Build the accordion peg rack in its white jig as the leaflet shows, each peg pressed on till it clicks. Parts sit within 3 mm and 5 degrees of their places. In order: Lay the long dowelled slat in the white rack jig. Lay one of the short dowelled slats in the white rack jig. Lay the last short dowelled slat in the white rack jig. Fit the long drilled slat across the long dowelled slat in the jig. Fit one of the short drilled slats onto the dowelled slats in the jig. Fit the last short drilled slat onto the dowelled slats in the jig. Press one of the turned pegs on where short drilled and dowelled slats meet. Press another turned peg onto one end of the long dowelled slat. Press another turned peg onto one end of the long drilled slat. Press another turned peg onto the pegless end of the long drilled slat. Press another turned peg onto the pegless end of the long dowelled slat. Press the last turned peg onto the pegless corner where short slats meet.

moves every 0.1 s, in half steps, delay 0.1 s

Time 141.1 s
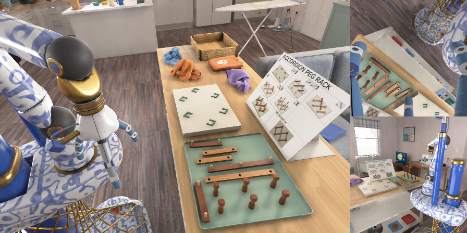C538 R452592336500600501462500593142t500418647i571541647m429541647e379517369

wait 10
B503501496
B511503487
B522505475
B532507464
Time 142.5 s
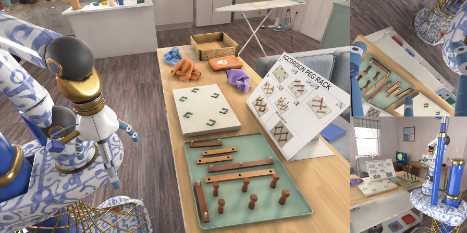C538 R454592336501600501465499594142t500418647i571541647m429541647e383517372

B538509457
B541509453
B541509453
B538508457
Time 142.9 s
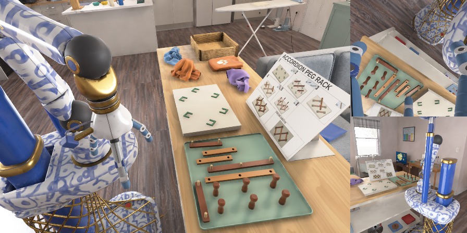C538 R462592336501600501477500597142t500418647i571541647m429541647e398517381

B532507464
B522505474
B511503487
hold
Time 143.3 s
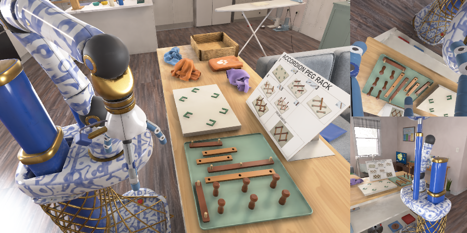C538 R469592335500600501487500599142t500418647i571541647m429541647e406517385

hold
hold
R513506508500514500500t500501500i499500500m501500500
R526510515500530500500t500507500i494497500m506497500
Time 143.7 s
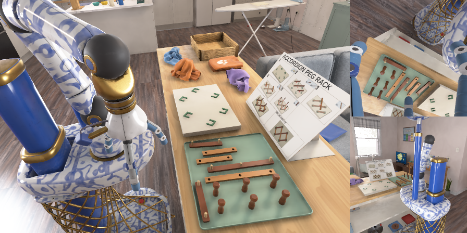C538 R469592335501600501489499599142t500418647i571541647m429541647e407517386

R538514521500542500500t500512500i490494500m510494500
R545520526500552500500t500511500i491494500m509494500
R552522529500558500500t500509499i491495499m509495499
R556522531499562498500t500506500i491495500m509495500
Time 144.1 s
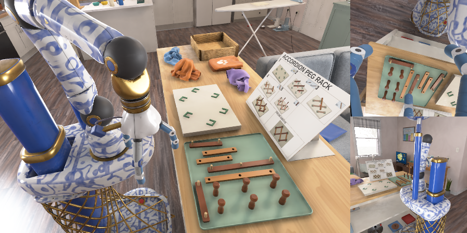C538 R478596340500600500523500597123t500430647i560535647m440535647e416515388

R557524532499564498500t500505500i490495500m510495500
R554524532500564497500t500505500i490494500m510494500
R556524531500562497500t500507500i490494500m510494500
R556526531502562499500t500508500i490494500m510494500
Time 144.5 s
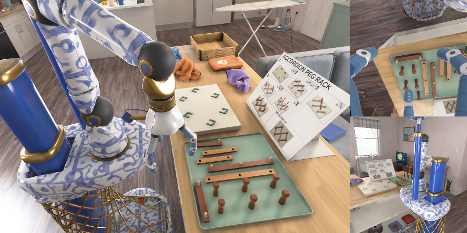C538 R490601347500600500566500575101t500438647i549528647m451528647e427515389

R555528534502564499500t500508500i490494499m510494499
R554526532499564498500t500508500i490494495m510494495
R556526531499562498500t500508500i490494491m510494491
R556528531500562497500t500508500i489494487m511494487
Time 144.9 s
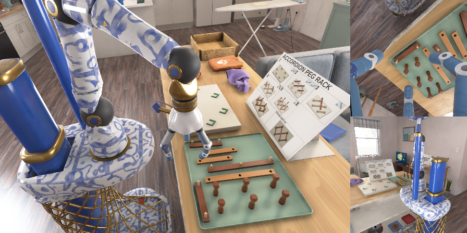C538 R503607353500600500594500535074t500448647i536521644m464521644e439516391

R556530531500564497500t500511496i496498494m504498494
R554530532500564497500t500512492i497498495m503498495
R556532531500564497500t500512489i498499498m502499498
R556534531500564500500t500511491m503498498
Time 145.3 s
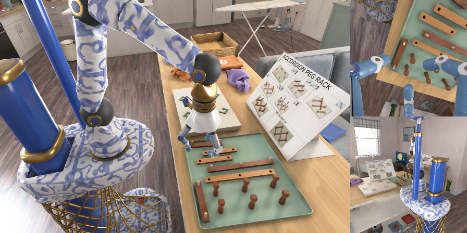C538 R515614360500600500599500487053t500462641i528516634m472516634e451519393

R554534532500562500500t500513497i487493493m513493493
R556536531500562497500t500498500i500500499m500500499
R556538531500564497500t500498498
R556542531500564497500
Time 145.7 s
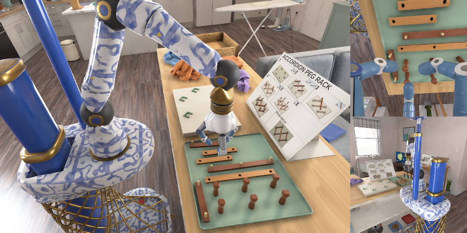C538 R528622367499600500581501442039t500470636i522513631m478513631e464525398

R554546532499564498500t500500497
R553548530499562498500
R554556529500562497500
R552564529500560497500e556552535
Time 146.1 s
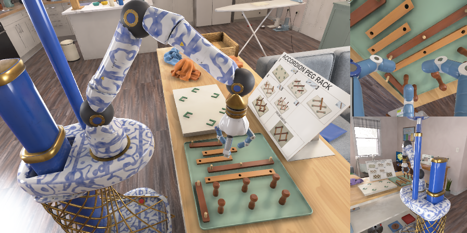C538 R540633374499600500545500410046t500468632i527516632m473516632e477534404

R542568523500548497500
R532564516500536497500
R519552508500522497500
R508538504
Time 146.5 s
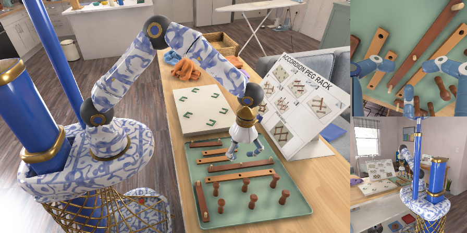C538 R549647378499600501512501401046t500468632i527516632m473516632e487544409

R501520502499502498500
hold
hold
hold
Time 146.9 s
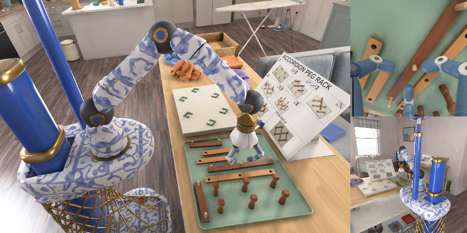C538 R550651379500600500510500400046t500468632i527516632m473516632e488545409

hold
R500512500
R500524500502500499500
R502528499
R502526499
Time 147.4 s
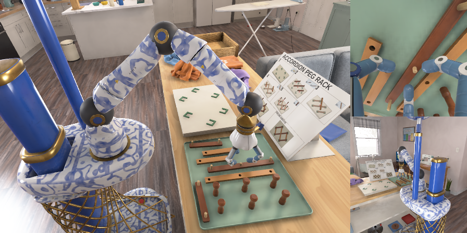C538 R550654379500600501510501401046t500468632i527516632m473516632e490547409

R500520500
R500514503
R498508514
R496504525i500500501m500500501
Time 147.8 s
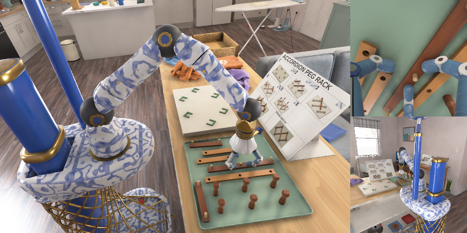C538 R550658379501600501510500400046t500468632i527516632m473516631e491548409

R497498520
R499492506m499500502
R503494480
R504498462
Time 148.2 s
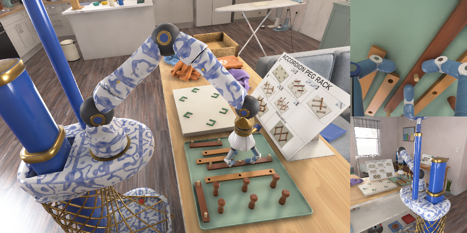C538 R550657382501600501510501401047t500469632i527516633m473516633e490548409

R503506470
R502514489m500500499
R500514500
R500512500
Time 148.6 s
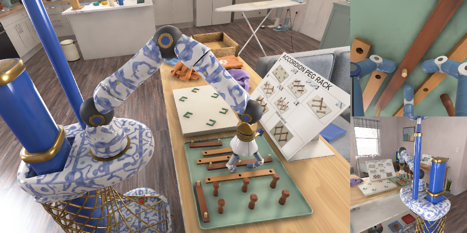C538 R550659377500600501510501401047t500469632i527516633m473516633e492549407

hold
hold
R500506500t500502500i498499500m502499500
R500510500t500507500i493496500m507496500
Rt500511501i490494501m510494501
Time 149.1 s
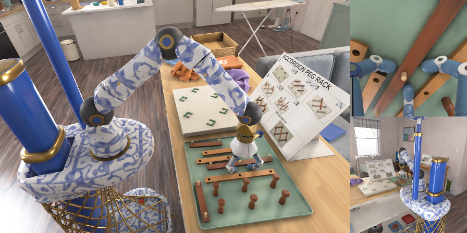C538 R550660377501600501510501401045t500470632i526515632m473515632e492550407

Rt500510501i490495501m509495501
Rt500499501i500500501m500500501
Rt500499499i500499499m500500499
Rt500502498i498497497m502498497
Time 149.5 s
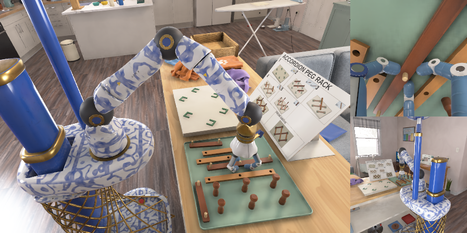C538 R550660377501600501510501401029t500476632i518511632m481512632e492550407

R498506501i498498498
R498492501t500504500i497497499m504497499
R500474503m503497499
R497452510500496500500t500505499i497496499
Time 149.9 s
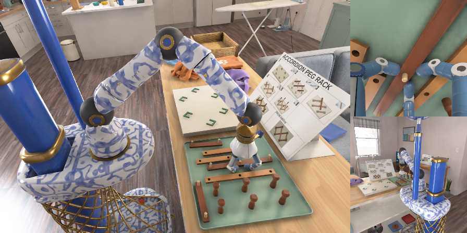C538 R550659377501600501510501400027t500477632i518511631m482511631e491549407

R494440522500490500500t500506498m502496499
R488444547500476500500
R481454572498462501500
R477470590498446501500
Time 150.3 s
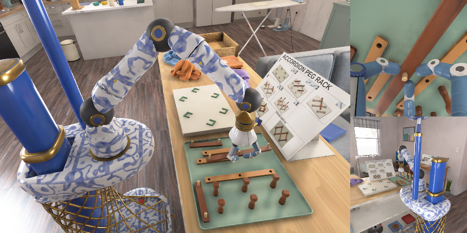C538 R548647384501600501523500403026t500477632i517511631m483511631e483540411

R475486596501436502500
R475496594501434502500
R477498590501434502500
R478500587501432502500e480492523
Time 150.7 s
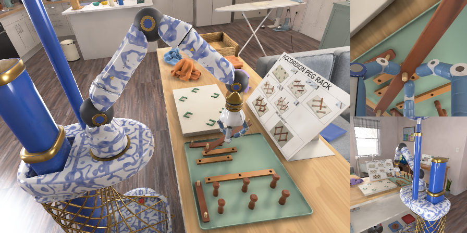C538 R543644405501600501566500425026t500477632i517511631m483511631e476536416

R478500584500432500500
R479500581500434500500
R477500580501434502500i498495498m501495498
R479500578501434502500
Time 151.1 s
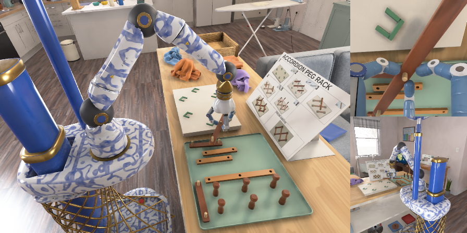C538 R538644424501600501595500467026t500477632i517511631m483511631e472534420

R480498580500432500500
R479498581500432500500
R477500582501434502500
R478500587503434500500
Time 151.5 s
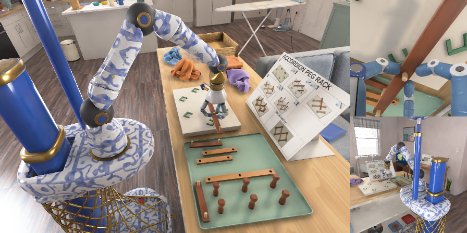C538 R534644442500600500598500519026t500477632i517511631m483511631e471535424

R477500590503434500500t500506497i499495499m501495499
R476500591500436500500
R475500594500438500500
R478504587502448499500
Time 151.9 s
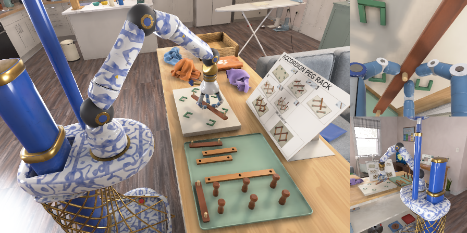C538 R529644462500600500577500564026t500477632i517511632m483511632e471537429

R480512573500460500500
R486520548500476500500
R492526523503488500500
R498518507503496500500
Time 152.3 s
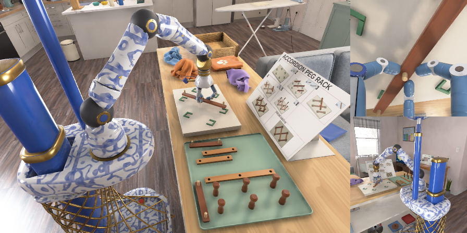C538 R526648475500600500557500582026t500477632i517511632m483511632e472542434

R500506500
hold
R500498500
hold
hold
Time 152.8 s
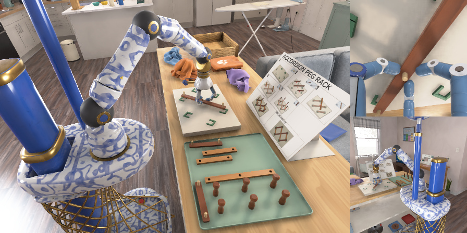C538 R526649476500600501557499582026t500477632i517511632m483511632e473542434

hold
R502498499
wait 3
R500510497502500496500
R499520496504498495500
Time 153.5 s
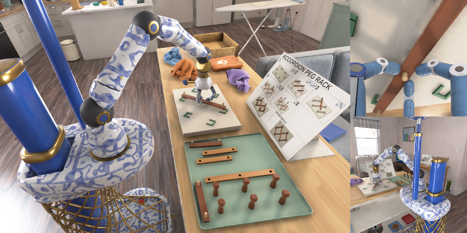C538 R526650476501600502557498582026t500477632i517511632m483511632e472542434

R499518496
R500514500502500499500
R500510500
hold
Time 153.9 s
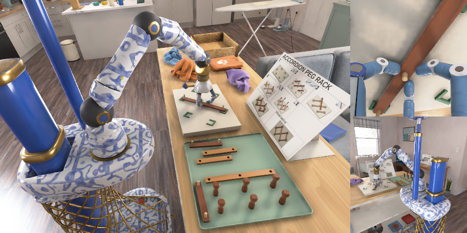C538 R526653475503600503556496583026t500477632i517511632m483511632e473543434

R500502500
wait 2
R500492500
R500484500
R500478500
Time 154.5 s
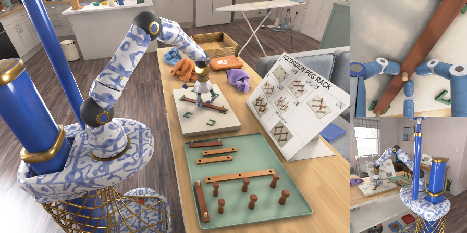C538 R526652475503600503556496583026t500477632i517511632m483511632e473542434

R500478500
R500486500
hold
hold
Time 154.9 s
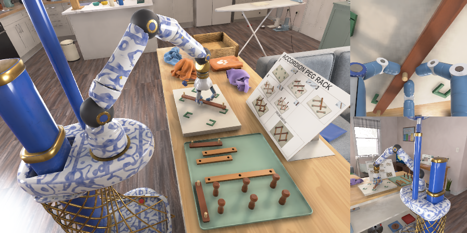C538 R526649475503600503556496583026t500477632i517511632m483511632e472541433

hold
R499512498
R499522498
R500520500
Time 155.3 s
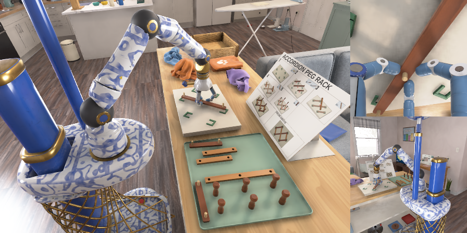C538 R526651475502600503556496583026t500477632i517511632m483511632e472542433

R500514500
R500508500
R500506500
hold
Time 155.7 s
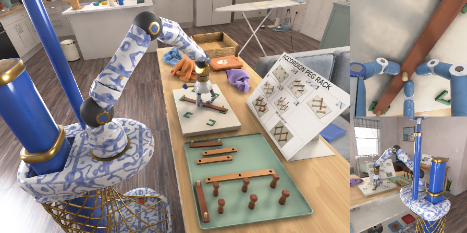C538 R526653475503600503556496583026t500477632i517511632m483511632e473543434

hold
hold
Rt500504498i499496499m500497499
Rt500502499i500499499m500499499
R500500500t500499500i501500500m499500500
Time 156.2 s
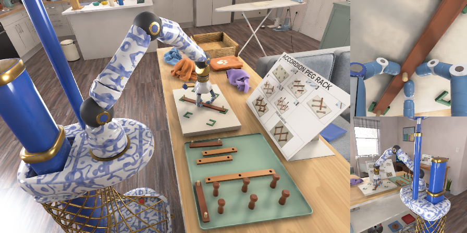C538 R526654475502600503556496583027t500477632i517511632m483511632e473543434

Rt500499500i501501500m499501500
Rt500498500i502501500m498501500
Rt500497500i503501500m497501500
Rt500494500i507503500m493503500
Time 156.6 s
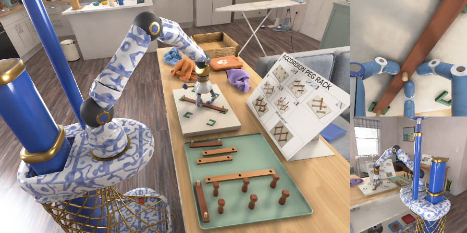C538 R526654475502600503556496583031t500475632i519512632m481512632e473543434

Rt500491501i508504501m492503501
Rt500491501
Ri504501500
Rt500496501
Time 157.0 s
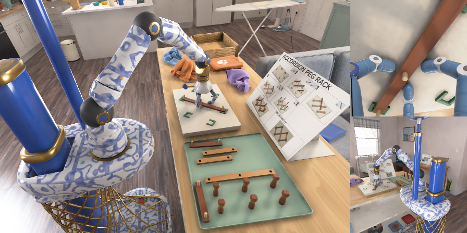C538 R526654475502600503556496583047t500466632i526516633m474515633e473543434

hold
R500498500
R500488500
R500474497t500500501
R499464488t500504500
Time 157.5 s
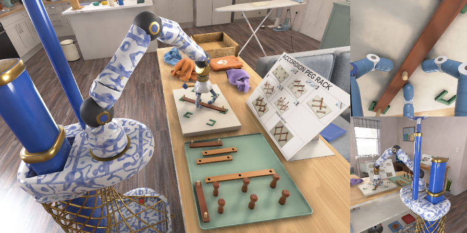C538 R526652475502600503556496583049t500464633i527515632m473515633e472541433

R498462474500496500500
R498472447498490501500
R497484420496484501500e487470462
R494492399494476502500t500501500e486470458
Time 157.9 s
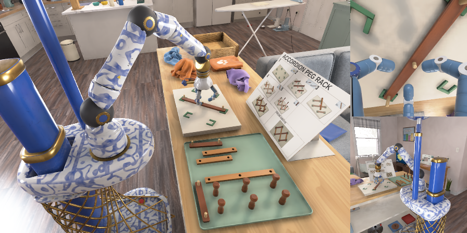C538 R525645467502600503552497586047t500468633i527515632m473515633e469535426

R494496389493472500500
R495500384491468502500
R494500382490466503500
R494500382491468504500
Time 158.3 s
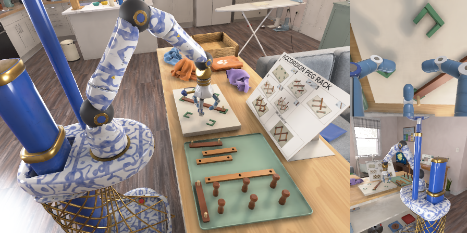C538 R523645442502600498531501595046t500469633i527515632m473515633e467529415

R495500384492468503500
R496500388492470503500
R493500395492474503500
R495506411492480503500
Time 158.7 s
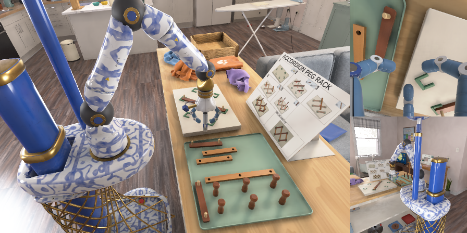C538 R522645417501600493508507599046t500469633i527515632m473515633e465526405

R496512428494486502500
R498520454496492501500
R499524478
R500516493
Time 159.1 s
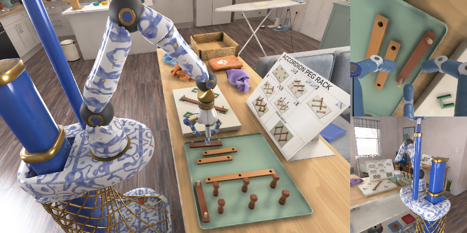C538 R521648403501600490498510600046t500469633i527515632m473515633e467527402

R500506497
hold
hold
R500512500
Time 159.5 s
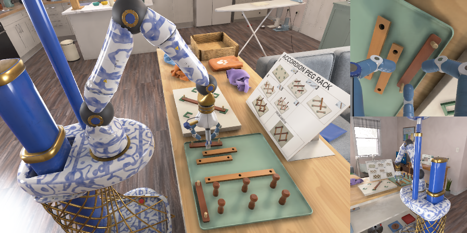C538 R521650403501599490498510599046t500469633i527515632m473515633e468527402

R500524500
R500528500
R498528501
R498522501
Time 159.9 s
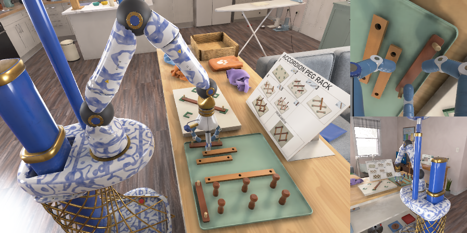C538 R521655403500599490499510599046t500469633i527515632m473515633e472530403

R502514499
R516506498
R530504497
R542504496i500501501m499501501
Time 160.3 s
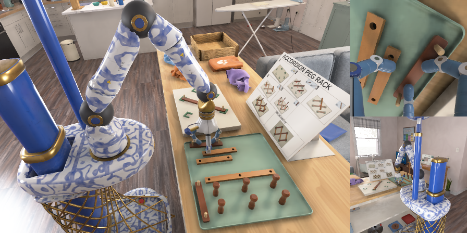C538 R523657402501599490498510599045t500469633i527515632m474515632e474531402

R548502497
R550502497i500501502m498501502
R552504496i500501502m497501502
R550504497
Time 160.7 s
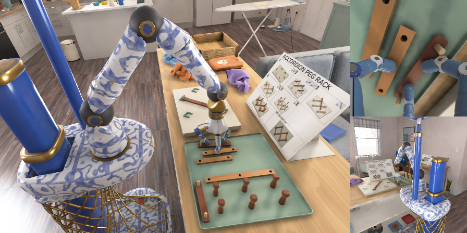C538 R533657402500599490498510599045t500469633i527515632m475515632e480536401

R552504496
R552504496i500502502m496502502
R550504497
R548504497
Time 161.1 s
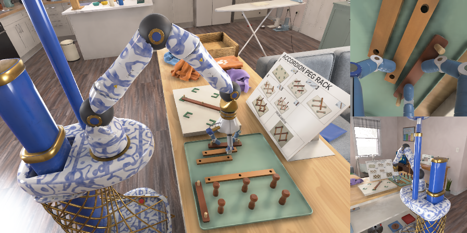C538 R544657401500600490498510599045t500469633i527515632m474515632e485541401

R545504496
R539504496i501501502e519522506
R529504496m497501502
R516498498
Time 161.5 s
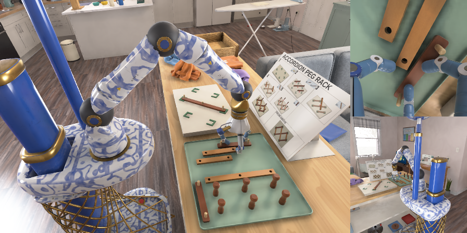C538 R553657400500600490498510600046t500469633i527516633m473516632e489545401

R506490501
R503470500
R501454504502498499500i500499499m501499499
R502468519511498502500m502499499
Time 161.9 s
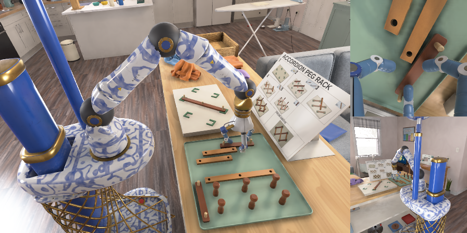C538 R554652400501600490498510599049t500469633i528517634m470517634e487543400

R505494534520500503500
R506504525516500501500i500500499
Rm501500499
hold
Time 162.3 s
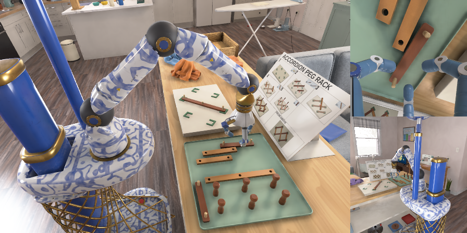C538 R555650405500600500498500600047t500469633i527516633m472516633e488543398

hold
hold
hold
R500514500
R500530500
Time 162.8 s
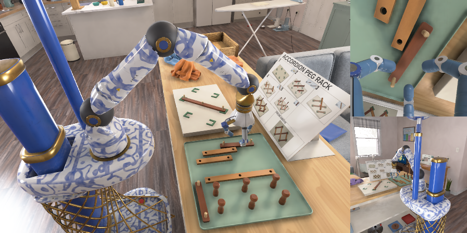C538 R555651405500600500498500600047t500469633i527516633m473516632e488544397

R500538500
R499536498
R499526498
R500514500
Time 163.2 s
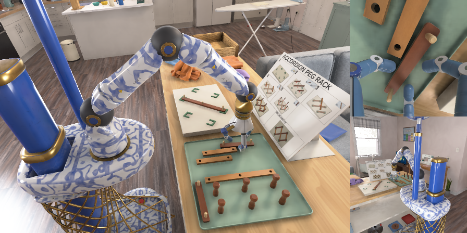C538 R555659405500600500498500600047t500469633i527516633m473516632e491547398

R498506501
hold
R500502500
hold
Rt500501500i498499500m502499500
R500506500t500507500i493496500m507496500
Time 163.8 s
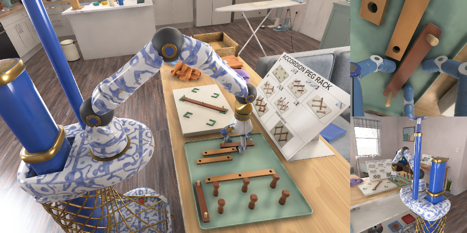C538 R555659405500600500498500600046t500469633i527516632m473516632e491548398

R500508500t500510500i490494500m510494500
Rt500510501i490494501m510494501
Rt500499500i500500501m500500501
Rt500500499i500499499m500499499
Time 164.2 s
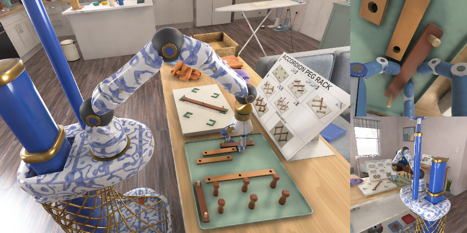C538 R555659405501600500498500600028t500477633i518511633m482511633e491548398

Rt500503497i498498496m502498496
Ri498498498m502498498
R500502500t500505499i497497499m503497499
R498490501t500504500
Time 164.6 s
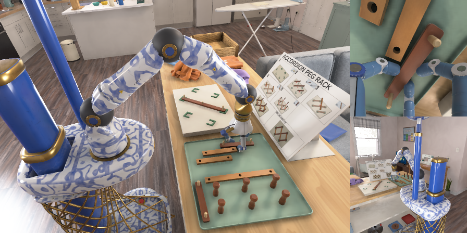C538 R555660405500600500498500600028t500477631i518511630m482511630e492548398

R500472503
R499448508500502500500
R496432521500504500500
R489434546500506500500
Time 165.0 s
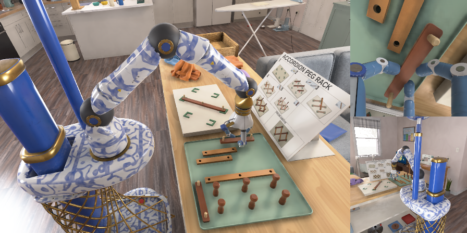C538 R554650407501600500499500600027t500477632i517511631m483511631e487543398

R484444572500510500500
R479462596500514500500t500505498i499496499m501496499
R474476612501518502500
R473490618501522502500
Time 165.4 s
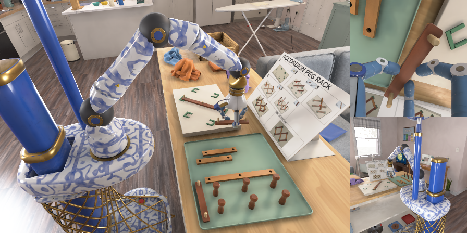C538 R550641427501600500510500600027t500477632i517511631m483511631e482539408

R473496620500524500500
R474500622500524500500
R473500620500526500500
R472500619501526502500e488522567
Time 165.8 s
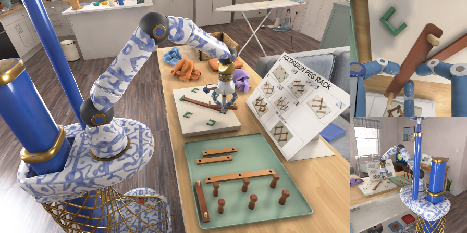C538 R545640454500600500529500596027t500477632i517511631m483511631e480542421

R473500620503526500500
R473500620502524499500
R473500618500522500500
R475502616502520499500
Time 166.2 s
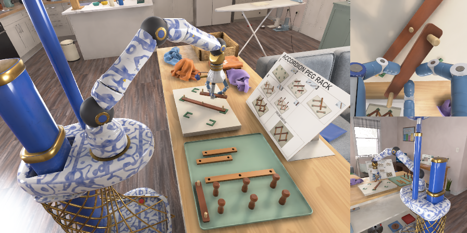C538 R539640481500600500546500589027t500477632i517511631m483511631e479549436

R476506611502518499500
R477518592502514499500m500495498
R485530569502510499500
R493536540
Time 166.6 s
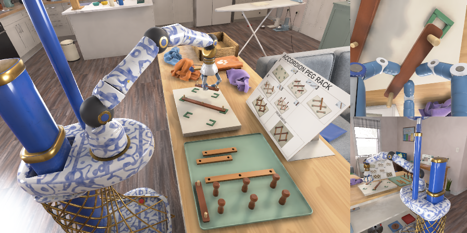C538 R535644502500600500556500583027t500477632i517511631m483511631e478561448

R496536518503502500500i500496499m500496499
R499522506
hold
hold
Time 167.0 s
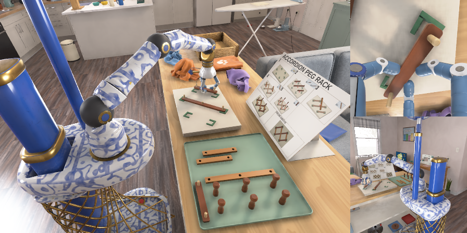C538 R535649504500600501557499582027t500477632i517511631m482511631e479565449

hold
R500510497
R499520496502500499500
R499520498
R500514500
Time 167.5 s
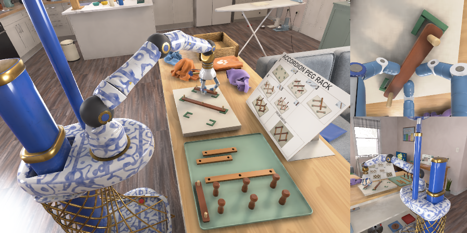C538 R535652504500600502557499582027t500477632i517511631m482511631e479565449

R500508500
R500506500
hold
hold
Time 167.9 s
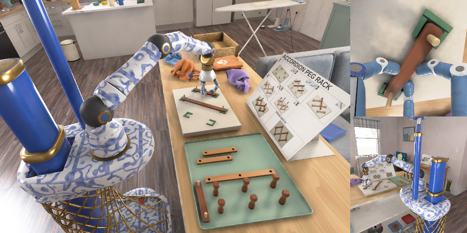C538 R534654504500600502557499582027t500477632i517511631m482511631e479566450

Rt500504498i500497499m500497499
Rt500501500i500499500m500499500
Rt500499500i501500500m499500500
Rt500499500i501501500m499501500
Rt500498500i502501500m498501500
Rt500497500i503501500m497501500
Rt500494500i506503500m494503500
Rt500492501i507504501m493504501
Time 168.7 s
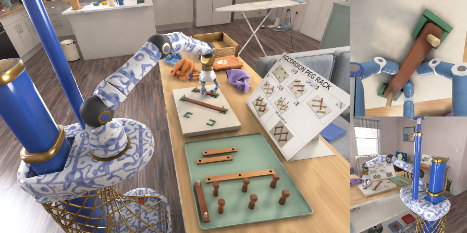C538 R534654504500600502557499582034t500473631i521512632m479512631e479566450

Rt500492501i506503501
Rt500494502i504502501m496502501
Ri503501501m497501501
Rm497501501
R499498498
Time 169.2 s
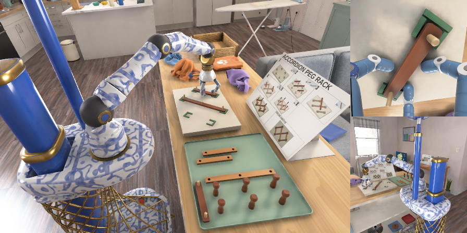C538 R535653504500600502557499582047t500466632i526515632m473515632e479566450

R499488498t500499501
R500472497t500500501
R499456488500506500500t500503500m501500500
R496446475500514500500t500504499
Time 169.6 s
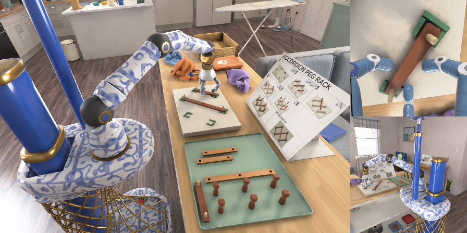C538 R534649503500600502557499582050t500465634i527515633m472516633e478562448

R493454448500528500500
R491466422503544500500
R487480407503556500500
R487492402501564502500
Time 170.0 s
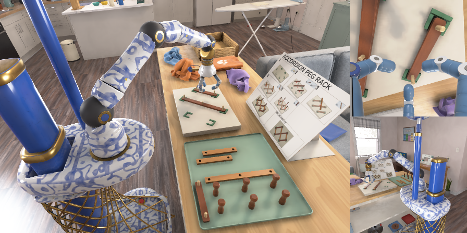C538 R533641490501600503576497564047t500469633i527515633m473516633e473546439

R486498405501568502500
R487498410501568502500
R488498414500566503500
R490500417500566503500
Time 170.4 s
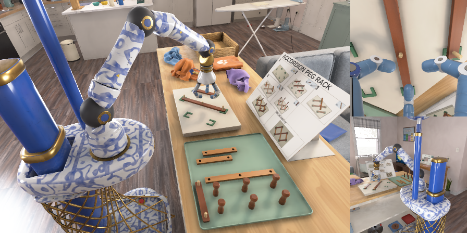C538 R529640470502600504598497518047t500469632i527515633m473516633e467536432

R490500420501568502500
R489500423501568502500e477478482
R489500426501566502500e479482486
R490500427501566502500
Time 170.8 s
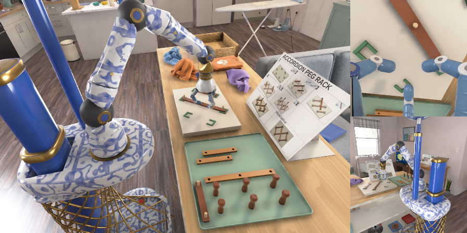C538 R526641452503600505594499467047t500469632i527515633m473516633e462531427

R490498427502566503500
R490498427502566503500
R490500427502566503500
R490500427502566503500
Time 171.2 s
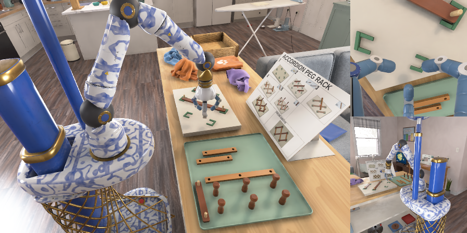C538 R524641436504600506566502425047t500469632i527515633m473516633e459527422

R491500429502568503500
R491498429502568503500
R490498427502566503500
R490500427502566503500
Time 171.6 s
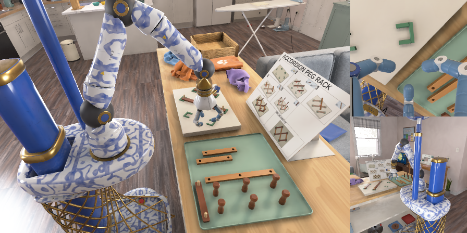C538 R522641420504600507519506402047t500469632i527515633m473516633e458525418

R490500427501566504500
R489500426502566506500
R489500423504566505500
R488500421504566505500
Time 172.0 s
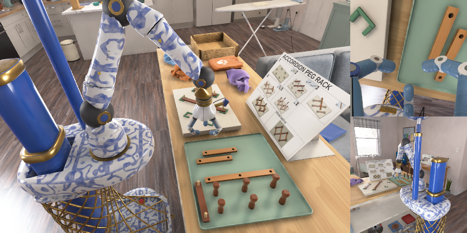C538 R519641404504600507468508406047t500469632i527515633m473516633e458524414

R490500420504566505500
R490500417504566505500
R488500411504566505500e522508493
R486500408502566506500e528512491
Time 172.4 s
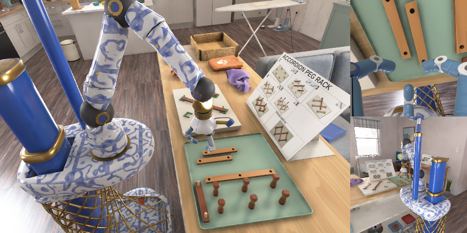C538 R517641386505599509425510434047t500469632i527515633m473516633e462525411

R486502405502566506500e534514485
R488506404504562505500
R490518417502550503500
R492530433502536503500
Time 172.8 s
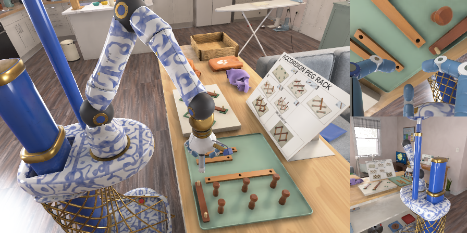C538 R513642365505599510403508477047t500469632i527515633m473516633e471530406

R494536459500520503500
R497534480498508501500
R498520494
hold
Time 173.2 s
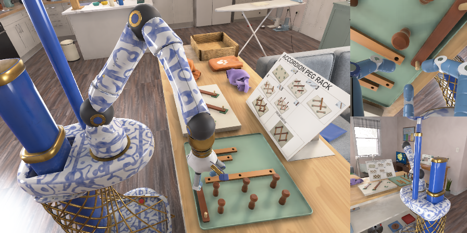C538 R512649358505599510401506490047t500469632i527515633m473516633e478534403

hold
hold
R501512502
R501526502500502500500
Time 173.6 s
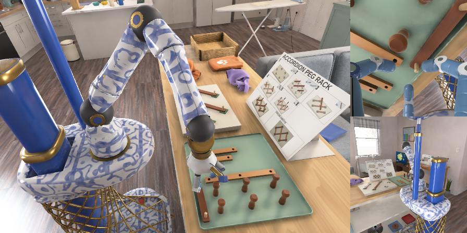C538 R512650358505599510401506490047t500469632i527515633m473516633e478534403

R502530499
R500528500
R500522500
R500514497
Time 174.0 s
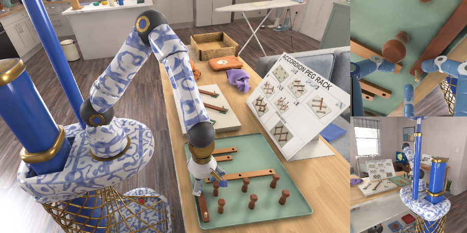C538 R513656358505599510401506491047t500469632i527515633m473516633e482537401

R502506489
R506502481
R516502488
R527502500
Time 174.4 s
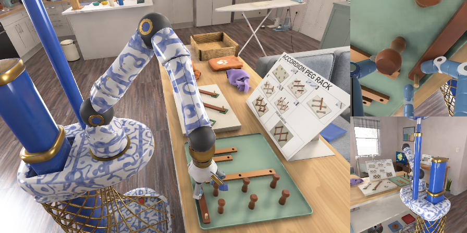C538 R514657355505599510401506491045t500469632i526515632m473516633e484539400

R529502506
R526500505i503500502
R516494505
R507484502
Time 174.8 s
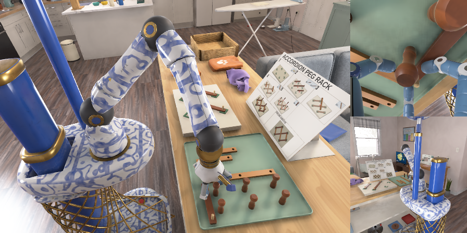C538 R519657356505599510401505491046t500469632i527516632m473516633e485541401

R502464499
R500444500i499500500
R500436500i499500499
R499440496
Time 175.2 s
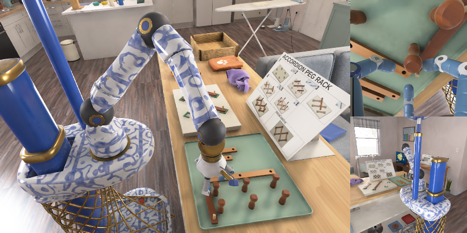C538 R519648356505599510401506491047t500469632i528516633m473516633e479535403

R493466480497500502500
R488492464494500502500
R486502455492500503500
R485502454491500504500
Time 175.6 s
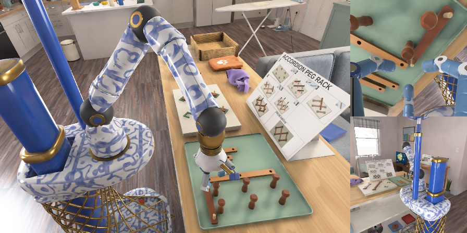C538 R517642350504600507401505491046t500469632i527515633m473516633e478534402

R485504456491500504500
R486504458492500503500
R491502474495500504500
R497500492
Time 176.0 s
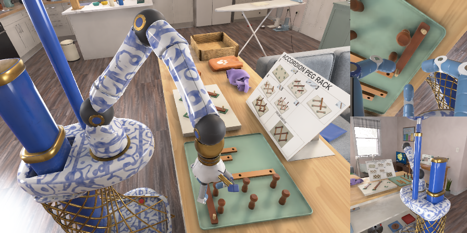C538 R514643341501600501400501491046t500469632i527515633m473516633e481536399

hold
hold
R500516500e510510503
R500532500e517516500
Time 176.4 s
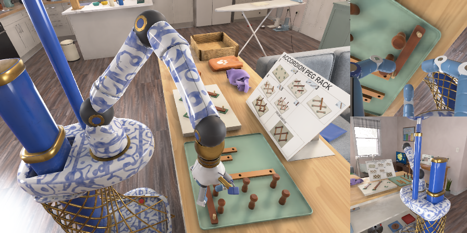C538 R514643341501600501400501491046t500469632i527515633m473516633e482537400

R500536500e518516497
R501534502
R501536502
R500536500
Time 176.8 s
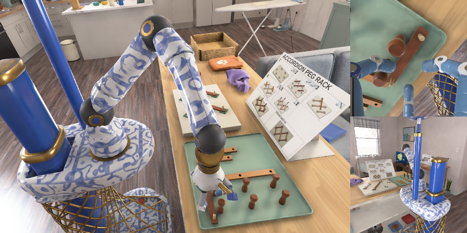C538 R514651341500600501400500491046t500469632i527515633m473516633e486541398

R500534500499502498500
R500532503
R498526501
R500516500
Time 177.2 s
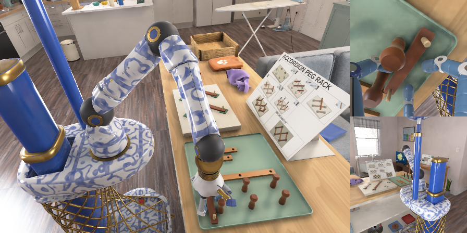C538 R514659341501600501400501492046t500469632i527515633m473516633e489544397

hold
hold
R500504500t500501500i498499500m502499500
R500508500t500507500i493496500m507496500
Rt500510500i490495500m510494500
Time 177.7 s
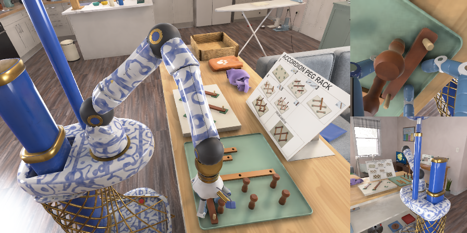C538 R514660341501600500400501492045t500470632i526515632m474515632e489545396

Rt500510501i490495501m509494501
R500506500t500499500i500500501m500500501
Rt500500499i500499499m500499499
Rt500502498i498498497m502498497
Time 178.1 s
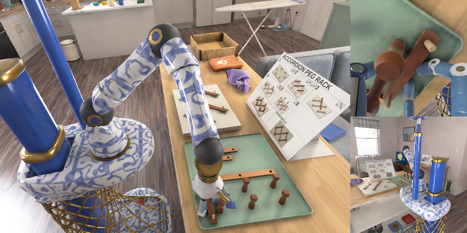C538 R515660341501600500400501492029t500476632i518511632m481511632e489545396

R500504500
R500490500t500505499i497497499m504497499
R500474500m503497499
R498448501
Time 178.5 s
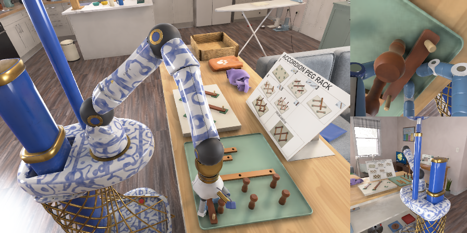C538 R515659341501600500400501492027t500477632i517511631m483511631e488543397

R498430501t500505498i497496498m502496498
R499432506
R501442514501498502500
R502458539501492502500
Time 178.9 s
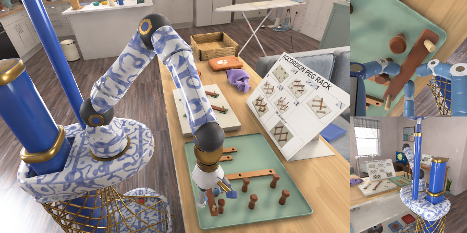C538 R514645342501600500400501491026t500477632i517511631m483511631e481536401

R502474566500486500500i498495499m502496499
R501488594500480500500
R500496613500476500500
R500500620501472502500
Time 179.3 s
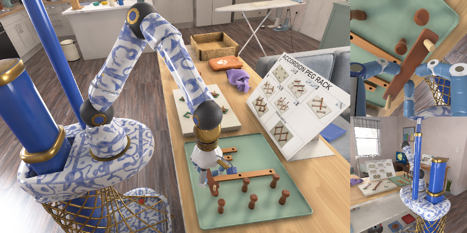C538 R515640359502600500402502479026t500477632i517511632m483511631e470530411

R501500622501468502500
R501500622501466502500
R500500623501464502500
R501500622501464502500i499495498m501495499
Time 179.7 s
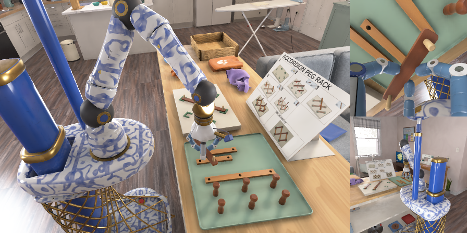C538 R515640386500600500410501456026t500477632i517511632m483511631e460527420

R501500622503464500500
R501500622502466499500
R501500622502466499500
R501500622501468502500e480512540
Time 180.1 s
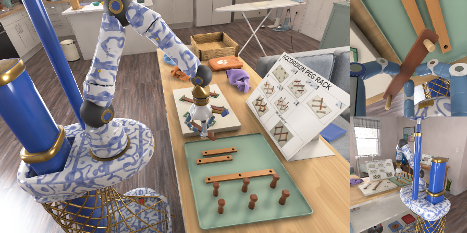C538 R516640413501600500425501433026t500477632i517510632m483511632e453527428

R502500616501472502500e484516542
R500502603503478500500e489516536
R501508584502484499500
R502522559502490499500
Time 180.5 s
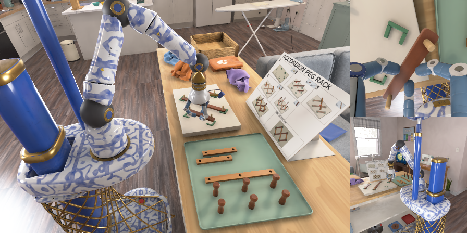C538 R516641437500600500440500420026t500477632i517510632m483511632e451531437

R501536534503494500500
R500540513
R500536503
R499522498
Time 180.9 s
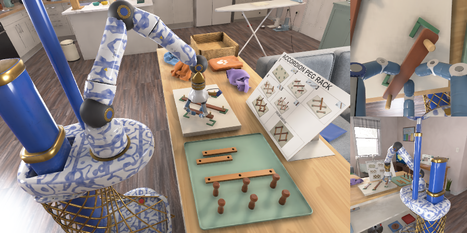C538 R516648444500600501443500418026t500477632i517510632m483511632e454535441

hold
R500500497
hold
R500500500
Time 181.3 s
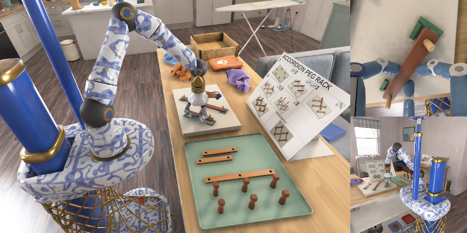C538 R516650444500600501443501418026t500477632i517510632m483511632e455536441

R500508500497500502500
R501516502495502504500
R501516502497502502500
R500512500
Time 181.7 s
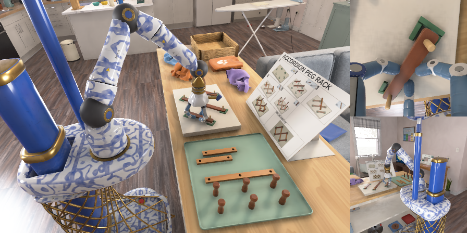C538 R517653444498600499443498418026t500477632i517510632m483511632e456538443

R500508500
R500506500
hold
hold
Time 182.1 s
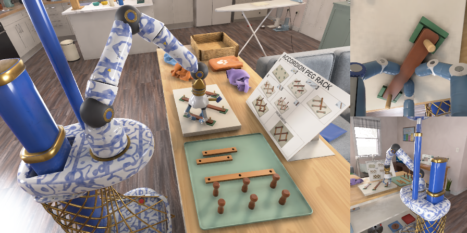C538 R517654444498600499443498418026t500477632i517510632m483511632e457539444

Rt500504499i500497499m500497499
Rt500501500i500499500m500499500
Rt500499500i501500500m499500500
Rt500498500i501501500m499501500
Rt500498500i502501500m498501500
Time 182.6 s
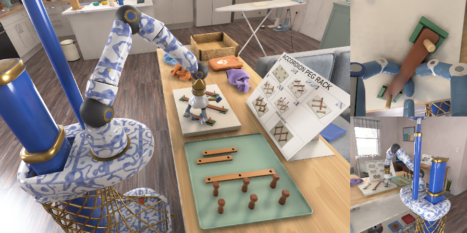C538 R516654444498600499443498418028t500475632i517511632m483512632e457539443

Rt500497500i503501500m497501500
Rt500494501i507503500m493503500
Rt500491501i508504500m492504500
Rt500491502
Rt500493502i504502501
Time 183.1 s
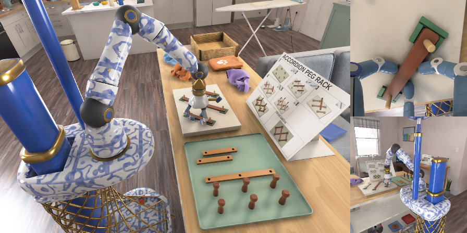C538 R517654444498600499443498418042t500469632i524514632m476515632e457539443

Rt500495502
hold
R500500500t500497502
R500488500
R500472500t500499502
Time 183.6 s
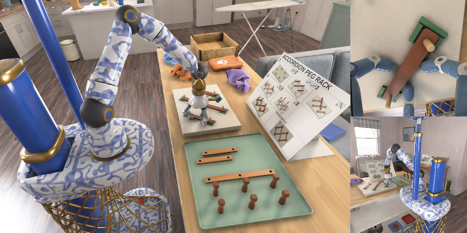C538 R516654444498600499443498418049t500465633i527516633m474516632e456538443

R503458490498498501500t500503500
R509452476498496501500t500505499
R520460450500490500500
R531472424500484500500t500502499
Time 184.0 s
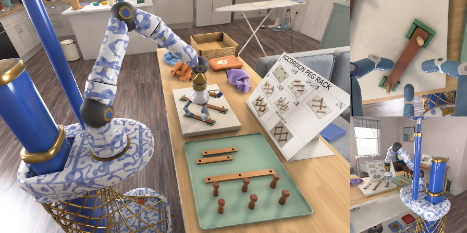C538 R518645440498600499445498417047t500467633i527516633m474516632e455533438

R538486404500480500500
R542496393500474500500
R546498388500470500500
R545498386502468499500
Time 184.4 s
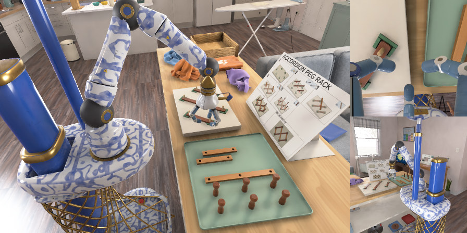C538 R526642418499600499460499408046t500468633i527516633m474516632e464532428

R543500388502468499500
R543500388500468500500
R543500388500468500500
R543500388502468499500
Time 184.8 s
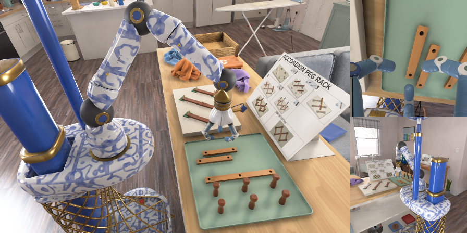C538 R536642393499600500484500401046t500468633i527516633m474516632e475535415

R543502390500472497500e546524448
R539504398500476497500e544528452
R533518418500482497500
R525530436500488497500
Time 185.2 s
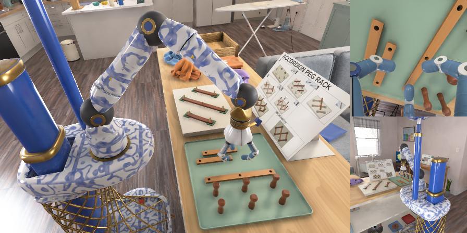C538 R544643370500600501504501400046t500468633i527516633m474516632e485541403

R514536462499494498500
R506534485
R502520496
hold
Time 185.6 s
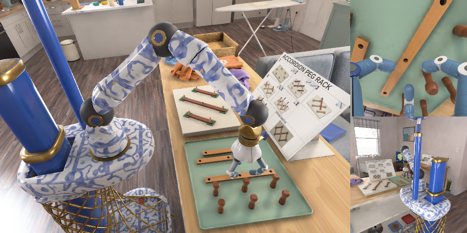C538 R547650363500600501509501400046t500468633i527516633m474516632e489545400

hold
hold
R500516500
R500532500
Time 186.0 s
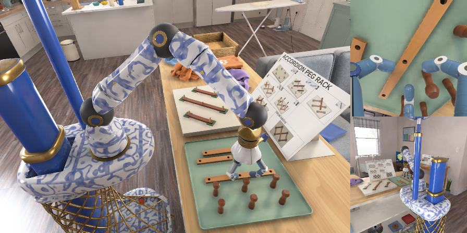C538 R547651362501600500508500400046t500468633i527516633m474516632e490546400

R500536500
R500534500
R500524500
R500516500500498500500
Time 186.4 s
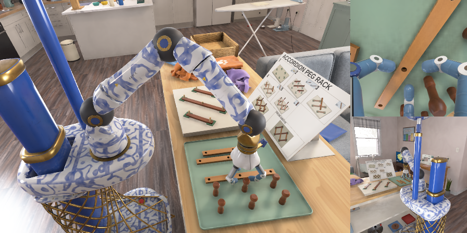C538 R547658362501600500508500400046t500468633i527516633m474516632e493549399

hold
hold
R500506500t500502500i498499500m502498500
R500508500t500507500i493496500m506496500
Rt500511501i490494501m509494501
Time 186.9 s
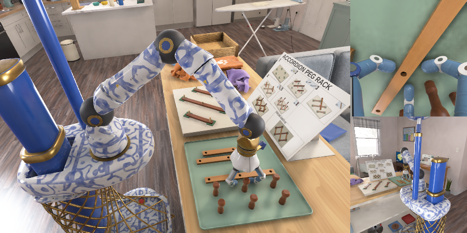C538 R547660362501600501509500400044t500470632i526515632m474515632e493550399

Rt500510501i490494501m509494501
Rt500499500i500499500m500499500
Rt500500498i500499498m500499498
Rt500502497i498498496m502498496
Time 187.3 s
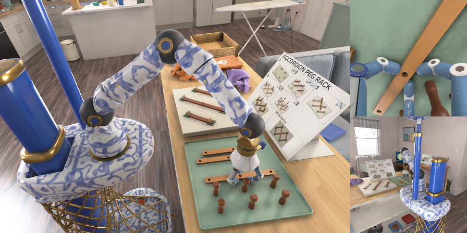C538 R547660362501600501509501400029t500476632i518511632m481511632e493550399

Rt500503499i498498498m502498498
R500490500t500504500i497497499m503497499
R498472501
R498448507
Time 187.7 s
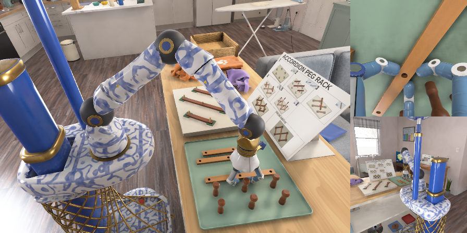C538 R547659362501600501509501400028t500476632i517511631m482511630e492548399

R496430518500498500500t500506498i497496499m503497499
R491426542500494500500
R487434565500490500500
R482450589500486500500
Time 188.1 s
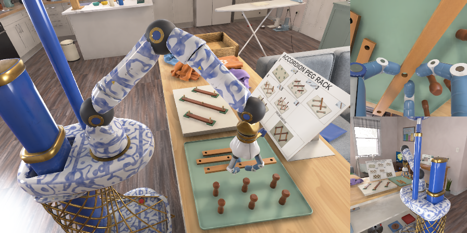C538 R546644369501600501512500401026t500477632i517511631m483511631e483539404

R479466606501482502500i498496498m502495499
R477480615500478503500
R476492618500476503500
R476498618501474502500
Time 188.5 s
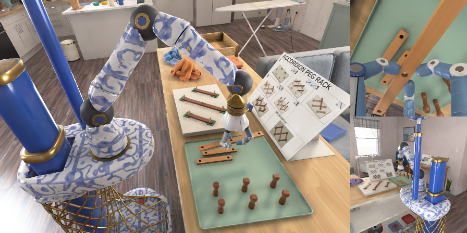C538 R541638393501600500527500404026t500477632i517511631m483511632e473533414

R476498618501474502500
R476498618500472500500
R475500619500472500500
R475500619501472502500i499495498m501495498e477504542
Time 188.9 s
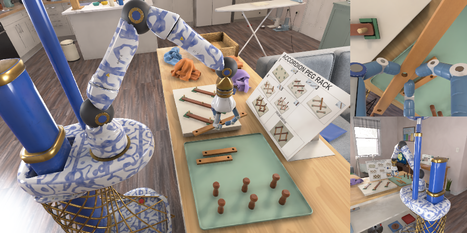C538 R536637419501600500546500411026t500477632i517511631m483511632e467532422

R476500618501474502500
R476500618501474502500
R476500618503476500500
R477500615502478499500
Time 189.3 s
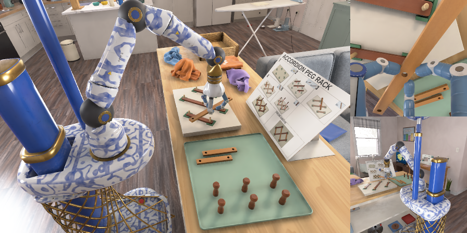C538 R531637445500600500563500423026t500477632i517511631m483511632e463534431

R478500607502480499500
R480506593502484499500
R485512574500488500500
R492520549
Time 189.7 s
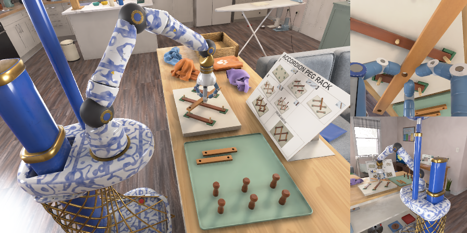C538 R527638468500600500573500432026t500477632i517511631m483511632e462538439

R496526525503498500500i500495499m500495498
R499518508
hold
hold
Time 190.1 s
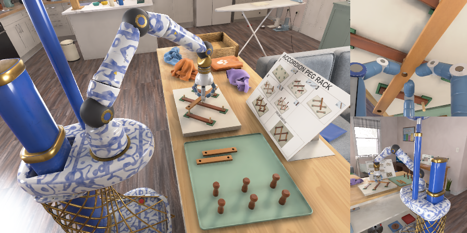C538 R526643473500600501575501433026t500477632i517511632m483511631e463541441

hold
R500510500498500497500
R498518501498500494500
R498516501
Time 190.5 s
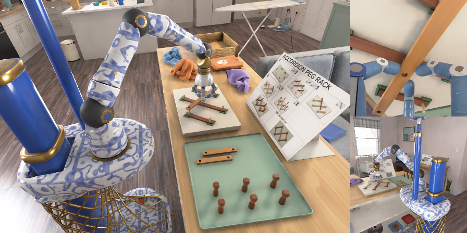C538 R526645473502600500575498433026t500477632i517511632m483511631e463541442

R500508500499500498500
R500506500
R500506500
R500510500
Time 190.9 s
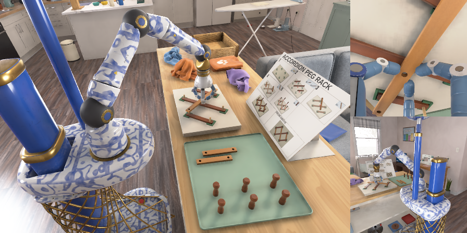C538 R526647473503600499574497433026t500477632i517511632m483511631e463542443

R500512500
R500514500
R500514500
R500514500
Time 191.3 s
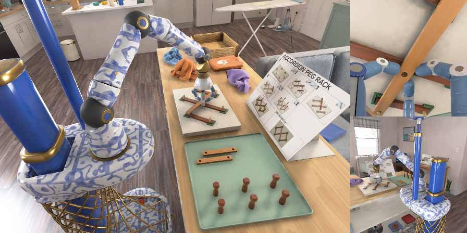C538 R526650473503600499575497433026t500477632i517511632m483511631e464543444

R500514500
hold
hold
hold
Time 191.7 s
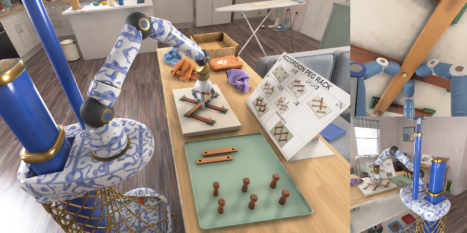C538 R526651473503600499574498433026t500477632i517511632m483511631e464544444

Rt500504498i500497499m500497500
Rt500501499i500499500m500499500
Rt500499500i501500500m499500500
Rt500499500i501501500m499501500
Rt500498500i502501500m498501500
Rt500497500i503501500m497501500
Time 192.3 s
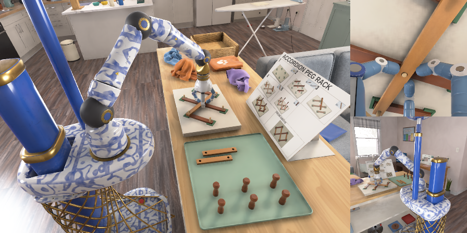C538 R526651473503600499574498433029t500475632i518512632m482512632e464544444

Rt500494501i507503500m494503500
Rt500491501i508504500m492503500
Rt500492501
Rt500494501i504502501m496502501
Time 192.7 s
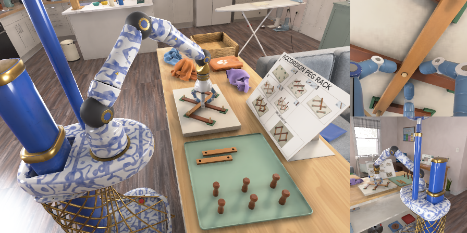C538 R526651473503600499574498433044t500468632i525515632m475515632e464544444

Rm498501501
Rt500498500
R500498500
R500486500t500499500
R500472497t500502500
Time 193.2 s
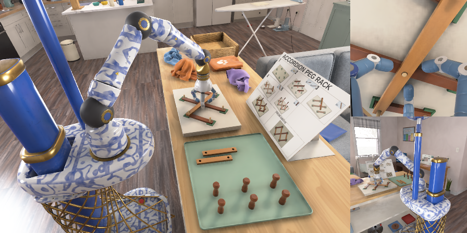C538 R526650473503600499574498433049t500465632i527516633m473516633e464543444

R500458487500502500500t500504500
R502452473500504500500
R506458445503512500500
R509472416504522502500
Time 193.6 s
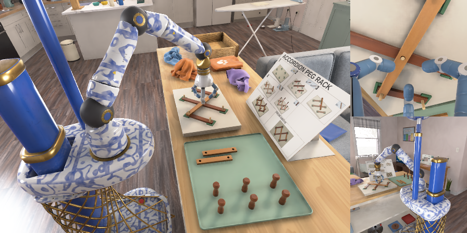C538 R527641467503600500571498430046t500468633i527516633m473516633e461537438

R512486393504530502500
R514496382505534504500
R513498378505538504500e510482457
R513498378505540504500e513486460
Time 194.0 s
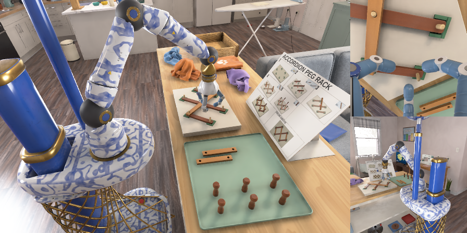C538 R529639442502600504551503414046t500469633i527516633m473516633e462531428

R514500379506542505500e519490458
R516500378506540505500
R513504380504536505500
R511510389504532505500
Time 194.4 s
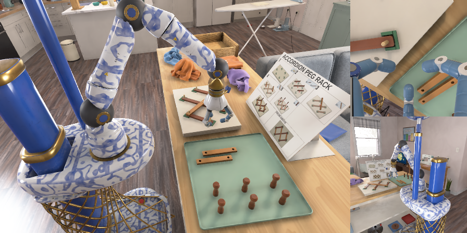C538 R532640415500600509523509403046t500469633i527516633m473516633e467530418

R510524410502522503500
R508538434501514502500
R504542462501508502500
R501538482
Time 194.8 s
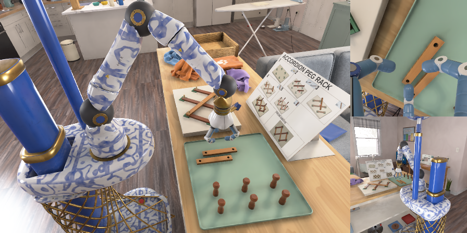C538 R533647400499599512510512401046t500469633i527516633m473516633e474533413

R501522494
hold
hold
R500512500
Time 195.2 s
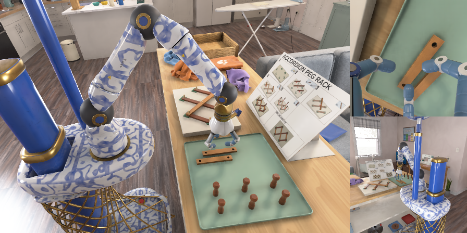C538 R533650399499599512510512401046t500469633i527516633m473516633e476535412

R500524500500502500500
R500528500
R500526500
R499522498
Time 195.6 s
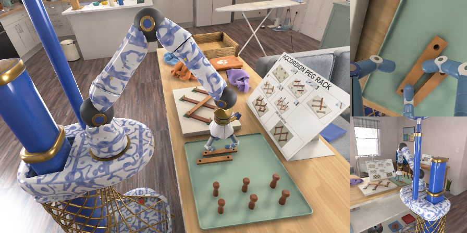C538 R533656399499599512509512401046t500469633i527516633m473516633e479537413

R498514501
R498506511
R497504520
R497504522
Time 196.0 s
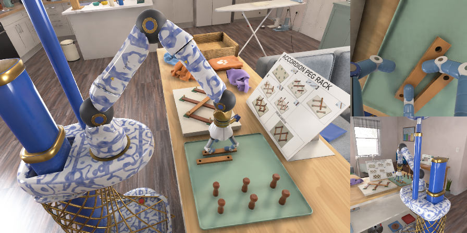C538 R533657401500599511509511401046t500469633i527516632m474516632e480538413

R497502520i501499501
R498496514500500500500m499500501
R500492503497500500500m498500501
R504494475489500498500m499500500
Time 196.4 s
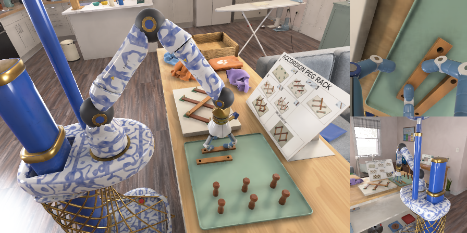C538 R533656404500599510509510401047t500469632i527515633m473516633e478537415

R506500455480500497500
R504510469486500498500
R502514489
R500516497
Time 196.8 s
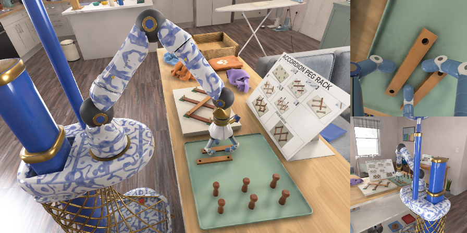C538 R534658397501600501509501400047t500469633i528515633m473516633e479539417

R500512500
R498506501
hold
Ri499501500
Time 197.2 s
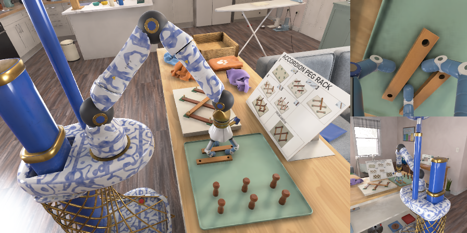C538 R534660397501600501509501400047t500469633i527515633m473516632e480540417

hold
R500502500t500502500i497499500m502499500
R500504500t500507500i493496500m507496500
R500508500t500510500i490494500m510494500
Rt500511500i490494500m510494500
Rt500499500i500499500m500500501
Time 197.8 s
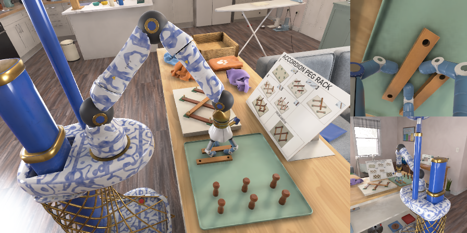C538 R534660397501600501509501400031t500476632i520512632m480512632e480540417

R500506500498500501500t500500499i500499499m500499499
Rt500502498i498497497m502498497
Ri498498498m502498498
R500502500t500505499i496497498m503497498
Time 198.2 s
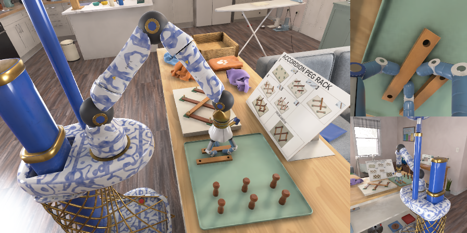C538 R534660397500600501510501400028t500477631i518511631m481511631e480540417

R500488497m503497499
R500470500
R497446510500498500500
R494428522500496500500
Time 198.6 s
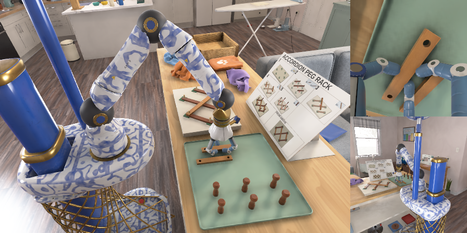C538 R533656397500600501510501400026t500477632i516511630m483511631e477537417

R489428546500494500500
R484436572500490500500
R479454598498482501500
R475472614500478503500
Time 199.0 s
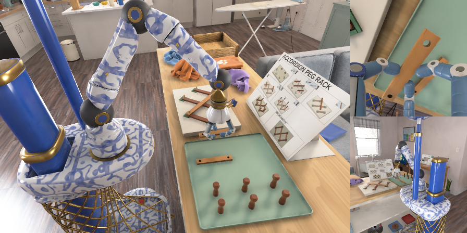C538 R531641410501600501516500401026t500477632i516511630m483511631e465530421

R475486619501474502500e466498538
R473494620501472502500
R473500623500472500500
R473502623500470500500
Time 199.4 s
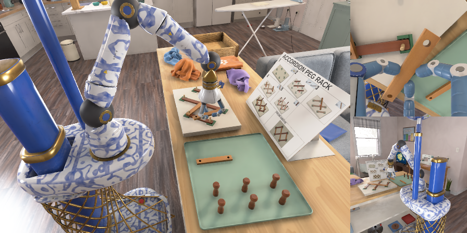C538 R525638436500600500536500407026t500477632i516511630m483511631e458530430

R473500623501470502500
R471500622503470500500
R473500620502470499500
R473500620502472499500
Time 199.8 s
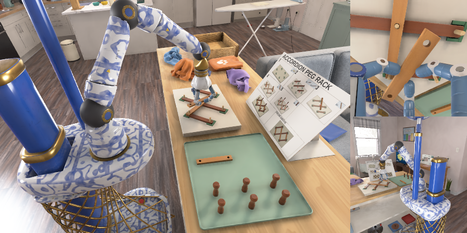C538 R520638464500600500556500417026t500477632i516511630m483511631e455534439

R475500619503474500500
R474500615501478502500
R477504600501482502500
R482512579502486499500
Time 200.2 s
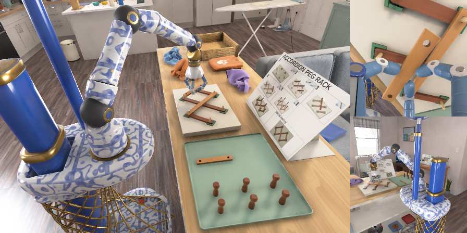C538 R514638490499600500571500429026t500477632i516511630m483511631e455542449

R490522550
R495526526503498500500
R498518511503498500500
Ri499496499m502496498
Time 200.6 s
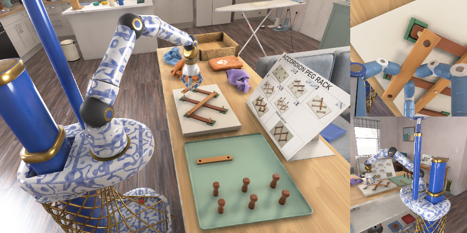C538 R512643500500600500574500433026t500477632i516511630m483511631e456547453

hold
hold
R500508500
R498516501499498498500
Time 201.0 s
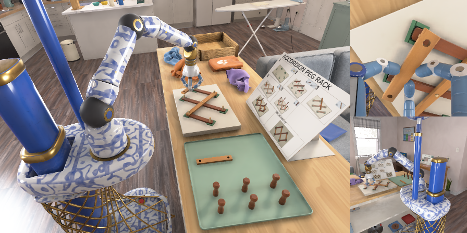C538 R512643500500600501574501433026t500477632i516511631m483511631e456547453

R500514500
R500508500
R500504500
R500504500
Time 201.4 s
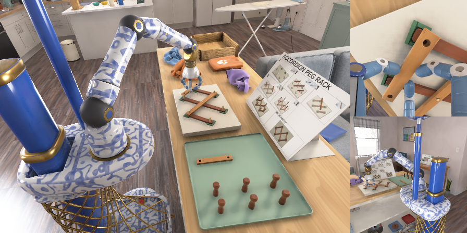C538 R512646500500600500575500434026t500477632i516511631m483511631e456548454

R500508500
R502514499
R502516499
R500514500
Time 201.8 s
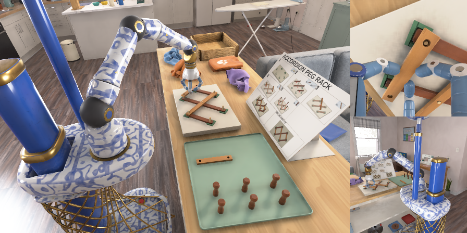C538 R512649500500600500575500434026t500477632i516511631m483511631e457549454

R500514500
R500514500
R500508500
hold
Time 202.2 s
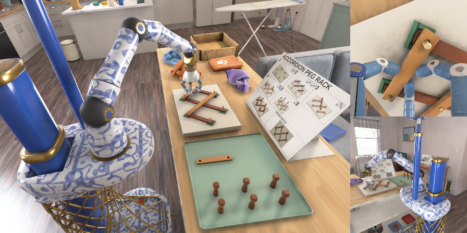C538 R512652500500600500575500434026t500477632i516511631m483511631e457550455

hold
Rt500502499i499498500m501498499
Rt500500499i499500500m501500500
Rt500499500i501500500m499501500
Rt500498500i502501500m498501500
Rt500498500i503501500m497501500
Rt500497500i503501500m497501500
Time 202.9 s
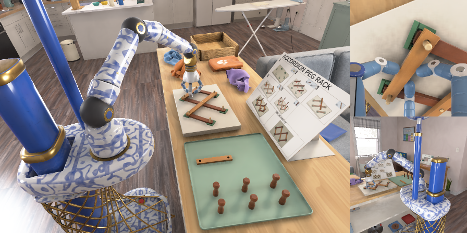C538 R512652500501600500575500434030t500475632i518512631m482512631e457550455

Rt500494500i508504501m493503501
Rm493503501
Ri506502501m494502501
Ri504501501
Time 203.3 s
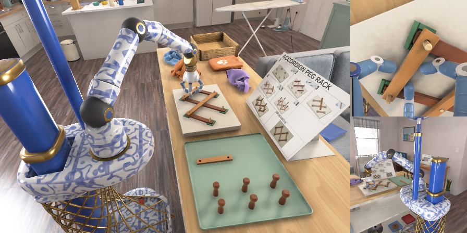C538 R512652500501600500575500434044t500469632i525516632m475515632e457550455

Rt500500501
hold
R500492500
R499478498
R500462493
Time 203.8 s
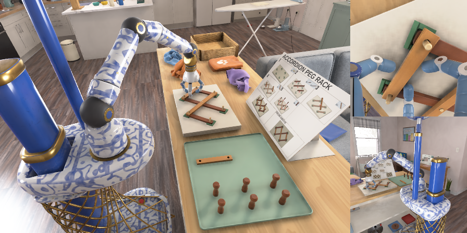C538 R512650500501600500575500434046t500469633i527516633m474515632e457549454

R503452480500502500500
R506454455500506500500e486466475
R511466424500510500500
R513480400500516500500
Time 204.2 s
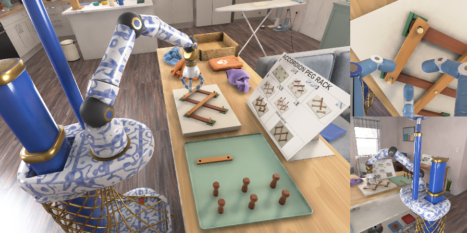C538 R513641493501600501573500432046t500469633i527516633m473515632e454541448

R518492384498520501500
R519498378498522501500
R517500377498524501500
R516500375498526501500
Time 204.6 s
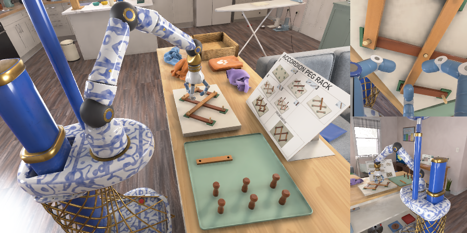C538 R516640467501600501562500421046t500469633i527516633m473515632e454532437

R516500375498526501500
R519498376498528501500
R519498376498528501500
R517500377498528501500
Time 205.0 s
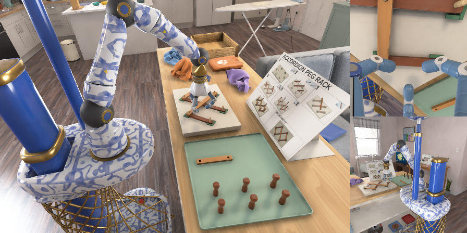C538 R520640440500600501544501410046t500469633i527516633m473515632e456528426

R517500377498526501500
R517500377500526500500
R517500377499524498500e523500470
R516502378497522500500e528506474
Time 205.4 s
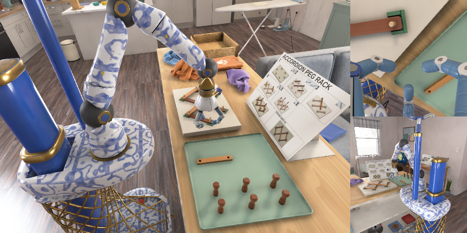C538 R523640412500600502525502403046t500469633i527516633m473515632e461527418

R517506382498520501500e535510474
R516518395498516501500
R511534419499512498500
R506542448499508498500
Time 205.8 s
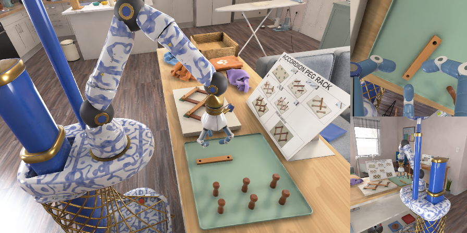C538 R526643388500600501511501401046t500469633i527516633m473515632e470530412

R502542473
R503530490
R500512497
hold
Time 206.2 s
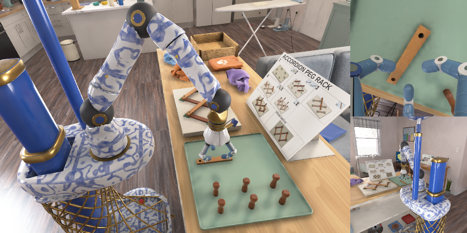C538 R527651383500600501509501400046t500469633i527516633m473515632e474533411

hold
hold
R500516500
R500532500
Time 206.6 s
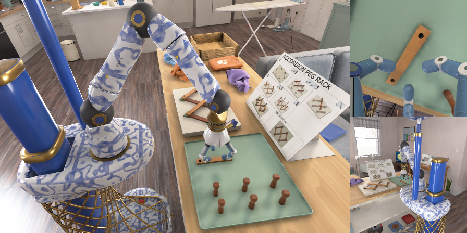C538 R527651383501600501509501400046t500469633i527516633m473515632e475534411

R500536500
R500534503
R500524500
R500516500
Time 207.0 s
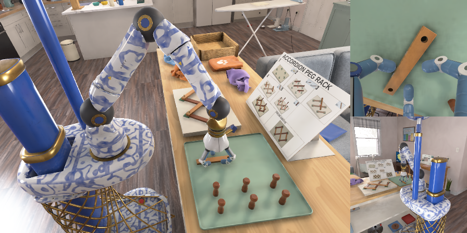C538 R527659383501600501509501400046t500469633i527516633m473515632e479537410

hold
hold
R500504500t500501500i498498500m502499501
R500508500t500507500i493496500m507496501
R500508500t500510500i490494500m510494500
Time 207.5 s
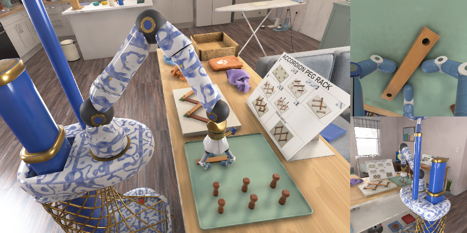C538 R527660383501600501509501400044t500470632i526515632m474515632e480537410

Rt500512501i490494501m510494501
Rt500499500i500499500m501500500
Rt500500499i500499498m500499498
Rt500501498i498497497m502497497
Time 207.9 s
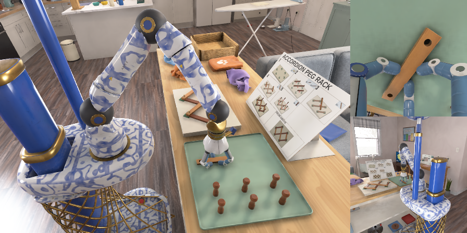C538 R527660383501600501509501400028t500477632i518511632m482511632e480538410

R500504500i498498498m502498498
R500488500t500504500i497497499m503497499
R501470502
R503444510t500505498m503496499
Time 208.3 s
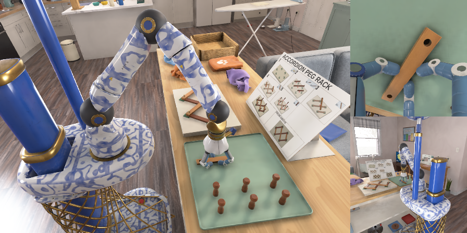C538 R527659383501600501509501400027t500476632i518511630m483511630e478536410

R505426524500496500500
R509426548498486501500
R515438576500476503500t500505498i498496499
R520456603500466503500
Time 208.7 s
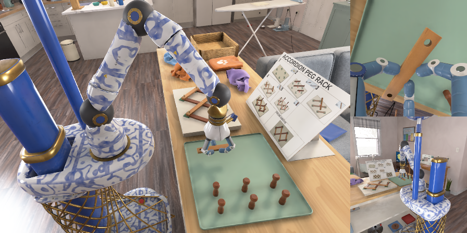C538 R528644391501600501516500401026t500477632i517511631m483511631e469530414

R523472618500458500500
R525488624500454500500
R524496625501452502500
R525500624501452502500m501495499
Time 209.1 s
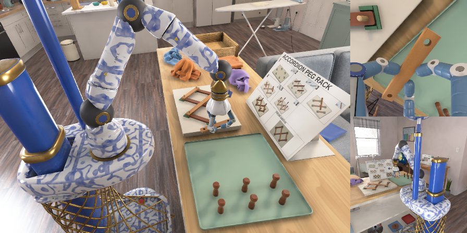C538 R534638416500600500547500412026t500477632i517511631m483511631e467532422

R523502618502456499500
R520506603502464499500
R515510584502474499500
R510520553503486500500
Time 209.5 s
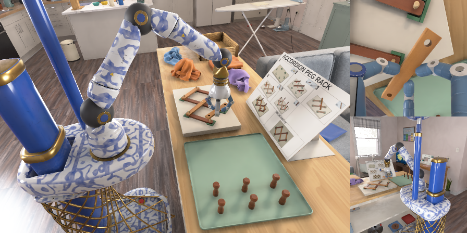C538 R539639441500600500571500430026t500477632i517511631m483510631e470538430

R505528526503494500500i500495499e510520520
R503520510502498499500e504512512
Re500502503
hold
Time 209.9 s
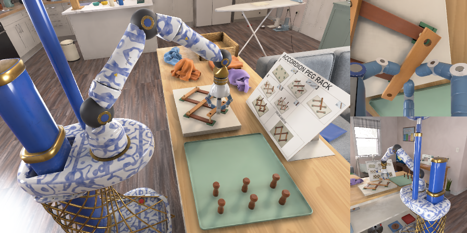C538 R540643447500600500575500434026t500477632i517511631m483510631e472541433

hold
R499508498499498498500
R499514498498498497500
R500512500
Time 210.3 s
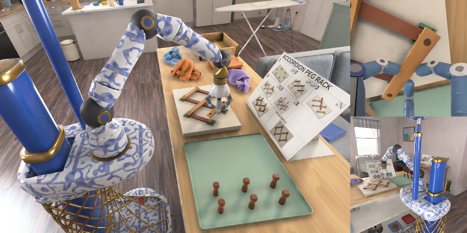C538 R540644446501600500575499434026t500477632i517511631m483510631e471541433

R500508500
R499506498
R499506498
R502508499
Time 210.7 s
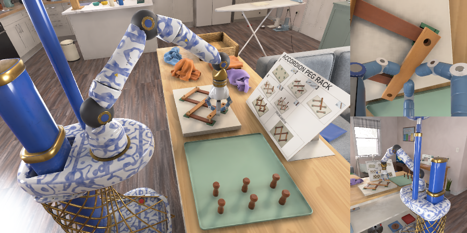C538 R540646446501600499575499434026t500477632i517511631m483510631e472541434

R502512499
R500514500
R500516500
R500516500
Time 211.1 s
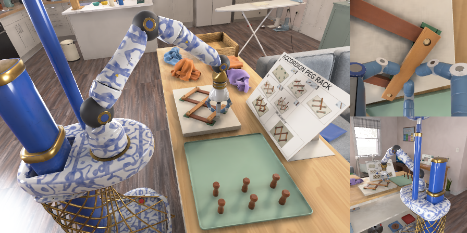C538 R540649446501600500575499434026t500476632i517510631m484510631e473543434

R500514500
hold
R500502500
hold
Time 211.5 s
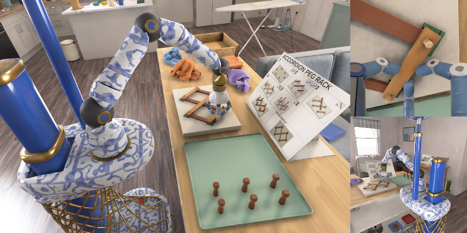C538 R540652446501600499575499434026t500476632i517510631m483510631e474544435

hold
Rt500503498i500498499m500498499
Rt500499500i499500500m501500500
Ri501500500m499500500
Rt500498500i502501500m498501500
Rt500498500i503501500m497501500
Rt500497500i503501500m497501500
Rt500493500i508504500m492504500
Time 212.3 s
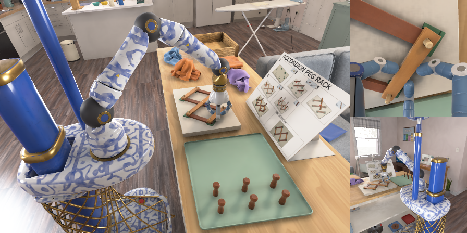C538 R540652446501600500575499434032t500473632i520512632m481512632e474544435

Rt500495500i507504501m492504501
Rt500497500
hold
hold
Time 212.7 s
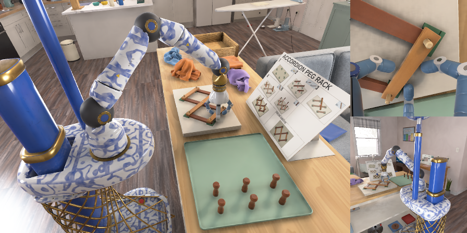C538 R540652446501600500575499434046t500468632i526515632m474515632e474544435

Ri501500500
R500490500
R500476500
R500460493
R500446480
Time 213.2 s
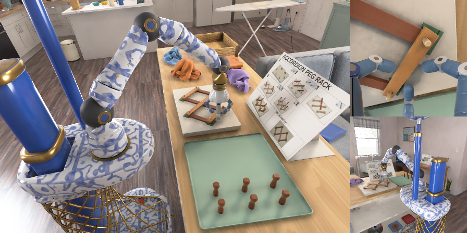C538 R540648446502600500575499434046t500468632i527515632m473516632e472541433

R504446455500504500500
R508458424500506500500
R510474397500508500500
R511488382500510503500
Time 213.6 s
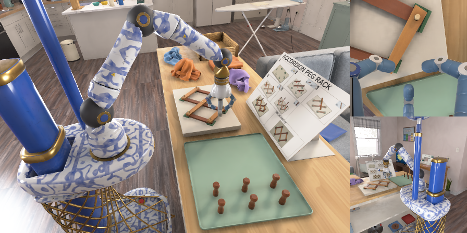C538 R541638433502600500573498432046t500468632i527515632m473516632e470535425

R511496374500512503500
R511500372500512500500
R509500373500514500500
R509500373500514500500
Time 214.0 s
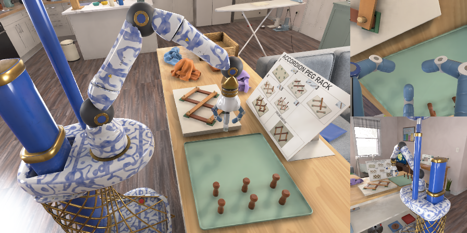C538 R543637406502600500567499426046t500468632i527515632m473516632e474534414

R512500373498514501500e527510460
R512498373498514501500e532514459
R512498376500512500500e531516452
R510500377500510500500
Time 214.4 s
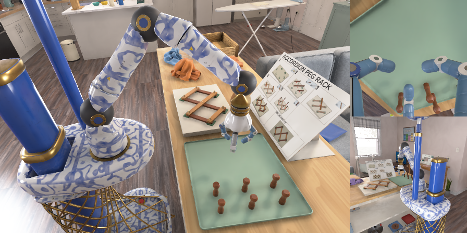C538 R545637378501600500559500419046t500468632i527515632m473516632e480536403

R509504388500510500500
R508508404500508500500
R505516431
R504524459499502498500
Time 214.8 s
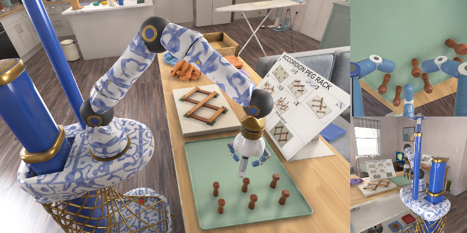C538 R547638354500600501553501415046t500468632i527515632m473516632e486541393

R501522482
R500512493
hold
hold
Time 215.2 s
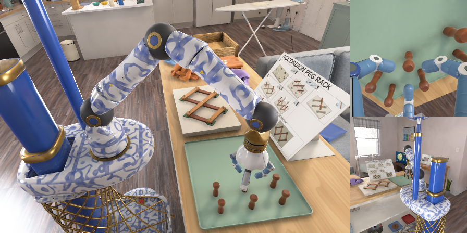C538 R547642350501600501553500415046t500468632i527515632m473516632e488543391

hold
R501512502t500505500i495497500m505497500
R501526502t500511500i490495500m509494500
R500526500i490494500m510494500
R498520501t500511500i490494500m510494500
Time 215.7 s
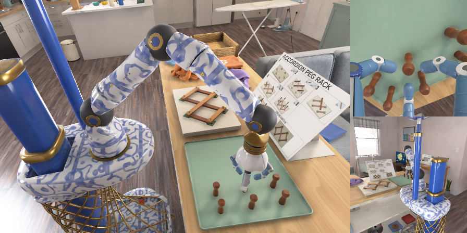C538 R547646351501600501553500415033t500475632i521512633m479512633e489545391

R498512501t500509500i490494500m510494500
R500504500t500508500i496498500m505498500
Rt500498499i496498497m504498497
Rt500505494i487492488m513492488
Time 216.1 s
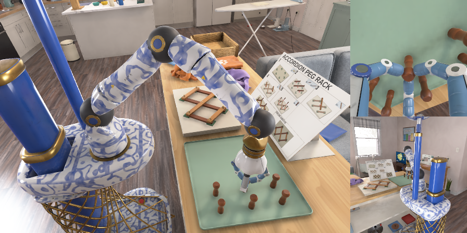C538 R547648351501600501553500415019t500483633i515509634m485509634e489545391

Rt500511489i479487480m521487480
R500496500t500515489i478488480m522488480
R500484500i479489483m521489483
R501468502t500514491
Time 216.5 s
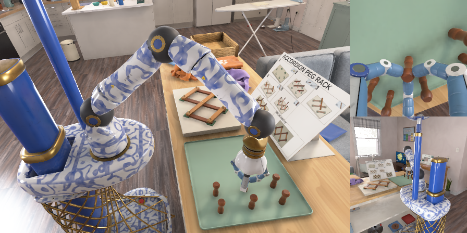C538 R547647351501600501553500415016t500482630i514507631m486507631e489545391

R499446508
R496430518
R491432542500494500500
R486444571501490502500
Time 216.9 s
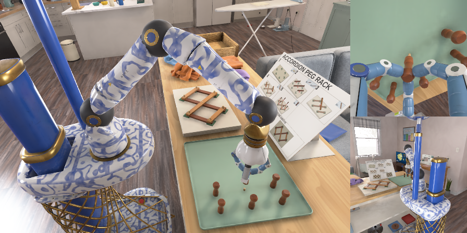C538 R547635354501600501553500415016t500482631i514507631m486507631e483538394

R482464599500486503500
R479480616498482501500
R478492624500480500500e458476551
R478498627501478502500
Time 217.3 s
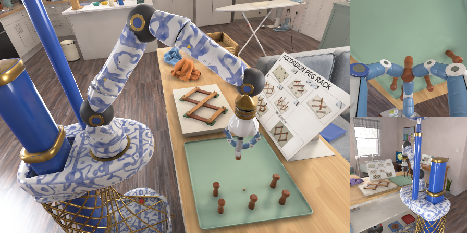C538 R543628376501600500563499423016t500482631i514507631m486507631e473531405

R478500627501476502500
R477500625501474502500
R477498625501474502500
R477500625501474502500
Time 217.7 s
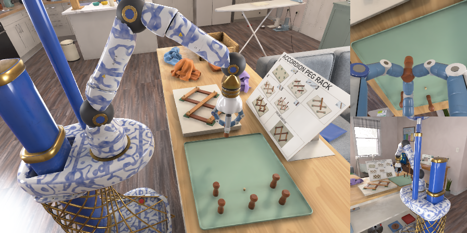C538 R538628404501600500577500436016t500482630i514507631m486507631e466528413

R477500625501472502500
R477500625500472500500
R477500625502472499500
R477500625503472500500
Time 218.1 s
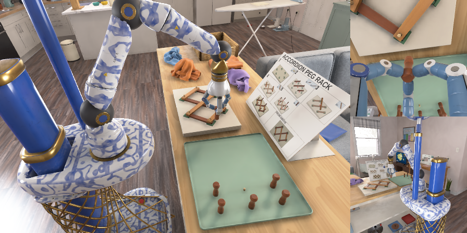C538 R533628432500600500588500453016t500482630i514507631m486507631e462529421

R477500625501472502500
R478500627501472502500
R477500625502474499500
R478500624502474499500e497528552
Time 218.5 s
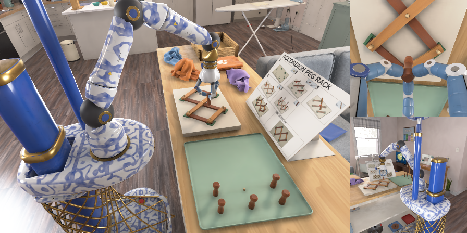C538 R529628460500600500596500473016t500482630i514507631m486507631e462533431

R478500624503476500500e500536557
R477500625501478502500e504542555
R479500621502478499500
R479500616502480499500
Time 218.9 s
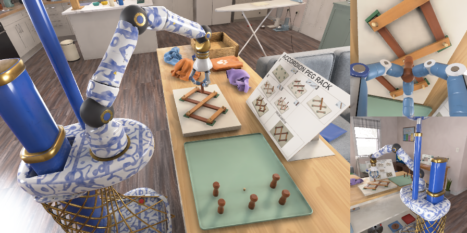C538 R524628488499600500600501491016t500482630i514507631m486507631e463542444

R481504602503486500500
R485512584503488500500
R491522554502492499500
R496528528
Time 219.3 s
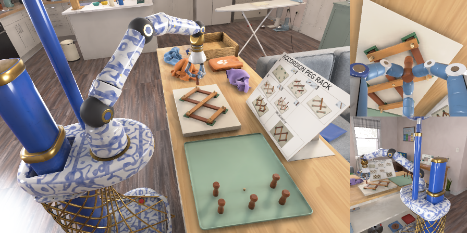C538 R521629509499600500600501502016t500482630i514507631m486507631e465554453

R500518510i480488483m520488483
hold
hold
hold
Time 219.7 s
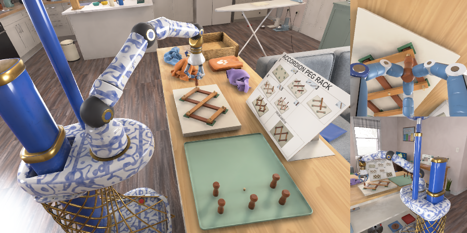C538 R520633511500600500600500503016t500482631i514507631m486507631e465555454

R502504499501500504500
R502506499502500509500
R504508499500500507500
R502506499
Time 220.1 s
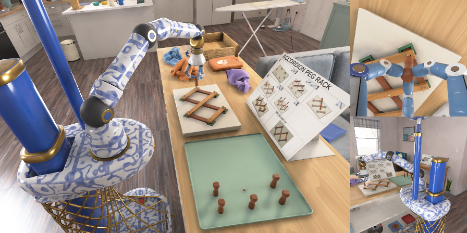C538 R521634511496600501600504503016t500482631i514507631m486507631e468557454

R500506500
R498506501
R500510500
R500516500
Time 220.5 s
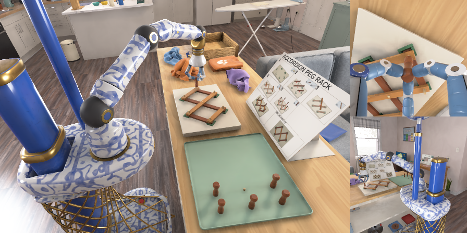C538 R521635511495600501600505503016t500482630i514507631m486507631e468558454

R500518500
R500520500
R499520498
R499522498
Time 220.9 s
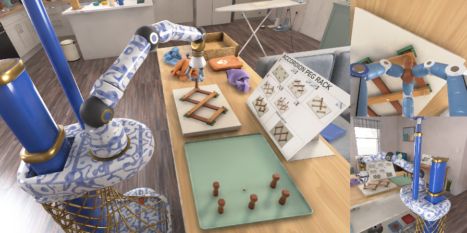C538 R521637511496600501600504503016t500482630i514507630m487507630e468558454

R500520500
R500512500
R500506500
R500500500
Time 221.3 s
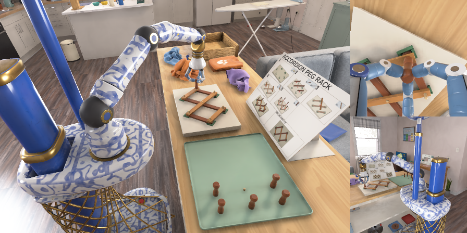C538 R521638511496600501600504503016t500482630i513507630m487506630e468559454

R500496500
R500494500
R502494499
hold
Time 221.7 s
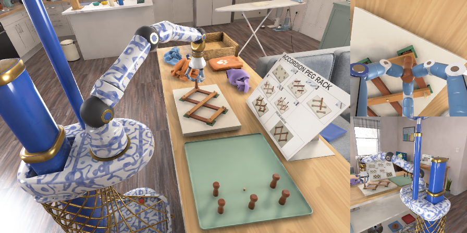C538 R521638511496600501600504503016t500482630i514507631m486507631e468558454

R500498500
hold
R500500500t500510494i485490488m516491488
R500504500t500504498i494496497m506496497
R500506500t500499500i500500501m500500501
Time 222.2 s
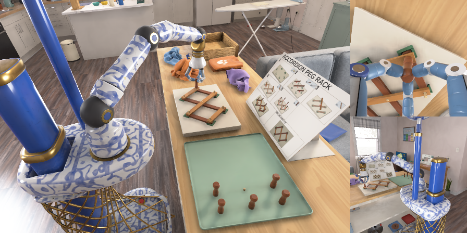C538 R521638511495600501600504503017t500481631i514507631m486506631e468559454

Rt500499500i501501500m499501500
Rt500499499
R500502500t500498499i501501499m499501499
R500496500t500495501i506504500m494504500
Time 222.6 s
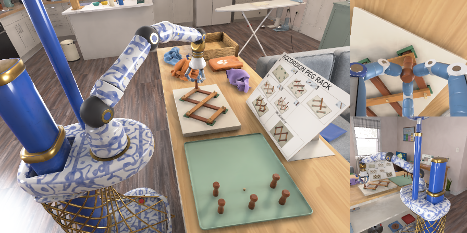C538 R521638511496600501600504503021t500479630i515508631m485508631e468559454

R500484500t500487502i513508500m487508500
R500470497t500490502i511507501m488508501
R500460493t500495501m493505501
R500458483i502502501
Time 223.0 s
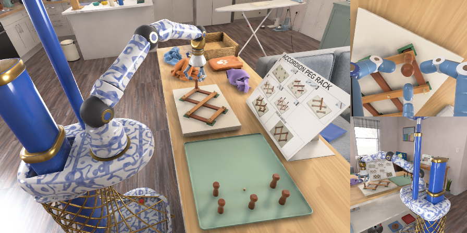C538 R521632511496600501600504503046t500468632i526515632m473515632e468556453

R502466456
R503480428500498500500
R502490403
R501496389497498500500
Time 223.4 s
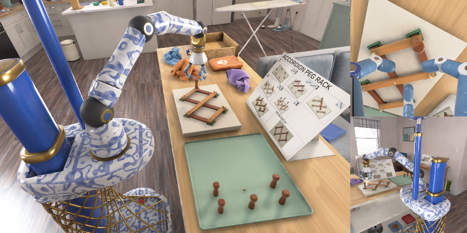C538 R521628496496600502600504504046t500469632i527516632m473516632e464544444

R501498382497496500500
R504498379500496500500
R505498376500496500500
R503500378497496500500e483462448
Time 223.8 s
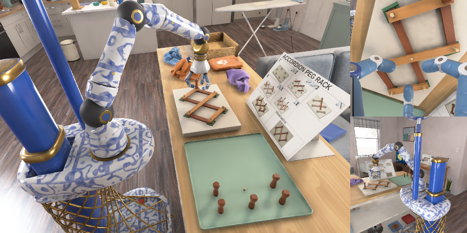C538 R521628470497600502600503507046t500469632i527516632m473516632e460532430

R503500378497496500500e483468450
R503500378498496501500e486472448
R505498376498496501500
R506498378497496500500
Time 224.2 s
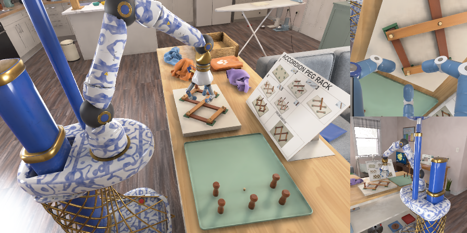C538 R521628443497600502599502510046t500469632i527516632m473516632e457525418

R504500379499496498500
R503500378499496498500
R503498378497496500500
R503500378498496501500
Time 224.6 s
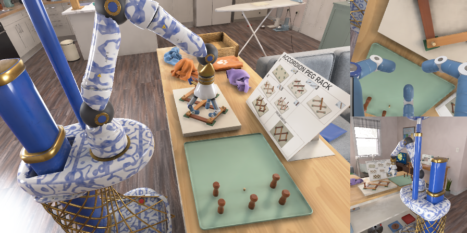C538 R521628416499600501599501513046t500469632i527516632m473516632e455521408

R504500379500496500500
R504500379499496498500
R503498378497496500500
R503500378497496500500
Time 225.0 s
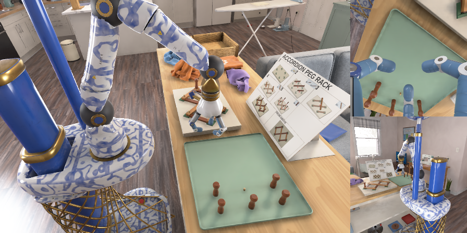C538 R522628389499600501599500516046t500469632i527516632m473516632e456521400

R504502379499496498500
R504502379499496498500
R502512383e535516474
R502526393497498500500
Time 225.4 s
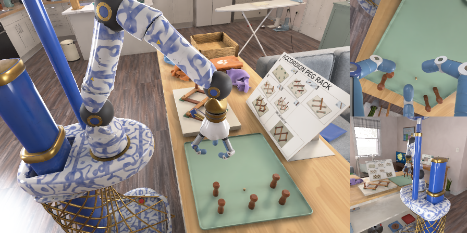C538 R522629362500600502598500519046t500469632i527516632m473516632e462523393

R503542418
R502552443
R500550470499500498500
R502540489
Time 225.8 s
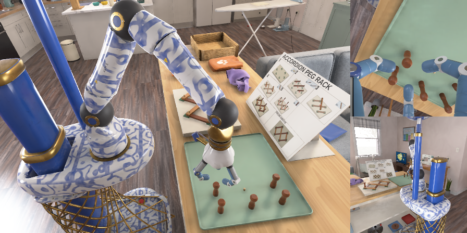C538 R522640349500600501598500520046t500469632i527516632m473516632e470529387

R500522497
hold
R498500501
hold
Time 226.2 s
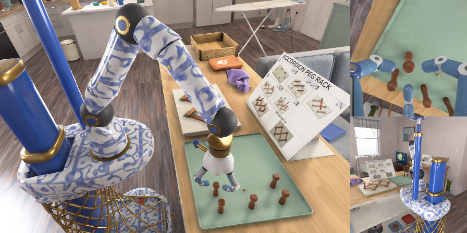C538 R522642348501600501598499520046t500469632i527516632m473516632e472530387

hold
hold
R500512500t500504500i495497500m505498500
R500526500t500510500i491494500m509495500
R500528500t500510500i490494500m510494500
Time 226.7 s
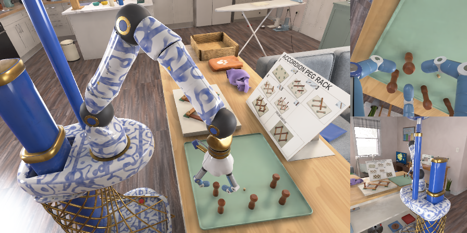C538 R522645348501600501598499520038t500473633i523513633m476514632e473531386

R500520500t500512500i490494500m510494500
R500510500t500510500i490494500m510494500
Rt500508500i495498500m504498500
Rt500498498i496498497m504498497
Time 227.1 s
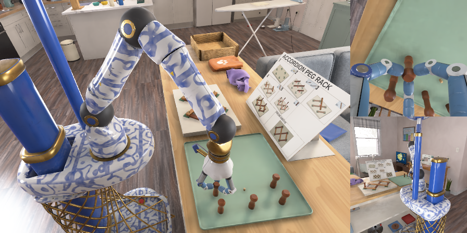C538 R522648348501600501598499520018t500483634i515509634m485509634e475532386

Rt500505493i486492488m513492489
Rt500511489i479487480m521488481
R500498500t500514489i478488480m522488481
R500484500t500514491i479489483m521489483
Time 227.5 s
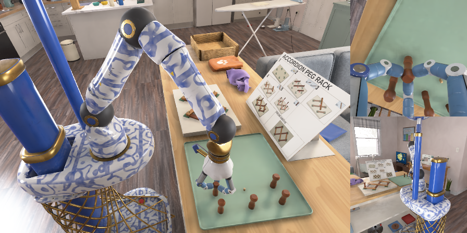C538 R522648348501600501598499520016t500483630i513507631m486507631e475532386

R500468500
R499448506t500513492
R498434517i480489483
R493434540
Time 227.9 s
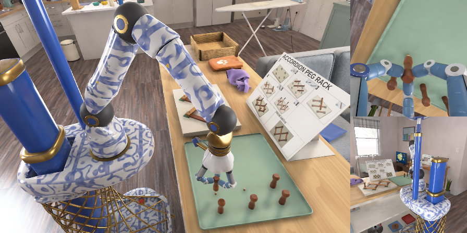C538 R522637350501600500598499520016t500483630i513507631m486507631e468527388

R488444564
R484462592
R483478613
R481490622
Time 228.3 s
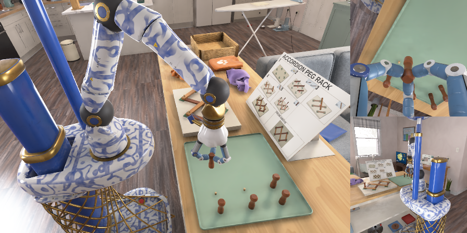C538 R519629369501600500598499520016t500483630i513507631m486507631e456521395

R480496623
R480500623
R480500623
R480500623
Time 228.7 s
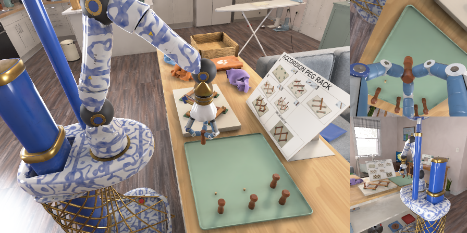C538 R515628396501600500598499520016t500483630i513507631m486507631e449519400

R480500623
R481500624
R481500624
R480500623
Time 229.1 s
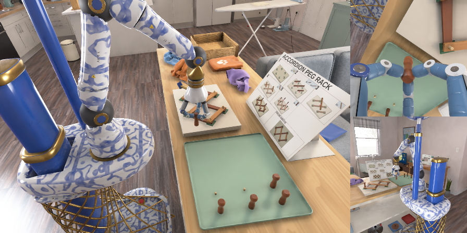C538 R511628423500600500598500520016t500483630i513507631m486507631e447519406

R480500623
R481500624e506512548
R481500624e505516554
R481500624i481488483m520489483
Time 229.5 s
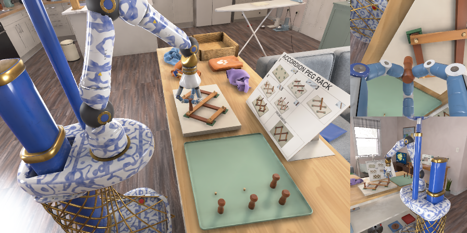C538 R507628451500600500598500520016t500483630i513507631m486507631e449521417

R480500623
R480500620
R481502614
R485506599
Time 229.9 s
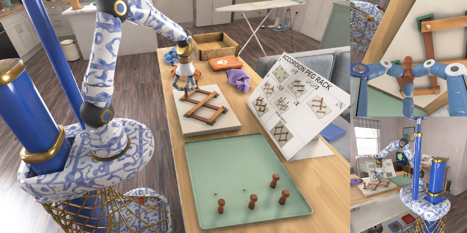C538 R503628477500600500598500520016t500483630i513507631m486507631e451527429

R487512580
R492522553
R498526527
R499518508
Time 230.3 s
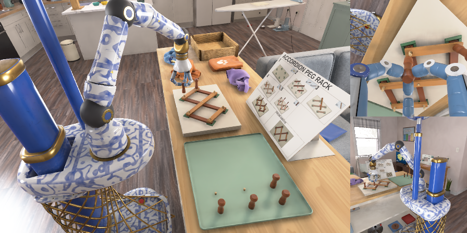C538 R501632490500600500598500520016t500483630i513507631m486507631e453532437

hold
hold
R502500499
hold
hold
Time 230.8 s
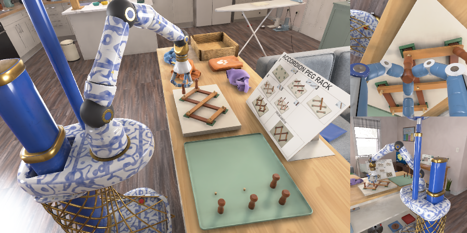C538 R501633490500600501598500520016t500483630i513507631m486507631e453532437

R503504500
R504510502500500503500
R503510500
R502506499
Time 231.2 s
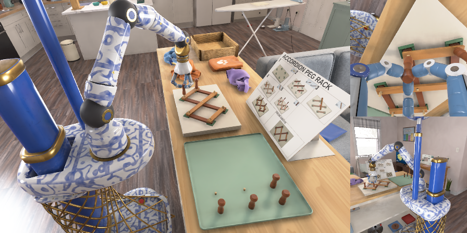C538 R502635490499600500598501520016t500483630i513507631m486507631e454533438

R500504500
R500506500
R500510500
R500514500
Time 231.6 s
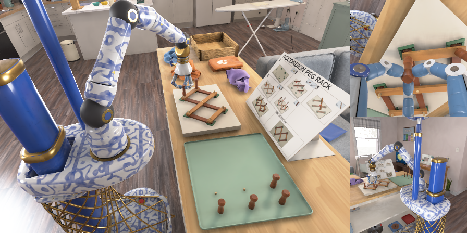C538 R502636490499600500598501520016t500483630i514507631m486507630e455534438

R500518500
R502520499
R502520499
R500520500i481488485m519489485
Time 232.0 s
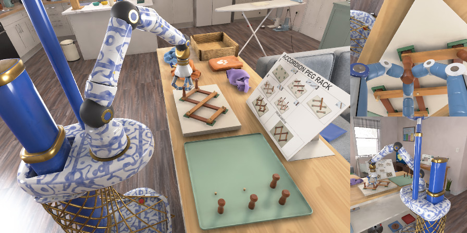C538 R502638490499600501598501520016t500483629i513506630m486507629e456535439

R500518500
R499512498
R500506500
R500500500
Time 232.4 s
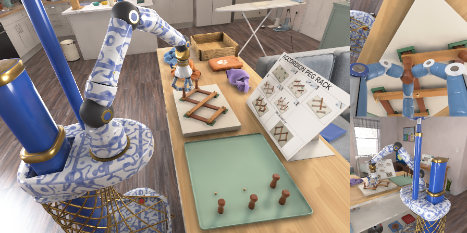C538 R502639490499600501598501520016t500482629i513506630m486507629e456535439

R500496500
R500494500
hold
hold
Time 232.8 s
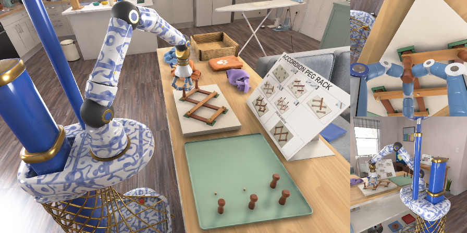C538 R502638490499600500598501520016t500482630i514506630m486507630e455535439

hold
R500502500t500507496i489493493m511494493
R500504500t500501500i499500500m501500500
Rt500499500i501500500m499500500
R502500499t500499500i501501500m499501500
Rt500498499i501501499m499501499
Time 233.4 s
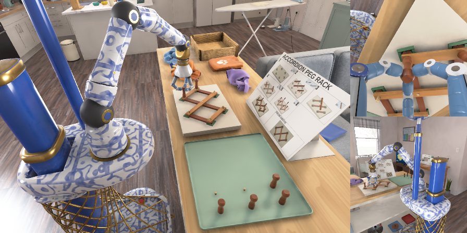C538 R502638490499600500598501520020t500480631i515507631m484508631e456535439

R500496500t500498499i502501499m499501499
R500484500t500491500i509506500m491506500
R500470497t500488502i512508501m489507501
R502460493t500491502i509507502m491506502
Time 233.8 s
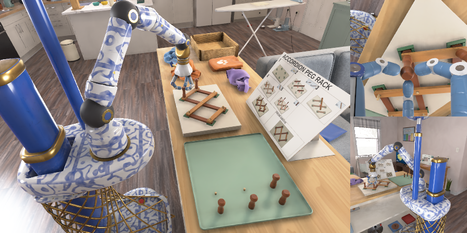C538 R502635490499600500598501520036t500472631i522512631m478512631e455533438

R508456484500502500500t500497501
R522468459498508501500
R537482432498514501500
R548492411500518500500
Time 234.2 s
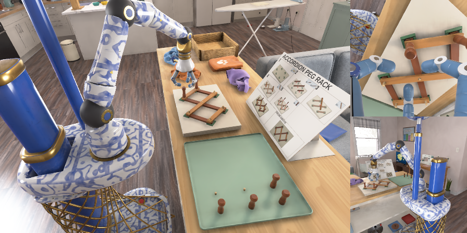C538 R506628481498600500599501514046t500469632i527515632m474515632e454530432

R554496399500520500500
R557500392498524501500
R558500391497528500500
R558500391499530498500
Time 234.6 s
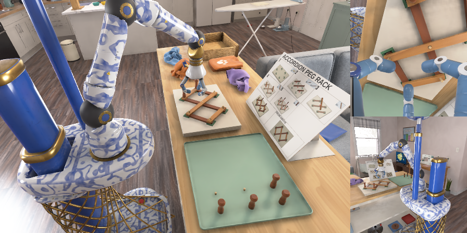C538 R518628458499600500600501496046t500469632i527515632m474515632e457527423

R558500391500530500500
R560500390500532500500e523502480
R558500391499534498500
R557500390497532500500
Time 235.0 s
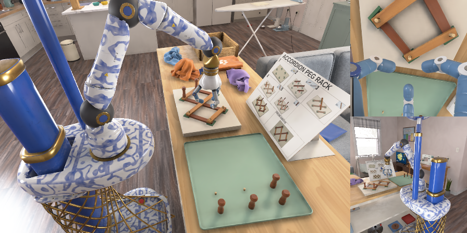C538 R531628434499600502596501472046t500469632i527516632m474515632e462527418

R557500390497532500500
R560500390499534498500
R558500391499534498500
R558500391499534498500
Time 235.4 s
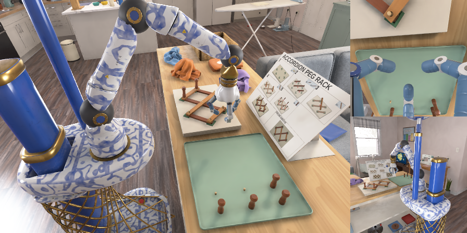C538 R544628409499600501586502448046t500469632i527516632m474515632e471531412

R558500391499532498500
R558500391499530498500
R558500391499530498500
R557500390499528498500
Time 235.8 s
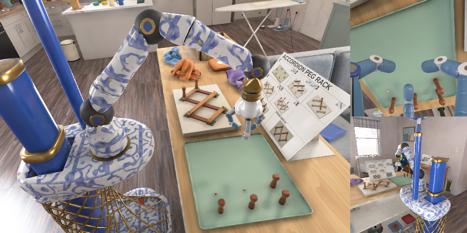C538 R556628384499600501571501429046t500469632i527516632m474515632e483539404

R557502390500526497500
R556514395500524497500
R552526403498520497500
R541542424498514497500
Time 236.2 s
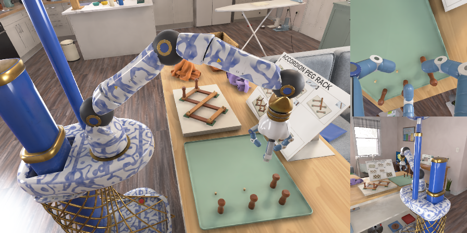C538 R568631361499600501557501418046t500469632i527516632m474515632e495552391

R529552448499510498500
R517552472
R507542490
R502522499500500497500
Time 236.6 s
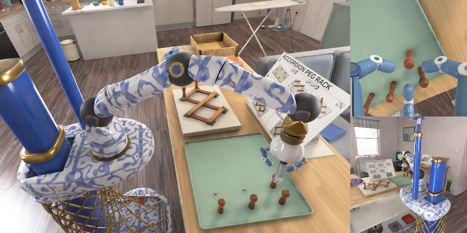C538 R572641353500600501553501415046t500469632i527516632m474515632e500562385

hold
R500500500
hold
R500502500t500502500i498499500m502499500
R500512500t500507500i493496500m507496500
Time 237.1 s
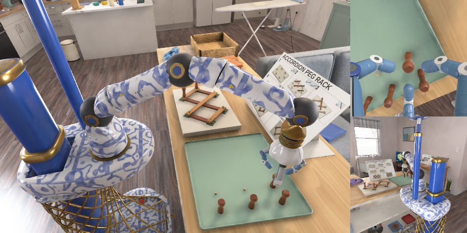C538 R572642353501600501553500415045t500469632i526515632m474515632e500562385

R500524500t500510500i490494500m510494500
R500526500t500511500i490494500m510494500
R500522500t500510501i490494500m510494500
Rt500508501i491495500m506497500
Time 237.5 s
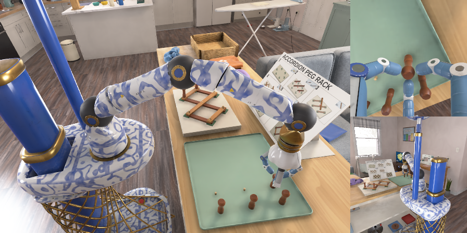C538 R572647353500600501553501415020t500481632i516509633m484509633e501564385

Rt500499501i499500500m501500500
R498502501t500502496i491495493m509495493
Rt500509490i483490484m518490485
Rt500515487i478487479m523487479
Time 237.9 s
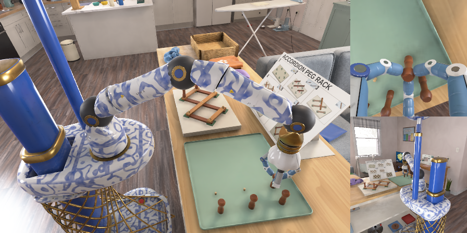C538 R572648353501600501553500415017t500482631i514508632m486507631e501564385

R500496500t500515489i479488481m521489482
R500484500i480489483m520489483
R501468502t500513491
R499446508
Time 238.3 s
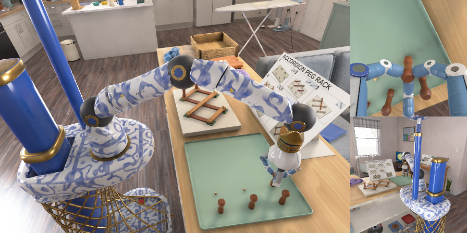C538 R572644353501600501553500415016t500482630i513507631m487507631e500563385

R495432516500498500500
R490434540500494500500
R487444565498490501500e476458545
R480460593498484501500e473456560
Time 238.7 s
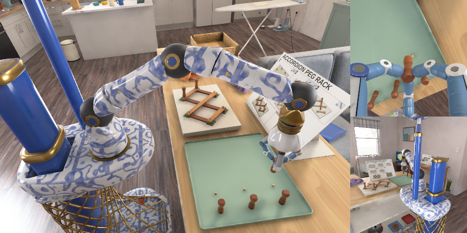C538 R570631362501600500556500417016t500482630i513507631m487507631e496554391

R475478614501480502500
R473490620501478502500
R473496620500474500500
R473500623501472502500
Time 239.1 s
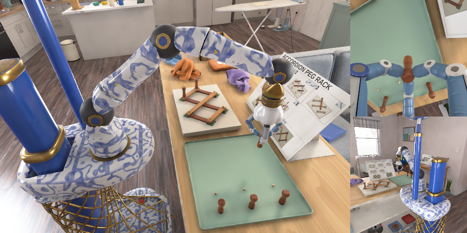C538 R565628388501600500570499429016t500482630i513507631m487507631e488545405

R473500623501472502500
R474500622500472500500
R473498623500470500500
R474498622501468502500
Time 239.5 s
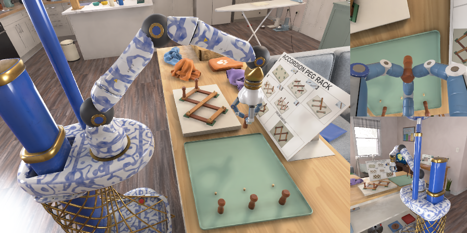C538 R559628415501600500584499446016t500482630i513507631m487507631e482541415

R474500622500468503500
R474500622501470502500
R474500622501470502500
R471500622500470500500
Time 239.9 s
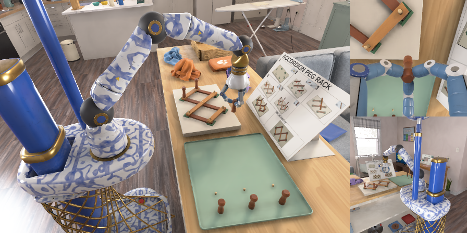C538 R554628442500600500595500467016t500482630i513507631m487507631e479542425

R474500622502472499500e487518550
R474500622503472500500i480488484m520488483
R473500620501474502500
R473500618500476500500
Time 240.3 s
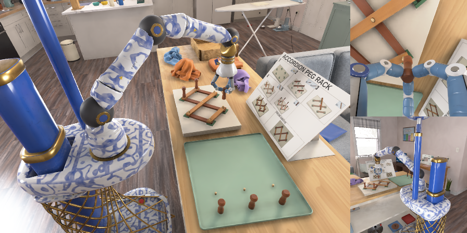C538 R549628470499600500599501488016t500482630i513507631m487507631e478548436

R475500614502480499500
R479506598502484499500
R483512580502488499500
R490520553503492500500
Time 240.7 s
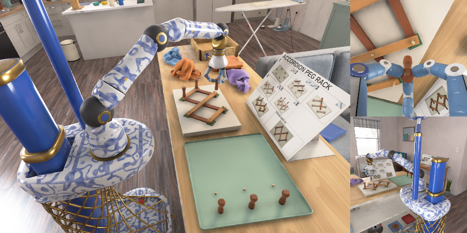C538 R544629491500600500600500501016t500482630i513507631m487507631e479558445

R495526526
R499518508502498499500
R500506503
hold
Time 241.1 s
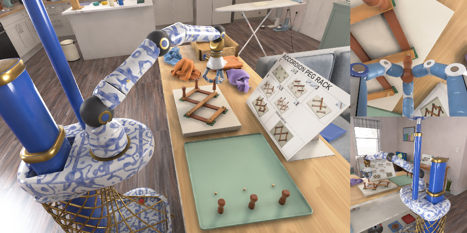C538 R544633495500600501600500503016t500482630i513507631m487507631e479561447

hold
R503504500
R504508499499500498500
R503508500
R500506500t500514491i481488484m519487483
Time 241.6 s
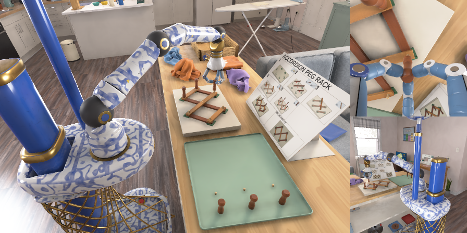C538 R544634495501600500600499503016t500482630i513507631m487507631e479562447

R500506500
R502506499
R500510500
R499514498
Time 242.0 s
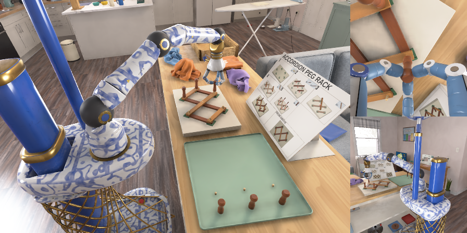C538 R544635495501600500600499503016t500482630i513507631m486506631e479563447

R500518500
R500520500
R500520500
R500522500
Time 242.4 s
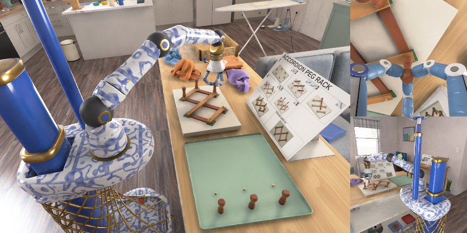C538 R544637495501600500600499503016t500482630i513507630m486506630e479563447

hold
hold
R500506500i482488486m519488485
R500500500
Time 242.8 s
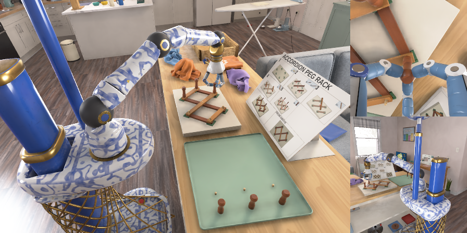C538 R544638495501600500600499503016t500482630i513507630m486506630e480563448

R500496500
R500494500
hold
hold
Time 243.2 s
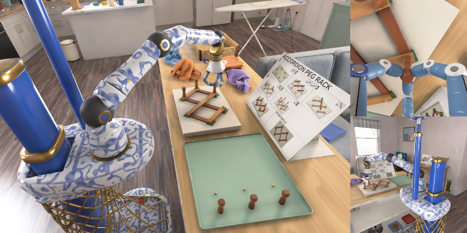C538 R544638495501600500600499503016t500482630i513507631m486506631e479563447

hold
R500500500t500508496i490493493m511493493
R500502500t500501500i499500500m501500500
Rt500499500i501500500m499500500
Rt500499499i501501499m499501499
R500500500t500498499i501500499m499500499
R500496500t500498499i502501499m498501499
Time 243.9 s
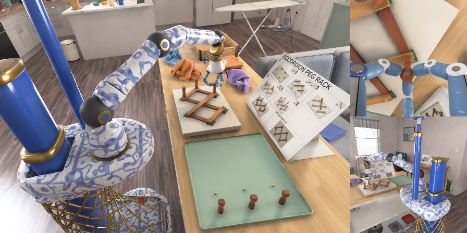C538 R544638495501600500600499503020t500479631i515508631m484507631e479563447

R500484500t500491501i509506501m491506501
R500468497t500489503i512508501m487509501
R500458490t500492502m491507501
R500456477t500497501i505503501m495504501
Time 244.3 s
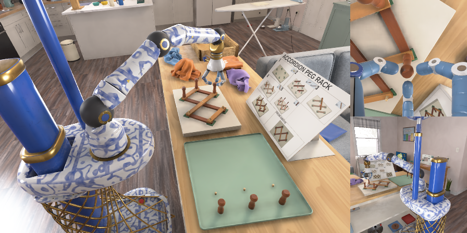C538 R544633495501600500600499503041t500470632i524514632m475513632e479561446

R502468449500504500500m499501501
R504482419498506501500
R505492394498508501500
R506498378500510500500
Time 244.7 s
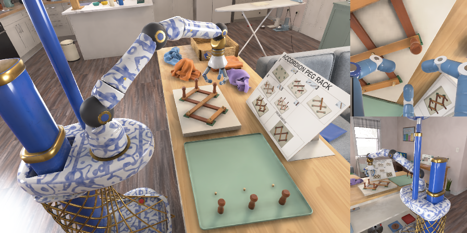C538 R545628481501600500600499500046t500468633i527515633m473515633e476548438

R505498374500510500500
R505498374498512501500e487458452
R505498374498514501500e489466456
R505498371498514501500
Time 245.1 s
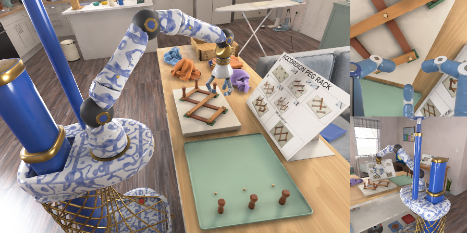C538 R545628454501600501600499491046t500469633i527515633m473515633e472538427

R505498371498512501500
R505498374498514501500
R505500374498514501500
R507500372500514500500
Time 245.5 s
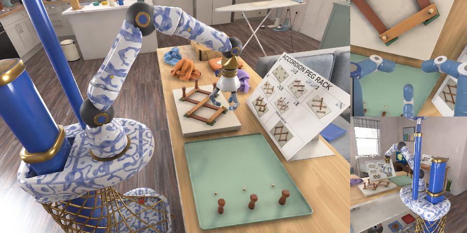C538 R546628425501600500598499481046t500469633i527515633m473515633e472533415

R507500372500514500500
R505500371498514501500
R507498372498514501500
R507498372498514501500
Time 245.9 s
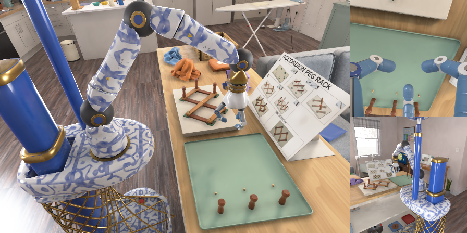C538 R547628397501600501596500471046t500469633i527515633m473515633e474532405

R507500372500514500500
R505500374500514500500
R505500374498512501500e526518458
R505502374497512500500e529524456
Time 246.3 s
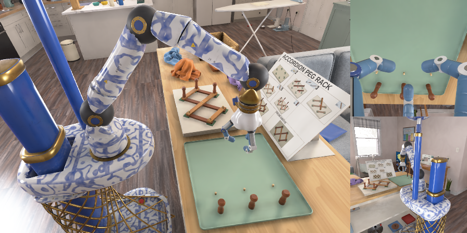C538 R548627369500600501592500461046t500469633i527515633m473515633e479535394

R505512376499510498500e530528450
R503524385500508500500
R504542409499508498500
R505554436
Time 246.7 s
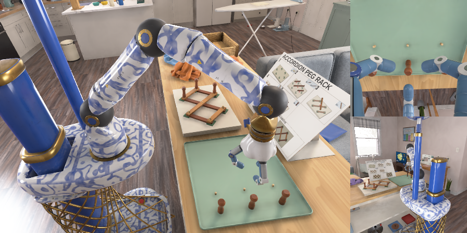C538 R548631342500600501589501454046t500469633i527515633m473515633e486542383

R501552464499502498500
R499544486
R500524497
hold
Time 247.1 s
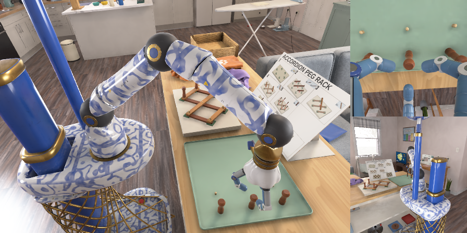C538 R548642335500600501588500453046t500469633i527515633m473515633e489547379

hold
hold
R501514502t500505500i495497500m505497500
R501526502t500510500i490494500m510495500
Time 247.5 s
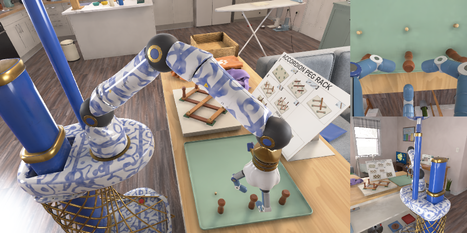C538 R549643336501600501588499453044t500470633i526515633m474515633e489547379

R500526500t500510500i489494500m511494500
R499520498t500512500i489494500m511494500
Rt500510500i490495500m510494500
R500504500t500509500i495497500m505497500
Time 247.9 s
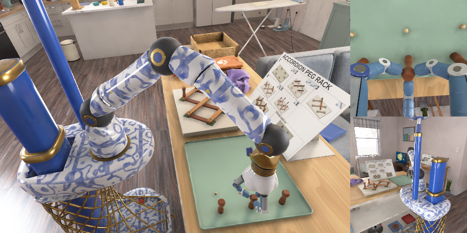C538 R549648336501600501588500453019t500482633i515509634m485509634e491549379

Rt500499497i495497495m505497495
Rt500505492i486491487m514492487
Rt500512488i478487479m522487479
R500496500t500515489i478488480m522488480
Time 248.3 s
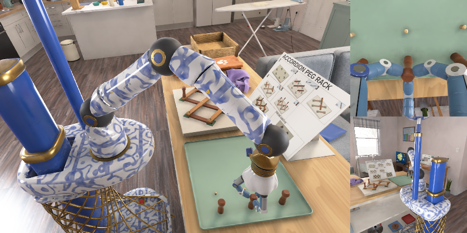C538 R549648336501600501588500453016t500482631i513507631m486507631e491549379

R500484500t500514491i479489482m521489483
R500470500i479489483
R496450505
R495434514
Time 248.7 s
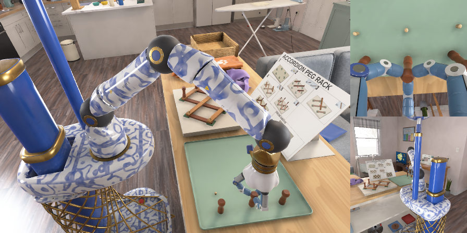C538 R548641336501600500588499453016t500482630i513507631m486507631e489546380

R486434535500498500500
R478444557501494502500
R468460584500490503500
R461474602498488501500
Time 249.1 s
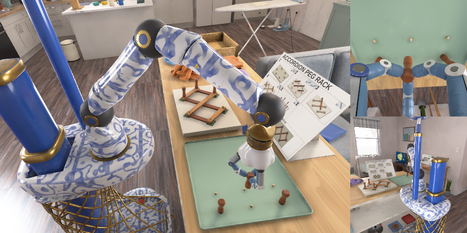C538 R544629348501600500590499457016t500482630i513507631m486507631e480536387

R459488611501488502500
R457496612501486502500
R455500614501484502500
R455500616501484502500
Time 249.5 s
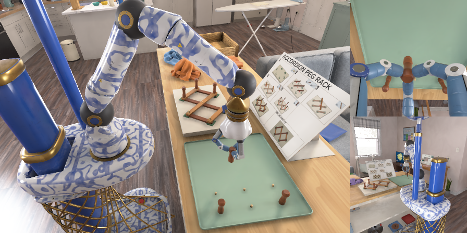C538 R535628373501600500594499466016t500482630i513507631m486507631e468527397

R457500615501484502500
R457500612501482502500
R457500612501482502500
R457498612501482502500
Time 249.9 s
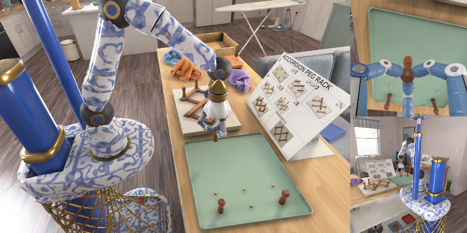C538 R526628398501600500598499479016t500482630i513507631m486507631e457522403

R457498612501482502500
R457500612501484502500
R457500612501484502500
R457500612501484502500
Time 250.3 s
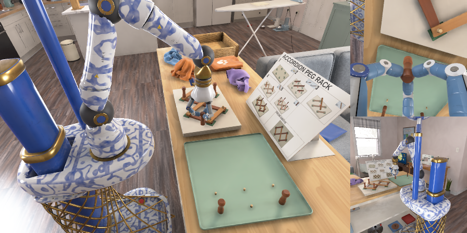C538 R516628423501600500600499492016t500482630i513507631m486507631e451520408

R457500610501486502500
R461500604501488502500
R467506590503492500500
R473512570503494500500i480488482e497508530
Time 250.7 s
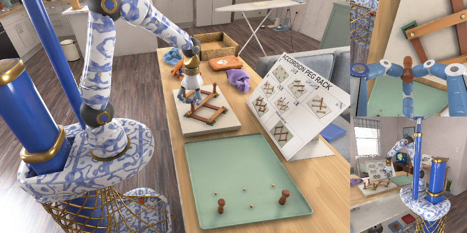C538 R508629446500600500600500501016t500482630i513507631m486507631e449521414

R484520545
R491526522500498500500
R496518508
hold
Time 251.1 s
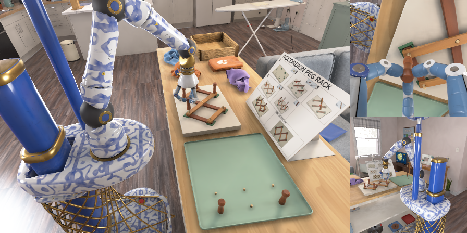C538 R506633453500600500600500503016t500482631i513507631m486507631e450523419

hold
hold
R504504499503500500500
R504508499502500503500
R504508499
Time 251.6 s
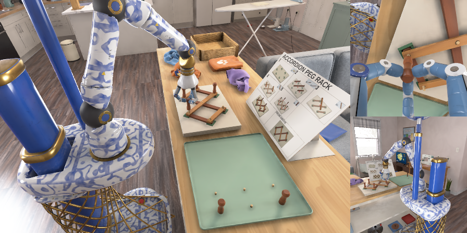C538 R506634453500600501600500503016t500482631i513507631m486507631e452523419

R503506500
R500506500
R499508498
R499510498
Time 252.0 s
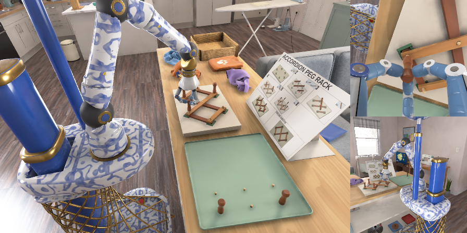C538 R507635453499600501600501503016t500482631i513507631m486507631e453524420

R500514500
R500518500
R500520500
R500518500
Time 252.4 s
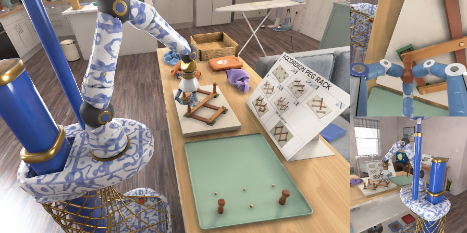C538 R507638453499600501600501503016t500482630i513507630m487507630e454524421

R498520501t500513493i480488484m520490485
hold
Rt500513492i479489484m521489484
R500506500
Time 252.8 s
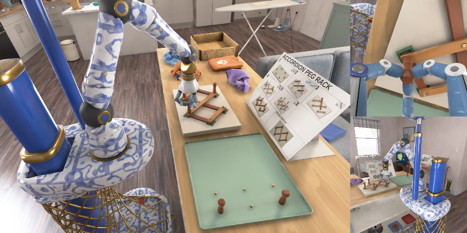C538 R507639453499600501600501503016t500482629i513507630m487507630e454525421

R500498500
R500496500
R500494500
R500494500
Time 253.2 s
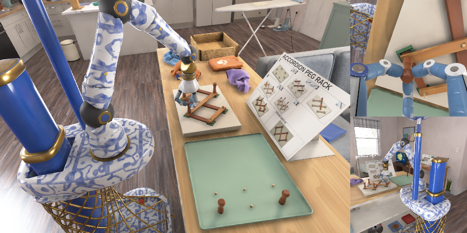C538 R507639453499600501600501503016t500482630i513507631m486507630e454525421

hold
hold
R500502500t500511494i483491488m517491488
R500506500t500504498i494496496m506497496
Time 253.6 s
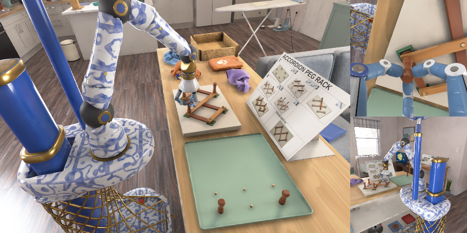C538 R507638453499600501600501503016t500482630i513507631m486507631e454525421

Rt500499500i499500500m501500500
Ri501501500m500501500
R500500500t500498500i501501500m499501500
R500496500t500498499i501501499m499501499
R500486500t500494500i506504500m494503500
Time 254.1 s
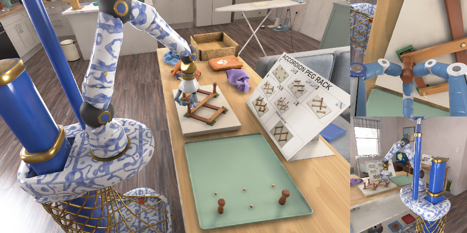C538 R507638453499600501600501503022t500479631i515508631m484508631e454525421

R499472498t500488502i513508500m488508500
R501460494t500491502i511507501m489507501
R504458485t500495501m493505501
R509468458500504500500i502502501
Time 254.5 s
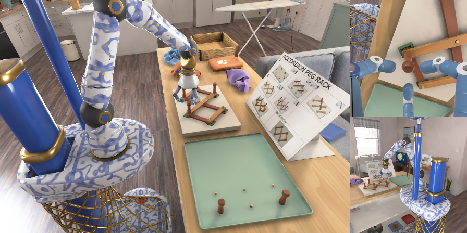C538 R507631451499600501600501503045t500468632i526515632m474515632e450522417

R511480432500506500500
R515490406500510500500
R517498390500512500500
R519500383498514501500
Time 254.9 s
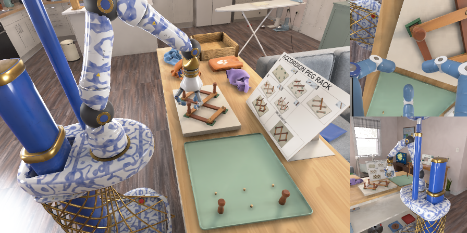C538 R510628432499600502600501496047t500468632i527516632m473515632e448519409

R518500381498516501500
R518500381497516500500
R520500380497516500500
R521500382497518500500
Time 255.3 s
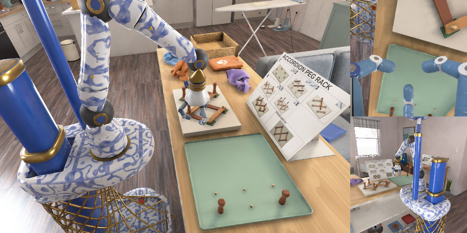C538 R513628406499600502599501484047t500468632i527516632m473515632e448519402

R519500383497518500500
R518500381497518500500
R520500380497518500500
R520500380499518498500
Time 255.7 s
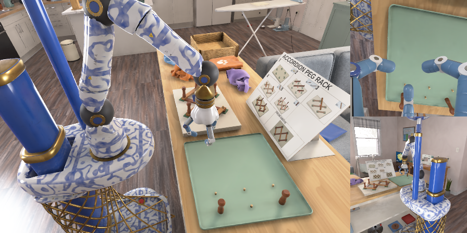C538 R517628379500600502596501470047t500468632i527516632m473515632e453520397

R519500383499518498500e544516482
R519502383497516500500
R519504383497514500500
R519514386499512498500
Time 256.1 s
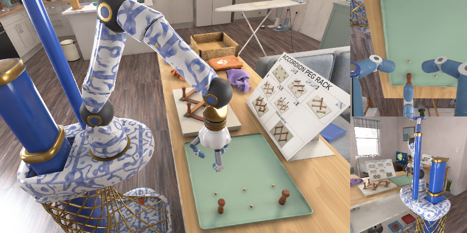C538 R521628353500600502591501459047t500468632i527516632m473515632e464524391

R516526395499510498500
R513542420497508500500
R510552447497506500500
R507550472
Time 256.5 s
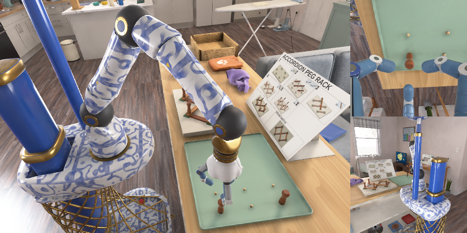C538 R524637335500600501588501453046t500468632i527516632m473515632e475532383

R502542489
R499522498
R501506502
hold
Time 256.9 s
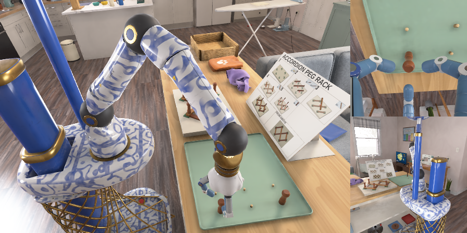C538 R524642333500600501588500453046t500468632i527516632m473515632e477535381

hold
hold
R500512500t500502500i498498500m502499500
R500526500t500508500i493496500m507496500
R500528500t500511500i490494500m510494500
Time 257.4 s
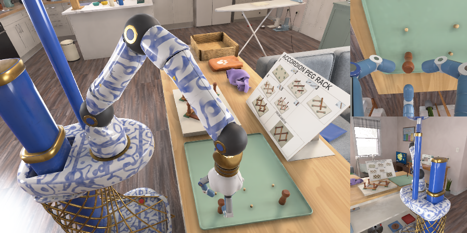C538 R524644333500600501588500453044t500469632i526515632m474515632e479536380

R500520500t500510500i490494500m510494500
R499510498t500510500i490494500m510494500
Rt500508500i491495500m509495500
Rt500502501i498499500m500501500
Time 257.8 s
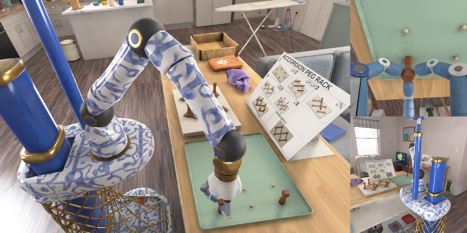C538 R524648333500600501588500453019t500482632i515509633m485509633e480537380

Rt500501496i491495493m508495493
Rt500508491i483490484m517490485
R500498500t500514488i478487478m523487479
R498484501i479488481m521489482
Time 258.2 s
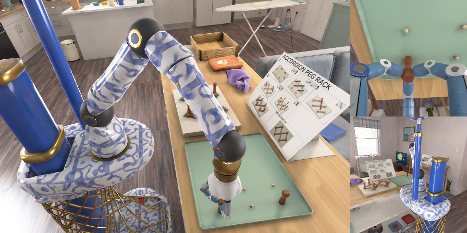C538 R524648333500600501588500453017t500482630i513507631m486507631e480537380

R500468503t500513492i480489484m520490484
R502450506i480489484
R504434515
R506434538500498500500
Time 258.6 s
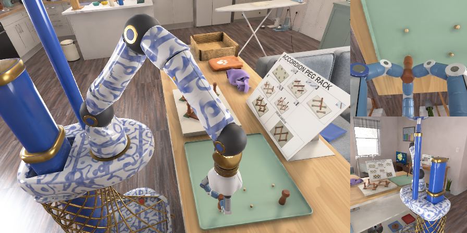C538 R524640334500600501588500453016t500482630i513507631m486507630e475532383

R511444562500496500500
R517460590500494500500
R520476610500492500500
R521490617501492502500
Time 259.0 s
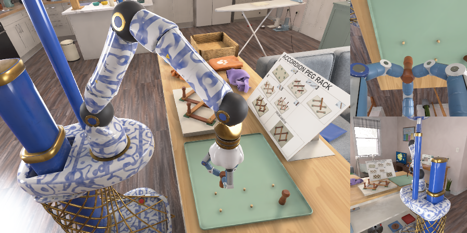C538 R527629350501600500590499456016t500482630i513507631m486507630e468527392

R520498620501492502500e488494547
R521500622502490499500e490498547
R523498623502488499500
R520500620501488502500
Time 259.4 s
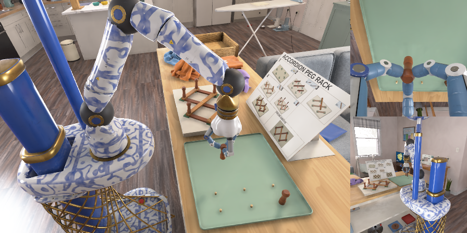C538 R532628377501600500593499463016t500482630i513507631m486507630e465526402

R522500619501488502500
R523500620502488499500
R521500622502488499500
R520500620500490500500
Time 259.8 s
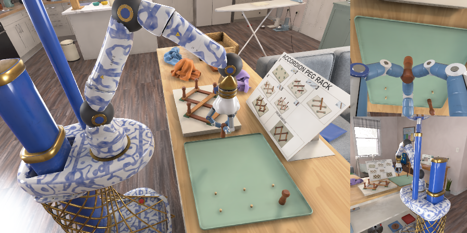C538 R537628404501600500596500471016t500482630i513507631m486507630e467528411

R520500620501490502500
R523500620503488500500
R523500620502490499500
R521500617502492499500
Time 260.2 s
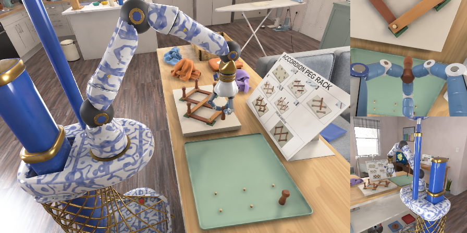C538 R543628430500600500598501479016t500482630i513507631m486507630e471534421

R519500611502492499500
R517504595502492499500
R515512576
R509522548502498499500
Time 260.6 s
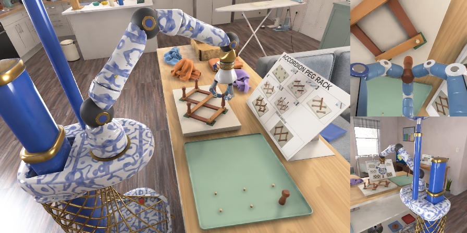C538 R547629453499600500599501485016t500482630i513507631m486507630e475542430

R504526525
R502516509
hold
hold
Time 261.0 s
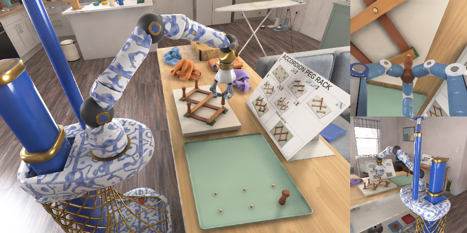C538 R548633458500600501599500485016t500482630i513507631m486507630e476544432

hold
R503506498501500502500
R506512498
R504510499
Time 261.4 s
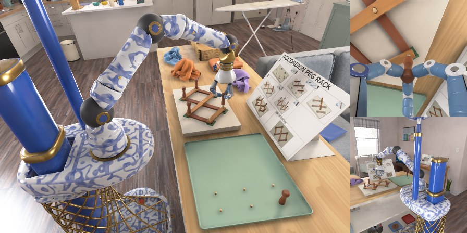C538 R549634458499600501599501485016t500482630i513507631m486507630e477545431

R500506500
R499506498
R500508500
R500510500
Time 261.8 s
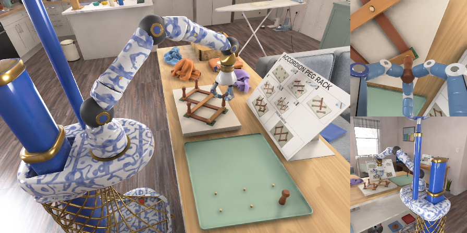C538 R549635458499600501599501485016t500482630i513507630m486507630e478545432

R500514500t500513491i481488484
R500518500
R500520500
R500520500
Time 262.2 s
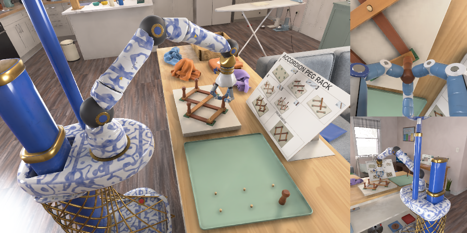C538 R549638458499600501599501485016t500483629i513507630m486507630e478546432

R500520500
R500518500
hold
R500506500
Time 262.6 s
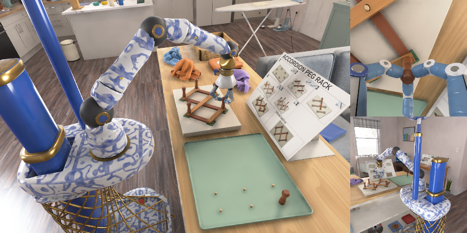C538 R549639458500600501599501485016t500482629i514506630m487506629e479547432

R500500500
R500496500
R500494500
R500494500
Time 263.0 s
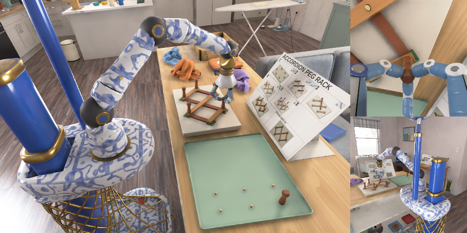C538 R549639458499600501599501485016t500482629i514507630m486506630e478546432

hold
hold
hold
R502500499t500507496i489494493m511495493
R502504499t500500499i499500500m501500500
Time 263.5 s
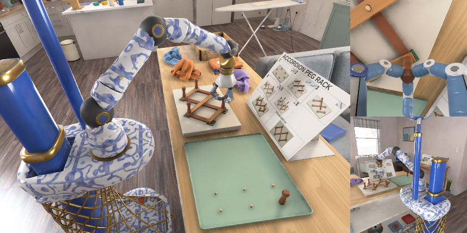C538 R549638458499600501599501485016t500482630i514507631m486506630e478546432

Rt500499500i501500500m499500500
R500500500t500499500i501500500m499501500
R500500500500500503500t500499500i501501500m499501500
R500496500t500498500i501501500m499501500
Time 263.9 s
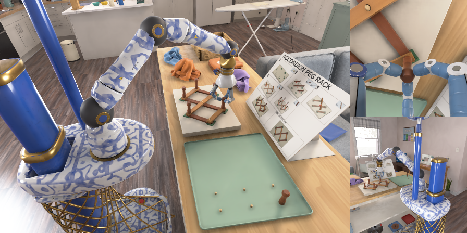C538 R549638458499600501599501485021t500479630i516507631m484507631e479547432

R500484500500500500500t500491501i509506500m491506500
R499472498t500486503i511508501m488508501
R500462493t500490502m491507501
R504458485t500497501m495504501
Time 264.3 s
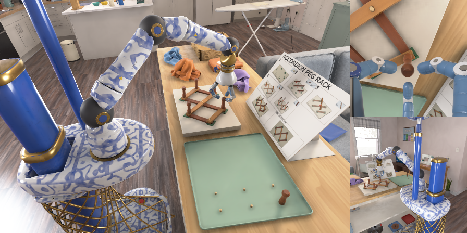C538 R549633457499600501599501485044t500467632i525514632m475514632e478545431

R509466458500502500500
R515480431500504500500m499500501e500484477
R521492404498506501500t500501500
R525496391498508501500
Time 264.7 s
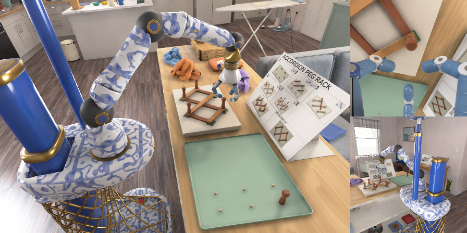C538 R552628443499600501598501483046t500468632i527516632m473515632e477541425

R527500382500510500500
R527500382500510500500
R527500382499510498500
R527500382499512498500
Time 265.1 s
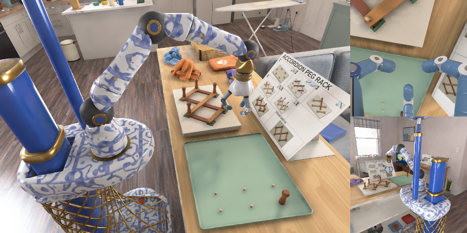C538 R557628417499600501597501475046t500469632i527516632m473515633e481540415

R525498381499512498500
R525500381500512500500
R527500382500512500500
R527500382499512498500
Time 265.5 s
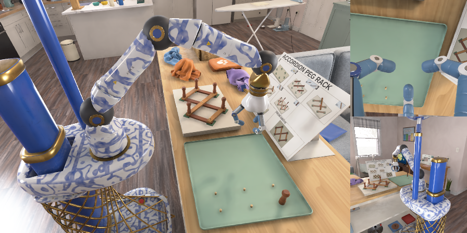C538 R563628391500600502594501466046t500469632i527516632m473515633e487543404

R527500382499512498500
R527500382499510498500
R527502382499510498500
R527504382499510498500
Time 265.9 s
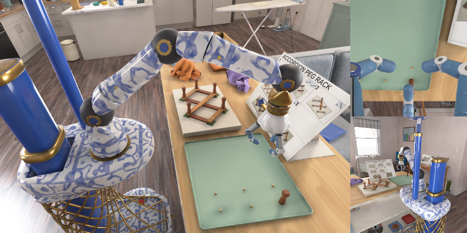C538 R568628365500600501591500459046t500469632i527516632m473515633e493550390

R525512386499508498500
R522526396499508498500
R517542420
R514552445499504498500
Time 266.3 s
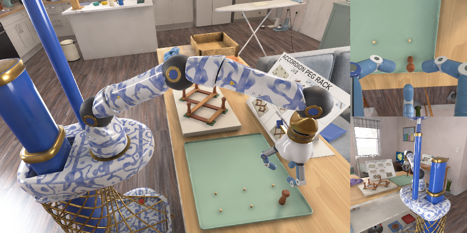C538 R572633342500600501589500454046t500469632i527516632m473515633e499564376

R508550471
R505540486
R502522496
hold
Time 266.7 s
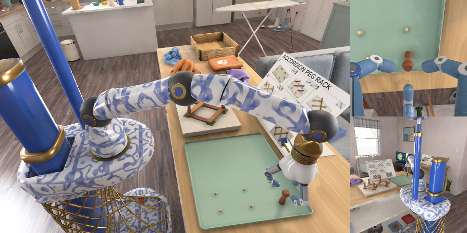C538 R574642338501600501588500453046t500469632i527516632m473515633e501570373

hold
hold
R500514500t500501500i498499500m503499500
R498526501t500507500i493496500m507496500
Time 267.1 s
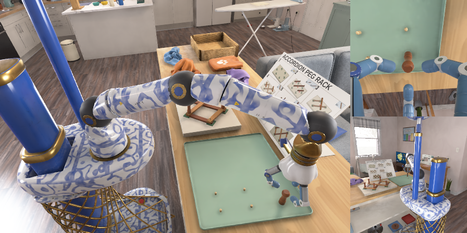C538 R574643338501600500588499453046t500469632i527515632m473515633e501570373

R498526501t500511500i490494500m511494500
R500520500t500510500i490494500m511494500
Rt500510500i490494500m511494500
R500502500t500509500i491495500m505497500
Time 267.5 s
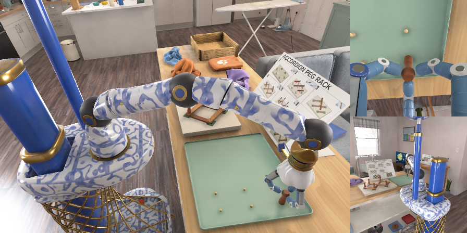C538 R574648338501600500588500453021t500481632i516509633m485509633e502571373

Rt500503500i500500499m501499499
Rt500502496i491495493m510494492
Rt500508491i483489485m519489484
R500498500t500514488i477486479m523487478
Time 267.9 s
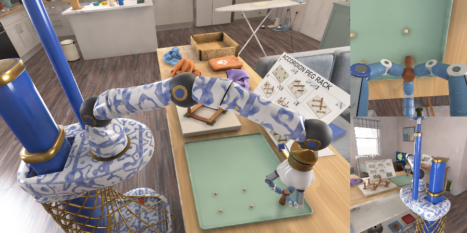C538 R574648338501600500588500453017t500482631i514508632m487507632e501571373

R500486500i479488481m522489481
R500470500t500514491i479489483m521489483
R498450504
R494436512t500513491e491470514
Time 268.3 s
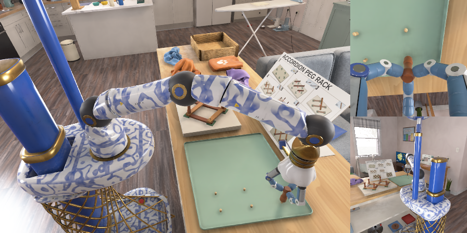C538 R574641338501600500588499453016t500482631i514507631m487507631e501569373

R484436532501498502500e486452531
R474444552501496502500e476434545
R465458576500494500500
R457472595500490500500
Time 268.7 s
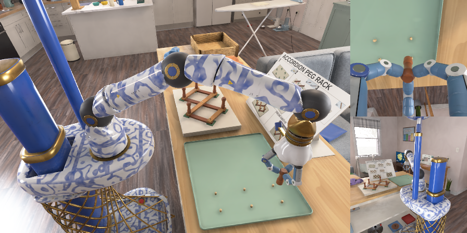C538 R568630350501600501589499455016t500482630i514507631m487507631e495554383

R451484604500488503500
R449494606500490503500
R449500608501488502500
R449500608501486502500
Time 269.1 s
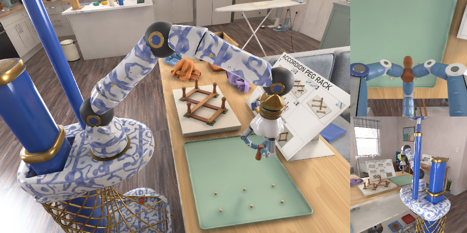C538 R558628373501600501593499463016t500482630i514507631m487507631e484540397

R451498607501488502500
R451498607500488503500
R449500608500486503500
R449500608501486502500
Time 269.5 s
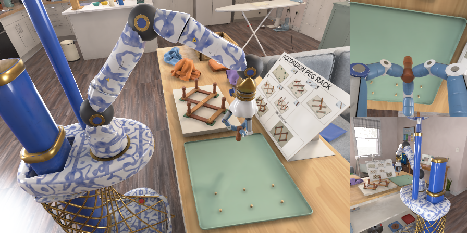C538 R547628397501600500596499473016t500482630i514507631m487507631e474532407

R451498607501488502500
R451498604500490500500
R453500603500490500500
R453500598501490502500
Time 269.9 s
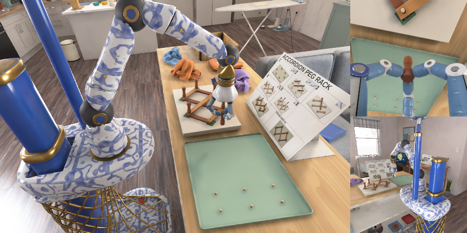C538 R536628421501600500598499481016t500482630i514507631m487507631e465527414

R461504584501492502500
R469512566
R481520542501498502500
R490526520501498502500
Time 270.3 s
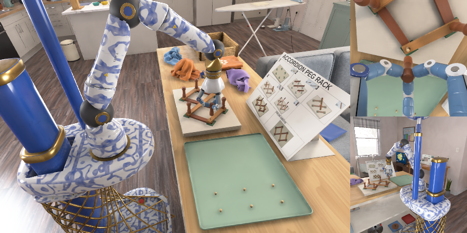C538 R530631436500600500599500485016t500482630i514507631m487507631e462527418

R496518508
hold
hold
Ri480488483
hold
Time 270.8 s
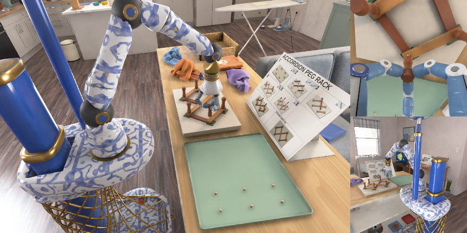C538 R529633437500600501599500486016t500482630i514507631m487507631e463528419

R502506499503500500500
R503510498
R503510498503500500500
R502506499
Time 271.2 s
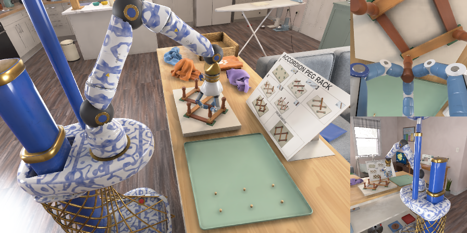C538 R530634437500600502599501486016t500482630i514507631m487507631e464528419

R500506500
R500506500
R500510500
R500514500
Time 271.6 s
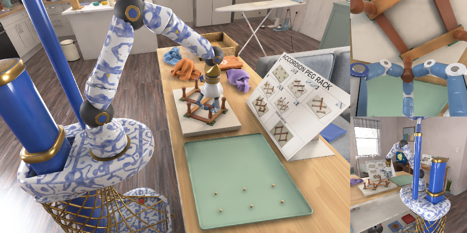C538 R530636437500600503599501486016t500482630i514507631m487507631e465529419

R500518500e503508510
R500520500
R500518500m520489485
R500520500
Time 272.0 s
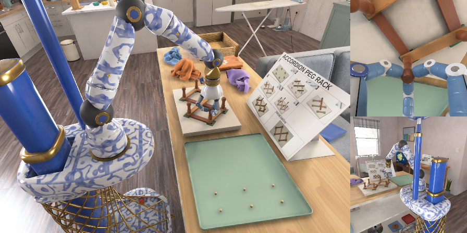C538 R530638437500600503599500486015t500482629i514507630m487506630e465530420

hold
hold
R498506501
R498498501
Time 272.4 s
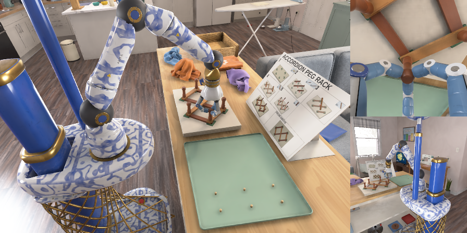C538 R530639437500600503599500486016t500482629i514507630m487506630e466530420

R500496500
R500494500
R500494500
hold
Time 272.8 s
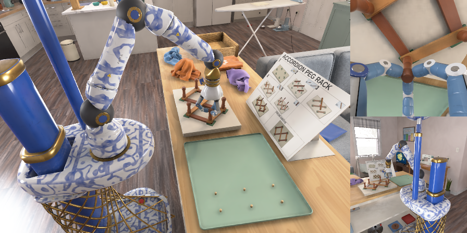C538 R530638437500600503599501486016t500482630i514507630m487506631e465530420

hold
R500502500t500511494i484491488m516492489
R500504500t500504498i494496497m506497497
Rt500499500i499500500m501500500
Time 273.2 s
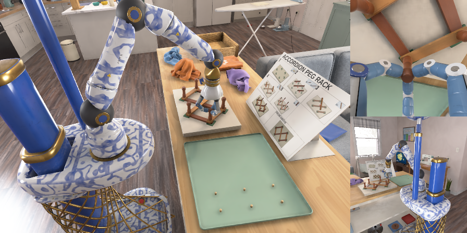C538 R530639437500600503599501486016t500481631i514507631m487506631e465530420

Ri501500500m499500500
Rt500499499i501501499m499501499
R500498500t500498499i501501499m499501499
R500484500t500494501i505503500m494504500
R500466500t500487503i512508501m487508501
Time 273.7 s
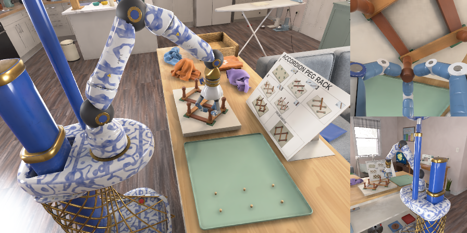C538 R530637437500600503599501486024t500477630i517509631m484508631e465530420

R498442501t500487507i515510506m483511506
R498424504t500488509i513509508m486509508
R490416520t500494506i508505507m492505507
R484414542
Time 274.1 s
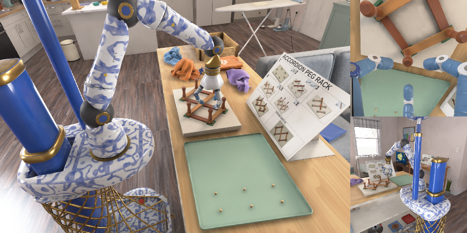C538 R529622439500600503599500486059t500462640i532519639m467519639e458525417

R475420566t500499501
R470430580
R467444582
R469456578
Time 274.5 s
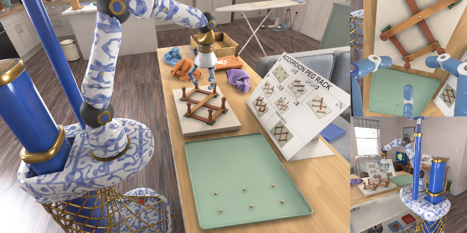C538 R523606455500600503599500486061t500461641i533519640m466519640e453523418

R476468561
R484478542
R491490522
hold
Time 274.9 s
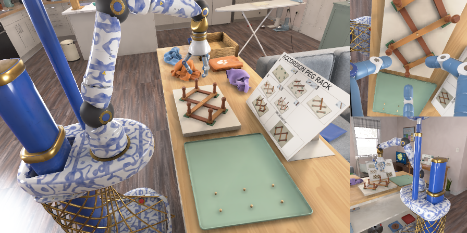C538 R519601464500600502599501486061t500461641i533519640m466519640e452524421

hold
hold
hold
hold
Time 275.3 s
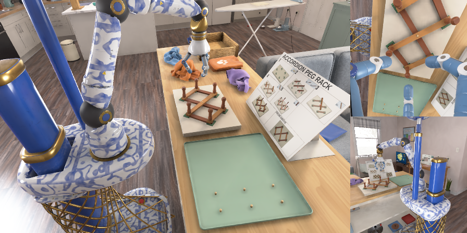C538 R519601464500600503599501486061t500461641i533519640m466519640e452524421

hold
hold
hold
hold
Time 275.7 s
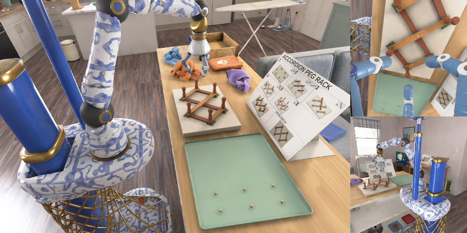C538 R519601464500600503599501486061t500461641i533519640m466519640e452524421

done
